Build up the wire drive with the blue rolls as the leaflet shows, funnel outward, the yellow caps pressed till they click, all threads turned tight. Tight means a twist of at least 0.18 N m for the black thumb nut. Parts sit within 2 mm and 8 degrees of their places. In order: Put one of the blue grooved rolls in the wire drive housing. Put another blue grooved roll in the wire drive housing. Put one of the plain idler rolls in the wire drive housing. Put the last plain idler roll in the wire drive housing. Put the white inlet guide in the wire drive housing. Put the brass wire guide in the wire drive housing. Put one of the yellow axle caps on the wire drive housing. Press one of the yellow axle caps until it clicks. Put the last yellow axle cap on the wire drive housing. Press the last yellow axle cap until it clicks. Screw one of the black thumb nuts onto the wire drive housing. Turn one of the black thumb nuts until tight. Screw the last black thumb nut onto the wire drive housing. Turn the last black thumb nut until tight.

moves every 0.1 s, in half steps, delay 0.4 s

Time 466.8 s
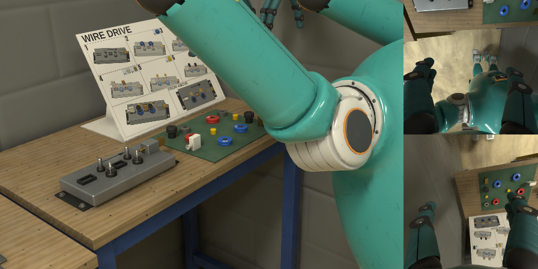C523 R551554556500600500427500432126t500425646i512574647m488574647e556524487 L510544464500600500574500568126t500575645i512426647m488426647e490510397

hold
B500501503
B499502511
B497504521
B495506532
B494508542
B493510551
B492511559
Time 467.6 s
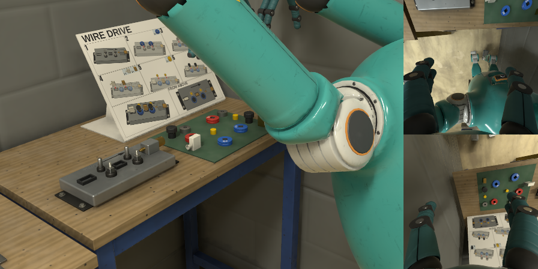C523 R548554555500600500428500431126t500425646i512574647m488574647e556523487 L509544462500600500572500569126t500575645i512426647m488426647e490510395

B491512565
B490513571
B489514576
B489515578
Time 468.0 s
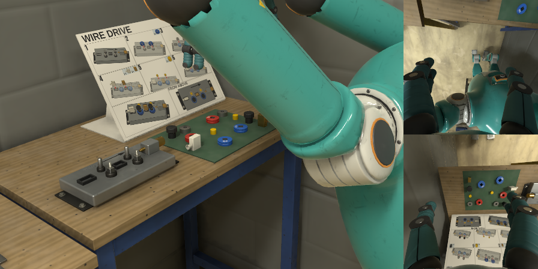C523 R532554542500600500438500421126t500425646i512574647m488574647e549523477 L506544445500600500562500578126t500575645i512426647m488426647e495510378

B488515579
B488515580
B489514577
B490513573
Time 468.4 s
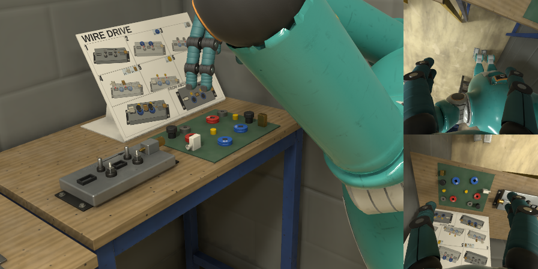C523 R513554521500600500454500411126t500425646i512574647m488574647e541524458 L506544421500600500546500589126t500575645i512426647m488426647e509510351

B490513569
B491512563
B492511556
B494509547
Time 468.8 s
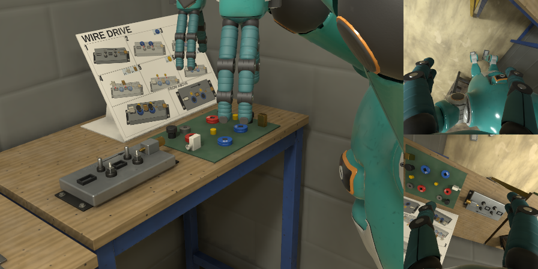C523 R493554486500600500479500402126t500425646i512574647m488574647e537524436 L513544387500600501521499598126t500575645i512426647m488426647e532510323

B495507539
B496505529
B498503517
B499501507
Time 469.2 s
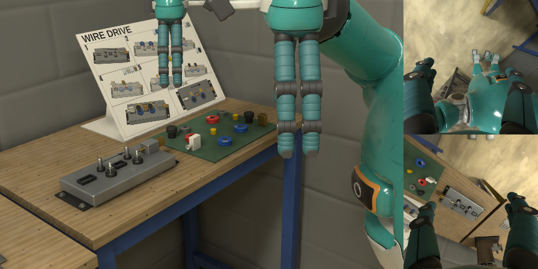C523 R486554459500600500497500400126t500425646i512574647m488574647e538524417 L523544366500600501503499600126t500575645i512426647m488426647e554510306

hold
hold
hold
hold
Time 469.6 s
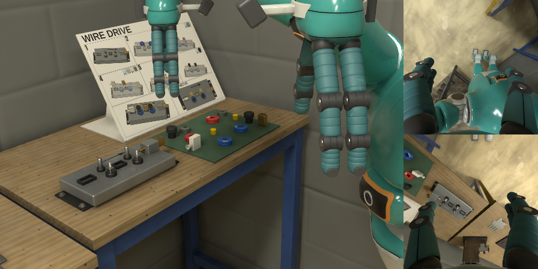C523 R484554448500600500505500400126t500425646i512574647m488574647e540524409 L528544358500600500496500600126t500575645i512426647m488426647e566510300

R501504521500506500500t500504500i500496500m500496500
R502510546500514500500t500512500i500488500m500488500
R505516571500524500500
R507518590500530500500t500510499i500490499m500490499
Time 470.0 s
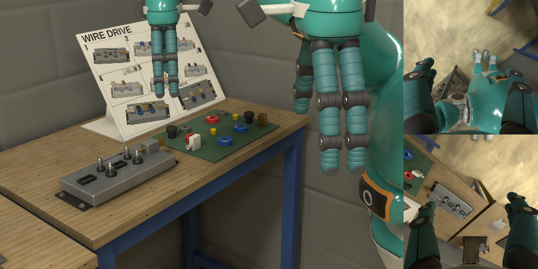C523 R484554449500600500505500400126t500425646i512574647m488574647e540524409 L528544359500600500496500600126t500575645i512426647m488426647e566510300

R506520600500532500500t500507499i500490499m500490499e462490543
R506522602500532498500t500506500i500496500m500496500e460488551
R506520602502534500500t500506500i500495500m500495500e459492554
R507520604502534500500t500499501i500496501m500496501e456498558
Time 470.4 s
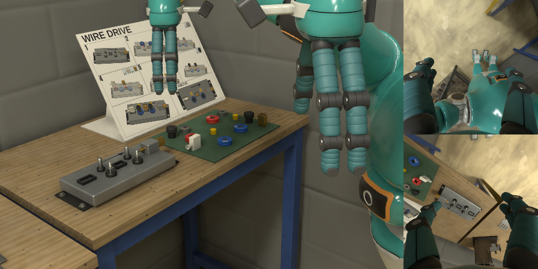C523 R484557460500600500492500400109t500436646i512562647m488562647e536523412 L528544359500600500496500600126t500575645i512426647m488426647e566510300

R508520602502534500500t500511502i500485501m500485501e457498564
R506520604502534500500t500502500i500499500m500499500e458500569
R506522602502532500500t500509500i500494500m500494500e459502573
R507520598502530500500t500497498i500506499m500506499e466504570
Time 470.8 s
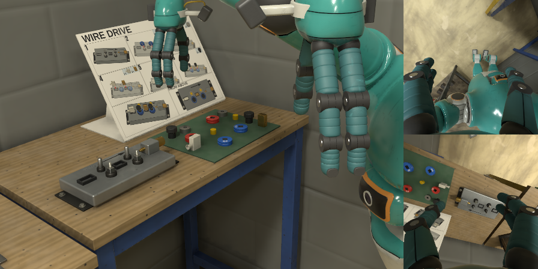C523 R485561479500600499470499405096t500443646i512556647m488556647e527521422 L528544359500600500496500600126t500575645i512426647m488426647e566510300

R506518581500526500500t500497499e472508563
R504512562500522500500e480506553
R501504533502512500500e492500527
R500502510
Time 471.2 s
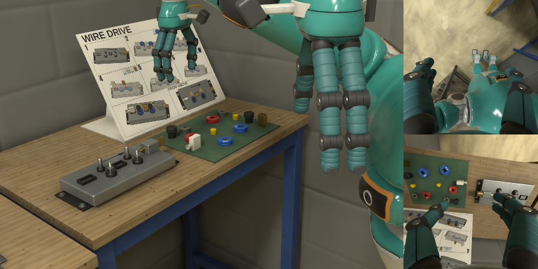C523 R485565505500600500445500416081t500450646i512548647m488548647e518521437 L528544359500600500496500600126t500575645i512426647m488426647e566509300

hold
hold
R515518499t500507500i500495500m500495500
R531536501t500515500i500488500m500487500
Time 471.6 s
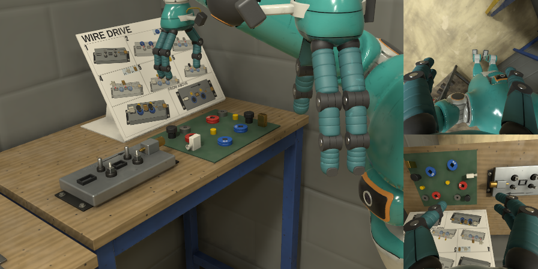C523 R486568516500600500435500424090t500446645i512553646m488553646e513522448 L528544359500600500496500600126t500575645i512426647m488426647e566510300

R541548501t500513500i500488500
R547556502i500488500m500488500
R549560501498500500500i500488500m500488500
R549560501t500502500i500488500m500488500
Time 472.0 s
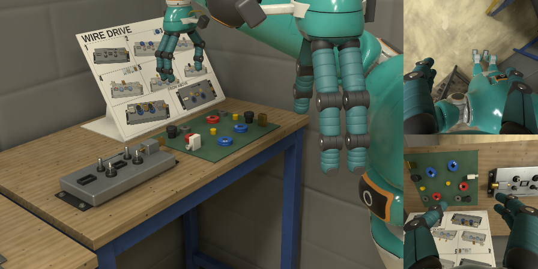C523 R488570516500600500435500424084t500449645i512551646m488551646e513522447 L528544359500600500496500600126t500575645i512426647m488426647e566510300

R547558502t500508500i500495500m500495500e495512495
R545560502t500511500i500495500m500495500e494512499
R543564501t500504500m500496500
R537564500t500513496i500486497m500486497
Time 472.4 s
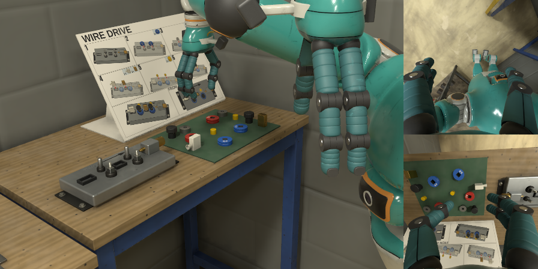C523 R498583516499600499435499424059t500460646i512535646m488535647e512526444 L528544358500600500496500600126t500575645i512426647m488426647e566510300

R527562500t500504500i500498500m500498500
R516556502500500500500t500513497i500492498m500492498
R508536502t500497502i500505502m500506502
Ri500504501m500505501
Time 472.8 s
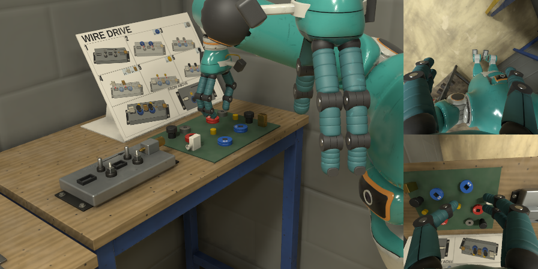C523 R507596517499600499435499424044t500468646i512529646m488528646e511529444 L528544358500600500496500600126t500575645i512426647m488426647e566509300

hold
hold
R502516500
R502532500t500499500i500501500
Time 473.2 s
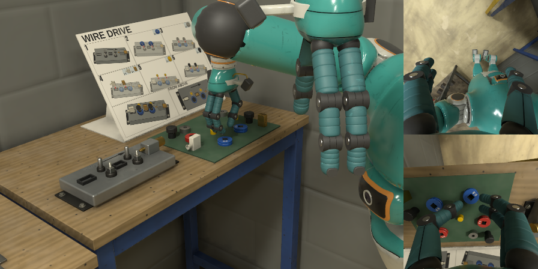C523 R510606517499600499435499424032t500475644i512525646m488524646e508535445 L528544359500600500496500600126t500575645i512426647m488426647e566509300

R502538500e494514509
R500532502t500505500i500496500m500496500
R500520500i500495500m500495500
Rt500505500i500495500m500495500
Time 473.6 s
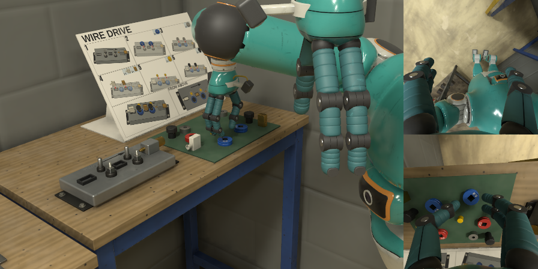C523 R511608517499600499435499424040t500471646i512528647m488528647e508535445 L528544358500600500496500600126t500575645i512426647m488426647e566509300

R500502500t500505500i500495500m500495500
Rt500501500i500499500m500499500
Rt500509497i500494498m500494498
Rt500516494i500488496m500488496
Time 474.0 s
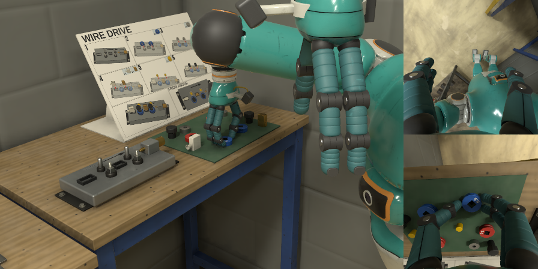C523 R510614517499600499435499424033t500475646i512525647m488525647e506538446 L528544359500600500496500600126t500575645i512426647m488426647e566509300

Rt500522491i500483494m500483494
Ri500484495
Ri500484495
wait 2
R500480500
R498456498
R493434494500492500500
R482424488500482500500
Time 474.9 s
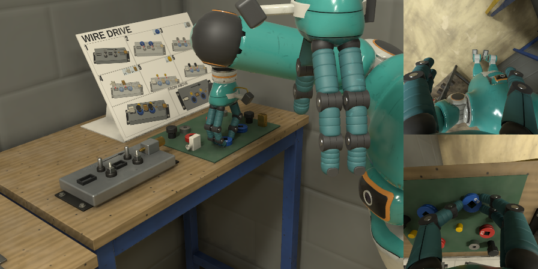C523 R511614518499600499435499424028t500478645i512523646m488523646e506538446 L528544359500600500496500600126t500575645i512426647m488426647e566509300

R459438470500476500500
R439460454500474500500e524482456
R425482442498474500500
R421494439498472500500
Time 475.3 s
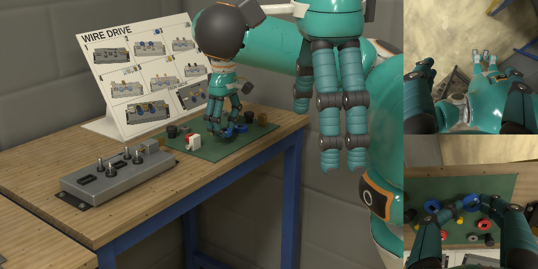C523 R510608517499600499435499424028t500478645i512523646m488523646e508534444 L528544359500600500496500600126t500575645i512426647m488426647e566509300

R421500441500472500500
R419502441500472502500
R419500439500472502500
R421500439500474500500
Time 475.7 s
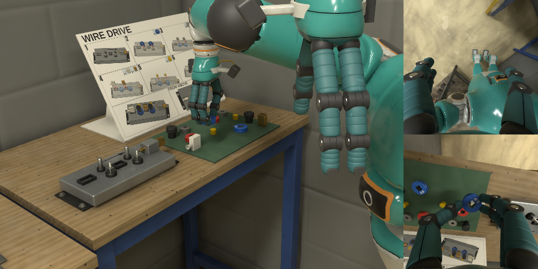C523 R498596508499600499452499412028t500478645i512523646m488523646e513530436 L528544358500600500496500600126t500575645i512426647m488426647e566510300

R421500439500474500500e505504489
R419500439498472502500e501504496
R421498441498472502500e496510501
R421502441500472502500e493512505
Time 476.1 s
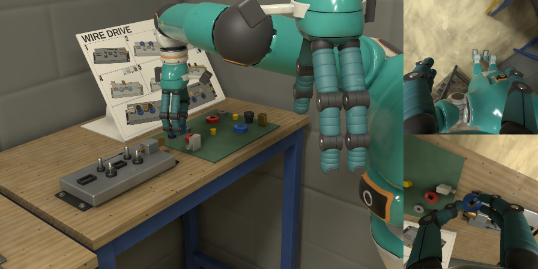C523 R481596494500600499472499404028t500478645i512523646m488523646e515535429 L528544359500600500496500600126t500575645i512426647m488426647e566510300

R422500444500474502500
R430502447500476502500
R446508459500480502500
R463514473500486500500
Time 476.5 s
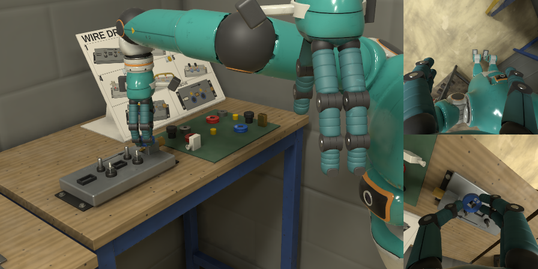C523 R467596482500600499489499401028t500478645i512523646m488523646e515537427 L528544359500600500496500600126t500575645i512426647m488426647e566510300

R483510486498492500500
R495504495
R500500500500500502500
hold
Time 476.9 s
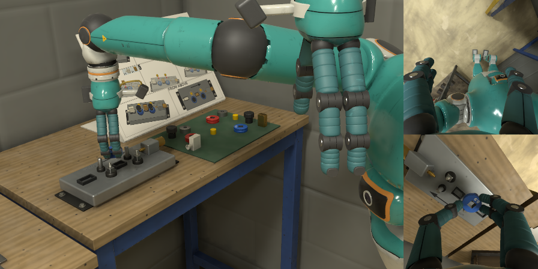C523 R450597469500600499510499401028t500478645i512523646m488523646e513540430 L528544358500600500496500600126t500575645i512426647m488426647e566510300

hold
R505502505500498502500
R508504508
R507502506500498500500
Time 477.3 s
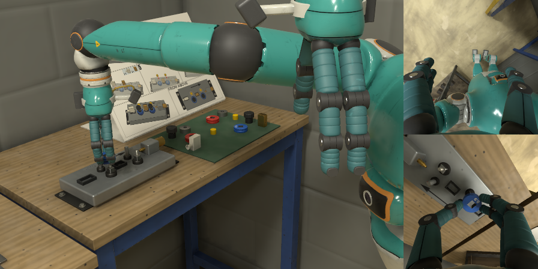C523 R448598467501600498514498401028t500478645i512523646m488523646e512541431 L528544359500600500496500600126t500575645i512426647m488426647e566510300

hold
hold
hold
R498500500
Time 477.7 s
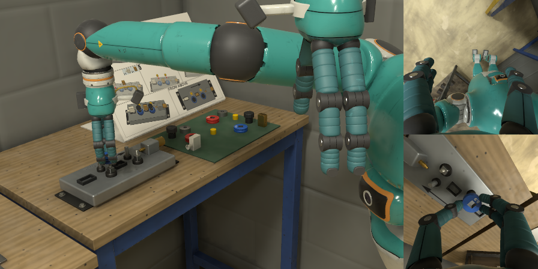C523 R449599468499600498515498401028t500478645i512523646m488523646e512541430 L528544359500600500496500600126t500575645i512426647m488426647e566510300

R498504498498500498500
R498510498
R500516500
R500518500
R500518500
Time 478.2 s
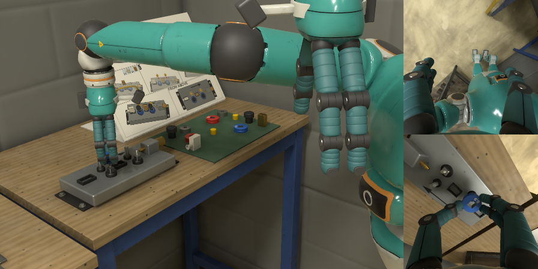C523 R449599468500600498515498401028t500478645i512523646m488523646e512541430 L528544359500600500496500600126t500575645i512426647m488426647e566510300

hold
hold
R502500500
hold
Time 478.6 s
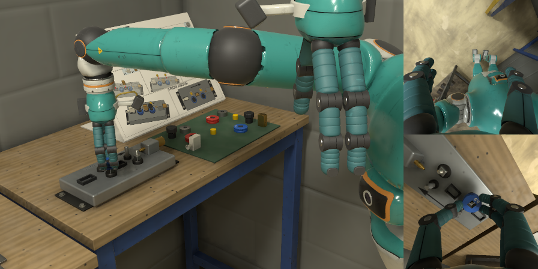C523 R449603468501600498515498401028t500478645i512523646m488523646e512542431 L528544359500600500496500600126t500575645i512426647m488426647e566510300

R500500500
hold
R500506500
R500514500t500515494i500487496m500487496
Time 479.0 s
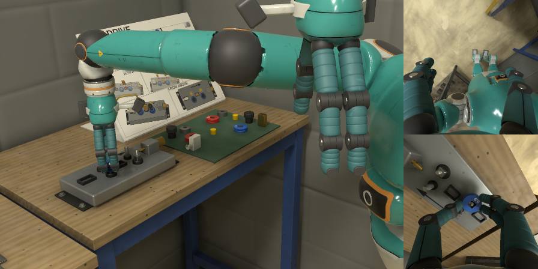C523 R449604468501600498515498401028t500478645i512523646m488523646e511543430 L528544359500600500496500600126t500575645i512426647m488426647e566510300

R500512500t500505499i500496499m500496499
R500506500t500499500i500501500m500501500
Rt500498500i500502500m500502500
R500498500t500497500i500503500m500503500
R500480500
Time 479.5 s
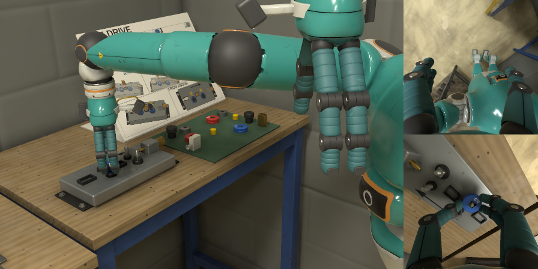C523 R449605468501600498515498401028t500478645i512523646m488523646e511544430 L528544359500600500496500600126t500575645i512426647m488426647e566510300

R503460505t500498500i500503500m500503500
R525454524500498500500t500497500i500502500m500502500
R550462544500494500500
R567478560500492500500t500498500e513468495
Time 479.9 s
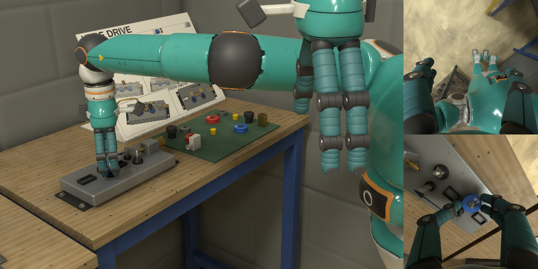C523 R449605468501600498515498401034t500474645i512526646m488526646e511544430 L528544359500600500496500600126t500575645i512426647m488426647e566510300

R575492568500490500500e511474498
R578498571500490498500t500499500e505480505
R580500571500490498500e504478509
R580498573502490498500e500476518
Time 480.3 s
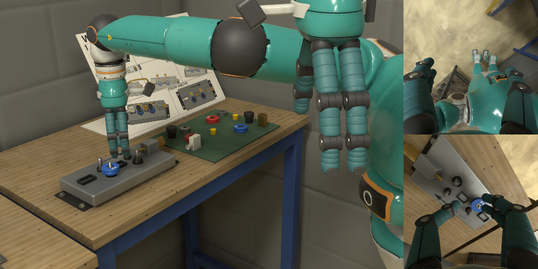C523 R456596475500600498518498402039t500472645i512528646m488528646e513539430 L528544358500600500496500600126t500575645i512426647m488426647e566510300

R578500571502490498500e497480524
R578500571500490498500e495478530
R578500571500490500500
R578500571500490500500
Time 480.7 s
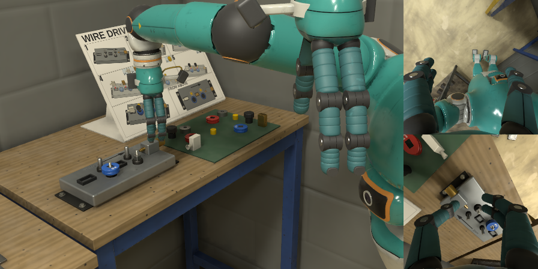C523 R472596491500600498525498403040t500471645i512528646m488528646e515533431 L528544359500600500496500600126t500575645i512426647m488426647e566510300

R578500571502490498500
R580500573502490498500
R580500573500490498500e496474565
R578502571500490500500e499472569
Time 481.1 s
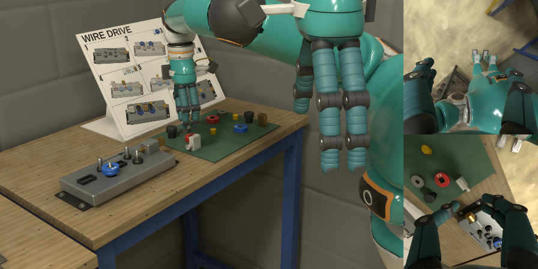C523 R489596506500600498532498405040t500471645i512528646m488528646e514528437 L528544359500600500496500600126t500575645i512426647m488426647e566509300

R577506568500490500500e500478572
R573520566500490498500e498488573
R561538557500490498500
R541552538502492500500
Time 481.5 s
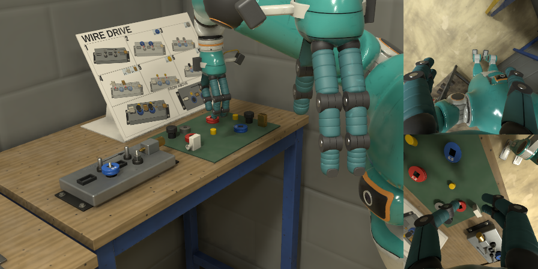C523 R506596523501600498540498408040t500470645i512528646m488528646e512523450 L528544358500600500496500600126t500575645i512426647m488426647e566510300

R520554519502494500500
R507532506
R502510500
hold
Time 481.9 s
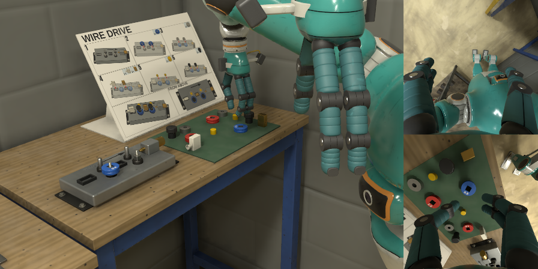C523 R520602536501600498546498411040t500470645i512528646m488528646e511520466 L528544359500600500496500600126t500575645i512426647m488426647e566509300

hold
R498512502
R497524503
R500528502
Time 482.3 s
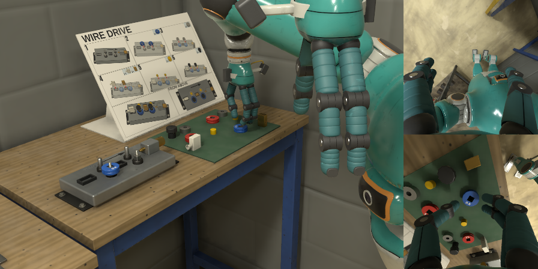C523 R521608538500600499548499412040t500470645i512528646m488528646e510523470 L528544358500600500496500600126t500575645i512426647m488426647e566509300

R500524500t500504500i500496500m500496500
R500514500t500505500
R500506500i500496500m500496500
Rt500505500i500495500m500496500
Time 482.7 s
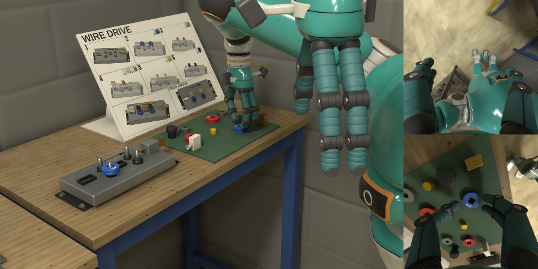C523 R521611538501600499548499412040t500470645i512528646m488528646e509524471 L528544359500600500496500600126t500575645i512426647m488426647e566509300

Rt500505500i500501500m500501500
Rt500501500i500499500m500499500
Rt500508497i500493498m500493498
Rt500515494i500486496m500486496
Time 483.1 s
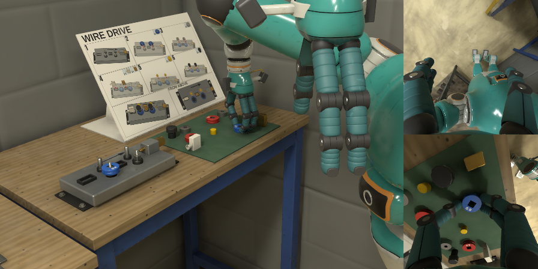C523 R521614538501600499548499412032t500475645i512524647m488525646e509526472 L528544358500600500496500600126t500575645i512426647m488426647e566509300

R500498500t500520491i500482494m500483494
R500480500t500519492m500484495
R498456498500498500500t500520492m500483495
R492434492500490500500
R481422483500482500500
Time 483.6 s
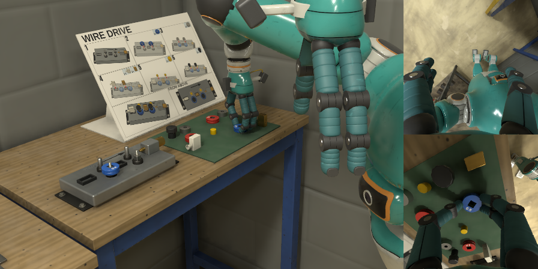C523 R521614538501600499548499412029t500478645i512523646m488524646e509526472 L528544359500600500496500600126t500575645i512426647m488426647e566509300

R460436467500474500500
R438462447500470500500e514482438
R428486437500470500500
R423496434500470500500
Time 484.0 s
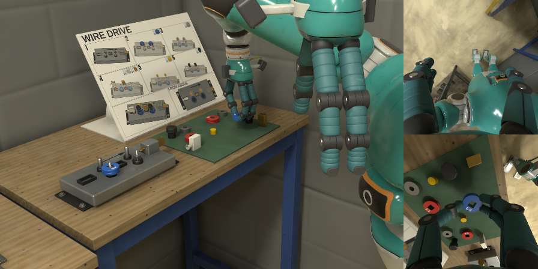C523 R520603537500600499552499415028t500478645i512523646m488523646e510522469 L528544359500600500496500600126t500575645i512426647m488426647e566509300

R421500431498470500500
R421500431498470500500
R423500434500470500500
R423500434500470500500e502530447
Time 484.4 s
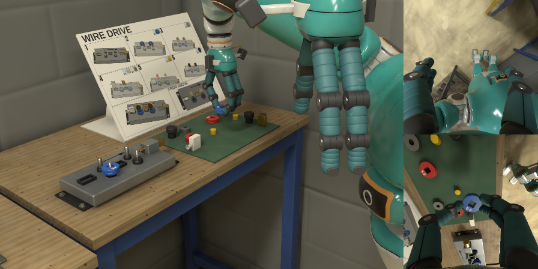C523 R507596525501600499569499428028t500478645i512523646m488523646e514518456 L528544358500600500496500600126t500575645i512426647m488426647e566509300

R423500432500470502500e498536454
R423500432498468502500e502524464
R423498432498468502500e504516472
R425500434500470500500e502514480
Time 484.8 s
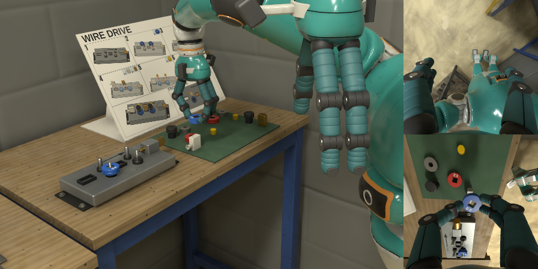C523 R491596510501600500584499446028t500478645i512523646m488523646e515521443 L528544359500600500496500600126t500575645i512426647m488426647e566509300

R426500436500472500500
R432502440500474502500
R447512453500478502500
R466518470500482502500
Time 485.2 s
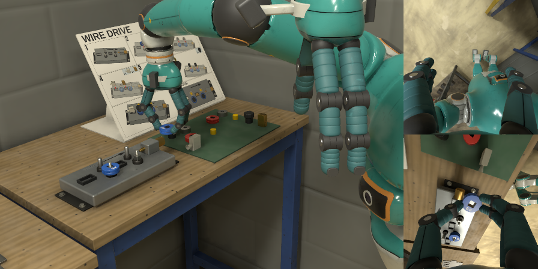C523 R476596496501600499593498464028t500478645i512523646m488523646e515527435 L528544359500600500496500600126t500575645i512426647m488426647e566509300

R483514486
hold
R500500500
hold
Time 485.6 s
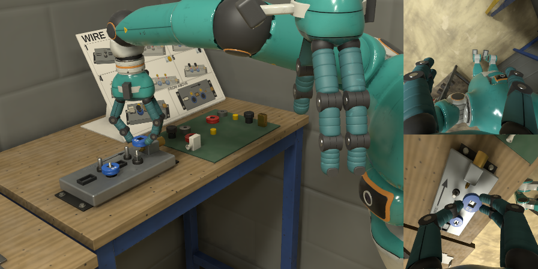C523 R462598483502600500599498484028t500478645i512523646m488523646e515531432 L528544358500600500496500600126t500575645i512426647m488426647e566510300

hold
R500500500
R500504498
R500510498
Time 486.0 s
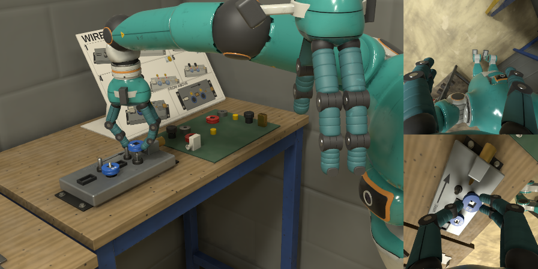C523 R460599481501600500599499487028t500478645i512523646m488523646e514532432 L528544359500600500496500600126t500575645i512426647m488426647e566510300

R500516500
R500520500
R500518500
R502510500
hold
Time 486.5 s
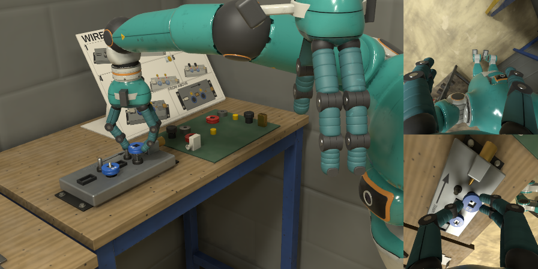C523 R460600481501600500599499487028t500478645i512523646m488523646e514533432 L528544358500600500496500600126t500575645i512426647m488426647e566510300

R500500500
hold
hold
R500506500
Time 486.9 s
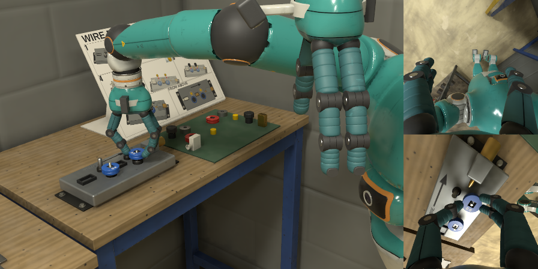C523 R460604481501600500599499487028t500478645i512523646m488523646e514534431 L528544359500600500496500600126t500575645i512426647m488426647e566510300

R500512500t500514495i500487496m500487496
R500512500t500505499i500495499m500496499
R500506500t500499500i500501500m500501500
Rt500498500i500502500m500502500
R500500500t500498500i500503500m500503500
R500484500
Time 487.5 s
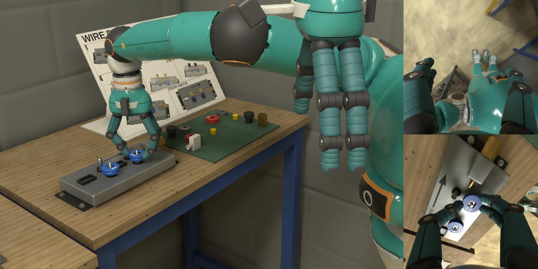C523 R460605481501600500599499487028t500478645i512523646m488523646e514535431 L528544359500600500496500600126t500575645i512426647m488426647e566510300

R503462505t500502500i500499500m500499500
R513454525t500501500i500498500m500498500
R523462552
R531478574t500499500
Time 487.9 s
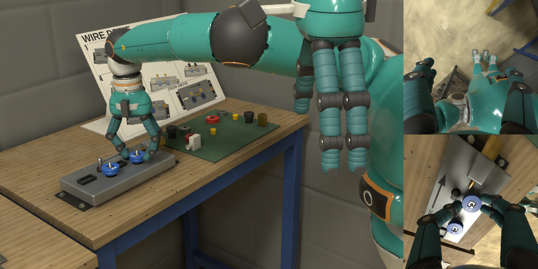C523 R460606481501600500599499487033t500475645i512525646m488525646e513535431 L528544358500600500496500600126t500575645i512426647m488426647e566510300

R536492586t500498500e488476553
R539500591498500498500
R541500591i500501500
R539502591
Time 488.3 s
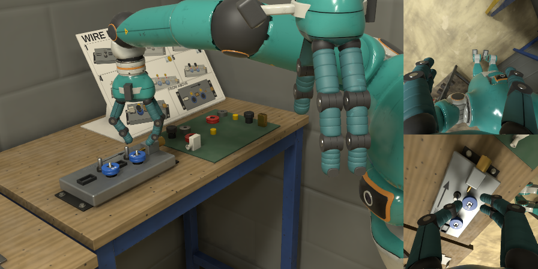C523 R463597487501600500599499487032t500476645i512525646m488525646e514531434 L528544358500600500496500600126t500575645i512426647m488426647e566510300

R539500591
R541500593
R539502591502500498500
R536514586
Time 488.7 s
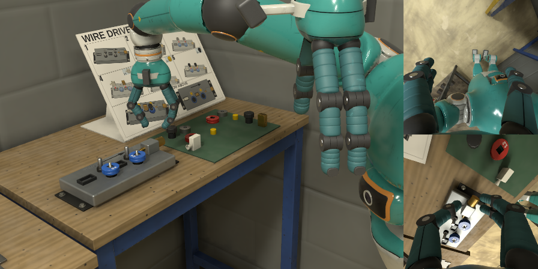C523 R471596506502600499599498487033t500474645i512524646m488524646e511527446 L528544359500600500496500600126t500575645i512426647m488426647e566509300

R534526577
R525538555
R512542527500500500500
R504530509
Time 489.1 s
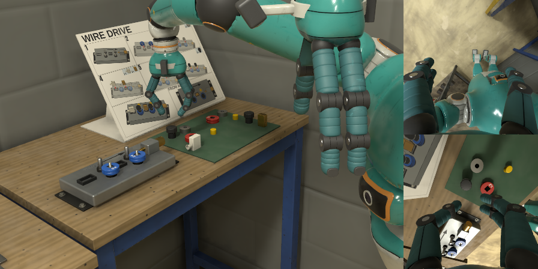C523 R479597527502600499599498487034t500474645i512525646m488524646e508526461 L528544359500600500496500600126t500575645i512426647m488426647e566510300

hold
hold
hold
R500518500
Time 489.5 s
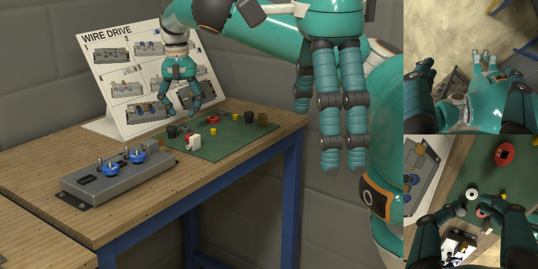C523 R484604539502600499599498487034t500474645i512525646m488524646e506530471 L528544359500600500496500600126t500575645i512426647m488426647e566510300

R500534500
R500540500
R500534500t500503500i500497500m500497500
R500520500t500504500i500496500m500496500
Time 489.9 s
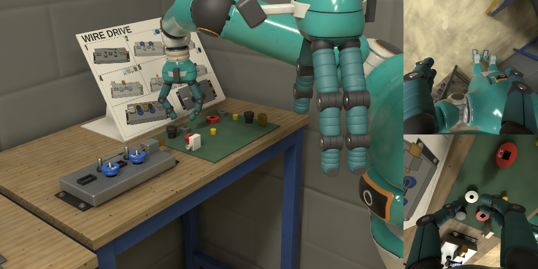C523 R484605539502600500599498487034t500474645i512525646m488524646e506531471 L528544358500600500496500600126t500575645i512426647m488426647e566509300

R500506500i500496500m500496500
R500502500t500504500i500496500m500496500
Rt500504500i500496500m500501500
Rt500504500i500496500
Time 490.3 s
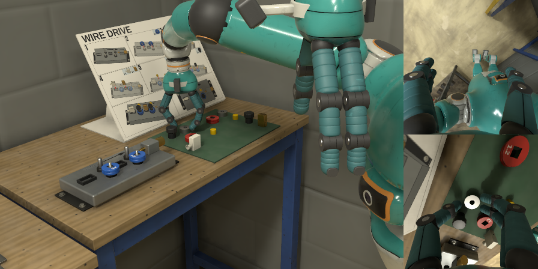C523 R484612539502600499599498487034t500474645i512525646m488524646e505534472 L528544359500600500496500600126t500575645i512426647m488426647e566509300

Rt500503499i500498499m500497499
Rt500510496i500492497m500490497
R500496500t500511496i500491497
R500476500t500509497i500492498m500493498e506484499
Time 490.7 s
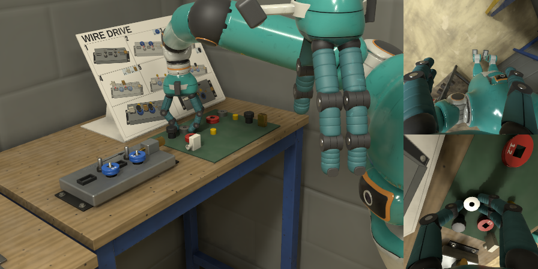C523 R484614539502600500599498487025t500479645i512520647m488522646e505535472 L528544358500600500496500600126t500575645i512426647m488426647e566509300

R498452498500498500500t500510496i500491497m500492498e511470496
R492428488500488500500t500513495i500490497m500490497e516460485
R481418473500476500500e517458477
R465440447500470498500t500514495i500488496m500489497e513470460
R448470423500466498500m500488497
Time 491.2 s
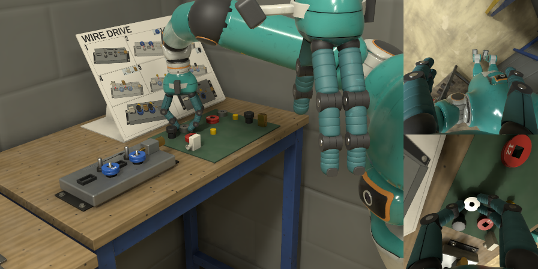C523 R484612539502600499599498487022t500481645i512519646m488520646e505533472 L528544359500600500496500600126t500575645i512426647m488426647e566510300

R440490413500464500500t500515494i500487496m500487496
R438498408498464500500t500518493i500485495m500486495
R438500408498466500500t500519492m500485495
R437500408500466500500
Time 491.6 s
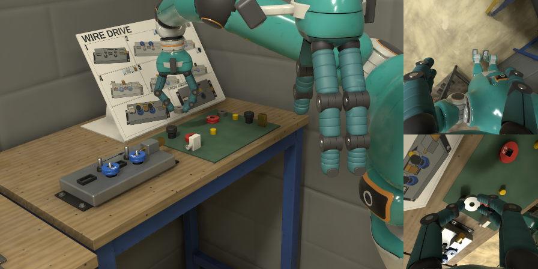C523 R481598535502600500600498499021t500481645i512519646m488519646e508526466 L528544359500600500496500600126t500575645i512426647m488426647e566510300

R437500408500466500500e500520453
R438500408498464500500i500484494m500485494e500528455
R440502411498466502500
R438500408498466502500
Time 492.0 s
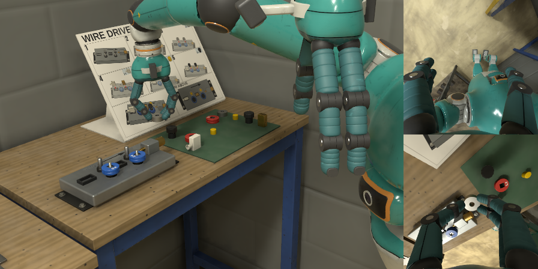C523 R467596513503600501596497528020t500481645i512519646m488519646e509526454 L528544359500600500496500600126t500575645i512426647m488426647e566510300

R440500413500466500500e499528475
R445502418500468500500e494536480
R457514435498474500500
R471520457498482502500
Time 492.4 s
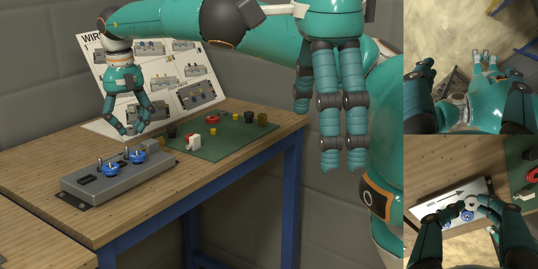C523 R454596493502600501585497552020t500481645i512519646m488519646e510531445 L528544358500600500496500600126t500575645i512426647m488426647e566510300

R486516480500490502500
hold
hold
hold
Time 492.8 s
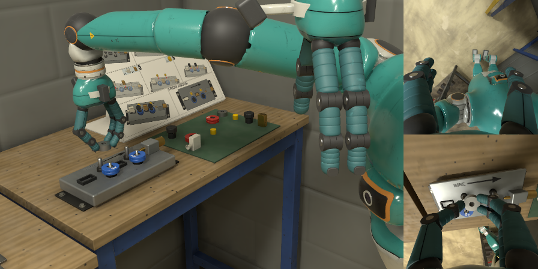C523 R443597475503600502571497570020t500481645i512518646m488519646e508537441 L528544358500600500496500600126t500575645i512426647m488426647e566509300

hold
hold
hold
R500498502
hold
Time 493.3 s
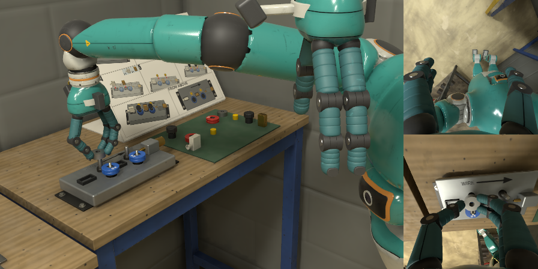C523 R442599472502600502568498574020t500481645i512518646m488519646e508539440 L528544359500600500496500600126t500575645i512426647m488426647e566510300

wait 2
R502500498
R504500499
R502502498
R500504498
R500510498
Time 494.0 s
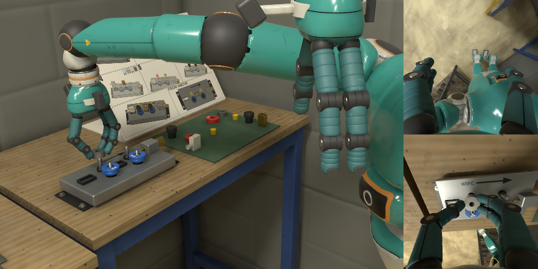C523 R442599473502600502568498574020t500481645i512518646m488519646e508539441 L528544359500600500496500600126t500575645i512426647m488426647e566510300

R500512500
R500508500
hold
R500500500
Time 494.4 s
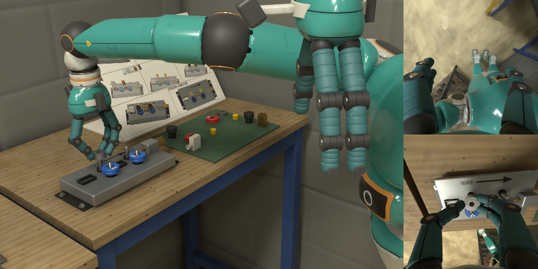C523 R442600472502600502568498573020t500481645i512518646m488519646e508539440 L528544359500600500496500600126t500575645i512426647m488426647e566510300

hold
R500502500
R500508500
R500516500
R502518500
R502518500t500514494i500488496m500489496
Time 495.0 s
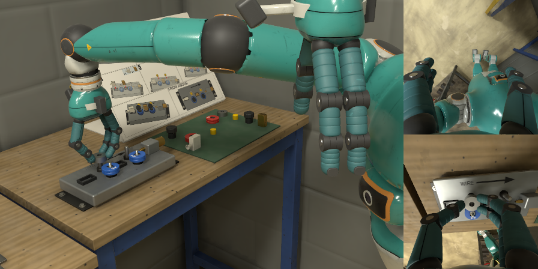C523 R442601472502600502568498574020t500481645i512518646m488519646e508540440 L528544359500600500496500600126t500575645i512426647m488426647e566510300

R500512500t500505498i500496499m500496499
R500506500t500499500i500501500m500501500
Rt500498500i500502500m500502500
R500500500t500498500i500503500m500503500
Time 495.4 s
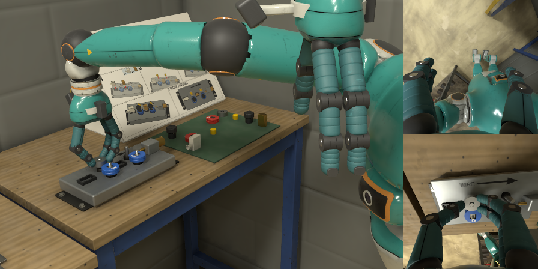C523 R442604472502600502568498574020t500481645i512518646m488519646e508541439 L528544359500600500496500600126t500575645i512426647m488426647e566510300

R500480500i500502500m500502500
R503458505
R522452530
R545462557500502500500t500497500i500502500m500502500
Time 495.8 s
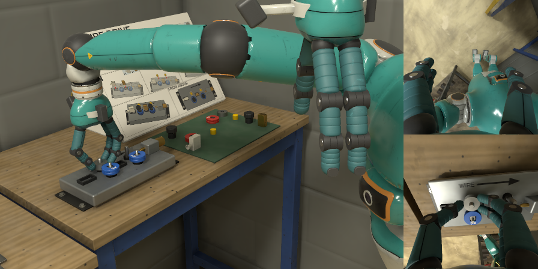C523 R442605472502600502568498574025t500479645i512520646m488521646e508542439 L528544359500600500496500600126t500575645i512426647m488426647e566509300

R559480577500504500500i500503500m500503500
R563494586500506500500
R566500589t500498500
R566500589500504500500
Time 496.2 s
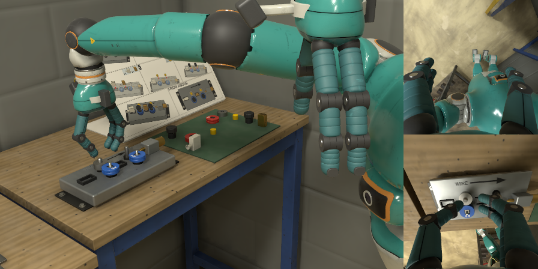C523 R444599475501600502568498574027t500478645i512522646m488522646e509538439 L528544358500600500496500600126t500575645i512426647m488426647e566510300

R567500587500504498500e501476531
R569500587502504498500
R565500586500504498500
R565500586500506498500
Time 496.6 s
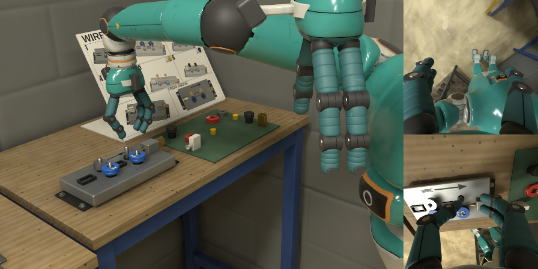C523 R458596495501600501570498571033t500475645i512525646m488525646e510532442 L528544359500600500496500600126t500575645i512426647m488426647e566510300

R566500589
R568500589502504500500
R567500587500506500500
R567498587
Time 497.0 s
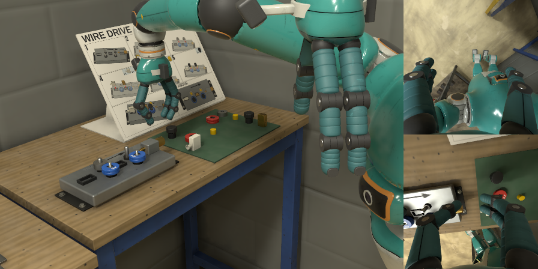C523 R472596515502600501573498569034t500474645i512525646m488525646e510527450 L528544358500600500496500600126t500575645i512426647m488426647e566509300

R565500586500504498500
R566500589502506498500
R567500587
R567504587500504500500
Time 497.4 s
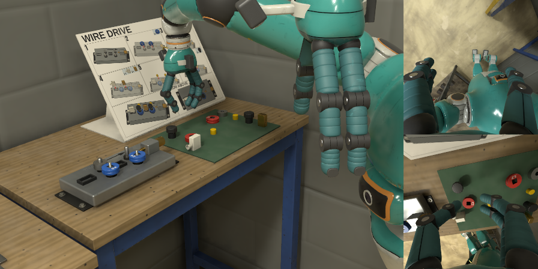C523 R486596534501600501575498566034t500474645i512525646m488525646e509525463 L528544358500600500496500600126t500575645i512426647m488426647e566509300

R562520581500504500500
R554538571500504500500
R537552547502504500500
R520554523
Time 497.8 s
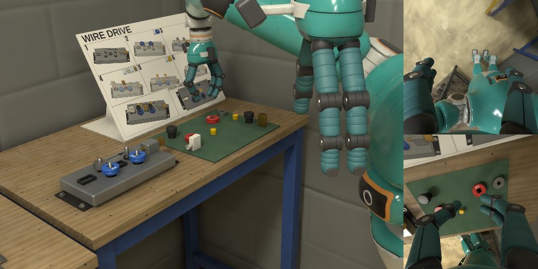C523 R498596551502600501577498564034t500474645i512525646m488525646e510524479 L528544359500600500496500600126t500575645i512426647m488426647e566509299

R505534507
R502512502500502500500
hold
hold
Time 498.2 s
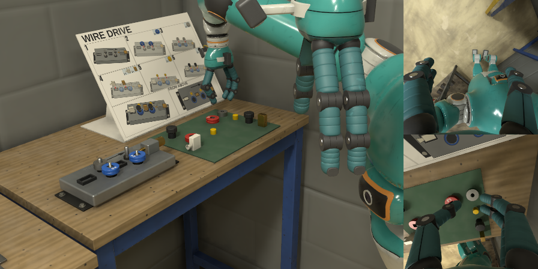C523 R510605567502600501579498561034t500474645i512525646m488525646e512527494 L528544359500600500496500600126t500575645i512426647m488426647e566509299

R498512498
R497522495
R498526498
R500522500t500503500i500496500m500497500
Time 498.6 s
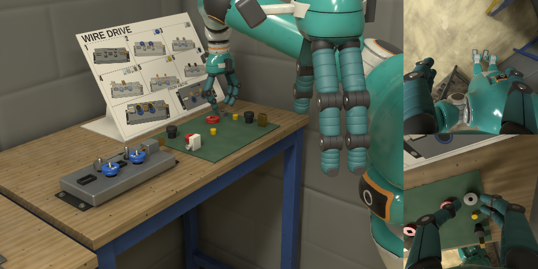C523 R510608568502600501580498560034t500474645i512525646m488525646e512530496 L528544359500600500496500600126t500575645i512426647m488426647e566509300

R500514500t500504500m500496500
R498506500i500496500m500496500
Rt500504500i500496500m500496500
Ri500495500m500496500
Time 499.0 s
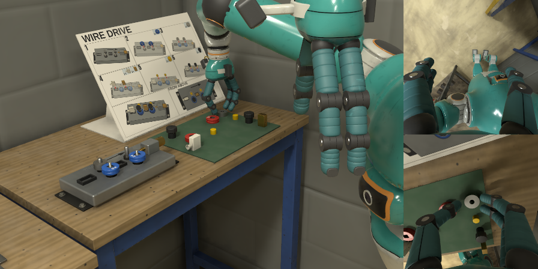C523 R510613567502600501580498560034t500474645i512525646m488525646e511531496 L528544358500600500496500600126t500575645i512426647m488426647e566509300

R500500500t500504500m500496500
Rt500502500i500498500m500498500
Rt500510496i500492497m500493497
R500498500t500518493i500486495m500487495
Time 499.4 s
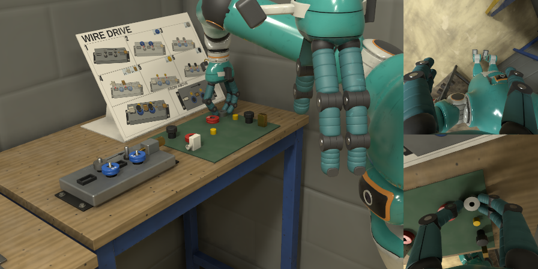C523 R510614567502600501580498560025t500479645i512520646m488521646e511532496 L528544359500600500496500600126t500575645i512426647m488426647e566509300

R500478500t500520491i500484494m500485494
R498454498500498498500t500520492i500484494m500485495
R492432490500490500500m500484495
R484422478500484500500
R465438453500480500500m500484494
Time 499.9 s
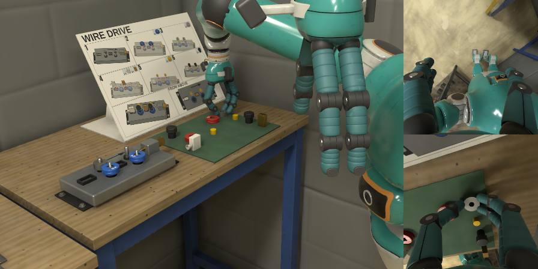C523 R510613567502600501580498560020t500481645i512518646m488518646e511532496 L528544359500600500496500600126t500575645i512426647m488426647e566509300

R450464431500476500500
R438486419500474500500
R437496414500474498500
R437500414498476500500
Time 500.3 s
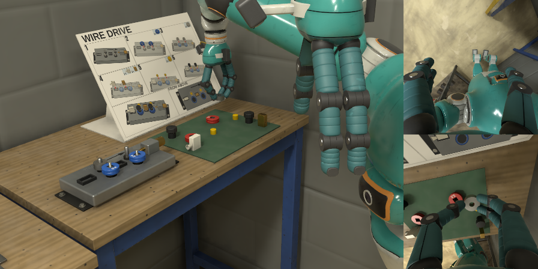C523 R507599564502600502574498567020t500482644i512518646m488518646e513525492 L528544359500600500496500600126t500575645i512426647m488426647e566509300

R439500417498476500500
R437502414498474500500
R437500414500474500500e506494438
R437500414500476500500e505500442
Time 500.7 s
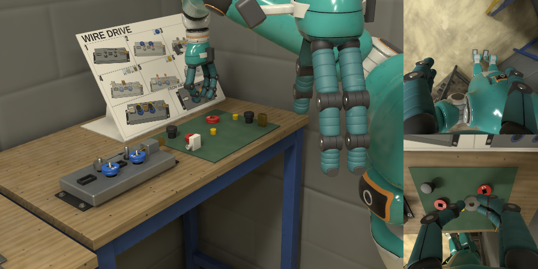C523 R495596545502600503560497580020t500482645i512518646m488518646e511522475 L528544358500600500496500600126t500575645i512426647m488426647e566509300

R437500414500476500500
R437500414498476500500
R437500414498474502500e498526446
R437500416500474502500e497530448
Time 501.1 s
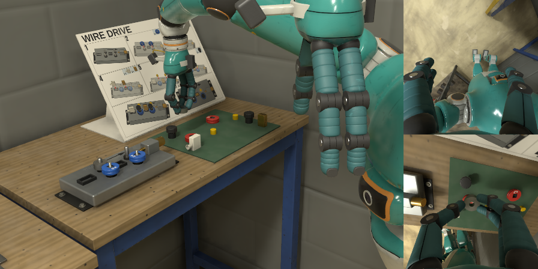C523 R482596526501600503544497590020t500482645i512518646m488518646e511521461 L528544359500600500496500600126t500575645i512426647m488426647e566509300

R437500416500476500500
R440500419498478500500
R443504424498478500500e497534467
R456512441500482502500e494538470
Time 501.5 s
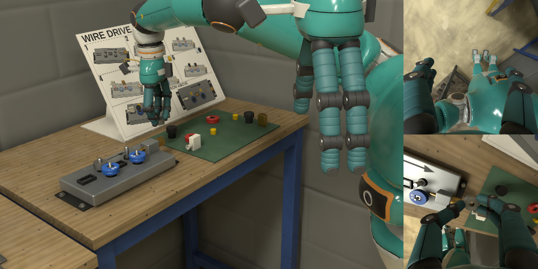C523 R470596510501600503529497596020t500482645i512518646m488518646e512525448 L528544359500600500496500600126t500575645i512426647m488426647e566510300

R472520461500486502500
R486514480500492500500
hold
hold
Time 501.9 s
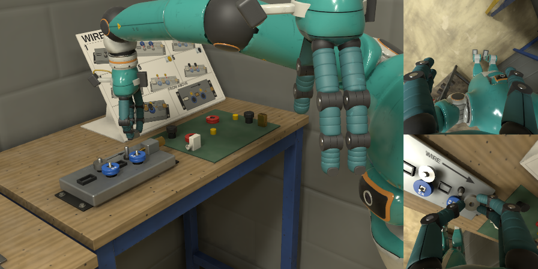C523 R457596490501600503509497600020t500482645i512518646m488518646e511531440 L528544359500600500496500600126t500575645i512426647m488426647e566510300

R502500502498500502500
hold
hold
hold
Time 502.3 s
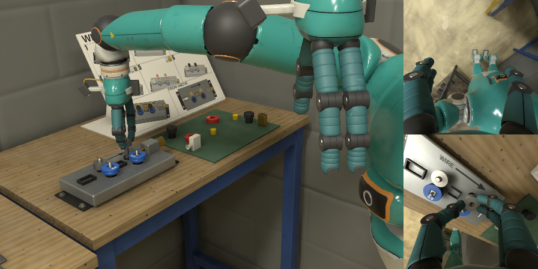C523 R454599486501600503505497600020t500482645i512518646m488518646e511534438 L528544359500600500496500600126t500575645i512426647m488426647e566510300

R502502500
R502508500
R502512498
hold
R500502500
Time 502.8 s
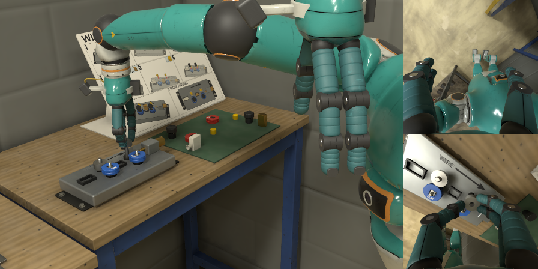C523 R454599486500600502505498600020t500482645i512518646m488518646e511534438 L528544359500600500496500600126t500575645i512426647m488426647e566510300

hold
hold
R500508500
R500516500
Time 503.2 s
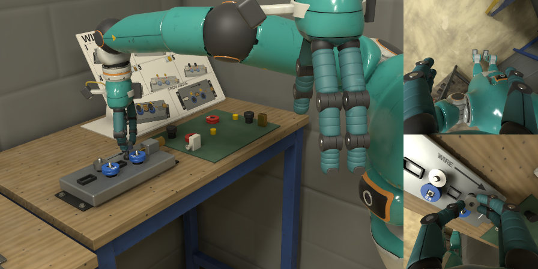C523 R454601486500600502505498600020t500482645i512518646m488518646e511535438 L528544359500600500496500600126t500575645i512426647m488426647e566510300

R500520500
R500518500502500502500t500514495i500488496m500488496
R500512500t500505499i500496499m500496499
R500506500500500500500t500499500i500501500m500501500
Rt500498500i500502500m500502500
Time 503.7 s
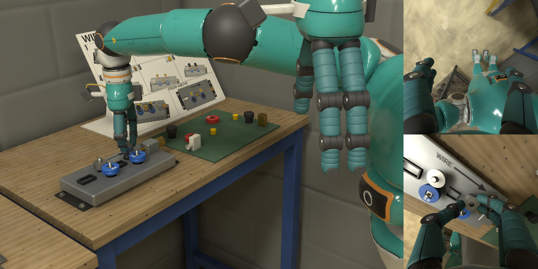C523 R454603486500600502504498600020t500482645i512518646m488518646e510535438 L528544359500600500496500600126t500575645i512426647m488426647e566510300

R500500500t500497500i500503500m500503500
R500482500
R504462501500504500500
R516454510500520500500i500501500m500501500
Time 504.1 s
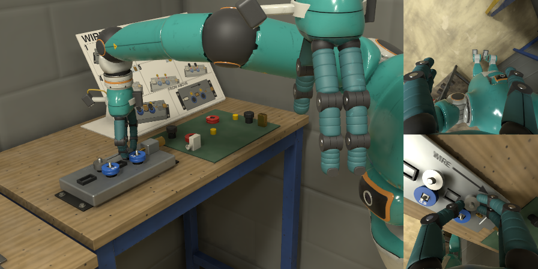C523 R454605486499600502504498600022t500480645i512519647m488519646e510537437 L528544358500600500496500600126t500575645i512426647m488426647e566510300

R533462520500540500500t500503500i500497500m500497500
R543478528500558500500t500505499i500496499m500496499
R545492528502570500500t500502500i500497500m500497500
R547498529502578498500t500505499i500496499m500496499
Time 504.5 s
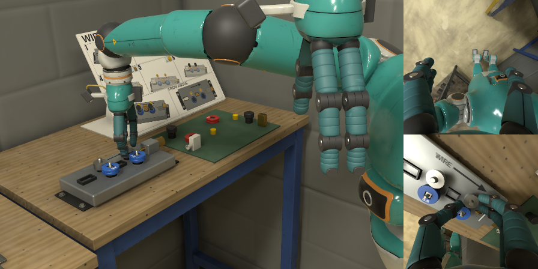C523 R455601486500600502506498600027t500477645i512522647m488522647e511535437 L528544359500600500496500600126t500575645i512426647m488426647e566510300

R549500529500578498500t500511496i500491497m500491497
R548500531500576498500t500502500i500498500m500498500e500500502
R548500531500576498500t500496501i500503501m500503501
R548500531502576498500t500493503i500505502m500505502
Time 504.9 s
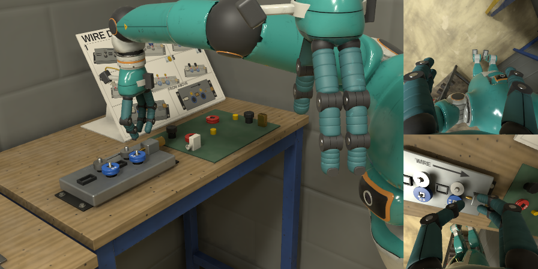C523 R462596491500600502538498593022t500480645i512519646m488519646e512533436 L528544359500600500496500600126t500575645i512426647m488426647e566510300

R549500529502578498500
R549502529500578498500
R548504531500576500500
R546512531500576500500
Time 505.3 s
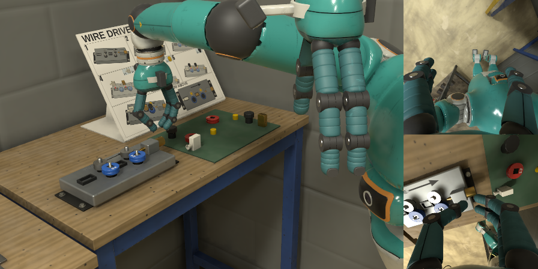C523 R473596499503600502586497550014t500485644i512515646m488515646e512533436 L528544359500600500496500600126t500575645i512426647m488426647e566510300

R545520527500576498500e490510518
R534530520500574498500e488518516
R523534515500566500500
R510524508500538500500
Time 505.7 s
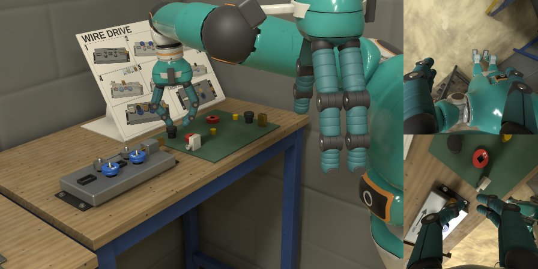C523 R482596505504600500600496501021t500480646i512518646m488518646e510535437 L528544358500600500496500600126t500575645i512426647m488426647e566510300

R503510503
R500500498500502500500
hold
hold
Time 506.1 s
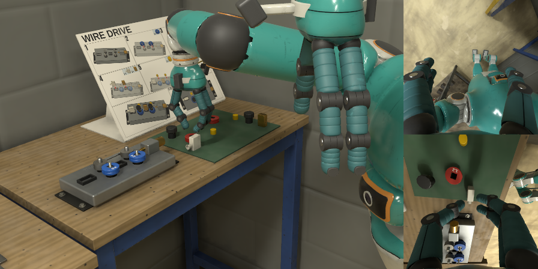C523 R491602510504600497582495443021t500480646i512518647m488518646e508539441 L528544359500600500496500600126t500575645i512426647m488426647e566510300

R500512502
R499524504
R499528504
R500524502t500505500i500496500m500496500
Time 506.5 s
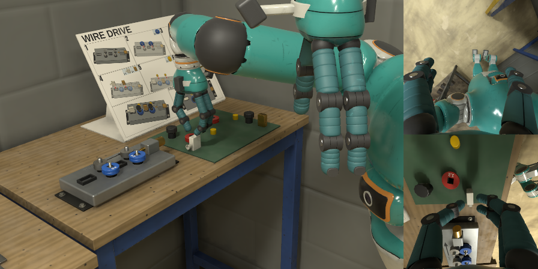C523 R492603511504600497578495438021t500480646i512518647m488518646e508540441 L528544358500600500496500600126t500575645i512426647m488426647e566510300

R500516500t500506500i500495500m500495500
Rt500506500i500495500
R500502500t500506500i500495500m500495500
Rt500501500i500499500m500495500
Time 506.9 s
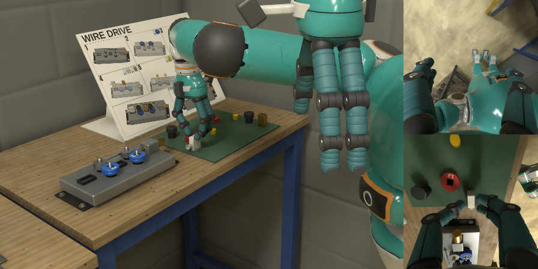C523 R491607511504600497579495438021t500480646i512518647m488518646e507543441 L528544359500600500496500600126t500575645i512426647m488426647e566510300

Rt500508497i500494498m500494498
Rt500515492i500488495m500489495
Rt500522488i500483492m500484492
Rt500521489
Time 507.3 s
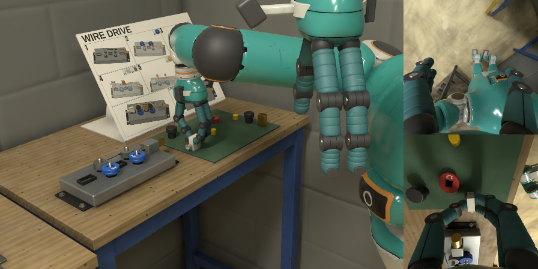C523 R491609511504600497579495438011t500486646i512514647m488514647e506544441 L528544358500600500496500600126t500575645i512426647m488426647e566510300

Ri500483493m500484493
hold
hold
R500480500
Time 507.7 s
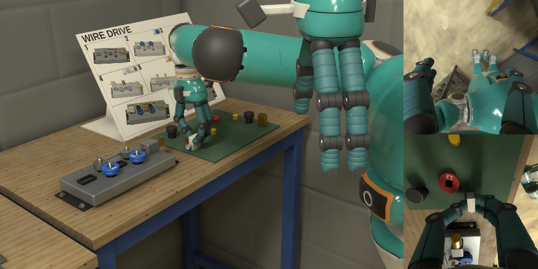C523 R491610511504600497579495438008t500488645i512513646m488513646e506544441 L528544359500600500496500600126t500575645i512426647m488426647e566510300

R498456498
R493434494500502500500
R485426486
R464438469
R443460450
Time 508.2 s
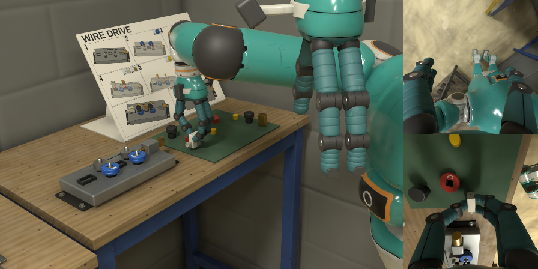C523 R491607511504600497579495438008t500488645i512513646m488513646e507543441 L528544359500600500496500600126t500575645i512426647m488426647e566510300

R430480439500502500500
R426494436e507506477
R426502436498502500500e506508481
R425502434498502500500e503508488
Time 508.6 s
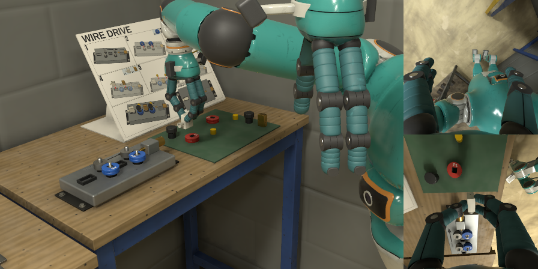C523 R486593506504600497578495438008t500488645i512513646m488513646e509537439 L528544359500600500496500600126t500575645i512426647m488426647e566510300

R427502434500502500500
R425500434500502502500
R426502436500502502500
R424500436500502502500
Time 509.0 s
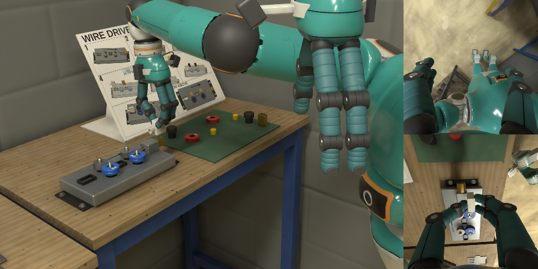C523 R470591492505600497577494437008t500488645i512513646m488513646e511538434 L528544359500600500496500600126t500575645i512426647m488426647e566509300

R425502434
R426504436498502502500
R435514444498504502500
R447528453
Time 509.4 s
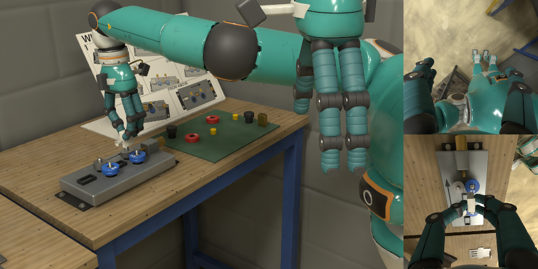C523 R455591477505600497576495435008t500488645i512513646m488513646e510541433 L528544358500600500496500600126t500575645i512426647m488426647e566509300

R467540472
R488542491
R498526500
hold
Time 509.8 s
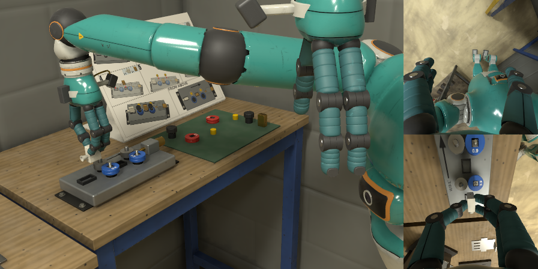C523 R440594463505600497575494434008t500488645i512513646m488513646e507544439 L528544359500600500496500600126t500575645i512426647m488426647e566509300

hold
R501500504500500502500
R501500506498502502500
hold
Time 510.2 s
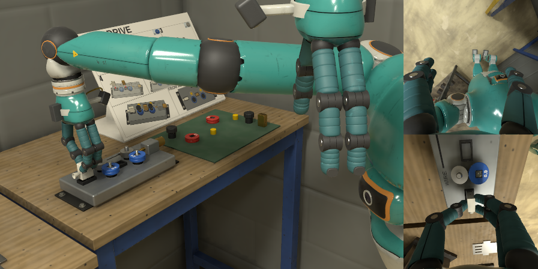C523 R437600461504600496575494434008t500488645i512513646m488513646e505549441 L528544359500600500496500600126t500575645i512426647m488426647e566509300

R500502500
R500506500
R500510500
R500512500
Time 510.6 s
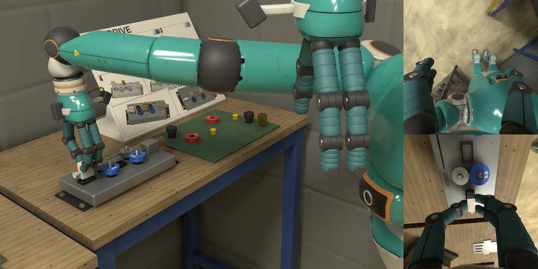C523 R437600462504600496575494434008t500488645i512513646m488513646e506549441 L528544358500600500496500600126t500575645i512426647m488426647e566509300

R500512500
hold
hold
hold
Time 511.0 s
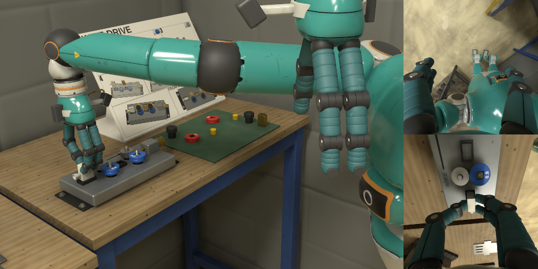C523 R437602462504600495574494433008t500488645i512513646m488513646e505549441 L528544358500600500496500600126t500575645i512426647m488426647e566509300

Rt500510496i500491497m500491497
R502498500t500501500i500499500m500499500
Rt500498500i500501500m500501500
R500496502t500498500i500503500m500503500
R502478502t500498499
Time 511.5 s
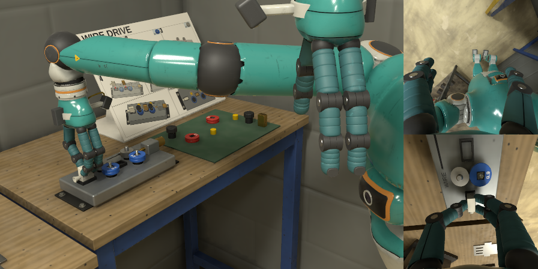C523 R437603462504600495574494433008t500488645i512513646m488513646e505550441 L528544358500600500496500600126t500575645i512426647m488426647e566509300

R509460506500502500500t500501500i500499500m500499500
R533460526500512500500t500497500i500502500m500502500
R561474548500524500500t500496500m500503500
R579488561500532500500i500503500
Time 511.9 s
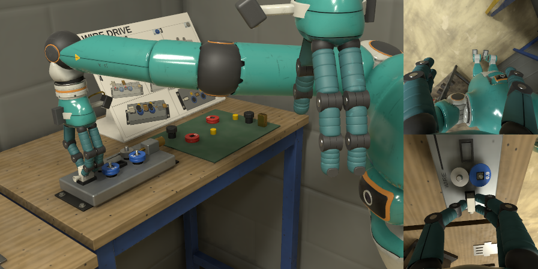C523 R437602462504600495574494433013t500485646i512515647m488515647e505550441 L528544358500600500496500600126t500575645i512426647m488426647e566509300

R582496563502536500500e517482469
R583500568502538498500
R585500568500538498500
R586500566500536498500
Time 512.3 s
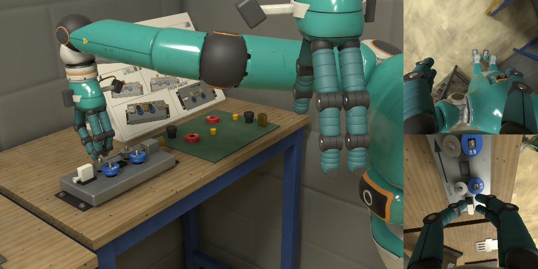C523 R444595468503600495568494427017t500483645i512517647m488517647e508545436 L528544358500600500496500600126t500575645i512426647m488426647e566509300

R586500566500538498500
R586500566500538498500
R585498568502538498500
R585500568502536498500
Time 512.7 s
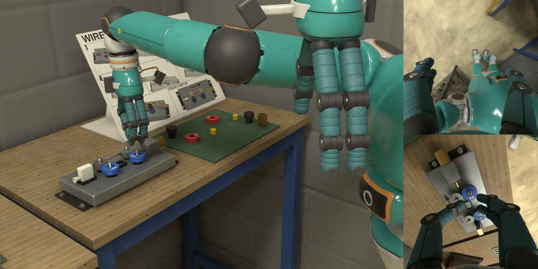C523 R462595482501600494545494411021t500481645i512518647m488519647e511542431 L528544358500600500496500600126t500575645i512426647m488426647e566510300

R585500568500536498500e489490532
R586500566500538498500e488484543
R584500566500538498500
R584500566500538498500
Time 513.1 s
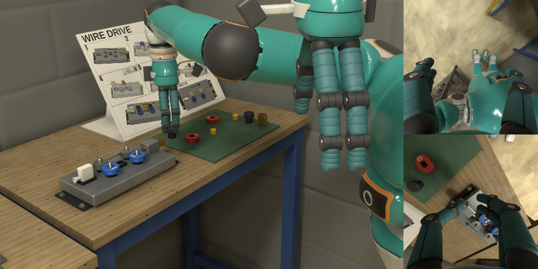C523 R480595497500600494518494402021t500481645i512518647m488519647e511541433 L528544359500600500496500600126t500575645i512426647m488426647e566510300

R583500568500538498500
R584500566500536498500
R586500566500536498500
R586500566502538498500e496488581
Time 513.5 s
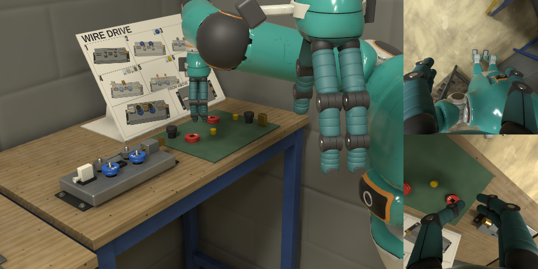C523 R498595513498600494490494401021t500481645i512518647m488519647e508538442 L528544358500600500496500600126t500575645i512426647m488426647e566510300

R584502566502538498500
R580510563500536500500
R575522560500536500500
R554536543500530498500
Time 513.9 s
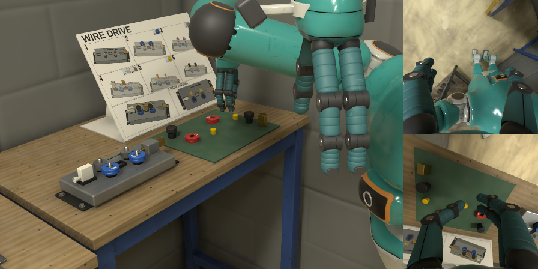C523 R516595528498600495463494407021t500481645i512518647m488519647e505536458 L528544358500600500496500600126t500575645i512426647m488426647e566510300

R532544523500522498500
R510530508502512500500
hold
hold
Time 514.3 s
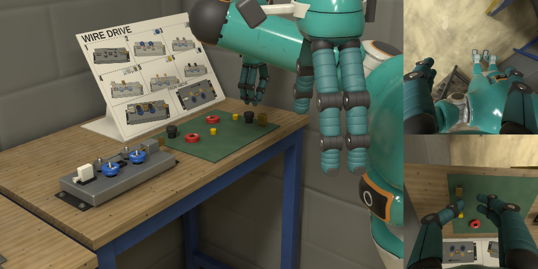C523 R533597542496600496439494421021t500481645i512518647m488519647e505536477 L528544359500600500496500600126t500575645i512426647m488426647e566510300

R500500500
R500502500
R500512498
R499524494
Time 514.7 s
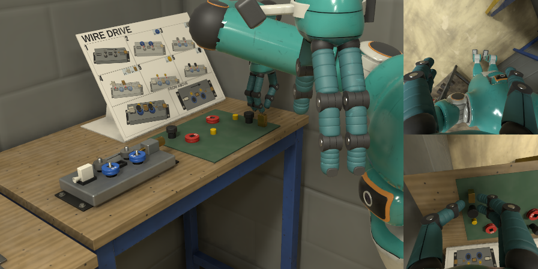C523 R537603545496600496431495428021t500481645i512518647m488519647e504539482 L528544358500600500496500600126t500575645i512426647m488426647e566510300

R499528496
R500524500t500504500i500495500m500495500
R502514500i500494500
R500506500500502500500t500504500i500494500m500494500
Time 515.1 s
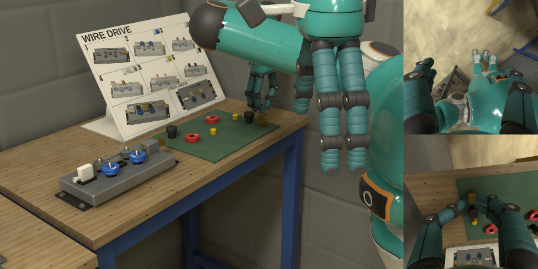C523 R537604545496600496431495428021t500481645i512518647m488519647e504540482 L528544359500600500496500600126t500575645i512426647m488426647e566510300

Rt500504501i500494500m500494500
Rt500502500i500499499m500494499
Rt500504498i500496498m500497498
Rt500512494i500490496m500492496
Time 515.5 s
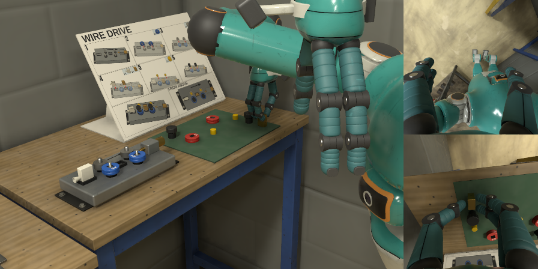C523 R537609545496600496431495428015t500483645i512516647m488516647e504542482 L528544359500600500496500600126t500575645i512426647m488426647e566510300

Rt500519490i500484493m500486493
R500496500t500520490i500483493m500484493
R500476500
R498454498500496500500
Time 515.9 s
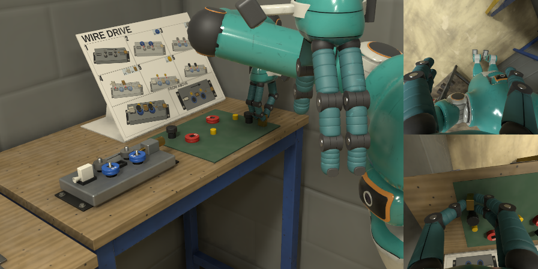C523 R537609545496600497430495429011t500484646i512513647m488512647e504542482 L528544358500600500496500600126t500575645i512426647m488426647e566510300

R488430491500484500500
R473418482498470500500
R449438464498462500500e505464442
R426470447500458500500e500482418
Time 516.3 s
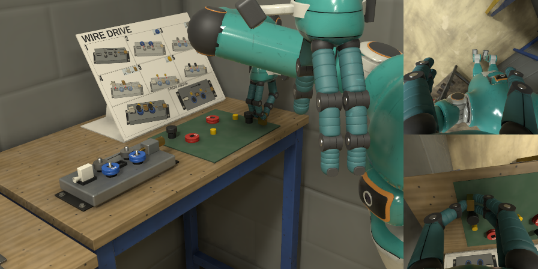C523 R537609545496600496430495429008t500486644i512512646m488512646e504541482 L528544359500600500496500600126t500575645i512426647m488426647e566510300

R414490436500456500500e498498407
R410498435500456500500e501506412
R412500437500456500500
R412500435498456500500
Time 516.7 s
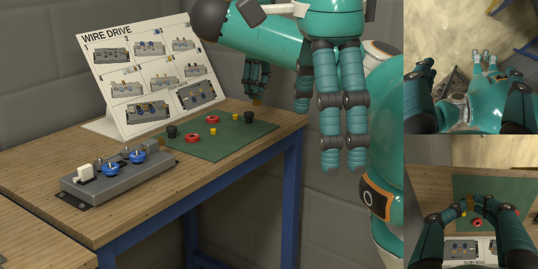C523 R531593540497600495445495417008t500486644i512512646m488512646e505534474 L528544359500600500496500600126t500575645i512426647m488426647e566510300

R410500435498456500500
R410500435500456500500
R412500435500456502500
R412500435498456502500e513502458
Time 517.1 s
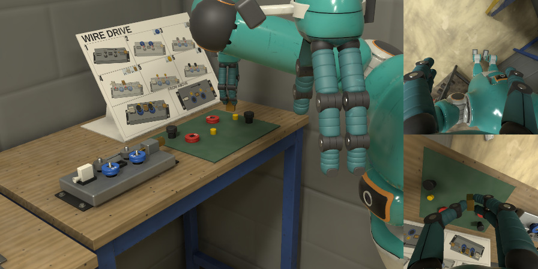C523 R513592526499600496475495403008t500486644i512512646m488512646e506535455 L528544358500600500496500600126t500575645i512426647m488426647e566510300

R412500435498456500500
R412500437500456502500
R412502435500458502500
R410500435500458502500
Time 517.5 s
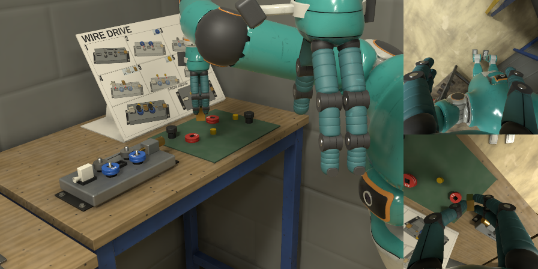C523 R494592511501600495509495400008t500486644i512512646m488512646e508538441 L528544358500600500496500600126t500575645i512426647m488426647e566510300

R412500435500456500500
R414502438498456500500
R417512440498458502500
R427524449500462502500
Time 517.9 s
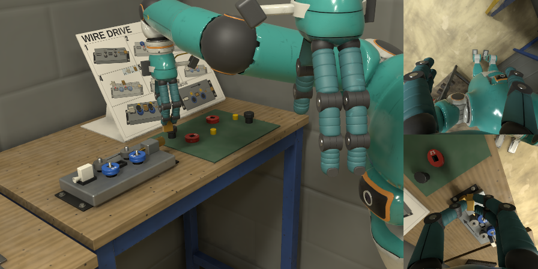C523 R475592496503600496541495409008t500486644i512512646m488512646e510539435 L528544359500600500496500600126t500575645i512426647m488426647e566510300

R456538470500476502500
R486544491500490502500e494516501
R500530500
hold
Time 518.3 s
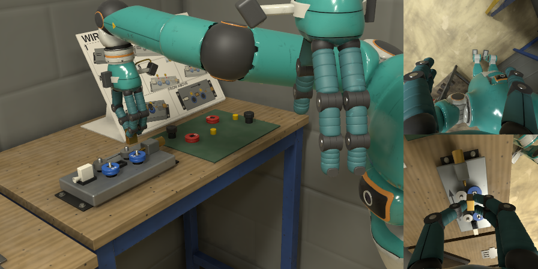C523 R456593482505600496568494427008t500486644i512512646m488512646e509542435 L528544359500600500496500600126t500575645i512426647m488426647e566510300

hold
R500500500
hold
hold
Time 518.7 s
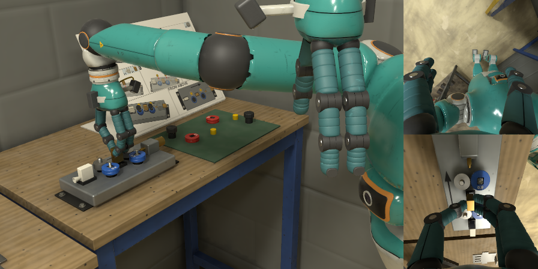C523 R451600478504600497576495435008t500486644i512512646m488512646e508546436 L528544359500600500496500600126t500575645i512426647m488426647e566510300

R504500501500496502500
R506500499500492502500
hold
hold
R500504500
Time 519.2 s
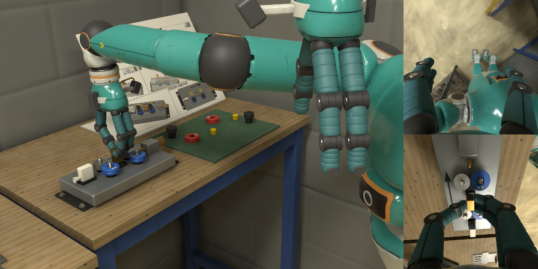C523 R451601478504600497576495435008t500486644i512512646m488512646e508546435 L528544359500600500496500600126t500575645i512426647m488426647e566510300

R500508500
R500512498
R500512500
hold
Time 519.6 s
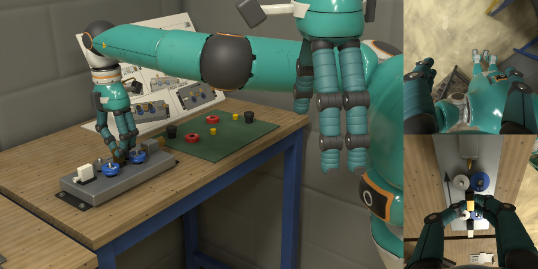C523 R452601478503600497578495438008t500486644i512512646m488512646e509546434 L528544359500600500496500600126t500575645i512426647m488426647e566510300

hold
hold
Rt500510496i500491497m500492497
R502500500t500499500i500499500m500499500
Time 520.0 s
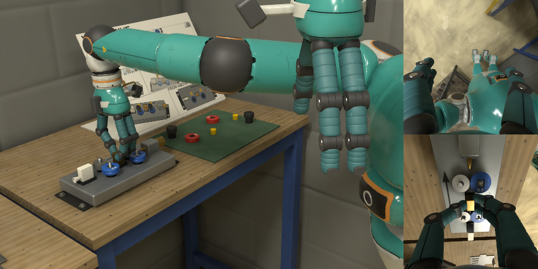C523 R452603477503600497578495438008t500487644i512512646m488511646e509547434 L528544359500600500496500600126t500575645i512426647m488426647e566510300

Rt500498500i500501500m500501500
R500496500t500498500i500503500m500503500
R500480500
R507462508
R528462529m500502500
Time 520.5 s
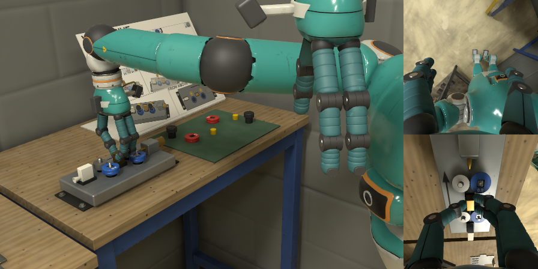C523 R452603477503600497578495438010t500486645i512512647m488512646e509547434 L528544358500600500496500600126t500575645i512426647m488426647e566510300

R550472552i500502500m500502500
R565486568t500499500
R569496575t500499501
R571500577m500501500
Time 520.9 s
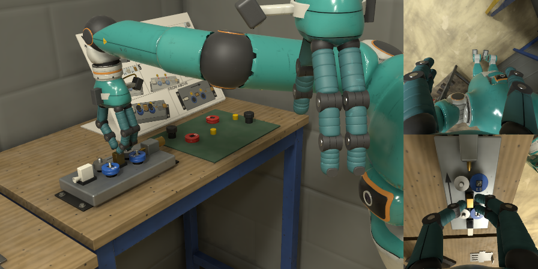C523 R453598479503600497578495438014t500484645i512515647m488515646e509545435 L528544358500600500496500600126t500575645i512426647m488426647e566510300

R571498575500498498500e494484527
R571498575t500499500e495478534
R571500575500500498500
R573502576
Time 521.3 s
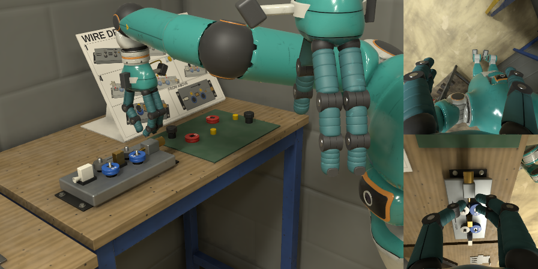C523 R467595494503600496578496438017t500483645i512517647m488516646e509541436 L528544359500600500496500600126t500575645i512426647m488426647e566510300

R571500575
R571502575
R570508573
R565526566500500498500
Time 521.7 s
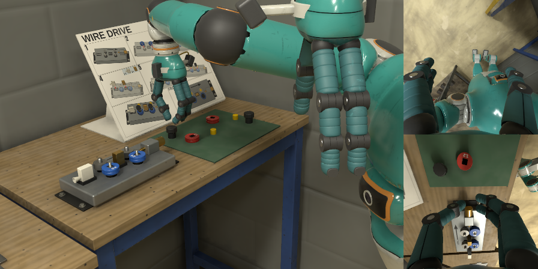C523 R482595511503600496578495438018t500482646i512517647m488517646e508537443 L528544358500600500496500600126t500575645i512426647m488426647e566509300

R555546557
R533556536
R515554516
R505532503502500498500
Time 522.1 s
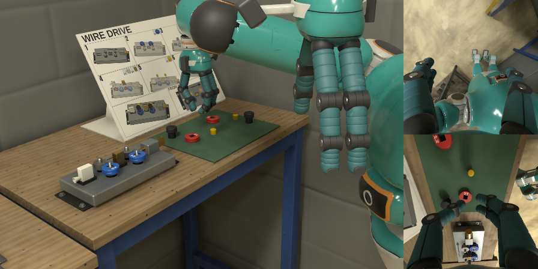C523 R496596528503600496578495438018t500482646i512517647m488517646e506535455 L528544358500600500496500600126t500575645i512426647m488426647e566509300

R502510500
hold
hold
R498512500
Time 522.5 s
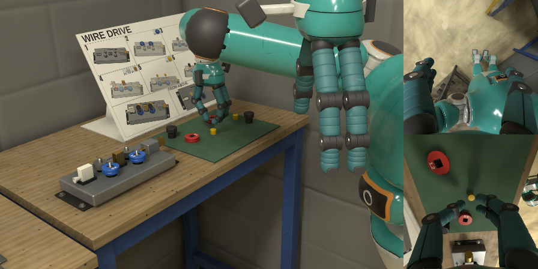C523 R503608534504600496578494438018t500482646i512517647m488517646e503540463 L528544359500600500496500600126t500575645i512426647m488426647e566509300

R498524500
R500528500
R500524500t500504500i500495500m500496500
R500514500t500505500i500494500m500495500
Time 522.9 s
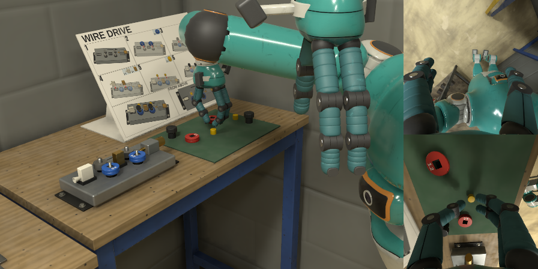C523 R503608534504600497578495438018t500482646i512517647m488517646e503541463 L528544359500600500496500600126t500575645i512426647m488426647e566509300

R500506500t500505500i500494500
Rt500505500i500494500m500495500
Rt500505500i500494500m500495500
Rt500500499i500498499m500498500
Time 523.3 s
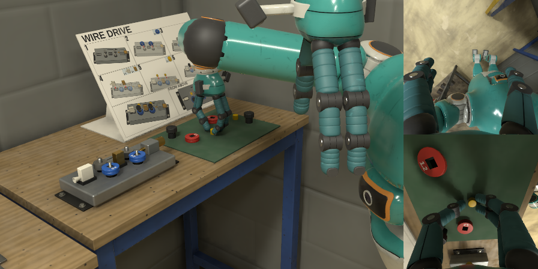C523 R503614534505600497578494438015t500483646i512515647m488515647e502543463 L528544359500600500496500600126t500575645i512426647m488426647e566509300

Rt500505498i500496498m500497499
Rt500509496i500494496m500495497
R500498500t500513495i500492496m500493496
R500480500
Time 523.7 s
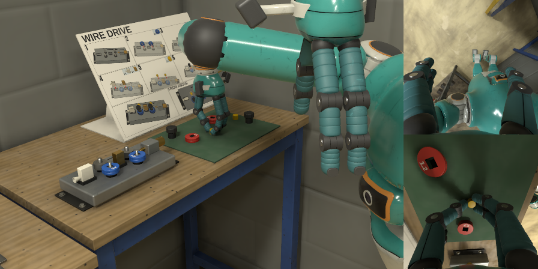C523 R502614534504600497578495438008t500486646i512510648m488512647e502544463 L528544358500600500496500600126t500575645i512426647m488426647e566509300

R498454500i500492497m500493497
R493428492t500510496m500492497e512458490
R481416483e516452485
R459434462
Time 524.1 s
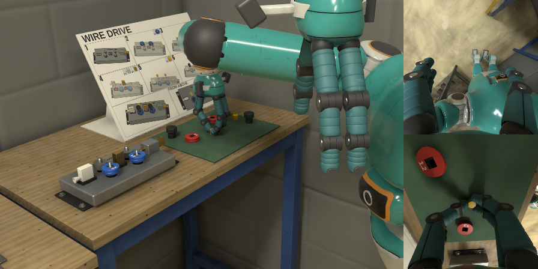C523 R503613534504600497578495438005t500488645i512509646m488511646e502544463 L528544359500600500496500600126t500575645i512426647m488426647e566509300

R437460441
R425482430
R422494427
R420502427
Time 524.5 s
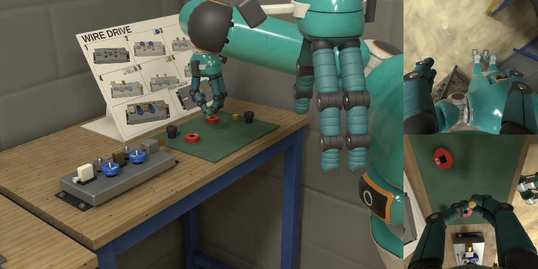C523 R501600533504600497578495438005t500488645i512509646m488511646e504536461 L528544359500600500496500600126t500575645i512426647m488426647e566510300

R422502425
R420502425
R420500425
R422500427500500502500
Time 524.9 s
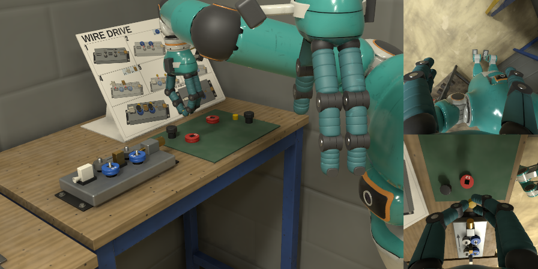C523 R484594516505600497578495438005t500488645i512509646m488511646e506536449 L528544358500600500496500600126t500575645i512426647m488426647e566509300

R422500427
R422502425
R422502425e497502503
R422502427e496506509
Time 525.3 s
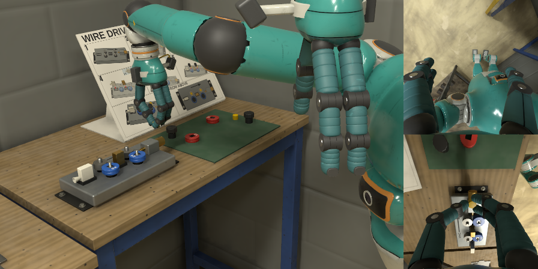C523 R468595499505600497578494438005t500488645i512509646m488511646e507540441 L528544358500600500496500600126t500575645i512426647m488426647e566509300

R430504435e493510515
R449518454e491514514
R469526473e494516509
R486522489e498516502
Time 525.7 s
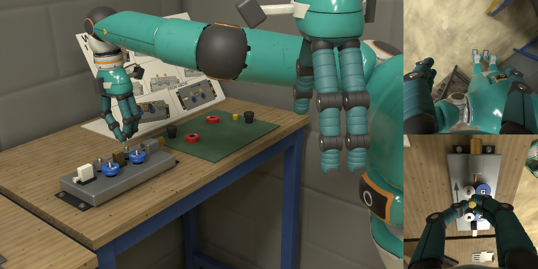C523 R451595483505600497578494438005t500488645i512509646m488511646e507543439 L528544358500600500496500600126t500575645i512426647m488426647e566510300

R495506497
R500502500498500502500
hold
hold
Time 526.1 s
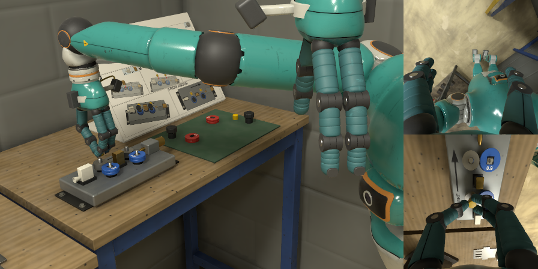C523 R442599473505600497578494438005t500488645i512509646m488511646e506546442 L528544359500600500496500600126t500575645i512426647m488426647e566510300

R502500500500500502500
R502502502
R502508500
R502514500
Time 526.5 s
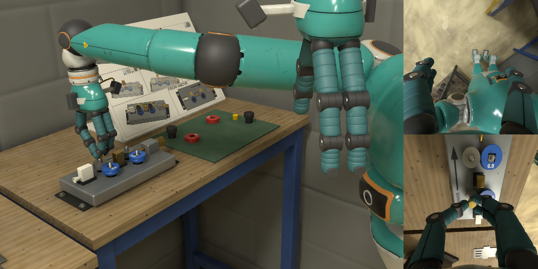C523 R442599473504600496578494438005t500488645i512509646m488511646e505546442 L528544359500600500496500600126t500575645i512426647m488426647e566509300

R500510500
hold
hold
hold
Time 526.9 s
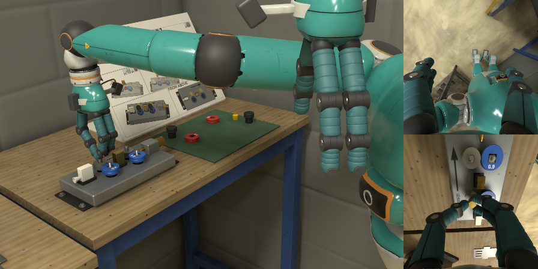C523 R442600473504600496578495438005t500488645i512509646m488511646e506547442 L528544359500600500496500600126t500575645i512426647m488426647e566509300

R500502500t500505498i500496499m500496499
Rt500499500i500499500m500499500
R500502500t500498500i500501500m500501500
Rt500498500i500503500m500503500
Rt500497500i500504500m500504500
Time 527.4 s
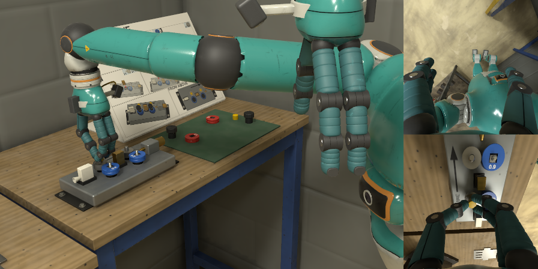C523 R442601473504600496578495438005t500488645i512509646m488511646e506547441 L528544359500600500496500600126t500575645i512426647m488426647e566509300

Rt500497500i500504500m500504500
R500492500i500505500
R500484498
R506480493495500495500t500499500
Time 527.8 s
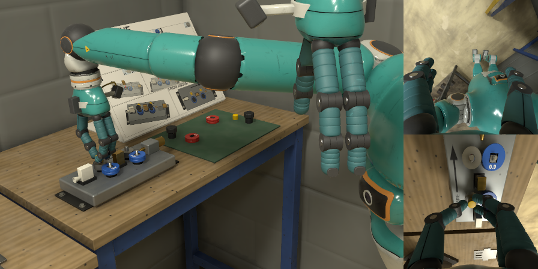C523 R442601473504600496578495438010t500485646i512511647m488513646e506547441 L528544359500600500496500600126t500575645i512426647m488426647e566509300

R513482489492500490500
R515490489490500488500
R513498489490500488500
R508504493
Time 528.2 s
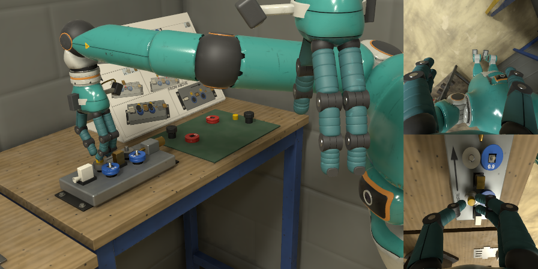C523 R442599473504600496578494438016t500483646i512516647m488516646e506547441 L528544359500600500496500600126t500575645i512426647m488426647e566509300

R503506497498500498500
hold
R500506500
hold
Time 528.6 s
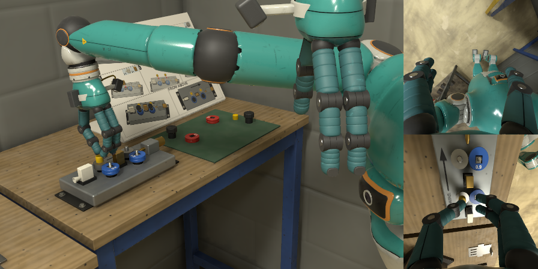C523 R445597471513599489577483439017t500482646i512517647m488516646e505545445 L528544359500600500496500600126t500575645i512426647m488426647e566509300

R500508500t500499500
R502510500
R502512498
R500516498t500498501
hold
R502516498t500497502
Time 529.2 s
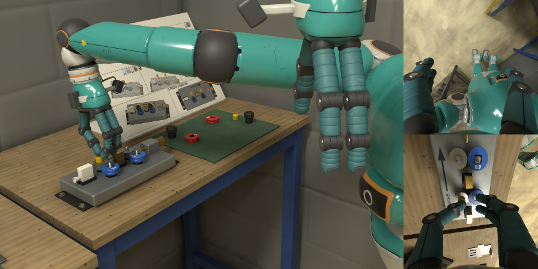C523 R445598470513599489577483439016t500483645i512517647m488516646e505546445 L528544359500600500496500600126t500575645i512426647m488426647e566509300

R502514498
R502504498
R500496500t500496502
R495494505503500503500t500497502
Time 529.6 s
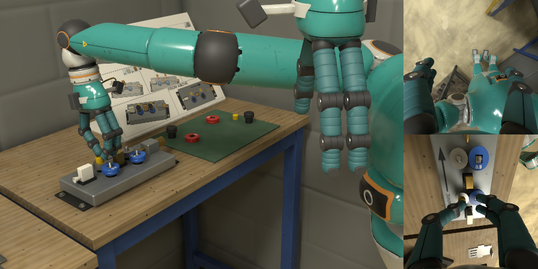C523 R445599471512599490577484439016t500483644i512517647m488516646e505546444 L528544358500600500496500600126t500575645i512426647m488426647e566509300

R489496512506500510500
R487502513510500512500t500501500
R485512513510500512500t500502499
R490520508
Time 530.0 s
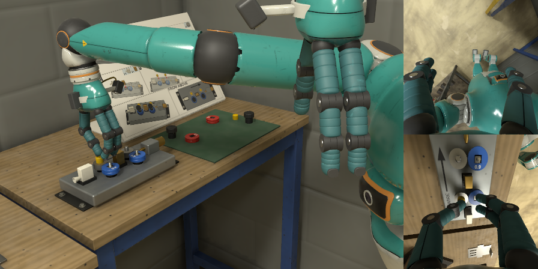C523 R445598470513599489577484439018t500482646i512517647m488516646e505546445 L528544358500600500496500600126t500575645i512426647m488426647e566509300

R497522503502500502500t500507499i500495500m500496500
R500516500m500495500
R500508498t500506500i500494500
Rt500505500i500494500m500495500
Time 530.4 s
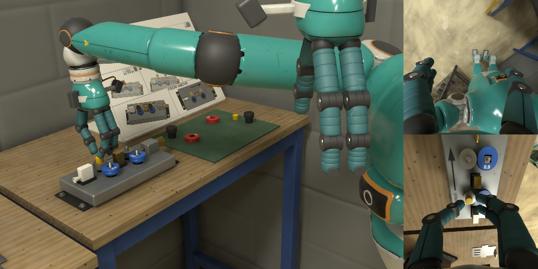C523 R442599473505600495578493438019t500481646i512517647m488516646e506546442 L528544358500600500496500600126t500575645i512426647m488426647e566509300

Rt500500499i500494500m500501500
Ri500494500m500501500
Rt500506498i500496498m500496499
Rt500513496i500493496m500491497
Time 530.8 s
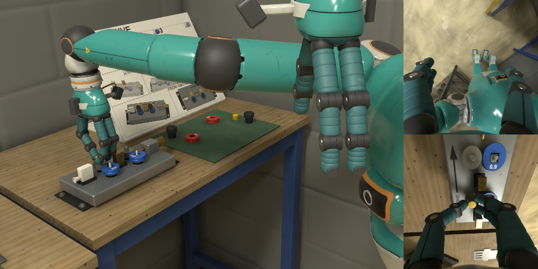C523 R442602473503600496578495438009t500487646i512512647m488513647e506548441 L528544359500600500496500600126t500575645i512426647m488426647e566509300

Rt500517493i500490494m500488495
R500498500t500513495i500492496m500491497
R500494500
Rm500491497
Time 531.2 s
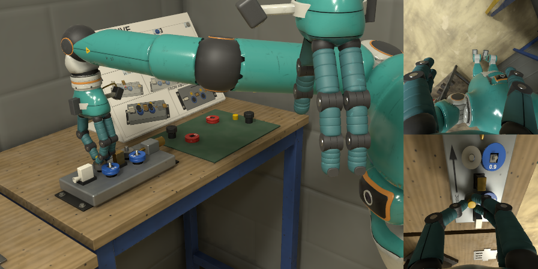C523 R442602473503600496578495438006t500487645i512509647m488512647e506548441 L528544358500600500496500600126t500575645i512426647m488426647e566509300

Rt500513494i500491496m500489495
Rt500515493i500490496m500487495
Rt500516492i500489495m500487494
Rt500512495i500492497m500490496
R500498498t500504499i500497499m500497499
R500500498t500499500i500501500m500501500
Rt500498500i500502500m500502500
Rt500497500i500503500m500503500
Rt500496499i500504499m500504499
R502498500t500495499i500507499m500505499
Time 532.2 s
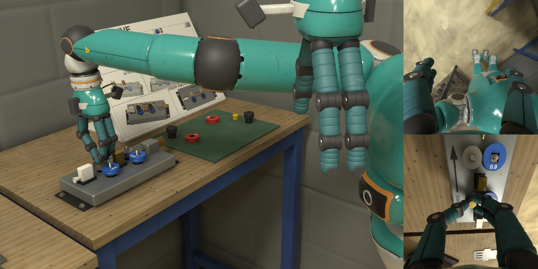C523 R442602474503600496578495438005t500488646i512509647m488512647e506548441 L528544359500600500496500600126t500575645i512426647m488426647e566509300

R503480503t500497500i500507500m500502500
R508462510500502500500i500504500
R531464534500512500500
R555478557500522500500
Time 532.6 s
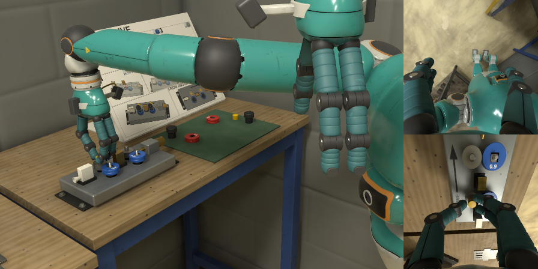C523 R442602473503600496578495438013t500484646i512513646m488516646e506548441 L528544359500600500496500600126t500575645i512426647m488426647e566509300

R568490571500528500500
R573498576500530498500e504484501
R575500578500530498500
R573500578500530498500
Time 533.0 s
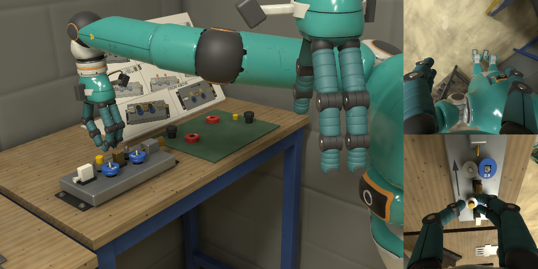C523 R446596478503600496574495433018t500482646i512517646m488517647e506545441 L528544358500600500496500600126t500575645i512426647m488426647e566509300

R575500578502532498500
R573500576502532498500
R573500576500530498500
R573500578500530498500
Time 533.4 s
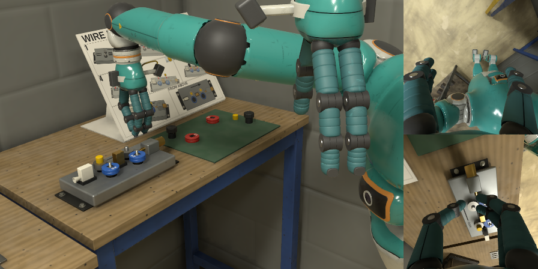C523 R460595493502600495560494420018t500482646i512517646m488517647e507541441 L528544358500600500496500600126t500575645i512426647m488426647e566510300

R575500578500532498500
R573500576500532500500
R573500576500530500500e496488556
R573500578502530498500e498486563
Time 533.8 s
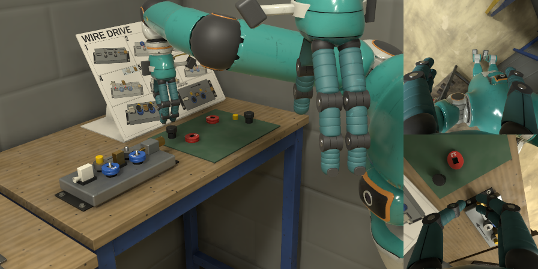C523 R477595512501600494537494407018t500482646i512517646m488517647e506540446 L528544358500600500496500600126t500575645i512426647m488426647e566510300

R573500578502530498500e499492567
R573500576500530500500e500500574
R575500576500532500500e504500575
R571504575500532498500
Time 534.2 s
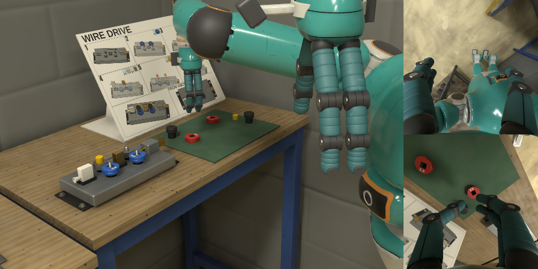C523 R493595530500600494514494401018t500482646i512517646m488517647e504538458 L528544358500600500496500600126t500575645i512426647m488426647e566510300

R568516573500530498500
R563530565502528500500
R541546544502524500500
R522550521500520498500
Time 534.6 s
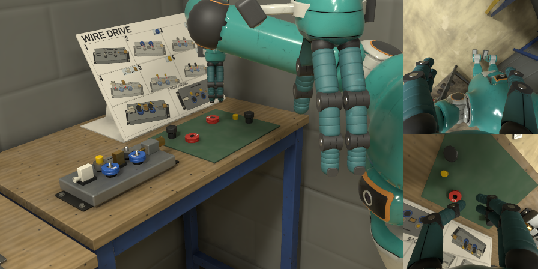C523 R508595547499600494491494401018t500482646i512517646m488517647e504537474 L528544359500600500496500600126t500575645i512426647m488426647e566510300

R508532508
R502510502502504500500
hold
R500500498500500500500
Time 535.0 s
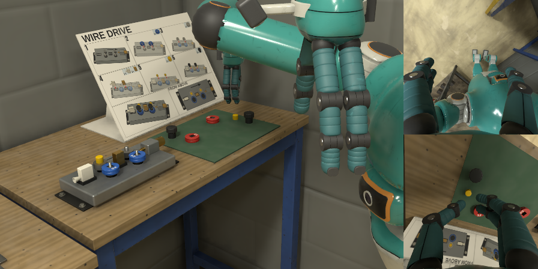C523 R519603559498600495471494404018t500482646i512517646m488517647e506540489 L528544359500600500496500600126t500575645i512426647m488426647e566510300

R500502500
R500518500
R500534500
R500538500
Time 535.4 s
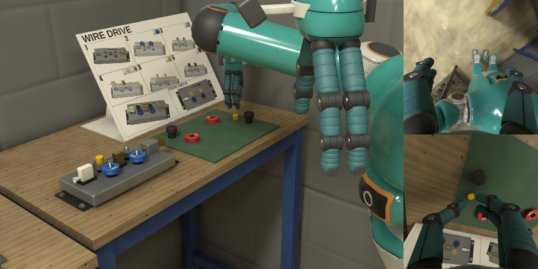C523 R519605560498600495468495405018t500482646i512517646m488517647e505543490 L528544358500600500496500600126t500575645i512426647m488426647e566510300

R500532500t500505500i500497501m500495500
R500520500t500506500i500496501
R500508500t500506500i500495500m500494500
R500502500t500506500i500494500m500494500
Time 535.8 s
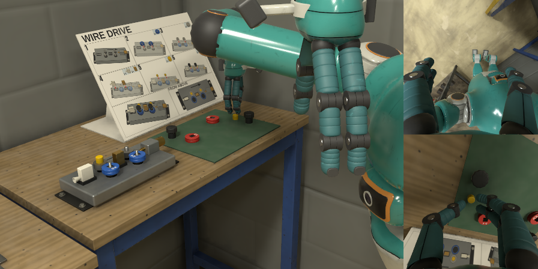C523 R520610560498600495468495405018t500482646i512517646m488517647e505545490 L528544359500600500496500600126t500575645i512426647m488426647e566510300

Rt500504500i500494500m500499500
Rt500502499i500499499m500498499
Rt500506497i500497498m500495498
Rt500510495i500494497m500492497
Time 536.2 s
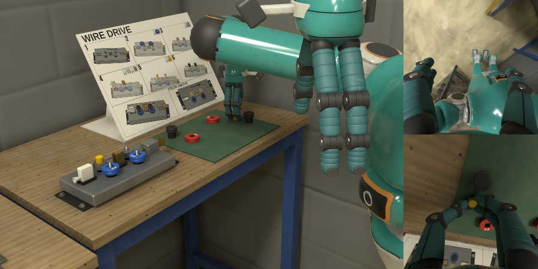C523 R519614560498600495468495405009t500487646i512514647m488512647e504547491 L528544359500600500496500600126t500575645i512426647m488426647e566510300

R500498500t500511495i500493497m500491497
R500478500i500493497
R498454498i500493497
R493430492
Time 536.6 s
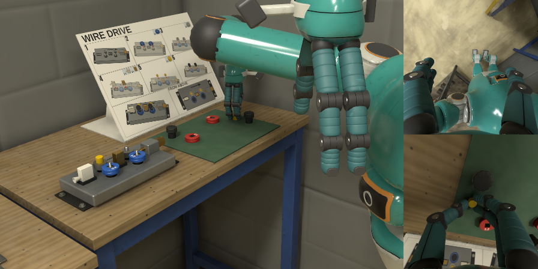C523 R519614560498600495468495405007t500488646i512512647m488511647e504547491 L528544359500600500496500600126t500575645i512426647m488426647e566510300

R483418484t500510496
R462434461500502500500i500493497m500491496
R442460440t500511495i500492497
R430482427500504500500
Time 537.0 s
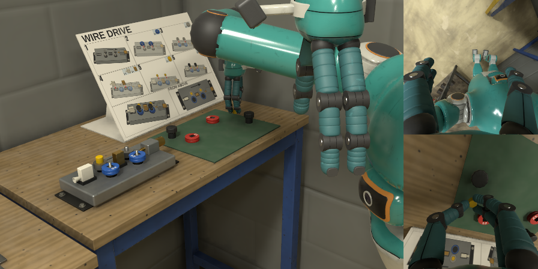C523 R519607559498600495468495405005t500489645i512511646m488511647e505545490 L528544359500600500496500600126t500575645i512426647m488426647e566510300

R427496424e491498420
R425502422498502500500e495500421
R427500424498502500500e496512425
R427500424e500512426
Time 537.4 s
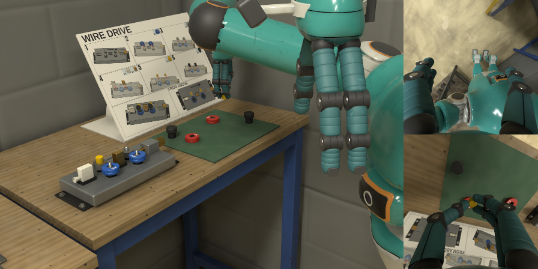C523 R510595549498600495467495406004t500489645i512511646m488510647e504539480 L528544359500600500496500600126t500575645i512426647m488426647e566510300

R427502422500502502500
R425500422500504502500
R425500424
R425500424
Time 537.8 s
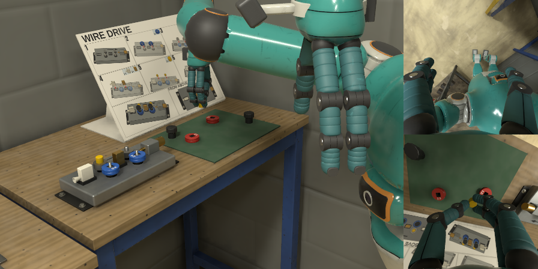C523 R496595534498600495465495406004t500489645i512511646m488510647e503540463 L528544359500600500496500600126t500575645i512426647m488426647e566510300

R427500422500502502500
R425500422500504502500
R427500424
R430502427498502500500
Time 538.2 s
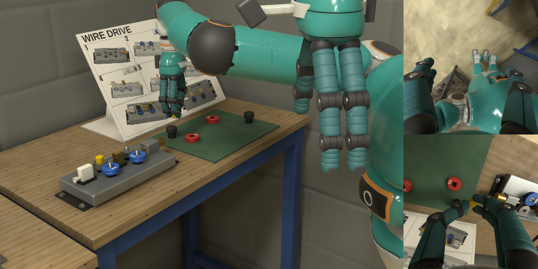C523 R479595515498600495463495407004t500489645i512511646m488510647e504543449 L528544358500600500496500600126t500575645i512426647m488426647e566510300

R435506432
R452518448500502502500
R470528469
R487520487
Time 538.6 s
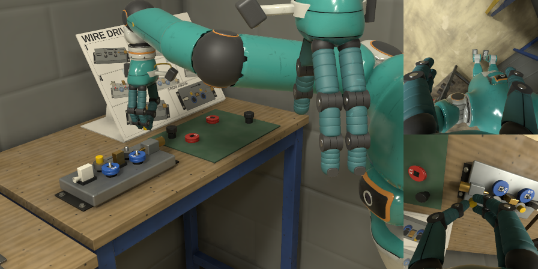C523 R463595497498600495462495408004t500489645i512511646m488510647e506546440 L528544358500600500496500600126t500575645i512426647m488426647e566510300

hold
hold
R501498504
R501500506498500502500
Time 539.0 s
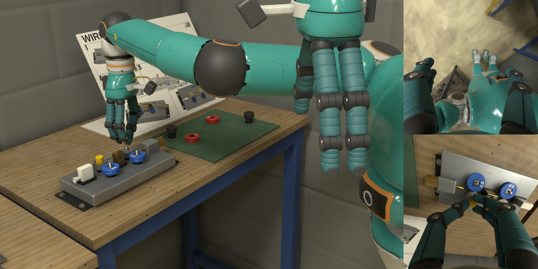C523 R455599487498600495460495408004t500489645i512511646m488510647e507549437 L528544358500600500496500600126t500575645i512426647m488426647e566510300

hold
R500504500
R500508500
R500514500
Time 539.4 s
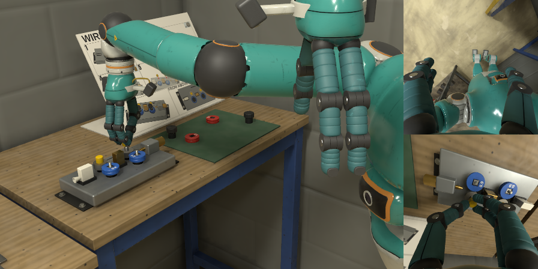C523 R455599488498600495460494408004t500489645i512511646m488510647e507549437 L528544358500600500496500600126t500575645i512426647m488426647e566510300

hold
R500504500
hold
hold
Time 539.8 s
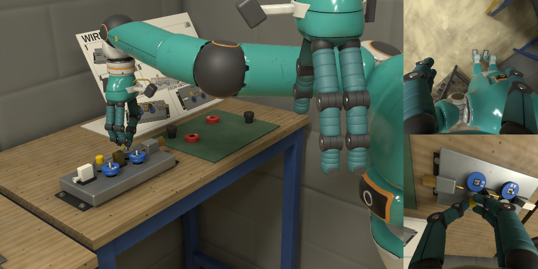C523 R455600488497600494460493408004t500489645i512511646m488510647e507549438 L528544358500600500496500600126t500575645i512426647m488426647e566510300

R500502500t500505498i500496499m500495498
R500504500t500499500i500499500m500499500
Rt500498500i500501500m500501500
Rt500498500i500503500m500503500
Rt500497500i500504500m500504500
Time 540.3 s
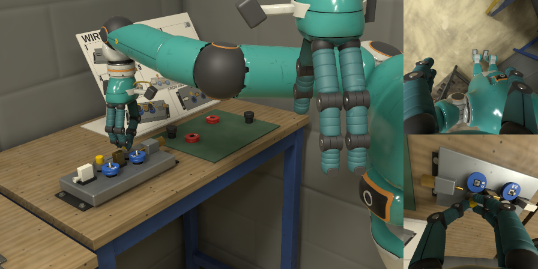C523 R455601488497600494460493408004t500489645i512511646m488510647e507550437 L528544358500600500496500600126t500575645i512426647m488426647e566510300

R500498502t500495500i500505500m500505500
R500492500i500505500
R500484498i500501500
R496480491496500501500
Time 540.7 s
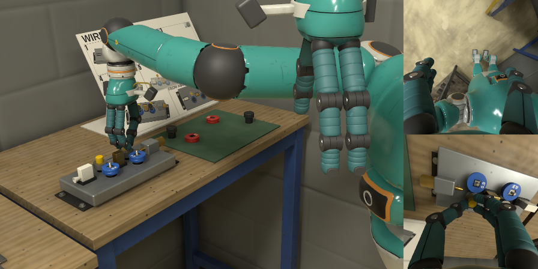C523 R455601488497600494460493408009t500487646i512513647m488512647e507550437 L528544358500600500496500600126t500575645i512426647m488426647e566510300

R493482484489500504500
R492490480486500507500
R492498480486500507500
R495502487
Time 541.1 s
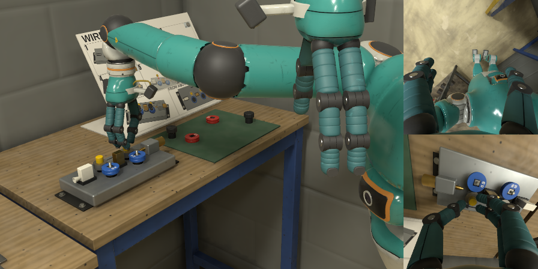C523 R455600488497600494460493408018t500482646i512518647m488516647e507549437 L528544359500600500496500600126t500575645i512426647m488426647e566510300

R499504496
R500506500
R500506500
R500506500e500494502
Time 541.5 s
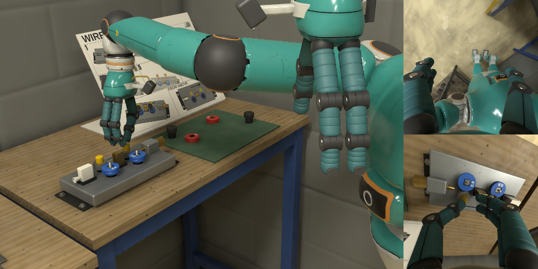C523 R453597484493599485461484409018t500482646i512517647m488517647e507547438 L528544359500600500496500600126t500575645i512426647m488426647e566510300

R500508500
R498510500
R498512500
R498514500t500498501
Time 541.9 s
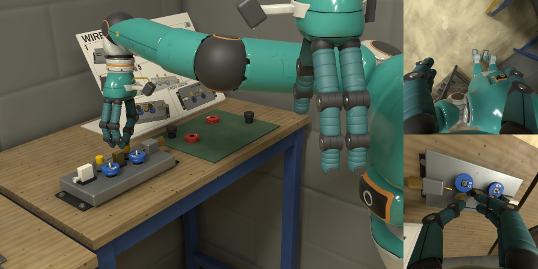C523 R453598483493599484461483410017t500482645i512517647m488517647e507547438 L528544358500600500496500600126t500575645i512426647m488426647e566510300

R498514498
R498514498t500497501
Rt500496502
R498504498
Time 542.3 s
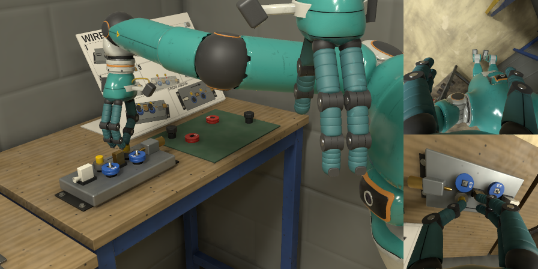C523 R453598483493599485461483410016t500483645i512517647m488517647e507546438 L528544358500600500496500600126t500575645i512426647m488426647e566510300

R498494500
R502492509503500497500t500496502
R506494518509500496500
R508504520513500495500t500501500
R508514518513500495500t500502499
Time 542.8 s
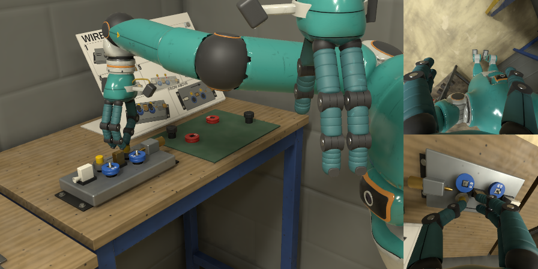C523 R453598483493599485461483409017t500483645i512517647m488517647e507546438 L528544358500600500496500600126t500575645i512426647m488426647e566510300

R506520512509500496500
R503522505t500506499i500496500m500495499
R500516500t500506500i500495500m500494500
Ri500495500
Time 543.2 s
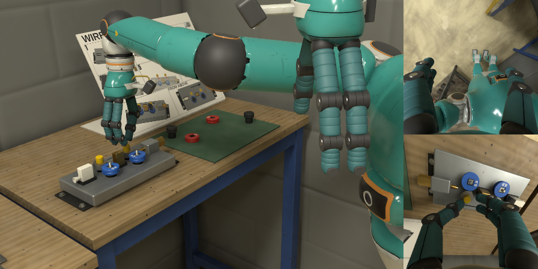C523 R454598486496599491461490409020t500480647i512517647m488517647e507547438 L528544359500600500496500600126t500575645i512426647m488426647e566510300

R500502500t500505500i500501500m500495500
Rt500506500m500500499
Rt500501499i500498499m500498499
Rt500506497i500492498m500493498
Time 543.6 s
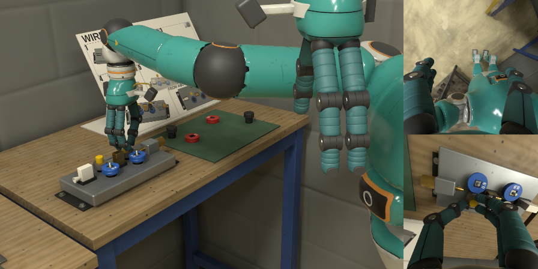C523 R455602488498600495460494408012t500485646i512515647m488514647e507550437 L528544359500600500496500600126t500575645i512426647m488426647e566510300

Rt500511494i500487496m500488496
Rt500515492i500486494m500486494
R500498502t500510496i500491497m500491497
R500494502m500492497
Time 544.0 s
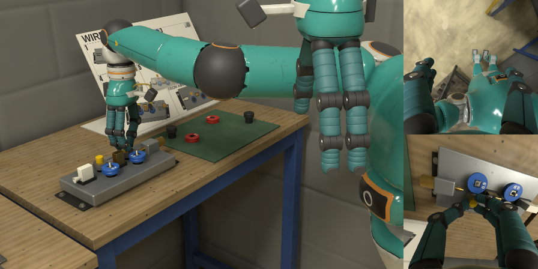C523 R455602488498600495460494408008t500489646i512515647m488513647e507550437 L528544359500600500496500600126t500575645i512426647m488426647e566510300

hold
Rt500511495i500490496m500490496
R500496500t500513494i500488495m500489495
Rt500514493i500487495m500488495
Rt500511495i500490496m500491496
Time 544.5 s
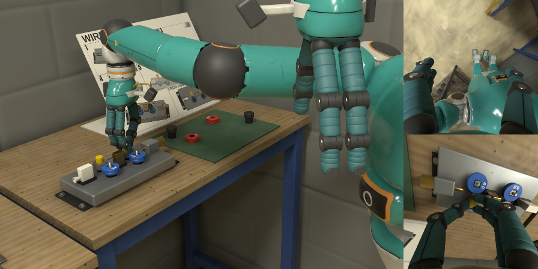C523 R455602488498600495460494408004t500490645i512512647m488510646e507550437 L528544359500600500496500600126t500575645i512426647m488426647e566510300

R500498500t500504499i500497499m500497499
R500500500t500499500i500501500m500501500
Rt500498500i500503500m500502500
Rt500497500i500503500m500503500
Rt500496500i500504500m500504500
R500498502t500495500i500504500m500505500
R503480505
R506462510500496500500t500496500m500503500
R514464528500470500500t500492500i500506500m500507500
R524480548500440498500
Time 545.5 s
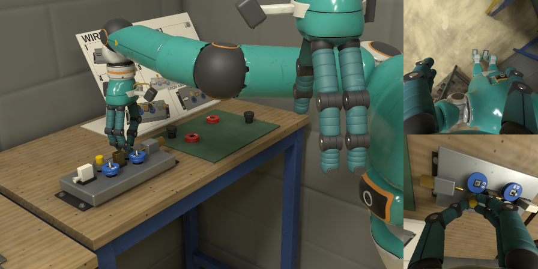C523 R455602488498600495460494408013t500485646i512517647m488515647e507550437 L528544359500600500496500600126t500575645i512426647m488426647e566510300

R530492560500426498500
R532498560502422498500
R532500560502422500500
R530500560502422500500e493488533
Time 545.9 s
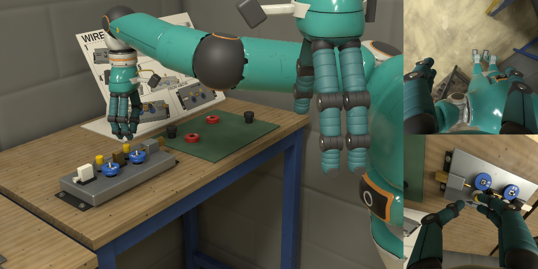C523 R457595492498600494475494403025t500478646i512521647m488520647e506547439 L528544358500600500496500600126t500575645i512426647m488426647e566510300

R530500560502422500500e496486536
R532502558502422500500e497486532
R532504558502422500500e496488536
R530504558502420500500e498486534
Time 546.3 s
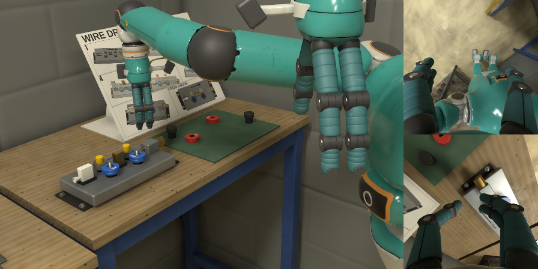C523 R463595506501600495532495405031t500475646i512524647m488524647e504545447 L528544358500600500496500600126t500575645i512426647m488426647e566510300

R529512556502420500500
R526522551502422500500
R520540539500426500500
R513544523500434500500
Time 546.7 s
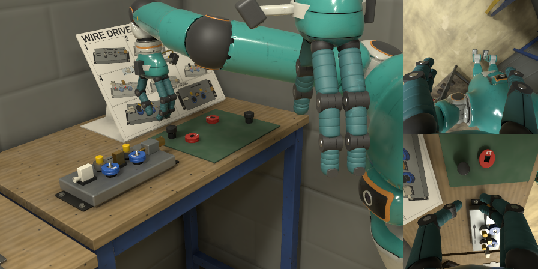C523 R470595519502600498579497439032t500475646i512524647m488524647e504542454 L528544358500600500496500600126t500575645i512426647m488426647e566510300

R506530512500460500500
R502510502
hold
hold
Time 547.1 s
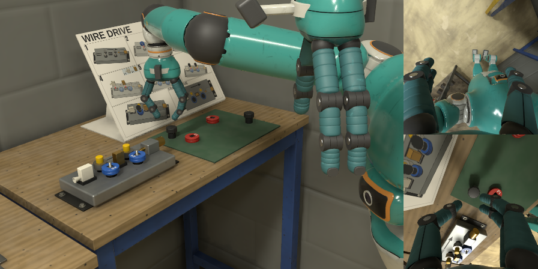C523 R474602529502600499600498491032t500475646i512524647m488524647e503541461 L528544359500600500496500600126t500575645i512426647m488426647e566510300

hold
hold
R503512503
R507524504
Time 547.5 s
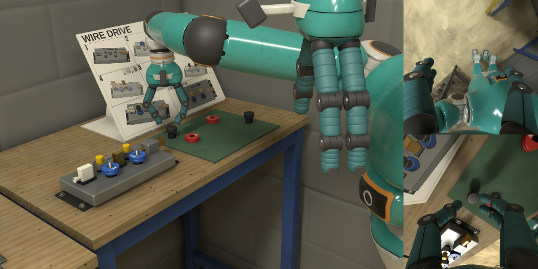C523 R475604530502600500600498503032t500475646i512524647m488524647e502542462 L528544358500600500496500600126t500575645i512426647m488426647e566510300

R505528503
R502522500t500505500i500495500m500495500
R500514500t500506500i500494500m500494500
R500506500i500494500m500494500
R500502500t500506500i500494500m500494500
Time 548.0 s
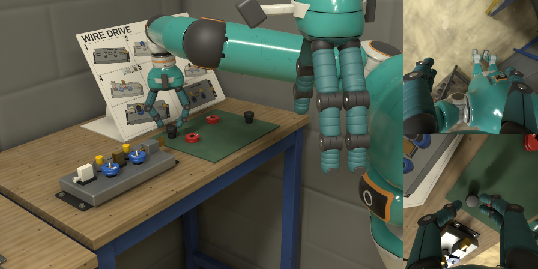C523 R475607530502600500600498503032t500475646i512524647m488524647e502544462 L528544358500600500496500600126t500575645i512426647m488426647e566510300

Rt500501500i500494500m500499500
Rt500505498i500496498m500495498
Rt500515493i500489495m500487495
Rt500524488i500483492m500481492
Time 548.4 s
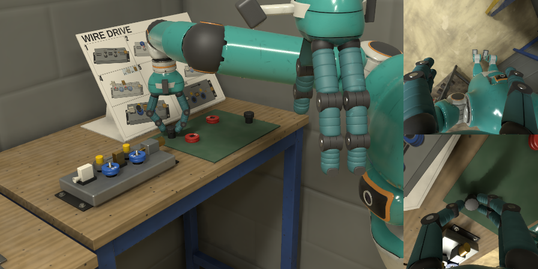C523 R476610530502600500600498502022t500480646i512519647m488519647e502545462 L528544358500600500496500600126t500575645i512426647m488426647e566510300

R500498500t500520491i500486494m500485494
R500478500t500518492i500486495m500485494
R498454500502496500500t500518492m500484494
R495432493500474500500t500519492i500485494
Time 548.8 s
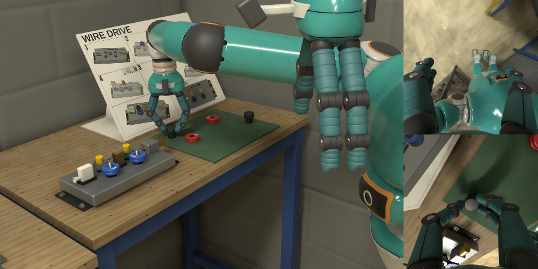C523 R476610530502600500600498502019t500481645i512517646m488518647e502545462 L528544359500600500496500600126t500575645i512426647m488426647e566510300

R492422482500450500500
R483434457500436500500t500520492i500484494m500483494
R470454432500430500500t500520491m500483493
R461478416498428500500t500521491m500482493
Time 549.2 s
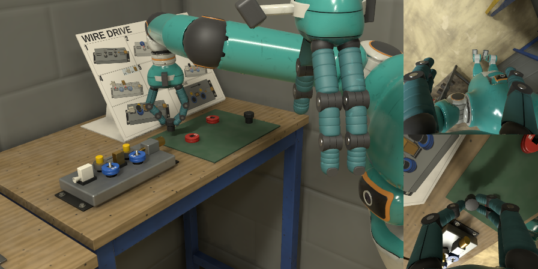C523 R475603530502600500600498506018t500482645i512517646m488518647e502543461 L528544359500600500496500600126t500575645i512426647m488426647e566510300

R458494411498426500500i500483493
R459500409500426500500t500522490e517490444
R457500406500426500500i500482493m500481493e521490443
R459498409500426500500t500523489m500481492e517496453
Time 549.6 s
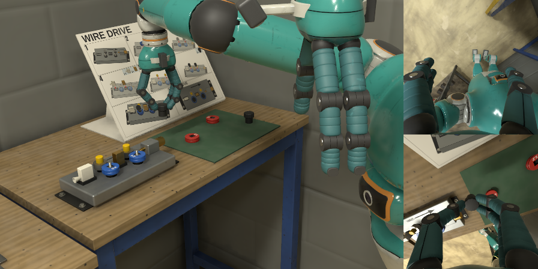C523 R471591519501600501585499552018t500482645i512517646m488518647e506535455 L528544359500600500496500600126t500575645i512426647m488426647e566510300

R459500407498426500500m500480492e518496457
R459502409498426500500t500524489i500481492
R457500408500426500500t500525488i500480492m500479491
R458502411500428500500
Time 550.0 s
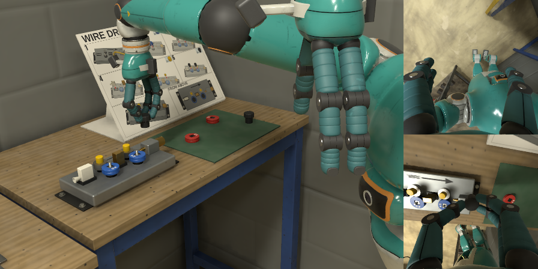C523 R462591499500600502544498590018t500482645i512517646m488517647e510532443 L528544359500600500496500600126t500575645i512426647m488426647e566509300

R463506418498434500500
R473518439498448500500
R485526466500464500500
R493520486500480502500
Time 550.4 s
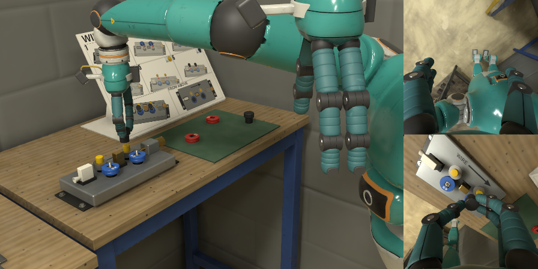C523 R454591478500600502490498599017t500483645i512517646m488517647e513532434 L528544359500600500496500600126t500575645i512426647m488426647e566509300

R499508496
R500500500
hold
hold
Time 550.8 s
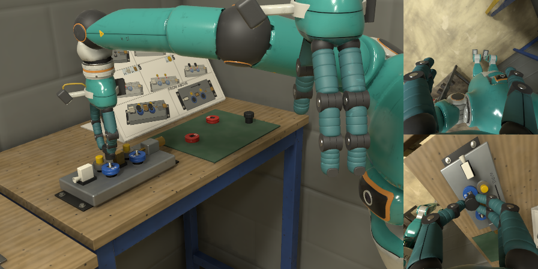C523 R449595467500600502456498590017t500483645i512517646m488517647e514535430 L528544358500600500496500600126t500575645i512426647m488426647e566509300

R500502500
R500504500502500500500
R500512500
R500516500
R500512498
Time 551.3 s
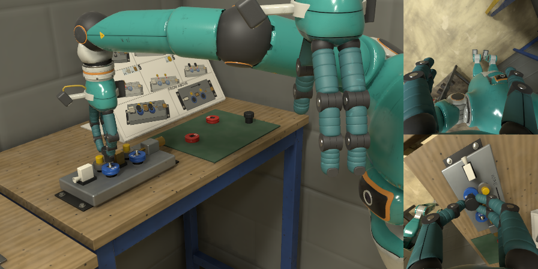C523 R449595467499600501455498589017t500483645i512517646m488517647e515535430 L528544359500600500496500600126t500575645i512426647m488426647e566509300

hold
hold
hold
hold
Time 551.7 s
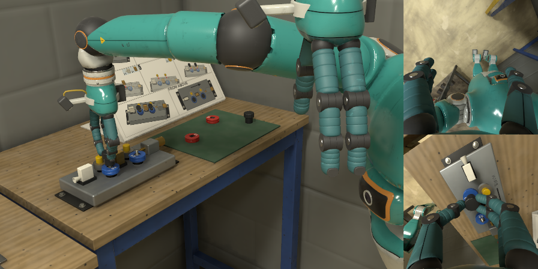C523 R449597467499600502455497589017t500483645i512517646m488517647e514536429 L528544358500600500496500600126t500575645i512426647m488426647e566509300

R500502500
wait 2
R500502500500548500500t500521490i500483493m500482493
R498502500500594500500t500519492i500485494m500484494
R498502500500612500500t500517493i500486495m500485495
R500502500500614500500t500516494i500487495m500486495
R500502500500614500500t500515495i500488496m500487496e497508503
R500502500500614500500t500514495i500489496
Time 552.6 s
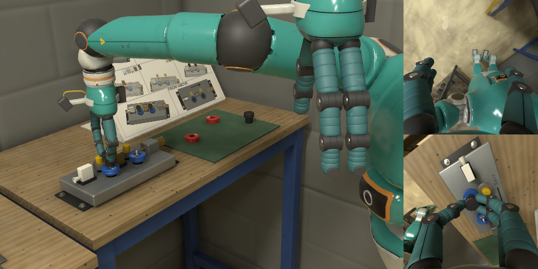C523 R449598467499600503468497595017t500482645i512517646m488517646e514537429 L528544359500600500496500600126t500575645i512426647m488426647e566509300

R500502500498612500500m500488496
R500502500500612500500t500514495
R502502500500614500500t500513495i500490496m500489496
R502502498500612502500
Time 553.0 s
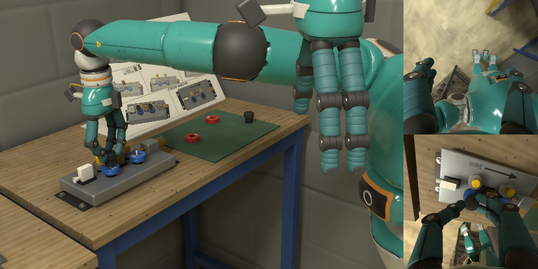C523 R449598467501600503549497587018t500482645i512517646m488517647e513540429 L528544359500600500496500600126t500575645i512426647m488426647e566510300

R502502498500614500500
R502502498500614500500i500491497e498506500
R502502498500612500500
R502502498500612500500m500490497
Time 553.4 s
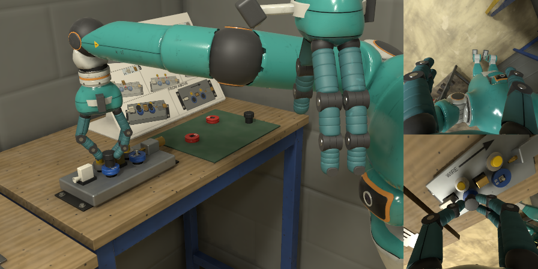C523 R448598467503600501598497522018t500481645i512517646m488517647e512543430 L528544359500600500496500600126t500575645i512426647m488426647e566510300

R502502498500614500500
R502502498500616500500
R503502497500612502500e502502492
R501502496500612502500
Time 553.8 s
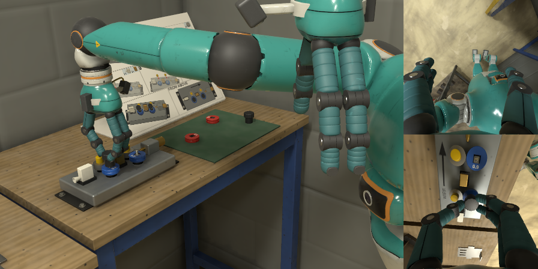C523 R449598467502600499581498441019t500481645i512516646m488517646e511544430 L528544359500600500496500600126t500575645i512426647m488426647e566509300

R501502496498612500500
R501502496498614500500
R501502496500612500500
R501502496500614500500e504502493
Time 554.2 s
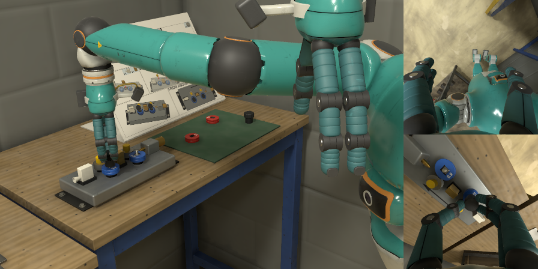C523 R449598467500600498509498400019t500481645i512516646m488517647e511546429 L528544359500600500496500600126t500575645i512426647m488426647e566510300

R501502496500612502500
R501502496500614502500
R499502496500614500500
R498502498500606500500
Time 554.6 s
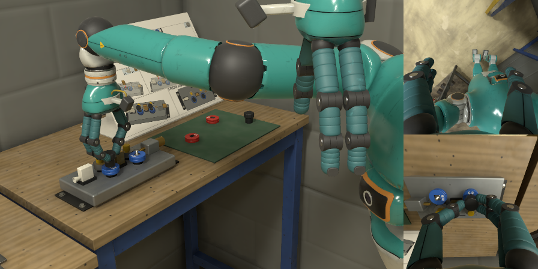C523 R449598467498600498431498428019t500481645i512516646m488517647e512548428 L528544359500600500496500600126t500575645i512426647m488426647e566510300

R498502498500566500500
hold
hold
hold
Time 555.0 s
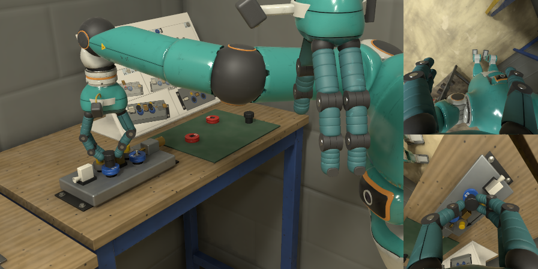C523 R449598467497600500400497504019t500481645i512516646m488517647e512549427 L528544359500600500496500600126t500575645i512426647m488426647e566509300

R500502498500502500500t500507498i500495499m500495499
R500502500t500499500i500499500m500499500
R500502500500502500500t500498500i500501500m500501500
R500502500500492500500t500497500i500503500m500503500
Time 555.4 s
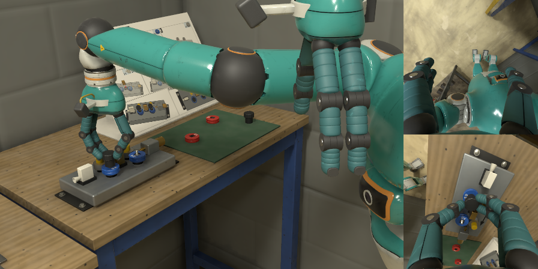C523 R449598467498600501406498533019t500481645i512516646m488517647e512550426 L528544359500600500496500600126t500575645i512426647m488426647e566509300

R500502500500450500500t500497500i500504500m500504500
R500500500500406500500t500496500i500504500m500504500e500490502
R500498500500384500500t500498500i500504500
R500498502500380500500t500499500
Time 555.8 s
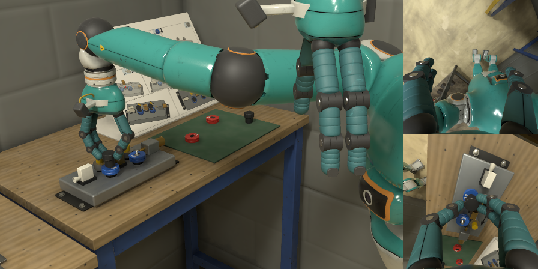C523 R449598467498600501406498534022t500479646i512518647m488519647e512550426 L528544358500600500496500600126t500575645i512426647m488426647e566509300

R500500502500382500500
R498500502500382498500e498490508
R498500500500380498500
R500500500500382500500
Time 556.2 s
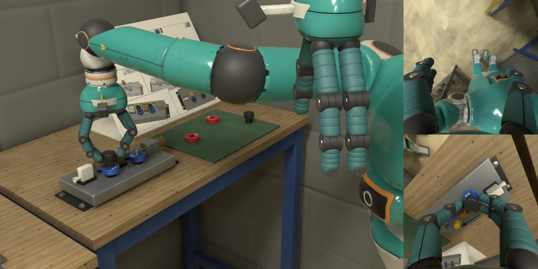C523 R449598467497600499406497466030t500476646i512522647m488523647e512549426 L528544358500600500496500600126t500575645i512426647m488426647e566510300

R500500500500382500500
R498500502500380498500e498488508
R498500500500382498500
R498500500500382500500
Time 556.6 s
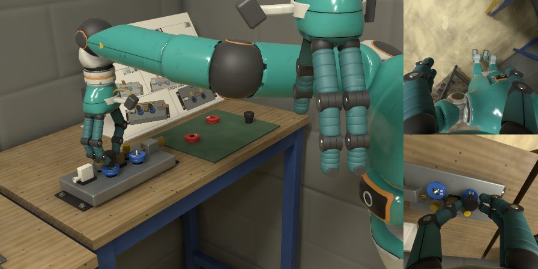C523 R449598467499600498466498406030t500476646i512523647m488523647e512547428 L528544359500600500496500600126t500575645i512426647m488426647e566510300

R500500500500380500500
R500500500500380498500
R498500498500382498500
R498500498500382500500e502488500
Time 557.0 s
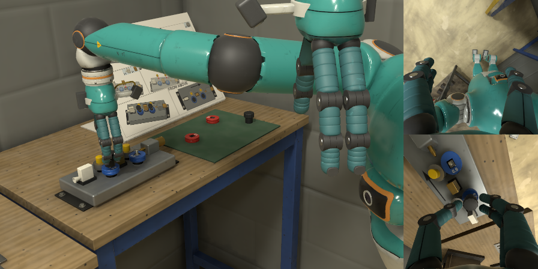C523 R449598467501600498552497414030t500476646i512523647m488523647e511545430 L528544359500600500496500600126t500575645i512426647m488426647e566509300

R500500500500382500500
R500500498500380500500
R502502498500382498500
R500500498500382498500e504484499
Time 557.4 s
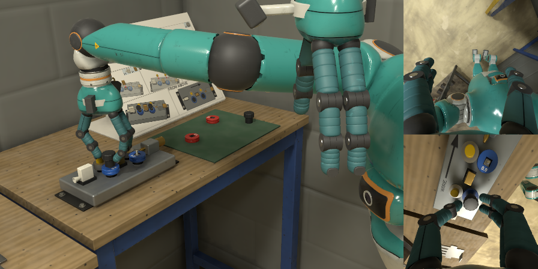C523 R449598467503600500599497486030t500476646i512523647m488523647e511545430 L528544359500600500496500600126t500575645i512426647m488426647e566510300

R500498500500380500500
R502498500498382500500
R502500498500382498500
R500500500500382500500t500504500i500495500m500494500
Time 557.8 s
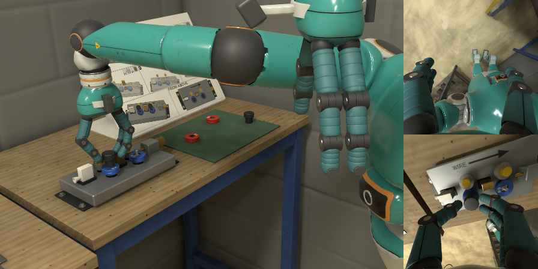C523 R449598467502600502573497568030t500476646i512523647m488523647e512542429 L528544358500600500496500600126t500575645i512426647m488426647e566509300

R502500500500382500500t500505500
R502500502500390500500t500505500i500494500m500493499
R500500500500430498500t500505500i500494500m500493499
R500500500500474500500t500502499i500498499m500497499
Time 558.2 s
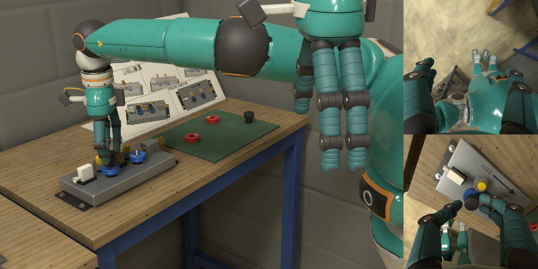C523 R449598466500600503493497600030t500476646i512523647m488523647e514539429 L528544359500600500496500600126t500575645i512426647m488426647e566510300

Rt500507497i500495498m500494498
R500500498500508500500t500512495i500492497m500491497
R498500498500550500500t500510496i500493497m500493497
R498500498500594500500t500509497e493510503
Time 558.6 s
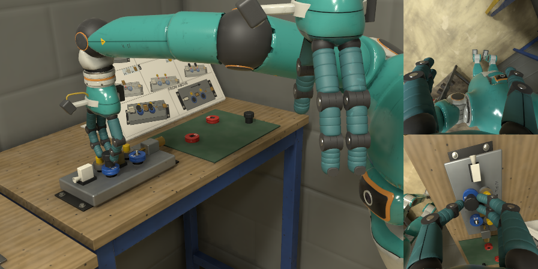C523 R449598467498600502436497577021t500480646i512519647m488518647e515536429 L528544359500600500496500600126t500575645i512426647m488426647e566510300

R498500500500614500500i500494498
R498500500500618500500i500493498m500492497
R500500500500618502500t500510496i500492497m500491497
R500500500500620502500t500511496i500491497m500490497
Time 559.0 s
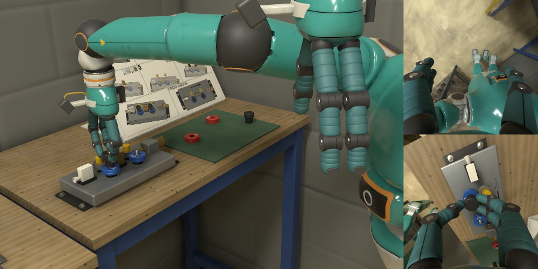C523 R449598467499600503455497589019t500481645i512518646m488517647e514537429 L528544359500600500496500600126t500575645i512426647m488426647e566510300

R500500500500620500500t500512496m500489497
R500500500500618500500
R500500500500620500500i500491497e494506507
R502500500500618500500
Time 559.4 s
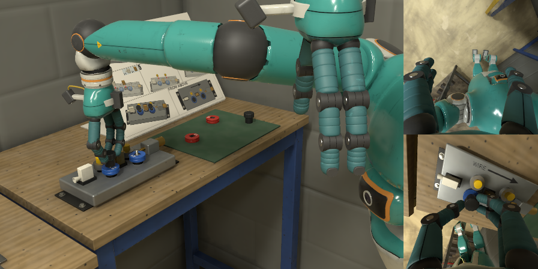C523 R449598467501600502540498592019t500481645i512518646m488517646e513540429 L528544359500600500496500600126t500575645i512426647m488426647e566510300

R502500500500618502500
R502500500500620500500
R502500500500618500500
R502500498500620500500
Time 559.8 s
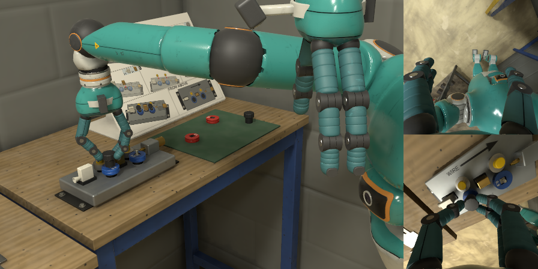C523 R449598467503600501596497527019t500481645i512518646m488517647e512543430 L528544359500600500496500600126t500575645i512426647m488426647e566510300

R502500498500618500500e501502496
R502500498500618500500
R502500498500618500500
R502500498500618500500
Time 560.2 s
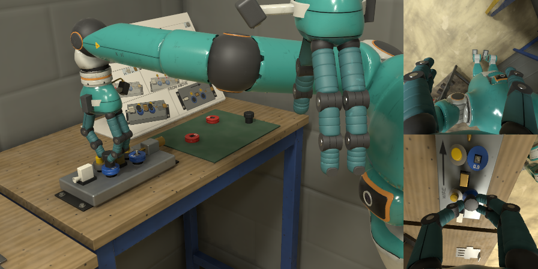C523 R449598467502600499587497452019t500481645i512517646m488516647e511545430 L528544359500600500496500600126t500575645i512426647m488426647e566510300

R502500498500618500500
R502500498500620500500
R502500498500620500500e504502493
R500500498500618502500
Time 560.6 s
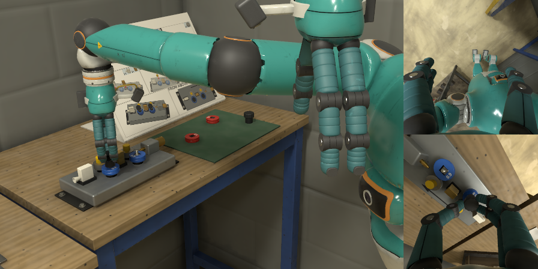C523 R449598467500600497507497400019t500481645i512517646m488516647e511546429 L528544359500600500496500600126t500575645i512426647m488426647e566509300

R501500496500618502500
R500500498500618500500
R500500498500618500500
R500500498500610500500
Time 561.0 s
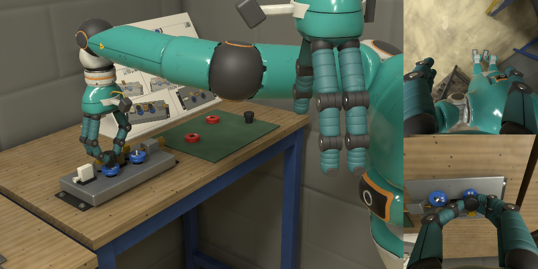C523 R449598467498600498427497432019t500481645i512517646m488516647e512548428 L528544359500600500496500600126t500575645i512426647m488426647e566510300

R500500498500570500500e503500497
hold
R500500500500504500500
hold
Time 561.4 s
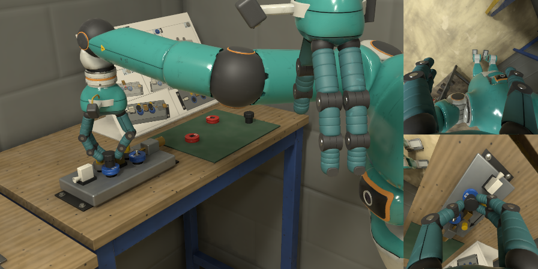C523 R449598467497600500401497513019t500481645i512517646m488517647e512550427 L528544359500600500496500600126t500575645i512426647m488426647e566510300

Rt500511496i500494498m500492497
Rt500507497i500497499m500495498
R500498500500502500500t500502499i500499499m500498499
Rt500499500i500501500m500501500
R500498500500502500500t500498500i500501500m500502500
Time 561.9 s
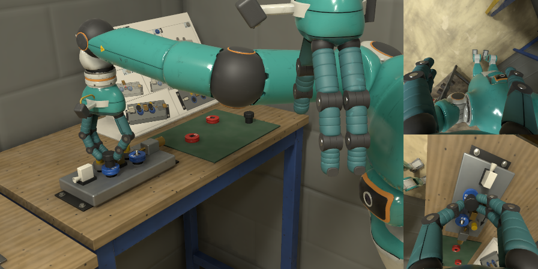C523 R449598467498600501406498533019t500481645i512517646m488517647e512550426 L528544359500600500496500600126t500575645i512426647m488426647e566510300

R500498500500494500500t500497500i500503500m500503500
R500500500500452500500t500496500i500504500m500504500
R500500500500406500500i500504500m500505500
R500500502500386500500i500502500m500503500
R500500502500382500500i500501500e499486506
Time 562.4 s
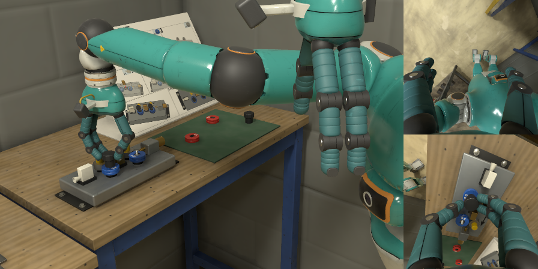C523 R449598467498600501406498534023t500479646i512519646m488519647e512550426 L528544359500600500496500600126t500575645i512426647m488426647e566510300

R500500502500380498500
R500500500500382498500
R500502500500382500500
R498500500498382500500
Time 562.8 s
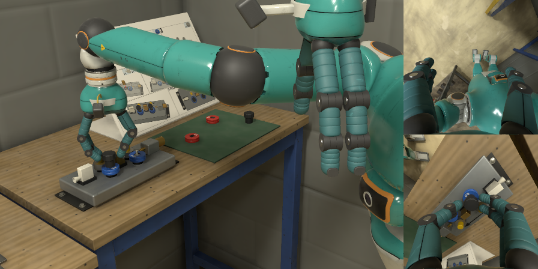C523 R449598467497600500401497488030t500476646i512523646m488523647e512549427 L528544358500600500496500600126t500575645i512426647m488426647e566510300

R498500500500380498500
R500500500500380498500e499488506
R500500500500382500500
R498498500500382500500
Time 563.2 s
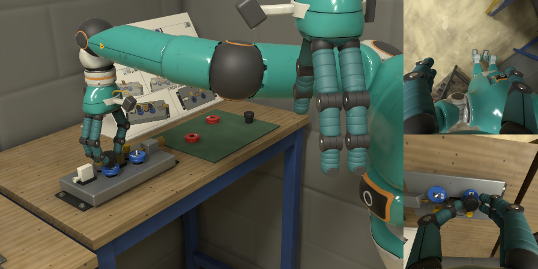C523 R449598467499600498446498416031t500475646i512523646m488523647e512547428 L528544359500600500496500600126t500575645i512426647m488426647e566510300

R498500500500382500500
R498500500500382500500
R500500498500380498500
R500500498500380498500e504486501
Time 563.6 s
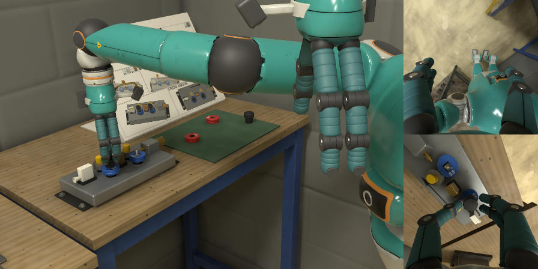C523 R449598467501600498542497409031t500475646i512523646m488523647e511545430 L528544359500600500496500600126t500575645i512426647m488426647e566510300

R500500498500382500500
R500500498500382500500
R500500498500380498500
R500498500500380500500
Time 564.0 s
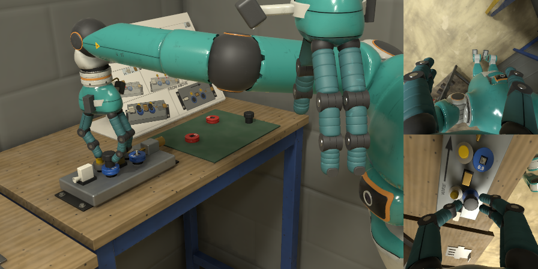C523 R449598467503600499597497475031t500475646i512523646m488523647e511545430 L528544359500600500496500600126t500575645i512426647m488426647e566510300

R502500500498382500500
R502502498500382498500
R500500500500380500500e509480498
R500500500500382500500t500504500i500496500m500495499
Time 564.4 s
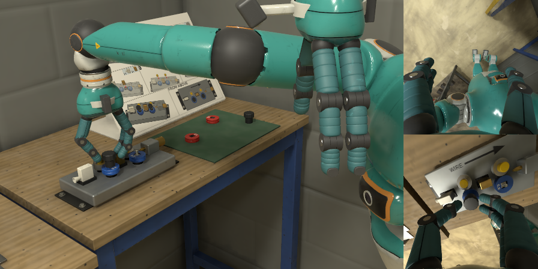C523 R449598467502600502580497560031t500475646i512523646m488523647e512542429 L528544359500600500496500600126t500575645i512426647m488426647e566510300

R502498500500382500500t500505500m500494499
R502500500500390498500t500505500i500496500m500494500
R500500500500430498500t500505500i500495500m500495500
R500500500500474500500t500505500m500501500
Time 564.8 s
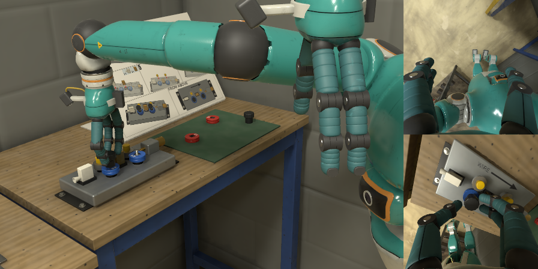C523 R449598467501600503515497599031t500475646i512523646m488523647e514539429 L528544359500600500496500600126t500575645i512426647m488426647e566510300

Rt500503499i500498499m500498499
R500500500500508500500t500508497i500495498m500494498
R498500500500548500500t500509496i500493497m500492497
R498500500500592500500
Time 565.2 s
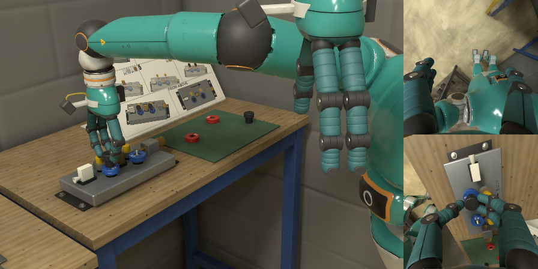C523 R449598467499600502436497577022t500480646i512520647m488518647e515536429 L528544359500600500496500600126t500575645i512426647m488426647e566510300

R498500500500614500500t500509497i500493498m500492498
R498500500500620502500t500510497m500492498e493512503
R500500500500620502500t500511496i500492498m500491497
R500500502500618500500t500512495i500491497m500490496
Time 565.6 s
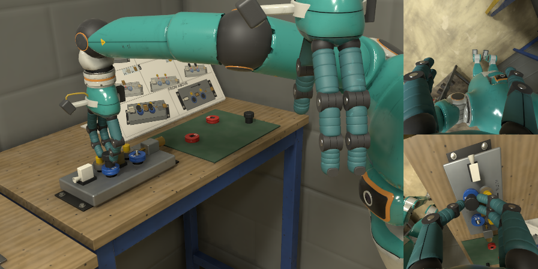C523 R449598467499600502447497585019t500482645i512519646m488518646e514537429 L528544359500600500496500600126t500575645i512426647m488426647e566510300

R500500502500620500500t500513495i500490497m500489497
R500500502500620500500m500490497
R502500500500620500500i500491497
R502500500500620500500e497504503
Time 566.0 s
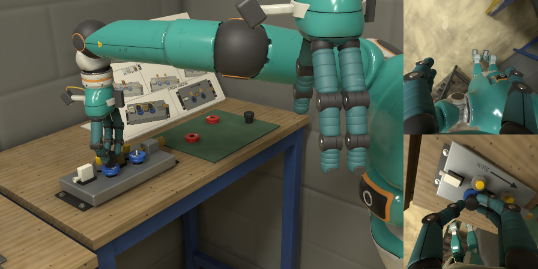C523 R449598467500600502519498598019t500482645i512518646m488518647e513540429 L528544359500600500496500600126t500575645i512426647m488426647e566510300

R502500500500618500500
R502500500500618500500
R502500500500618500500
R504500501500618500500
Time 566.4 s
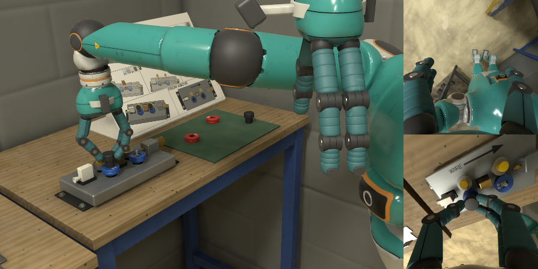C523 R449598467502600501593498537018t500482645i512518646m488517646e512543430 L528544359500600500496500600126t500575645i512426647m488426647e566510300

R504500499500620500500
R504500499500618500500
R504500499500618500500e504502493
R502500498500618500500
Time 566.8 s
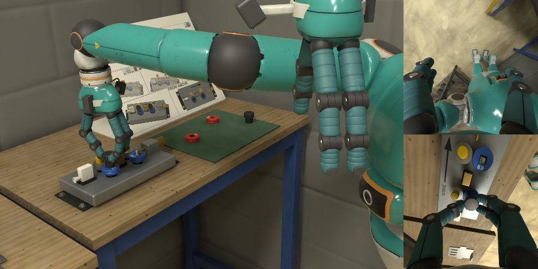C523 R448598467502600499588497452018t500482646i512518646m488517646e511545430 L528544359500600500496500600126t500575645i512426647m488426647e566509300

R502500498500620500500
R503500497500618500500
R503500497500618500500
R503500497500618500500e504500493
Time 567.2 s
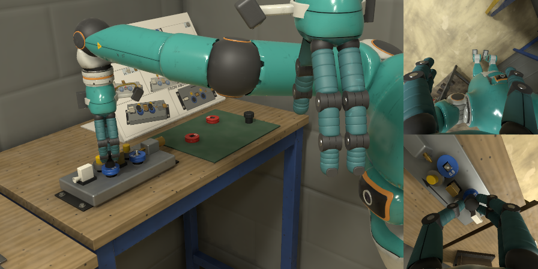C523 R449598468500600497518497402018t500482646i512517646m488517646e511546429 L528544359500600500496500600126t500575645i512426647m488426647e566509300

R501500496500618502500
R500500498500620502500
R500500498500620500500
R500500498500610500500
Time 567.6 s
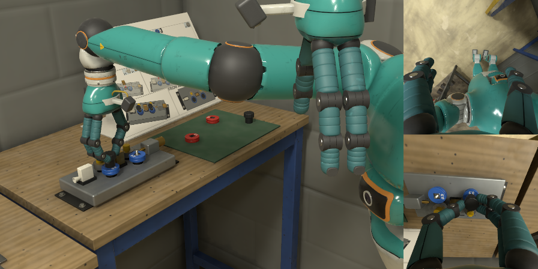C523 R449598468498600498435498424018t500482645i512518646m488517646e512548428 L528544359500600500496500600126t500575645i512426647m488426647e566510300

R500500498500568500500
R500500500500524500500
Rt500509497i500495499m500493498
hold
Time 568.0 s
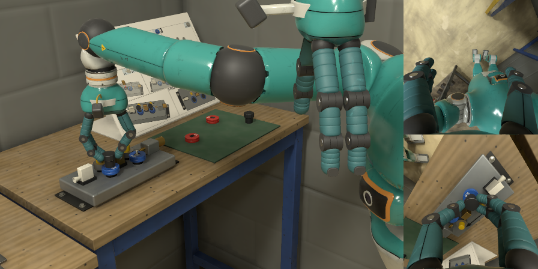C523 R449598467497600500400497503018t500482645i512518646m488517646e512550427 L528544359500600500496500600126t500575645i512426647m488426647e566510300

Rt500507498i500496499m500495499
R500500500500502500500t500503499i500498499m500498499
R500500500500504500500t500499500i500500499m500501500
Rt500498500i500502500m500502500
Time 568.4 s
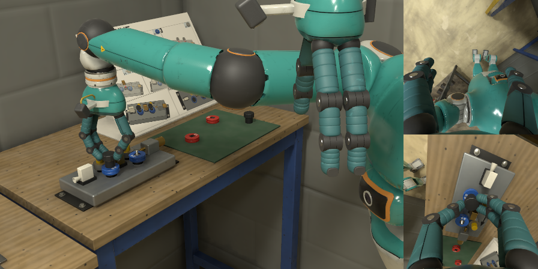C523 R449598467498600501406498533018t500482645i512518646m488517646e512550426 L528544359500600500496500600126t500575645i512426647m488426647e566510300

R500500500500492500500t500497500i500503500m500503500
R500500500500452500500t500496500i500504500m500504500
R500500500500408500500e502490500
R500500502500386500500m500503500
R500498502500384500500
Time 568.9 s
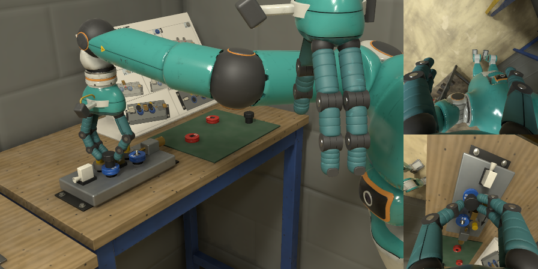C523 R449598467498600501406498534021t500480646i512519646m488518647e512550426 L528544359500600500496500600126t500575645i512426647m488426647e566510300

R500500502500384498500
R500500500500384498500
R498502500500382500500e499490506
R498500500500382500500
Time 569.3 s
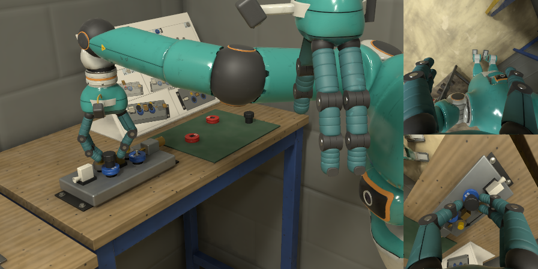C523 R449598467497600500402497478029t500476646i512523646m488522647e512549427 L528544359500600500496500600126t500575645i512426647m488426647e566509300

R500498500500382498500
R500498500500384498500
R498500500500382500500e496488507
R498500500500382500500
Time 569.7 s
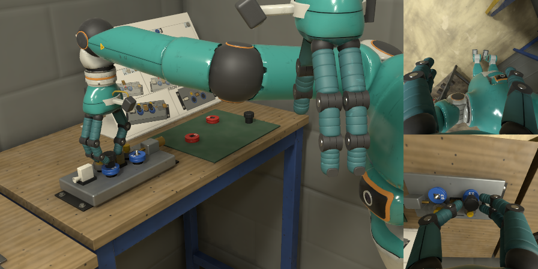C523 R449598467499600498444498417030t500476646i512523646m488523647e512548428 L528544359500600500496500600126t500575645i512426647m488426647e566510300

R498500500500382500500
R498502498500384498500
R500500498500382498500
R500500498500382500500e500488502
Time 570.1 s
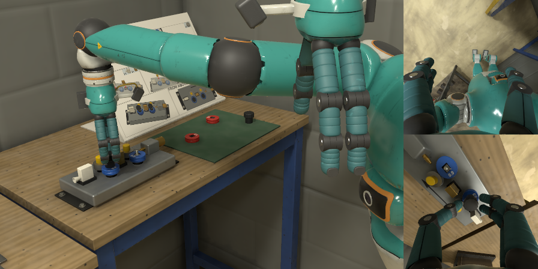C523 R449598467501600498539498408030t500476646i512523646m488523647e511546429 L528544359500600500496500600126t500575645i512426647m488426647e566510300

R500500500500384500500
R500500500500384500500
R500500498500384498500
R500500498500384498500
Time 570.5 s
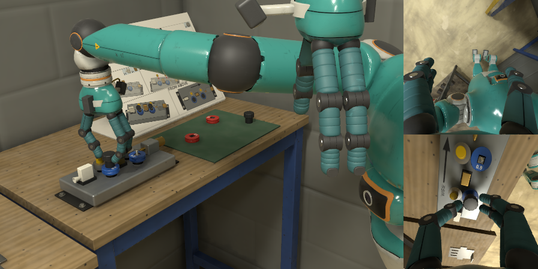C523 R449598467503600499596497471030t500476646i512523646m488523647e511545430 L528544359500600500496500600126t500575645i512426647m488426647e566510300

R500500498500382500500e505484497
R502500500500382500500t500505500i500496501m500495500
R502498500500382500500t500506500m500494500
R502500498500390498500t500506500i500495500m500494500
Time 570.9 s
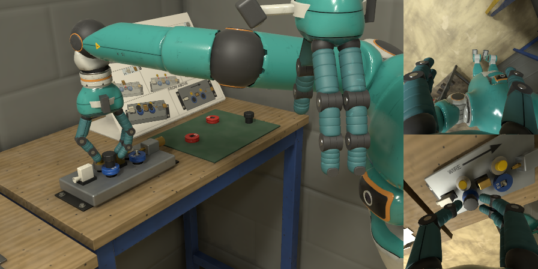C523 R449598467502600502584497554030t500476646i512523646m488523647e512543429 L528544359500600500496500600126t500575645i512426647m488426647e566510300

R500500500500430498500t500501500i500494500m500494500
Ri500494499m500499499
Rt500506498i500496499m500496499
R500500498500508500500t500512495i500494497m500494497
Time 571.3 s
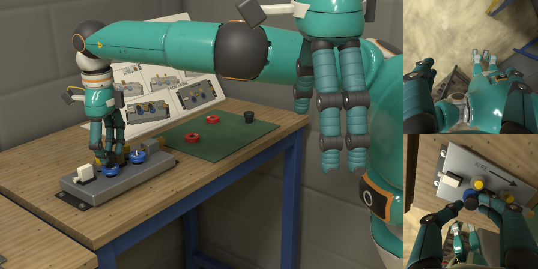C523 R449598467500600503512497599024t500479646i512521647m488520647e513540429 L528544358500600500496500600126t500575645i512426647m488426647e566510300

R500500498500548500500t500516494i500491496m500490497
R498500500500592502500i500490496
R498500502500612502500e495508505
R500500502500616502500t500513495
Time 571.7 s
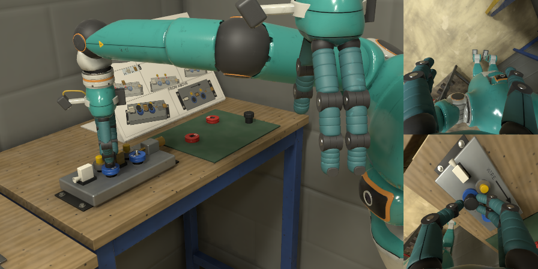C523 R449598467500600503481497598021t500480646i512518647m488517647e514539429 L528544359500600500496500600126t500575645i512426647m488426647e566510300

R500500502500616500500
R500500502500616500500
R502500502500616500500
R502500502500618500500
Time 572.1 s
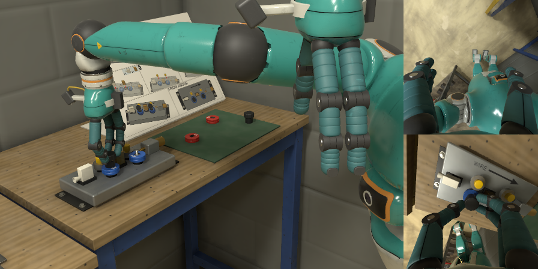C523 R449598467501600503527497596018t500482645i512518647m488517647e513541429 L528544358500600500496500600126t500575645i512426647m488426647e566510300

R502500502500618500500
R502500500500616502500e500504498
R504500501502618500500
R504500501500616500500
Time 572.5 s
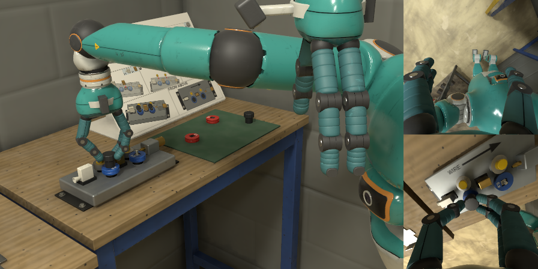C523 R449598467503600501595497532018t500482645i512518646m488517647e512543430 L528544358500600500496500600126t500575645i512426647m488426647e566510300

R504500501500618500500
R504500501500616500500
R504500499500618500500e506500491
R504500499500616500500
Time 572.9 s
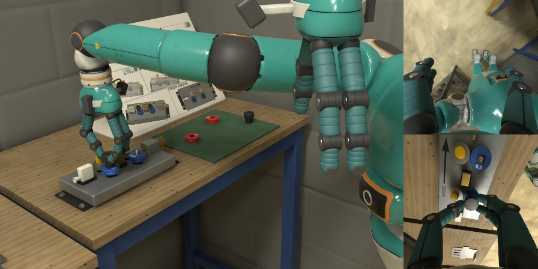C523 R448598467502600499585498448018t500481646i512517646m488516647e511545430 L528544359500600500496500600126t500575645i512426647m488426647e566509300

R504500499500616500500
R504500499500618500500
R505500497500618500500
R503500497500618500500
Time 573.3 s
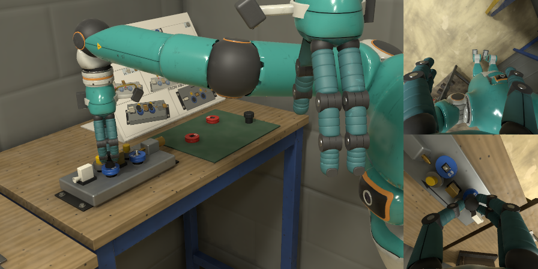C523 R449598468500600498525497403018t500482646i512517646m488517647e511547429 L528544359500600500496500600126t500575645i512426647m488426647e566510300

R503500497500616500500e504502493
R503500497500616500500
R500500498500616502500
R500500498500610502500
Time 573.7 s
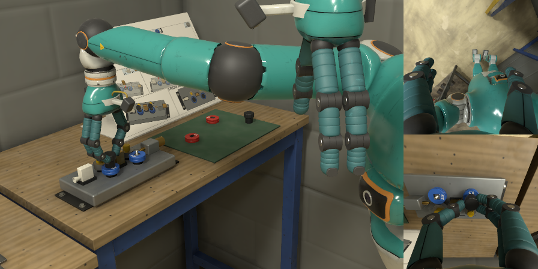C523 R449599468498600498442497419018t500482646i512517646m488517647e512548428 L528544359500600500496500600126t500575645i512426647m488426647e566510300

R500500498500568500500
R500500500500526500500
R500500500500504500500
hold
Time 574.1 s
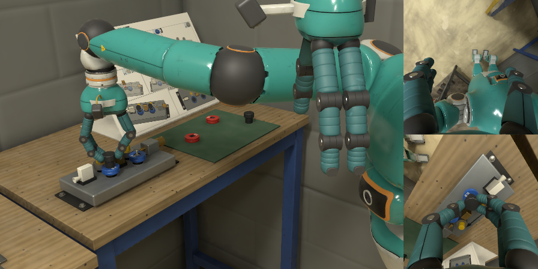C523 R449599467497600500400497503018t500482646i512518646m488517647e512550426 L528544359500600500496500600126t500575645i512426647m488426647e566509300

Rt500510496i500493498m500493497
R500498500500502500500t500504499i500498499m500497499
R500498500500504500500t500499500i500501500m500501500
Rt500498500i500502500m500502500
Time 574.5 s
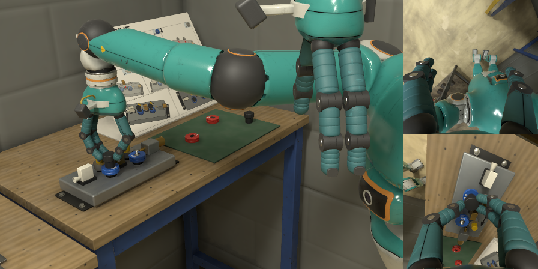C523 R449599467497600501406497533018t500482645i512518646m488517647e512551426 L528544358500600500496500600126t500575645i512426647m488426647e566509300

R500500500500492500500t500497500i500503500m500503500
R500500500500452500500t500496500i500504500m500504500
R500500500500408500500t500496500i500504500m500505500
R500500502500386498500i500502500e499486506
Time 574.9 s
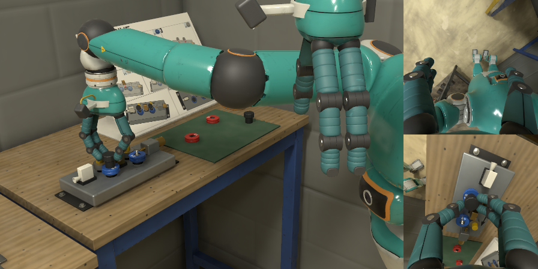C523 R449598467498600501406497535021t500480646i512519647m488518647e512551426 L528544359500600500496500600126t500575645i512426647m488426647e566509300

R500500502500384498500m500502500
R500498500500384500500
R500500500500382500500
R498500502500382498500
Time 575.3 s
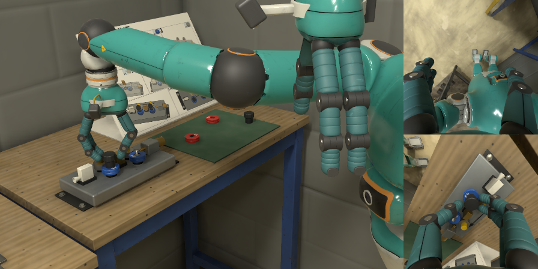C523 R449598467497600500401497489030t500476646i512523647m488523647e512550426 L528544358500600500496500600126t500575645i512426647m488426647e566509300

R498500502500384498500
R500500500500384498500e499490506
R500500498500384500500
R498500498498382500500
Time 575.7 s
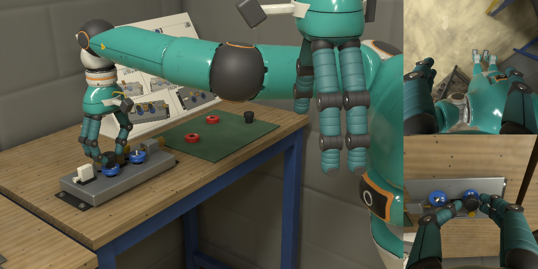C523 R449598467498600498445497417031t500475646i512523647m488524647e512548427 L528544358500600500496500600126t500575645i512426647m488426647e566510300

R498500500500382498500
R498500500500384498500
R498500500500382500500e500490502
R500500500500382500500
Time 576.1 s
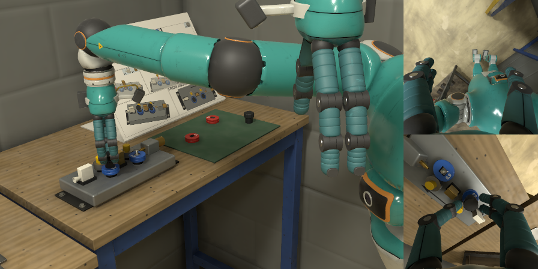C523 R449598467500600498528498404031t500475646i512523647m488524647e511546429 L528544358500600500496500600126t500575645i512426647m488426647e566510300

R500500498500384500500
R500502498500384498500
R500498498500382500500e505486497
R500500498500382500500
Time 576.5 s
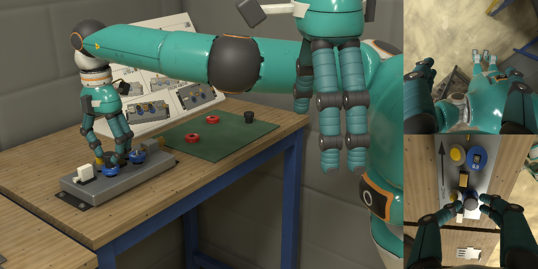C523 R449598467502600499592498461031t500475646i512523647m488524647e511545430 L528544359500600500496500600126t500575645i512426647m488426647e566510300

R500500498500384500500
R500502498500384498500
R500498500500384498500t500505500i500496500m500495500e506482499
R502500500500382498500t500506500i500495500m500494500
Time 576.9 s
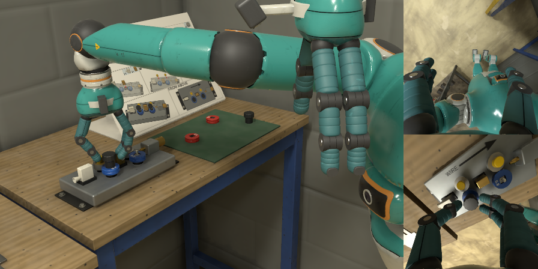C523 R449598467502600501589498545031t500475646i512523647m488524647e512543430 L528544359500600500496500600126t500575645i512426647m488426647e566509299

R502500500498390500500t500506500i500495500
R500496500500432500500t500506500i500495500m500494500
R500500500500476500500t500502499i500499499m500498499
Rt500513494i500490496m500490496
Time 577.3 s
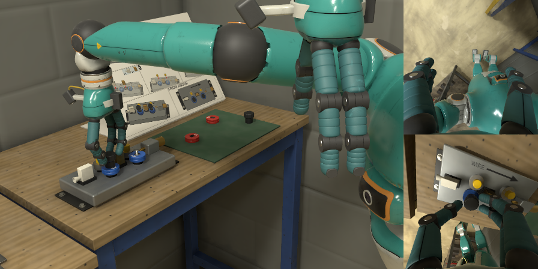C523 R449599467501600503523497597027t500478646i512522647m488522647e513541429 L528544358500600500496500600126t500575645i512426647m488426647e566509299

R500500500500508500500t500524488i500481492m500481492
R500500500500548500500t500531482i500475489m500475488
R500498500500592500500t500530483m500476489
R500498502500614500500t500530483m500476489
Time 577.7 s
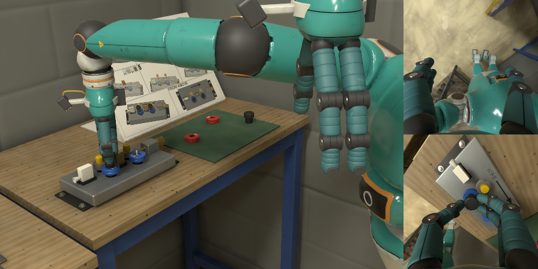C523 R449598467500600503481497598021t500481646i512519647m488518647e514539429 L528544359500600500496500600126t500575645i512426647m488426647e566510300

R500498502500618502500
R500498502502618502500
R502498502500618500500e497504505
R502498502500620500500
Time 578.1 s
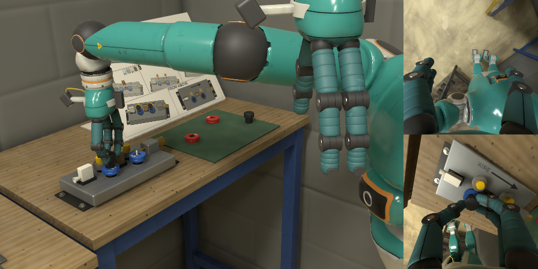C523 R449599467501600502527497596017t500483645i512517646m488517646e513540429 L528544358500600500496500600126t500575645i512426647m488426647e566510300

R502498502500618500500
R504498501500618500500
R504498501500620502500
R504498501500618500500
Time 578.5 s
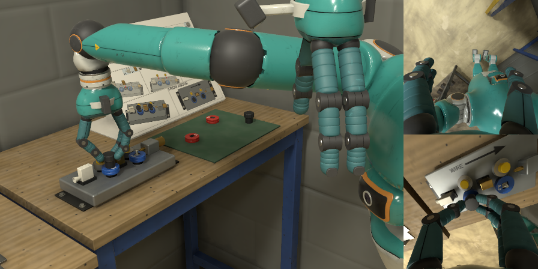C523 R449599467502600501587497550017t500483645i512517646m488516646e512543429 L528544358500600500496500600126t500575645i512426647m488426647e566510300

R504498501500618500500
R504498501500618500500e503500495
R504498499500618500500
R504498499500618500500
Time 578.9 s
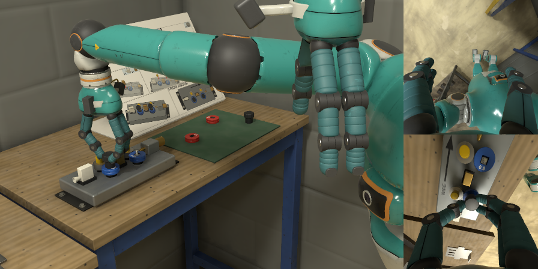C523 R448599467502600499589498455017t500483645i512517646m488516646e511545430 L528544359500600500496500600126t500575645i512426647m488426647e566509300

R504498499502620500500
R505498497502618502500
R505498497500614502500
R503498497500598500500e501500496
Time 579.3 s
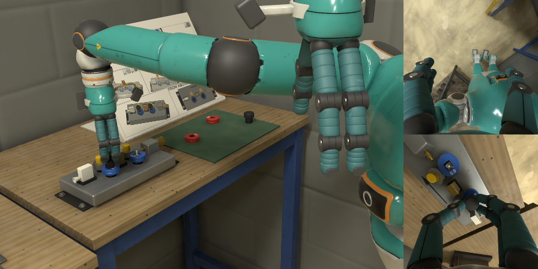C523 R449599468501600497522497403017t500483645i512517646m488516646e511546430 L528544359500600500496500600126t500575645i512426647m488426647e566510300

R503498497500580500500
R503498497500572500500
R500498498500566500500
R500498498500542500500
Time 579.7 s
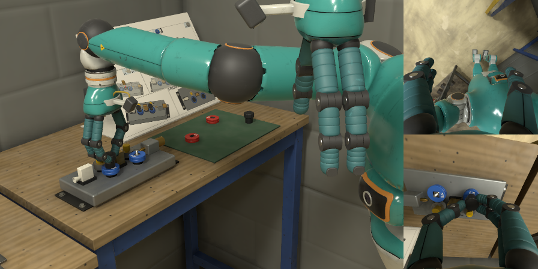C523 R449599468498600498441497419017t500483645i512517646m488517646e512549428 L528544359500600500496500600126t500575645i512426647m488426647e566510300

hold
hold
Rt500523489i500482493m500481492
R500500498t500508497i500494498m500493498
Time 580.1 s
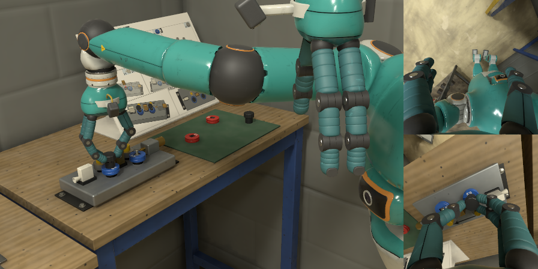C523 R449599468498600499409497458017t500483645i512517646m488517646e512549427 L528544359500600500496500600126t500575645i512426647m488426647e566509300

Rt500499500i500501500m500501500
R500496498t500498500i500502500m500502500
R502478500t500498500i500503500m500503500
R508460508500498500500t500497500i500504500m500503500
R532462532500482500500m500503500
R557476558500464500500t500497500i500503500m500503500
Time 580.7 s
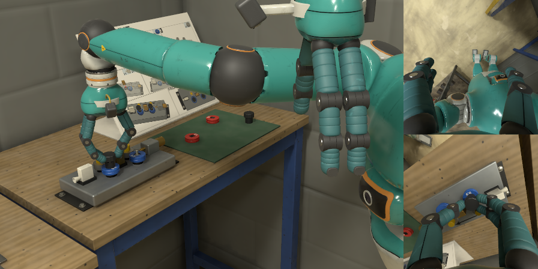C523 R449599467497600499409497459018t500482645i512517646m488517646e512549427 L528544359500600500496500600126t500575645i512426647m488426647e566509300

R570488571500450498500t500498500e503476505
R575496576500444498500t500498500i500502500
R575500576500442498500m500501500
R575502576500442498500
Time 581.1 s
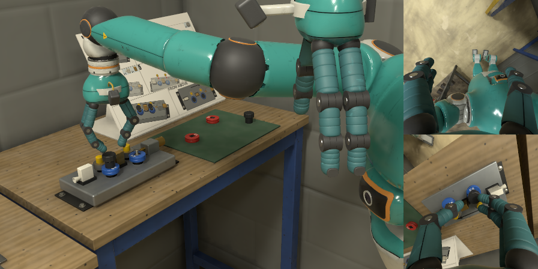C523 R452593470497600499411497455026t500478645i512521646m488521647e512546427 L528544358500600500496500600126t500575645i512426647m488426647e566509300

R577500579500440498500
R577498577502440498500e493474533
R577498577502440498500e493468541
R577500577500440498500e493464550
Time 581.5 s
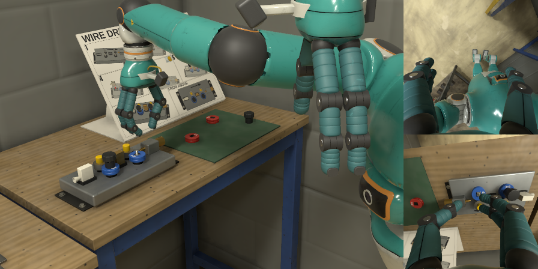C523 R467591487498600498435497424031t500476645i512523646m488523647e513542429 L528544358500600500496500600126t500575645i512426647m488426647e566509300

R575500576500442498500
R575500576500442498500
R575500576500442498500
R575498576502442498500
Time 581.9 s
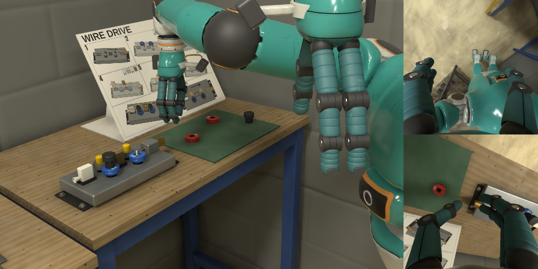C523 R482591502499600498469497405031t500475645i512524646m488524647e511536436 L528544359500600500496500600126t500575645i512426647m488426647e566510300

R577500577502440498500
R575500576500440500500
R575500576500440500500e518460584
R575506576500442498500e524462585
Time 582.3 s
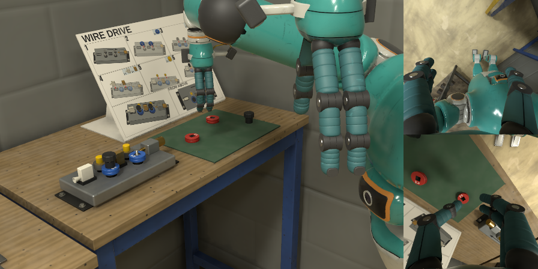C523 R500591521500600497517497402031t500475645i512524646m488524647e509528449 L528544359500600500496500600126t500575645i512426647m488426647e566510300

R569524569500442498500
R559544558500444500500
R538556539502452500500
R518556518502464500500
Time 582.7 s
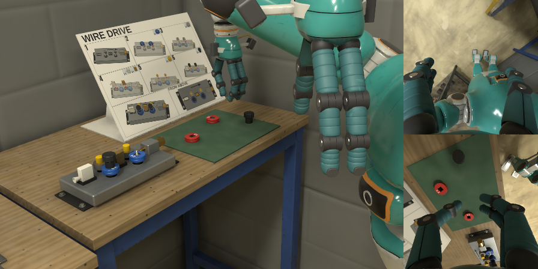C523 R516591538501600498558498418031t500475645i512524646m488524647e511520467 L528544359500600500496500600126t500575645i512426647m488426647e566510300

R505534505502480498500
hold
hold
R500500498500500500500
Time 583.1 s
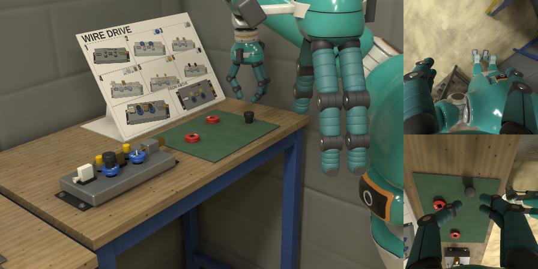C523 R528599551501600498585498448031t500475645i512524646m488524647e515517483 L528544359500600500496500600126t500575645i512426647m488426647e566510300

hold
R498502500
R496512501
R495524503
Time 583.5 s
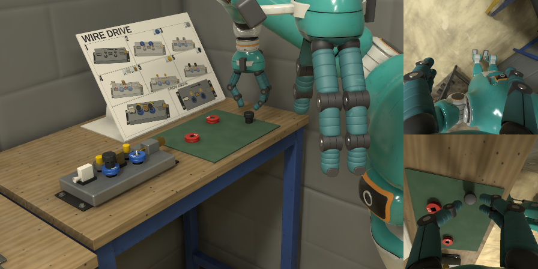C523 R528604552502600500589498455031t500475645i512524646m488524647e515518485 L528544358500600500496500600126t500575645i512426647m488426647e566510300

R495528503
R498524502t500504500i500497500m500496500
R500516500i500496500m500495500
R502508500t500504500m500495500
Rt500504500i500496500m500495500
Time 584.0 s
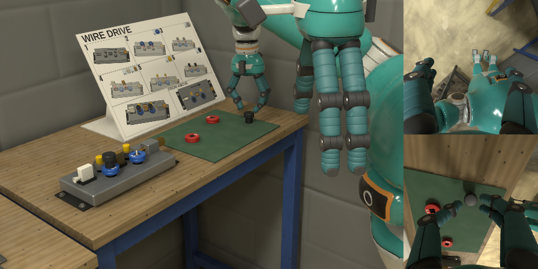C523 R528607552502600499590498455031t500475645i512524646m488524647e514519486 L528544358500600500496500600126t500575645i512426647m488426647e566510300

Rt500504500i500496500m500495500
Rt500499500i500496500m500500499
Rt500499500i500499500m500500499
Rt500510496i500494498m500492497
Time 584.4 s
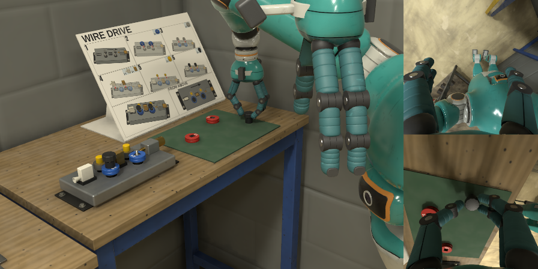C523 R528610552502600499590498456024t500479645i512521646m488520647e514520487 L528544358500600500496500600126t500575645i512426647m488426647e566510300

R498496500t500521492i500488496m500484495
R498478500t500520492i500488495
R498454498500496500500i500487495m500485495
R493430492500478500500t500517493
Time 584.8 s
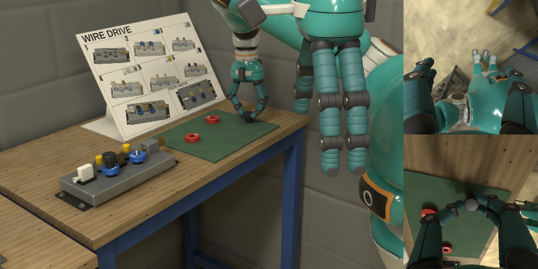C523 R528610552502600499590498455022t500479646i512518646m488519647e514520487 L528544358500600500496500600126t500575645i512426647m488426647e566510300

R484418482498456500500
R462434461498444500500e503478441
R439460441500438500500e491496422
R426484428500434500500e482514414
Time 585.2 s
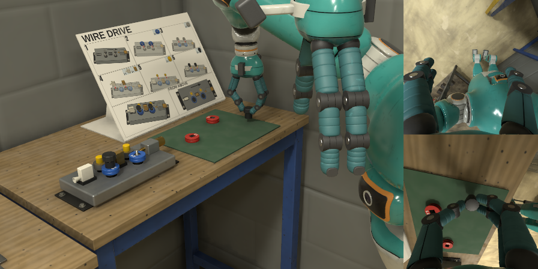C523 R527605552502600500590498456018t500483645i512517646m488518646e515518485 L528544359500600500496500600126t500575645i512426647m488426647e566510300

R425496424498434500500e489512420
R425500424498436500500
R425500424498434500500e504506429
R425500424500434500500e499520432
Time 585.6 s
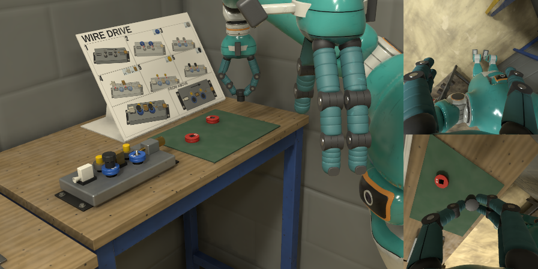C523 R520592544502600500600498494018t500483645i512517646m488517646e516513473 L528544359500600500496500600126t500575645i512426647m488426647e566509300

R423500423500436500500e502518435
R423500423498436502500e501524439
R424500426498436502500e504522448
R424502426498434500500t500518492i500486495m500483494e503526451
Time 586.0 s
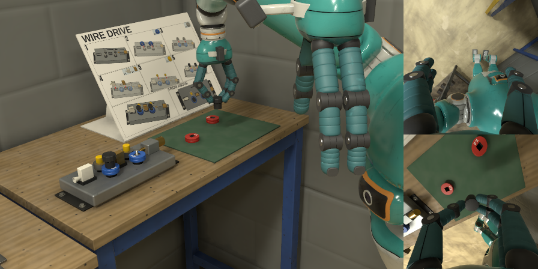C523 R504591527502600501591498542018t500483645i512517646m488517646e515515455 L528544359500600500496500600126t500575645i512426647m488426647e566509300

R423498423500434500500t500517493i500487495m500484494e502528453
R425500424500436500500e504522462
R427502424498436502500
R428502427498438502500t500518492m500483494
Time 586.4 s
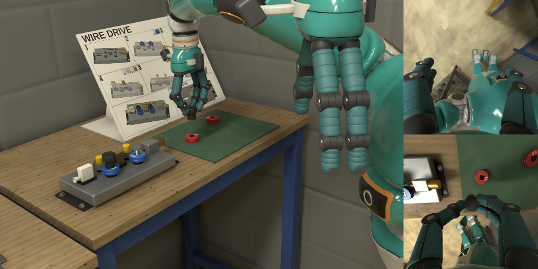C523 R488591510501600502560498580018t500483645i512517646m488517646e516521442 L528544358500600500496500600126t500575645i512426647m488426647e566510300

R433504432498442502500t500517493m500484494e497528479
R450516450500454500500t500518492e489538483
R468526470500466500500t500520491i500485494m500481493e491524494
R487520487500482502500t500517493i500488495m500484494
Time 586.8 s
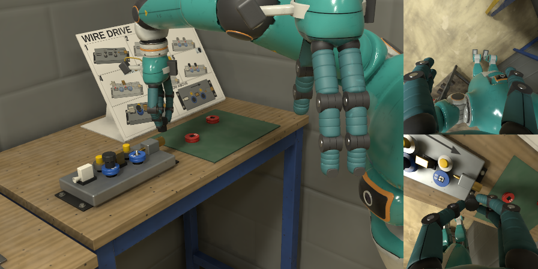C523 R474591495501600502521497598018t500482645i512517646m488517646e517525434 L528544358500600500496500600126t500575645i512426647m488426647e566510300

hold
R500500500
hold
R500500502
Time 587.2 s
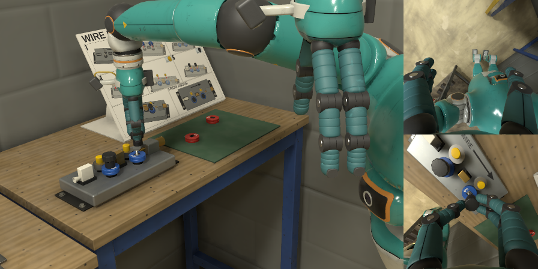C523 R461594481500600502479498598018t500483645i512517646m488517646e516531430 L528544358500600500496500600126t500575645i512426647m488426647e566510300

R502502500
R502504500
R500510500
R500516500
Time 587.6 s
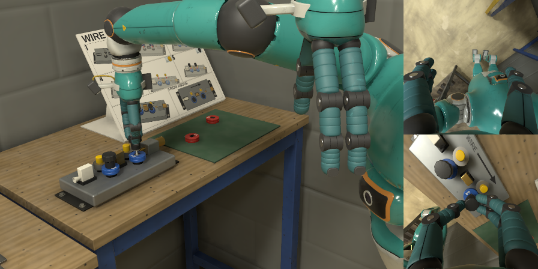C523 R461595481499600502476498597018t500482645i512517646m488517646e516531430 L528544359500600500496500600126t500575645i512426647m488426647e566510300

R500512500
hold
Rt500518492i500487495m500483493
Rt500517493i500488496m500484494
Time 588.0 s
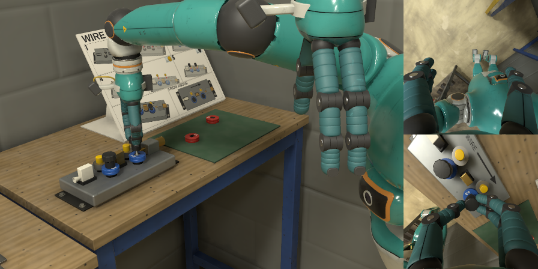C523 R461596481499600502477498597018t500482645i512517646m488517646e516531430 L528544358500600500496500600126t500575645i512426647m488426647e566510300

R500500500500508500500
R498500500500546500500t500516493i500489496m500485494
R498500502500588500500t500514495i500491497m500487495
R498500502500610500500t500510496i500493498m500489496
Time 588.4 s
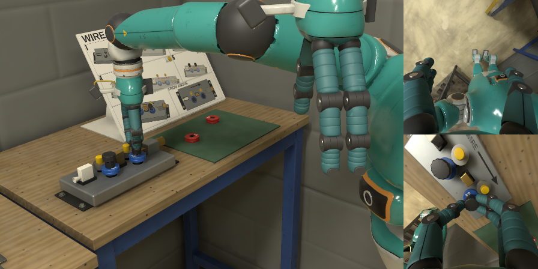C523 R461598481499600502477498597018t500482645i512517646m488517646e516532430 L528544358500600500496500600126t500575645i512426647m488426647e566510300

R498500502502614500500
R498500502502612500500t500511496
R498500502500612502500t500513495i500492497m500488495e496512501
R500500502500614502500
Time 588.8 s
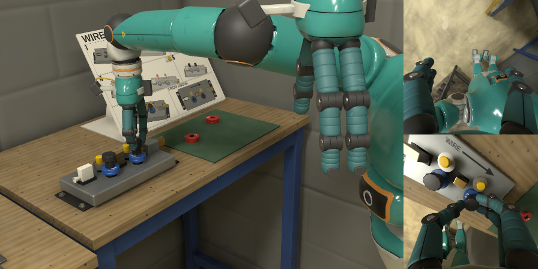C523 R461598481500600502510498599018t500482645i512517646m488517646e515534429 L528544359500600500496500600126t500575645i512426647m488426647e566510300

R500500502500614500500
R500500500500612500500t500512496m500488496
R500500500500614500500i500492498
R500500500500614500500e495510503
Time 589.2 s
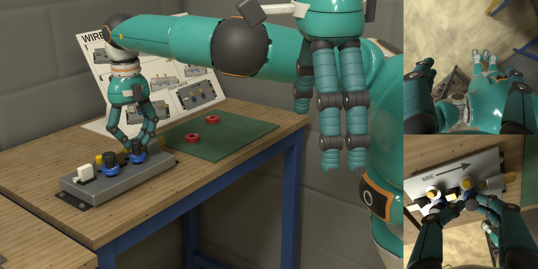C523 R460598481501600501587498549018t500482645i512517646m488517646e513539429 L528544359500600500496500600126t500575645i512426647m488426647e566510300

R500500500500612500500t500510496i500494498m500489496
R500500500500612500500t500512496i500492498m500488496
R500500500500614500500
R500500498500614500500e498508498
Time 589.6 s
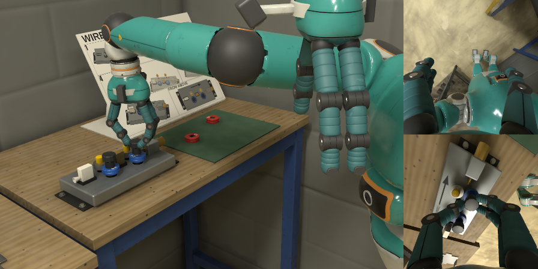C523 R461598481502600500594498467018t500482645i512517646m488517646e512542429 L528544359500600500496500600126t500575645i512426647m488426647e566510300

R500500498502614500500
R500500498502612500500
R498500500500614502500
R498500500500614502500e501506496
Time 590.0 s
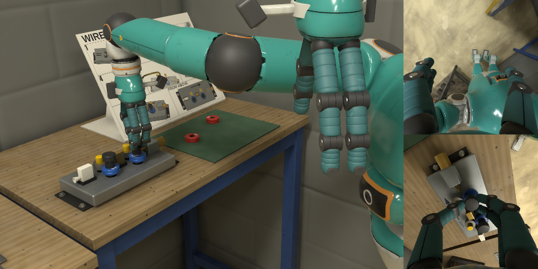C523 R461598482501600498538497408018t500482645i512517646m488517646e511545430 L528544359500600500496500600126t500575645i512426647m488426647e566509300

R498500500500612500500
R498500498500612500500
R498500498500614502500e501504496
R498500500502614502500
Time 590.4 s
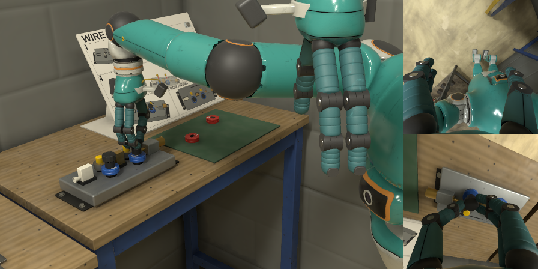C523 R461598481500600498466498406018t500481646i512517646m488517646e511547429 L528544359500600500496500600126t500575645i512426647m488426647e566509300

R498500500502612500500
R498500500500614500500
R498500500500606502500
R498500500502566502500
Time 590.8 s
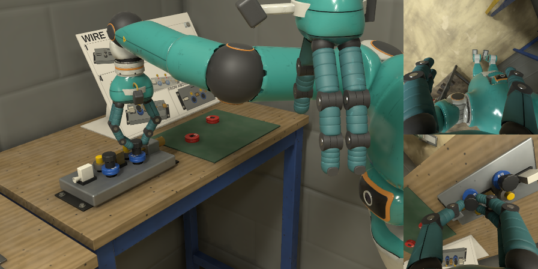C523 R461598481498600498404498473018t500481646i512516646m488516646e512549428 L528544359500600500496500600126t500575645i512426647m488426647e566510300

hold
R498500500500504500500
hold
hold
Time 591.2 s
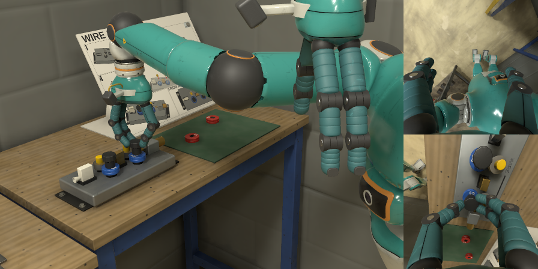C523 R461598481498600500413498549018t500481646i512516646m488516646e512551427 L528544359500600500496500600126t500575645i512426647m488426647e566509300

R498500502500500500500t500510496i500496498m500492497
R498500502500502500500t500503499i500498499m500497499
Rt500499500i500501500m500501500
R500500502502492500500t500498500i500502500m500502500e502490498
R500500502502450500500t500497500i500504500m500504500
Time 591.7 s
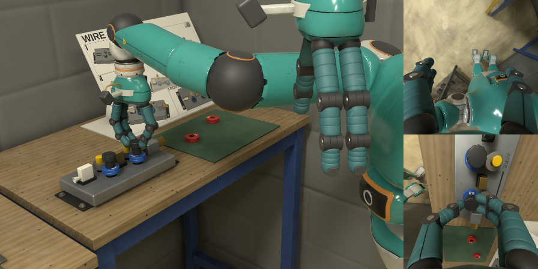C523 R461598481498600500415498553018t500481646i512516646m488517646e512552427 L528544359500600500496500600126t500575645i512426647m488426647e566509300

R500500500500406500500t500497500i500505500m500505500
R500500502498386500500t500497499i500505500m500505500
R500500502498380500500
R502500502500382500500t500499500e499486506
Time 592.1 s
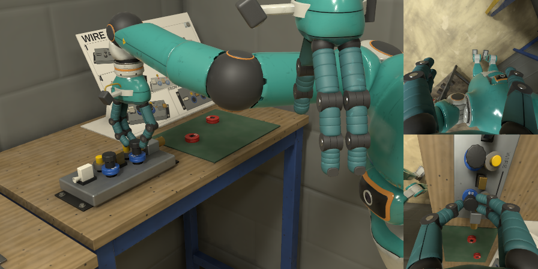C523 R461598481498600501415498552022t500478646i512517646m488518647e512551427 L528544359500600500496500600126t500575645i512426647m488426647e566509300

R500500500500382498500
R500498500500382498500
R500500500500380500500t500501500
R498500500500380500500e502486502
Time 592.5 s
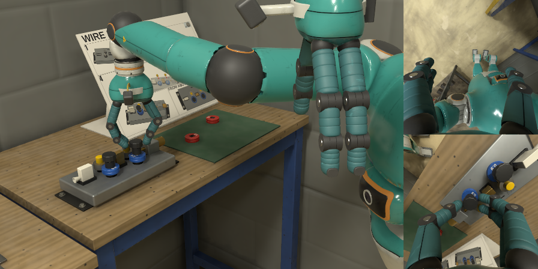C523 R461598481498600499401498488030t500475646i512522646m488522647e511549428 L528544359500600500496500600126t500575645i512426647m488426647e566509300

R498500500500382500500
R500500500500382500500
R500502500500380500500
R498500500500382498500
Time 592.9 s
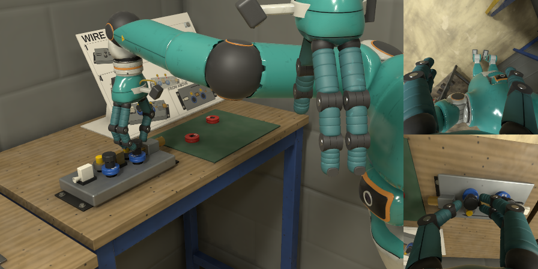C523 R461598481500600498456498410031t500475646i512523646m488523647e511547429 L528544359500600500496500600126t500575645i512426647m488426647e566510300

R498500500500382498500e504486501
R498500500500382500500
R500498498500380500500
R500500498500380500500
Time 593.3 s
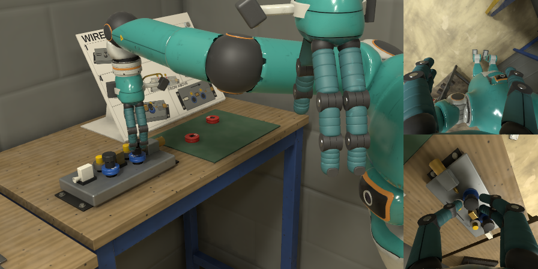C523 R461598481501600498542498409031t500475646i512523646m488523647e512545429 L528544359500600500496500600126t500575645i512426647m488426647e566509300

R500500498500380500500e507482497
R500500500500382498500
R500500498500382498500
R500500498500380500500
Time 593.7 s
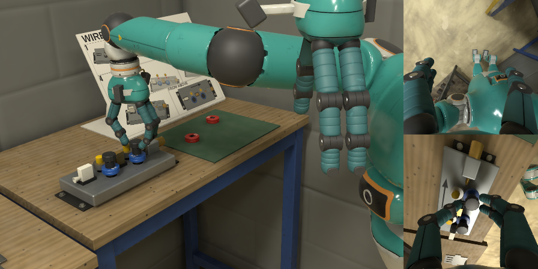C523 R460598481502600500597498476031t500475646i512523646m488523647e512542429 L528544359500600500496500600126t500575645i512426647m488426647e566509300

R502500498498380500500e508478500
R502500500500382498500
R500500502500382500500t500505500i500497500m500496500
R500500500500382500500i500496500m500495500e507472508
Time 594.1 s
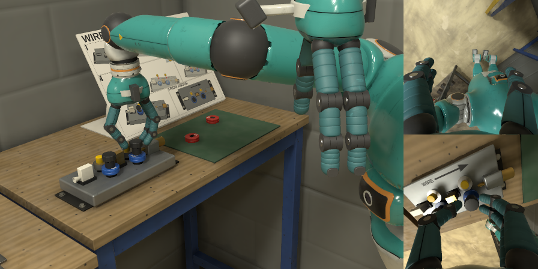C523 R460598481502600502586498550031t500475646i512523646m488523647e513539429 L528544358500600500496500600126t500575645i512426647m488426647e566510300

R502498500500390500500t500505500m500495500
R502500500500430500500t500501500i500496500m500495500
Ri500496501m500495500
Ri500496501m500499500
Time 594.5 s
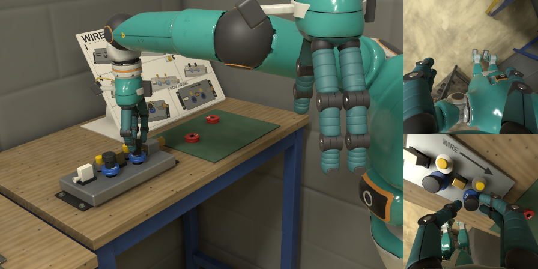C523 R461598481499600502503498600029t500476646i512523646m488523647e515535429 L528544359500600500496500600126t500575645i512426647m488426647e566510300

R500500500500508498500i500495500m500501500
R500500498500548500500i500494500
R498500500500594500500t500505499i500497499m500496499
R498500500500616500500t500509497i500495498m500492498
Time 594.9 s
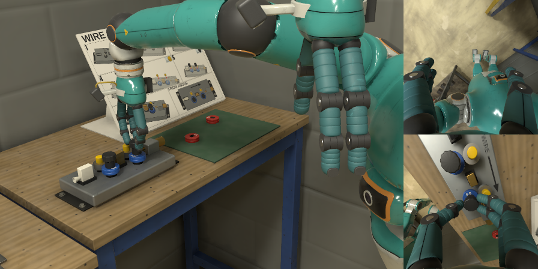C523 R461598481498600502453498588022t500479646i512518646m488518647e516531430 L528544358500600500496500600126t500575645i512426647m488426647e566510300

R500502500500618500500t500512496i500493497m500489497
R500500500500616502500t500513495i500492496m500489496
R500500500500620500500t500513495i500491496m500488496e493514503
R500500500500620500500
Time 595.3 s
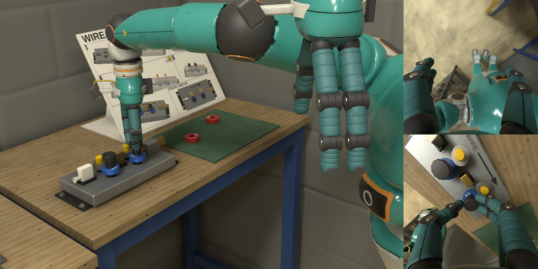C523 R461598481499600502486498599021t500479646i512515648m488519647e515533430 L528544358500600500496500600126t500575645i512426647m488426647e566510300

R500500500500620500500
R500500498502618500500
R500500498502618502500
R498500498500618502500
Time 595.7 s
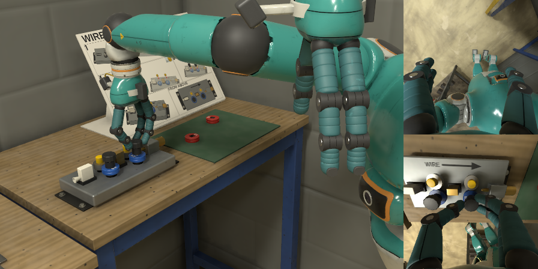C523 R460598481501600502559498581019t500481645i512515647m488518647e514538429 L528544359500600500496500600126t500575645i512426647m488426647e566509300

R498500498500618502500e495510503
R498500498500618500500
R498500498500620500500
R498500500500618502500e498506500
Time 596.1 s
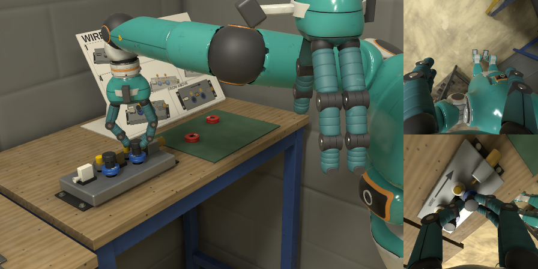C523 R461598482502600501600498494019t500481645i512515646m488518647e512542429 L528544359500600500496500600126t500575645i512426647m488426647e566509300

R498500500502618502500
R496500499502618500500
R496500499500618500500
R496500499500620502500e501506496
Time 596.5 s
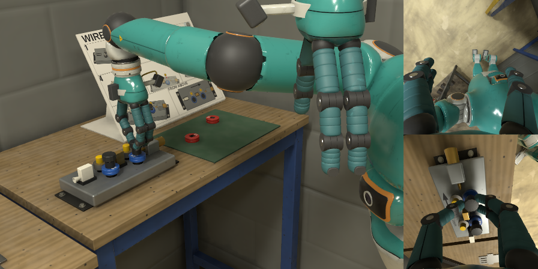C523 R461598482502600498558497419019t500481645i512515646m488518647e511545430 L528544359500600500496500600126t500575645i512426647m488426647e566510300

R496500499502618502500
R496500501502618500500
R498500502502618500500
R498500502502618502500e501504496
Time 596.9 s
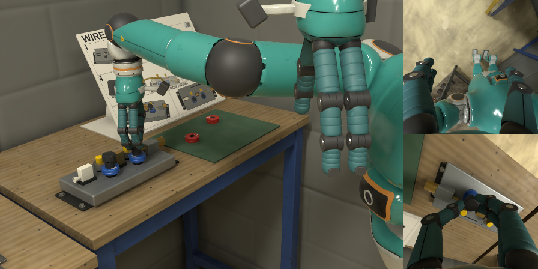C523 R461598481501600498485498401018t500481645i512515646m488517647e511547429 L528544358500600500496500600126t500575645i512426647m488426647e566509300

R498500502502618502500
R498500502500620502500
R498500502500612502500
R500500502500572500500
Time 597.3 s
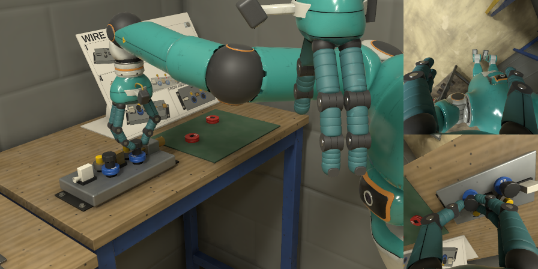C523 R461598481499600499409498459018t500480645i512515646m488517647e512550428 L528544358500600500496500600126t500575645i512426647m488426647e566510300

hold
hold
hold
R500498502500502500500t500507498i500496499m500494498
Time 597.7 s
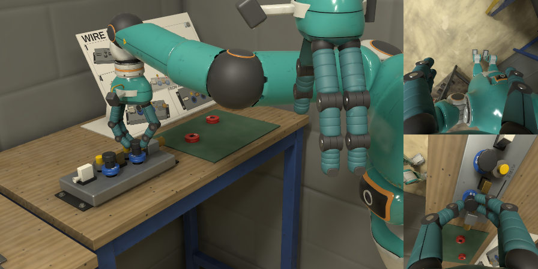C523 R461598481498600500409498542018t500480645i512515646m488517647e512551427 L528544358500600500496500600126t500575645i512426647m488426647e566509300

R500498502500504500500t500499500i500499500m500499500
R500498502t500499500i500502500m500502500
R500498502500492500500t500498500i500503500m500503500
R500498502500452500500t500497500i500504500m500504500
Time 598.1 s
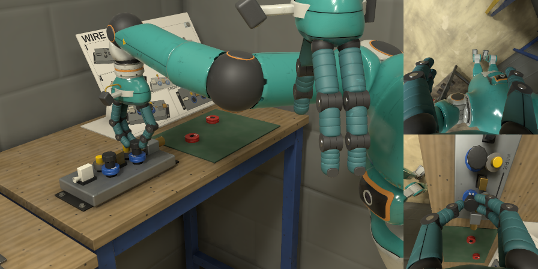C523 R461598481498600500415498553019t500480645i512515646m488517647e512552427 L528544358500600500496500600126t500575645i512426647m488426647e566509300

R500500500500406500500t500497500i500504500m500504500e502486500
R500502500500384500500
R502500500500382500500t500500499i500504500m500502500
R500498502500382500500
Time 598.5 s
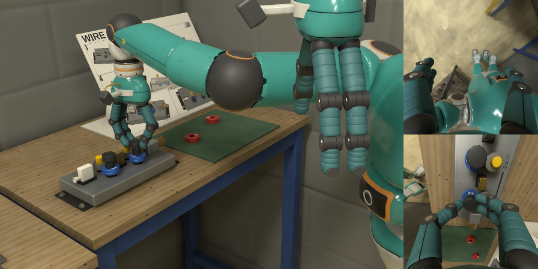C523 R461598481498600500412498548024t500477646i512517647m488519647e512551427 L528544358500600500496500600126t500575645i512426647m488426647e566509300

R500500502500382500500i500503500
R500500500500380498500e499488506
R498500500500380498500
R498500500500380500500
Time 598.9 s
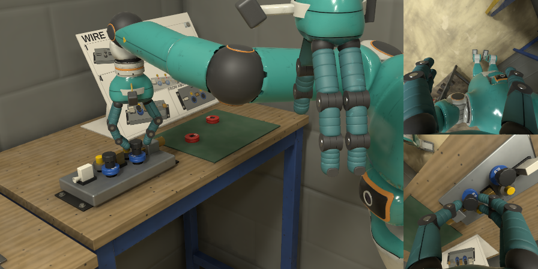C523 R461598481498600499406498467030t500475645i512521647m488523647e512549427 L528544359500600500496500600126t500575645i512426647m488426647e566510300

R500500500500382500500e499486504
R500500500500382498500
R498500500500380500500
R498502500500380500500
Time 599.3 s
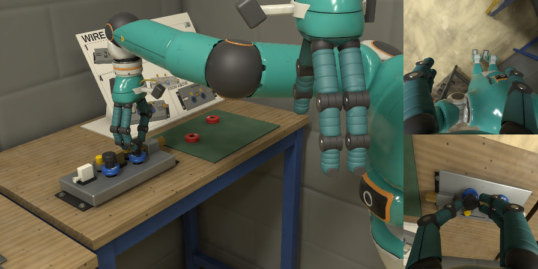C523 R461598481500600498467498406030t500476645i512523647m488523647e511547429 L528544358500600500496500600126t500575645i512426647m488426647e566510300

R500500500500380498500e504488499
R500500498500380498500
R500500498500380500500
R500500500500382500500
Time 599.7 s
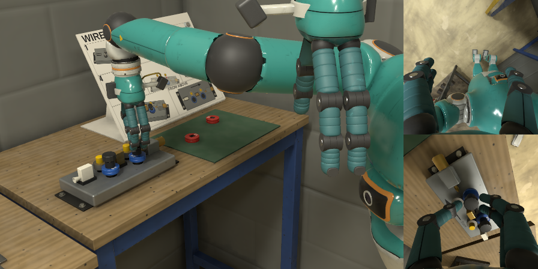C523 R461598481501600498542498409030t500476645i512523647m488523647e512545429 L528544359500600500496500600126t500575645i512426647m488426647e566510300

R500498500500382500500e506480499
R500500498500382498500
R500500498500382498500
R500498498498382500500
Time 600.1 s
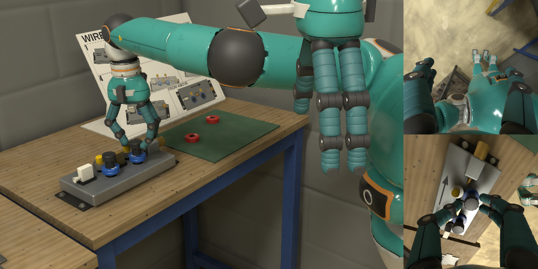C523 R461598481502600500599498487030t500476645i512523647m488523647e512543429 L528544359500600500496500600126t500575645i512426647m488426647e566509300

R500500500498380500500
R500500500500382500500e508476502
R502500500500382500500t500503501i500496500m500495500
R502500500500382500500t500504501i500495500m500494500
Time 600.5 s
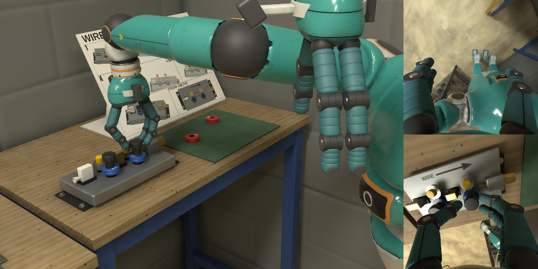C523 R461598481501600502573498569030t500476645i512523647m488523647e514539429 L528544358500600500496500600126t500575645i512426647m488426647e566510300

R502502498500390498500i500495500m500494500
R500500500500430500500t500505500i500495500m500494500
R500500500500474500500t500501500i500495500m500499500
Ri500495500
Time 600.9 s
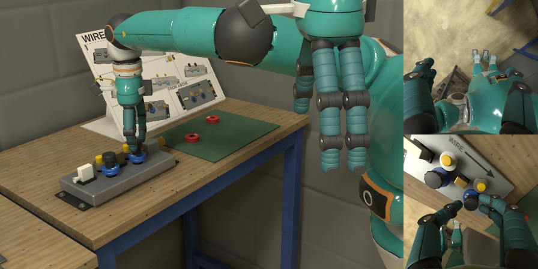C523 R461598481499600502493498600027t500477645i512522647m488521647e515534429 L528544359500600500496500600126t500575645i512426647m488426647e566510300

R498500500500508500500t500504498i500498499m500496498
R498500500500550500500t500509497i500496498m500492497
R498500500500594500500t500512496i500494497m500490497
R498500500500614500500e495518497
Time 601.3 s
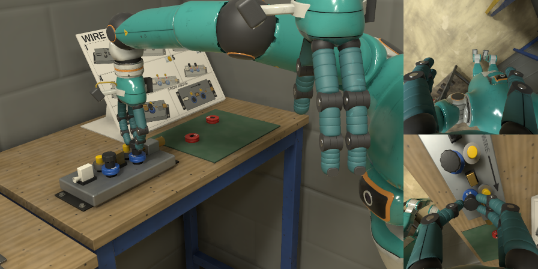C523 R461598481498600502452498588022t500479646i512517647m488518648e516532430 L528544359500600500496500600126t500575645i512426647m488426647e566510300

R498500500500618500500i500493498m500490497
R498500500502618502500t500512495m500489496
R498500500502618500500t500513495i500491497m500487496
R498498500500618500500t500514495
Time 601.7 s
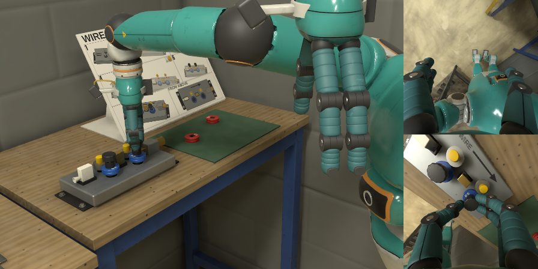C523 R461598481499600502486498599020t500480646i512516646m488517647e515534429 L528544359500600500496500600126t500575645i512426647m488426647e566510300

R500500500500618502500e496512501
R500500500500620502500m500487495
R500500500500620500500
R500500500500618500500
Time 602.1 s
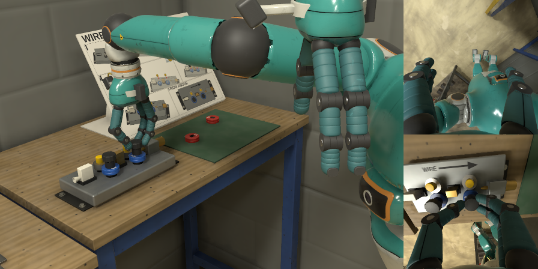C523 R461598481502600502575497566019t500481645i512517647m488518647e514539429 L528544359500600500496500600126t500575645i512426647m488426647e566509300

R500500500502618500500
R500500500502620500500e498506502
R500500500500618502500
R500500500500618502500
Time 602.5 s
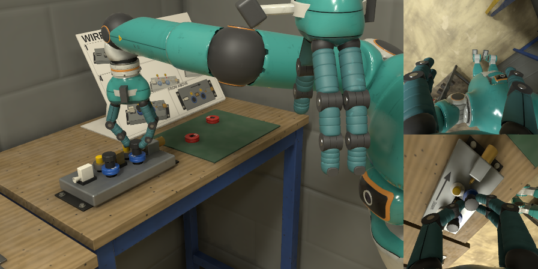C523 R461598481502600500599498483019t500481646i512517646m488517647e512542429 L528544359500600500496500600126t500575645i512426647m488426647e566509300

R498500498500618500500
R498500498500620500500
R498500498502618500500
R498500498502618500500e501504496
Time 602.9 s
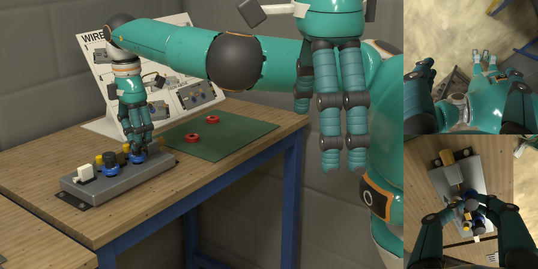C523 R461598481501600498549498413019t500481646i512516646m488517647e512544429 L528544359500600500496500600126t500575645i512426647m488426647e566510300

R498500500500618502500
R498500500500620502500
R498500498500620502500
R498500498502618500500
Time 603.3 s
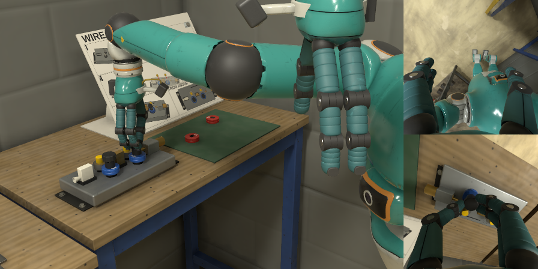C523 R461598481500600498464498407019t500481646i512516646m488517647e511548429 L528544359500600500496500600126t500575645i512426647m488426647e566510300

R498500500502620500500e501504496
R498500500500618502500
R498498500500610502500
R496500499500570500500
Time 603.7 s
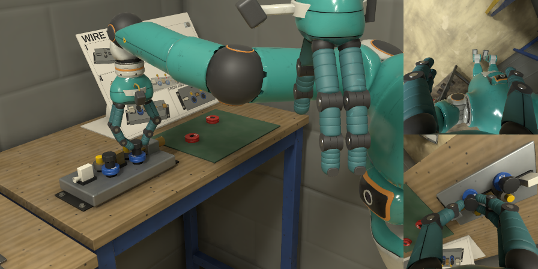C523 R461598481498600499405498470019t500480646i512516646m488517647e512549428 L528544359500600500496500600126t500575645i512426647m488426647e566509300

R498500500500526500500
hold
hold
R498498500502500500500t500507498i500496499m500494499
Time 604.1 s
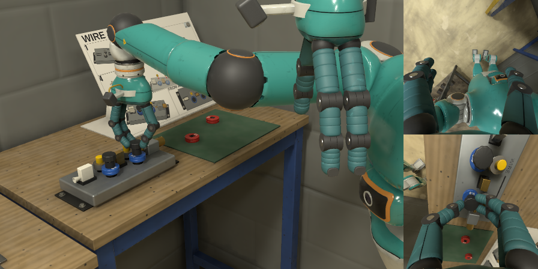C523 R461598481498600500412498548019t500480646i512516646m488517647e512551427 L528544359500600500496500600126t500575645i512426647m488426647e566510300

R498498500502502500500t500501500i500500501m500500501
Rt500499500i500502500m500501500
R498500502500492500500t500498499i500503499m500503499
R500500502500452500500t500497499i500504499m500504499
R502500500498408500500t500496499i500506500m500505499
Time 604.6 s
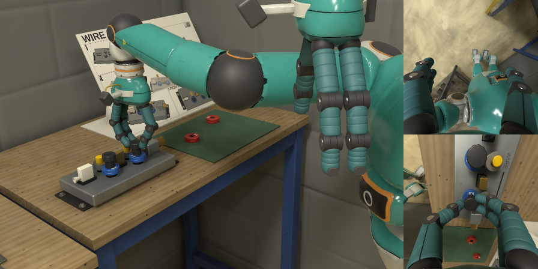C523 R461598481498600501415498553019t500480646i512516646m488517647e512552427 L528544359500600500496500600126t500575645i512426647m488426647e566510300

R502500500498386500500m500504500e502486502
R500500502500382500500t500499500
R500500502500382500500
R500500502500384498500t500501500
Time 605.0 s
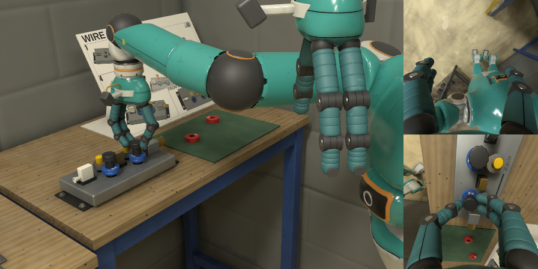C523 R461598481498600501409498541025t500477646i512519646m488520647e512551427 L528544358500600500496500600126t500575645i512426647m488426647e566510300

R500500502500384498500e498484508
R500500500500382500500
R500500500500384500500
R500500500500382500500
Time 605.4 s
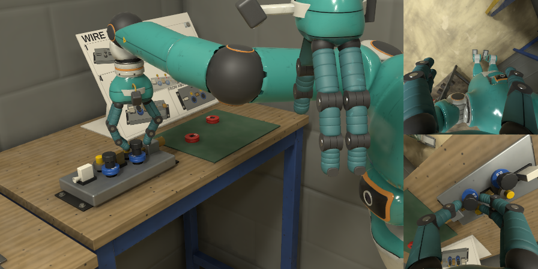C523 R461598481498600498410498457031t500475645i512523646m488523647e512549428 L528544359500600500496500600126t500575645i512426647m488426647e566510300

R498500500500382500500
R498500500500382500500
R498500500500384498500e503486503
R498500500500382498500
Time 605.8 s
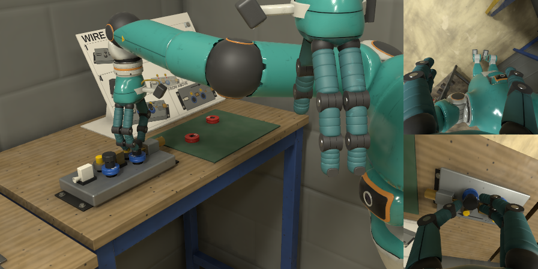C523 R461598481500600498474498403031t500475645i512523646m488523647e511547429 L528544358500600500496500600126t500575645i512426647m488426647e566510300

R500500500500382500500
R500502498500384500500
R500498498500384500500
R500498498500382500500e507482497
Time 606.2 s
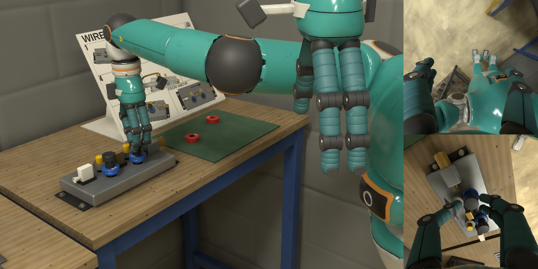C523 R461598481502600499558498418031t500475645i512523646m488523647e512545429 L528544359500600500496500600126t500575645i512426647m488426647e566510300

R500500498500384498500
R500500498500384498500
R500500500500382500500
R500500500498382500500t500504500i500496500m500496500e508478500
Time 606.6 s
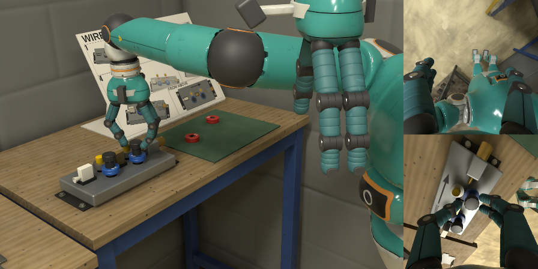C523 R460598481502600500600498493031t500475645i512523646m488523647e512543429 L528544358500600500496500600126t500575645i512426647m488426647e566509300

R500500500500384500500t500505500m500495500
R502500500500392500500t500505500i500496500m500495500
R502500498500432500500t500505500i500496500m500495500
R500500500500474500500t500501500i500496500m500501500
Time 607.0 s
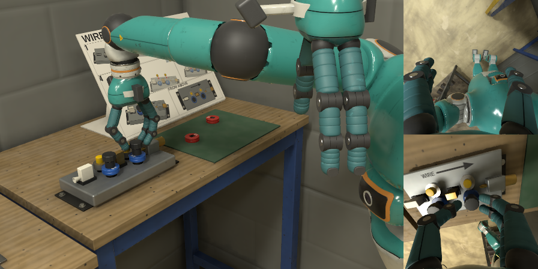C523 R461598481501600502570498572031t500475645i512523646m488523647e514539429 L528544359500600500496500600126t500575645i512426647m488426647e566510300

Ri500495500m500501500
R498500500500508500500t500505498i500497499m500496498
R500500500500550500500t500510497i500495498m500491498
R498500500500592500500t500511497
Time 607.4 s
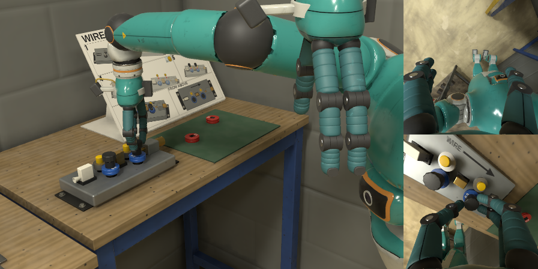C523 R461598481499600502505498600022t500480646i512519646m488519647e515535429 L528544359500600500496500600126t500575645i512426647m488426647e566510300

R498500500500612500500t500510497i500495498m500492498e493514503
R500500502500616500500i500494497m500491497
R500500502500618500500t500510496i500492497m500490497
R500500500500616500500t500512495i500492497m500489496
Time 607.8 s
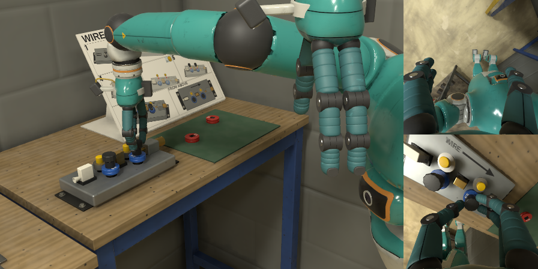C523 R461598481500600502518498598020t500481645i512517647m488519646e515536429 L528544359500600500496500600126t500575645i512426647m488426647e566510300

R500500500500616502500t500513495i500491497
R500500500502616500500
R500500498500618500500t500508497i500494498m500492498e498510500
R500500498500618500500t500510496i500493498m500491497
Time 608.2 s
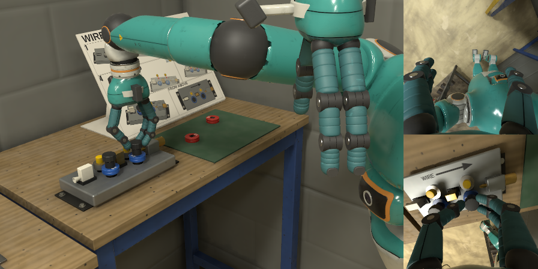C523 R460598481502600501586498551019t500482645i512517646m488519647e513540429 L528544359500600500496500600126t500575645i512426647m488426647e566510300

R500500498500616500500t500511496i500492498m500490497
R500500498500616500500t500513495i500491497m500489496
R500500498500616502500e498506500
R498500498502616502500i500492497
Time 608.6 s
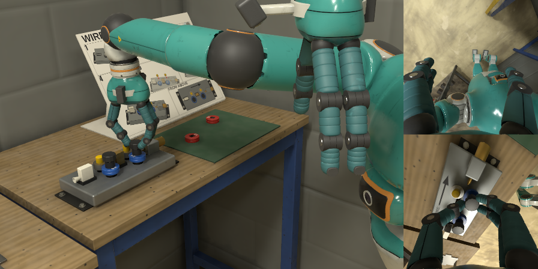C523 R460598481502600500594498467019t500482645i512517646m488519647e512543429 L528544359500600500496500600126t500575645i512426647m488426647e566510300

R498500498502616500500m500490497
R498500498500618500500
R498500498500616502500e501504496
R498500498500616502500
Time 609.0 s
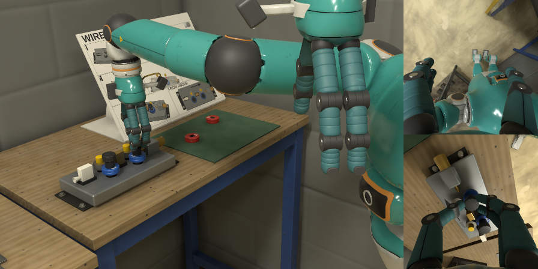C523 R461598482502600498546497411019t500481645i512517646m488518646e511546429 L528544359500600500496500600126t500575645i512426647m488426647e566509300

R497500497500616502500
R497500497500618500500
R496500499502616500500e501506496
R496500499502616502500
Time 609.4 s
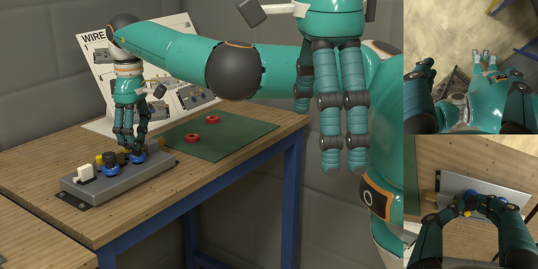C523 R461598481500600498451498413019t500481645i512517646m488518646e511548428 L528544359500600500496500600126t500575645i512426647m488426647e566510300

R496500499502616502500
R496500499500610502500
R496500501500568502500
R498500502500526500500
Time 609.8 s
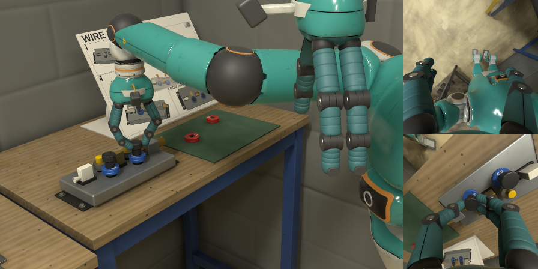C523 R461598481499600499404498471019t500481645i512516646m488518646e512550427 L528544359500600500496500600126t500575645i512426647m488426647e566510300

hold
hold
R498500502500500502500t500510497i500495499m500493498
R498500502502502502500t500503499i500498499m500497499
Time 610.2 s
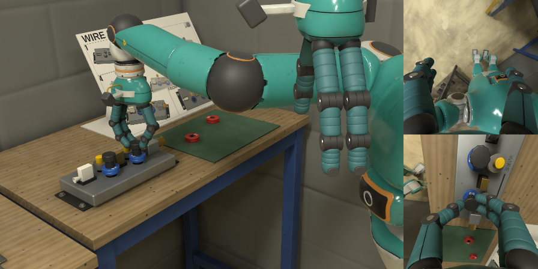C523 R461598481498600500414498551019t500481645i512516646m488518646e512552427 L528544359500600500496500600126t500575645i512426647m488426647e566510300

Rt500499500i500501500m500501500
R498500500500492500500t500498500i500502500m500502500
R500500500500452500500t500497500i500504500m500504500e502486500
R500500502500408500500t500497500i500504500m500504500
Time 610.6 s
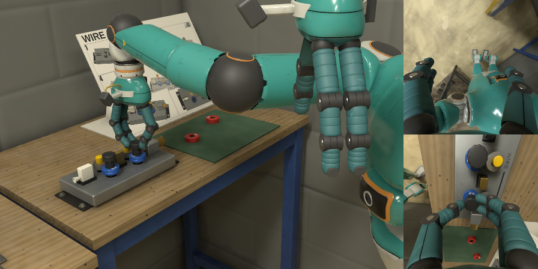C523 R461598481498600500415498553019t500481645i512516646m488518646e512552427 L528544358500600500496500600126t500575645i512426647m488426647e566510300

R500500502500388498500
R500502502500382498500i500503500m500502500
R500500502500382500500
R500498502500384500500
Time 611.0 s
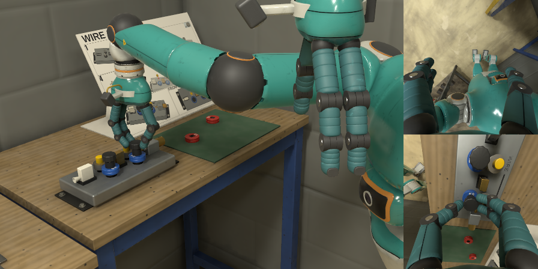C523 R461598481498600500409498541024t500478646i512518646m488520647e512551427 L528544359500600500496500600126t500575645i512426647m488426647e566510300

R500498502500384500500i500501501e499488506
R500500500500382498500
R500500500500382498500
R498500500500384500500e499488506
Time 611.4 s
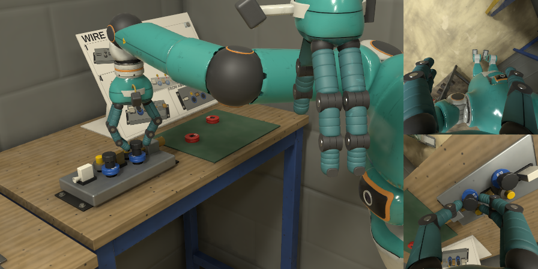C523 R461598481498600499410498457030t500476646i512522646m488523647e512550428 L528544359500600500496500600126t500575645i512426647m488426647e566509300

R498500500500384500500
R500500500500384498500
R500502500500382498500e500488502
R498500500500382500500
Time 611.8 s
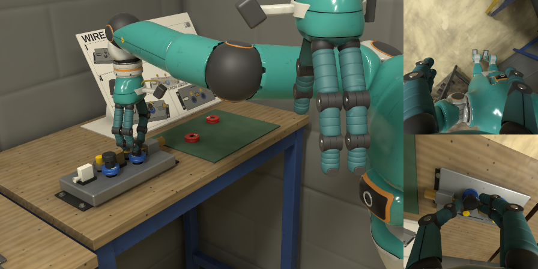C523 R461598481500600498475498403030t500476646i512523647m488523647e511548429 L528544358500600500496500600126t500575645i512426647m488426647e566510300

R498500500500382500500
R500500498500382498500
R500500498500384498500e507482497
R500500498498384500500
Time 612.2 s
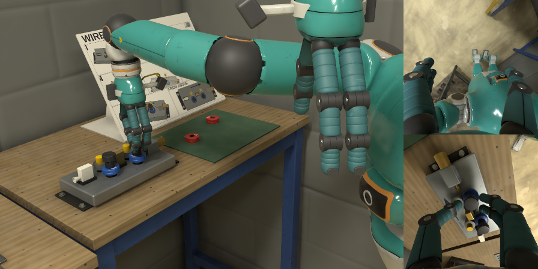C523 R461598481502600499558498418030t500476646i512523647m488523647e511545429 L528544359500600500496500600126t500575645i512426647m488426647e566509300

R500498500498384500500
R500498500500382500500
R500502498500382500500
R500500498500384500500t500505500i500495500m500496500
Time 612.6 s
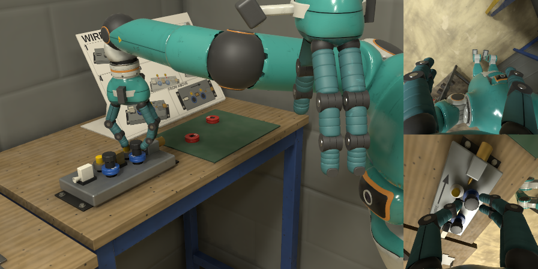C523 R460598481502600501600498492030t500476646i512523647m488523647e512543429 L528544358500600500496500600126t500575645i512426647m488426647e566509300

R500500498500382500500t500506500i500494500m500495500e508474502
R502500500500390500500t500506500i500494500m500495500
R502500500500432500500t500506500i500494500m500498500
R500500500500476500500t500506498i500494498m500496499
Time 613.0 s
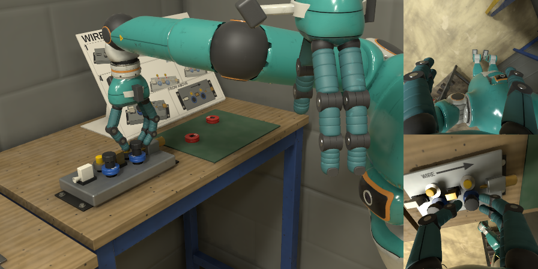C523 R460598481501600502570498572030t500476646i512523647m488523647e513540429 L528544359500600500496500600126t500575645i512426647m488426647e566509300

Rt500518492i500486494m500487495
R500500500500508500500t500524488i500481492m500482493
R500500500500550500500
R500498502500592500500t500523489m500482493
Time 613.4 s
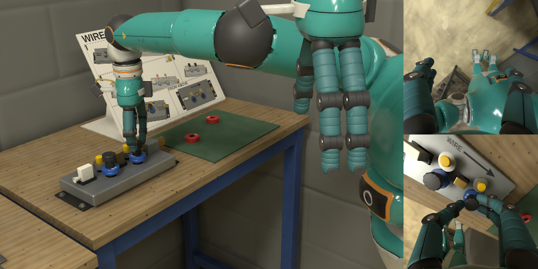C523 R461598481499600502505498600021t500481646i512518648m488519647e515535429 L528544359500600500496500600126t500575645i512426647m488426647e566510300

R500498502500612500500t500524488i500481492m500480492
R500498502500618500500
R500498500500620500500t500527486i500478491m500478491
R500498500500620500500t500530484i500476490m500476490e498512500
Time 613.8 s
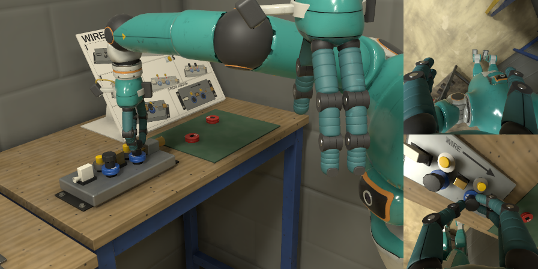C523 R461599481499600502510498600018t500483645i512517647m488518646e515536429 L528544359500600500496500600126t500575645i512426647m488426647e566510300

R500498500500618500500t500531482i500475488m500475489
R500498498500616500500
R500498498502618500500
R500498498502618502500e498506500
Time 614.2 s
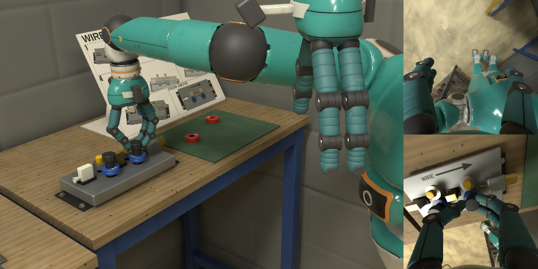C523 R460599481501600501580498560017t500483645i512516647m488518646e513541429 L528544359500600500496500600126t500575645i512426647m488426647e566510300

R500498498500618502500
R501498496500618502500
R499498496500618500500
R499498496500618500500
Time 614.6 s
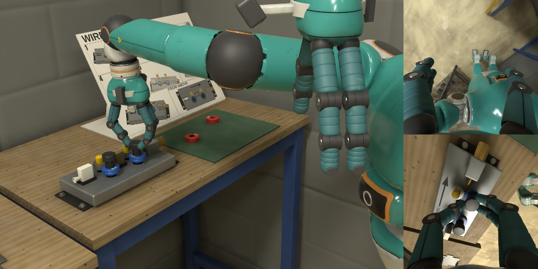C523 R460599482503600500594497465017t500483645i512516646m488518646e512544429 L528544359500600500496500600126t500575645i512426647m488426647e566510300

R497498495502616502500e501508494
R497498495502618502500
R497498497500618502500
R495498497500616502500
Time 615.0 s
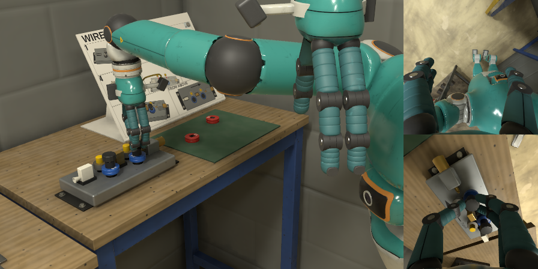C523 R461599482502600498532498405017t500483645i512516646m488518646e511546429 L528544359500600500496500600126t500575645i512426647m488426647e566510300

R495498497502598500500e503500495
R494498499502580500500
R494498499502572502500
R494498499502566502500i500477489
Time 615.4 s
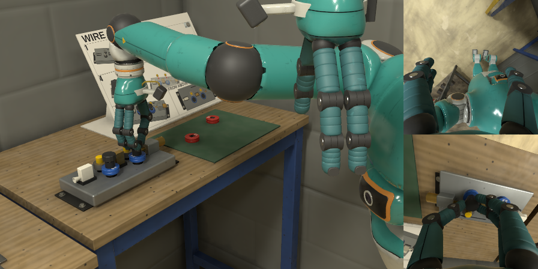C523 R461599481500600497448498415017t500483645i512516646m488518646e511549428 L528544359500600500496500600126t500575645i512426647m488426647e566510300

R494498501500540502500
R496498501500516502500
hold
hold
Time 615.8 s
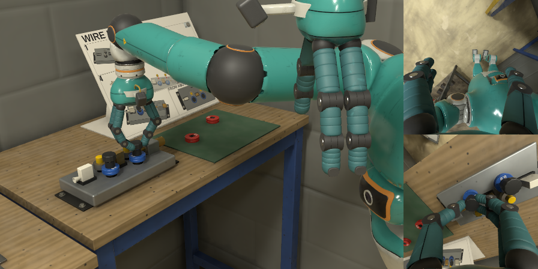C523 R461599481499600498409498458017t500483645i512515646m488517646e512550427 L528544359500600500496500600126t500575645i512426647m488426647e566509300

R496498501500500500500t500524488i500483493m500481493
R494500501t500509497i500494498m500493498
Rt500499500i500501500m500501500
R496496501
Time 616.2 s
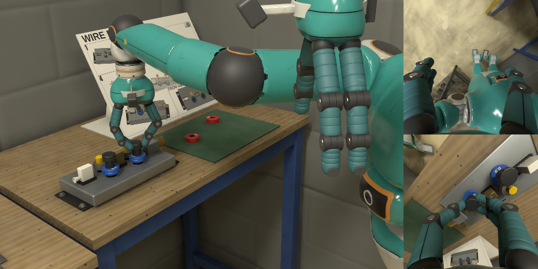C523 R461599481498600499402498481016t500483645i512515646m488517646e512550427 L528544358500600500496500600126t500575645i512426647m488426647e566509300

R498482502t500500499i500502500m500502500
R498464500t500499499i500503500m500503500
R494440499t500494499i500509500m500508500
R492426498500500498500t500485500i500517500m500516500
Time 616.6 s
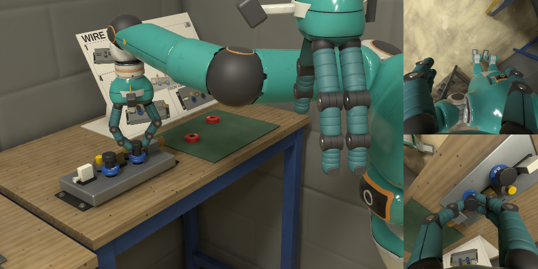C523 R461599481498600499402498481019t500480646i512515646m488518646e512550427 L528544359500600500496500600126t500575645i512426647m488426647e566509300

R485420495t500478500i500524500m500523500e501452523
R477422491500500498500t500476500i500526500m500525500e504440528
R475432490500500498500e504448530
R479448493t500490500e503464525
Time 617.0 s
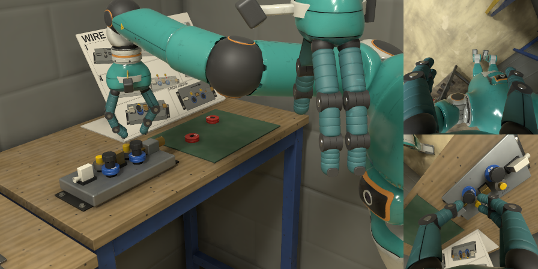C523 R460589481498600499402498481030t500476645i512522646m488523646e512546428 L528544358500600500496500600126t500575645i512426647m488426647e566509300

R488478497
R496490499500500500500
hold
hold
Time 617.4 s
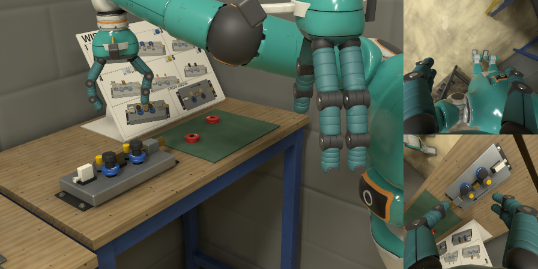C523 R456574479500600500402499481078t500452645i512547647m488547647e512535434 L528544359500600500496500600126t500575645i512426647m488426647e566509300

hold
hold
hold
hold
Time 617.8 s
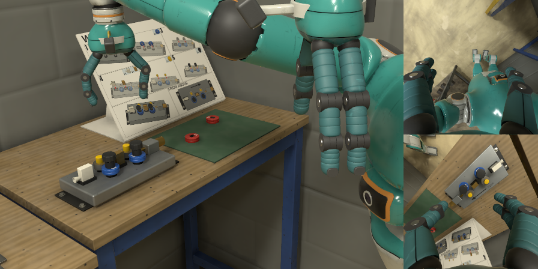C523 R455571479500600500402500482085t500448645i512550647m488550646e512533436 L528544358500600500496500600126t500575645i512426647m488426647e566510300

hold
hold
hold
hold
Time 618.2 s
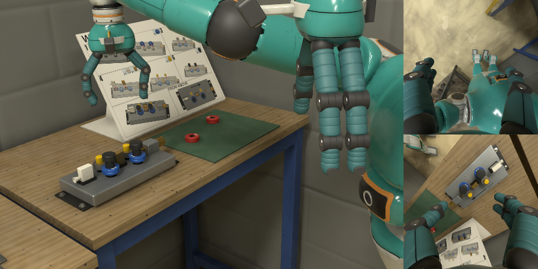C523 R455571479500600500402500482085t500448645i512550647m488550646e512533436 L528544359500600500496500600126t500575645i512426647m488426647e566510300

hold
hold
hold
hold
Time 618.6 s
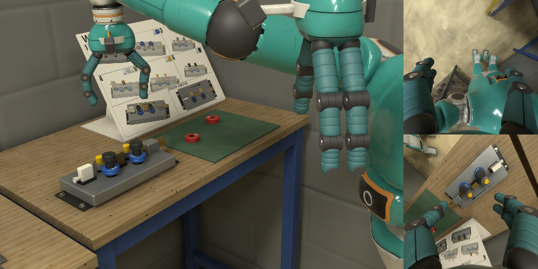C523 R455571479500600500402500482085t500448645i512550647m488550646e512533436 L528544359500600500496500600126t500575645i512426647m488426647e566510300

done
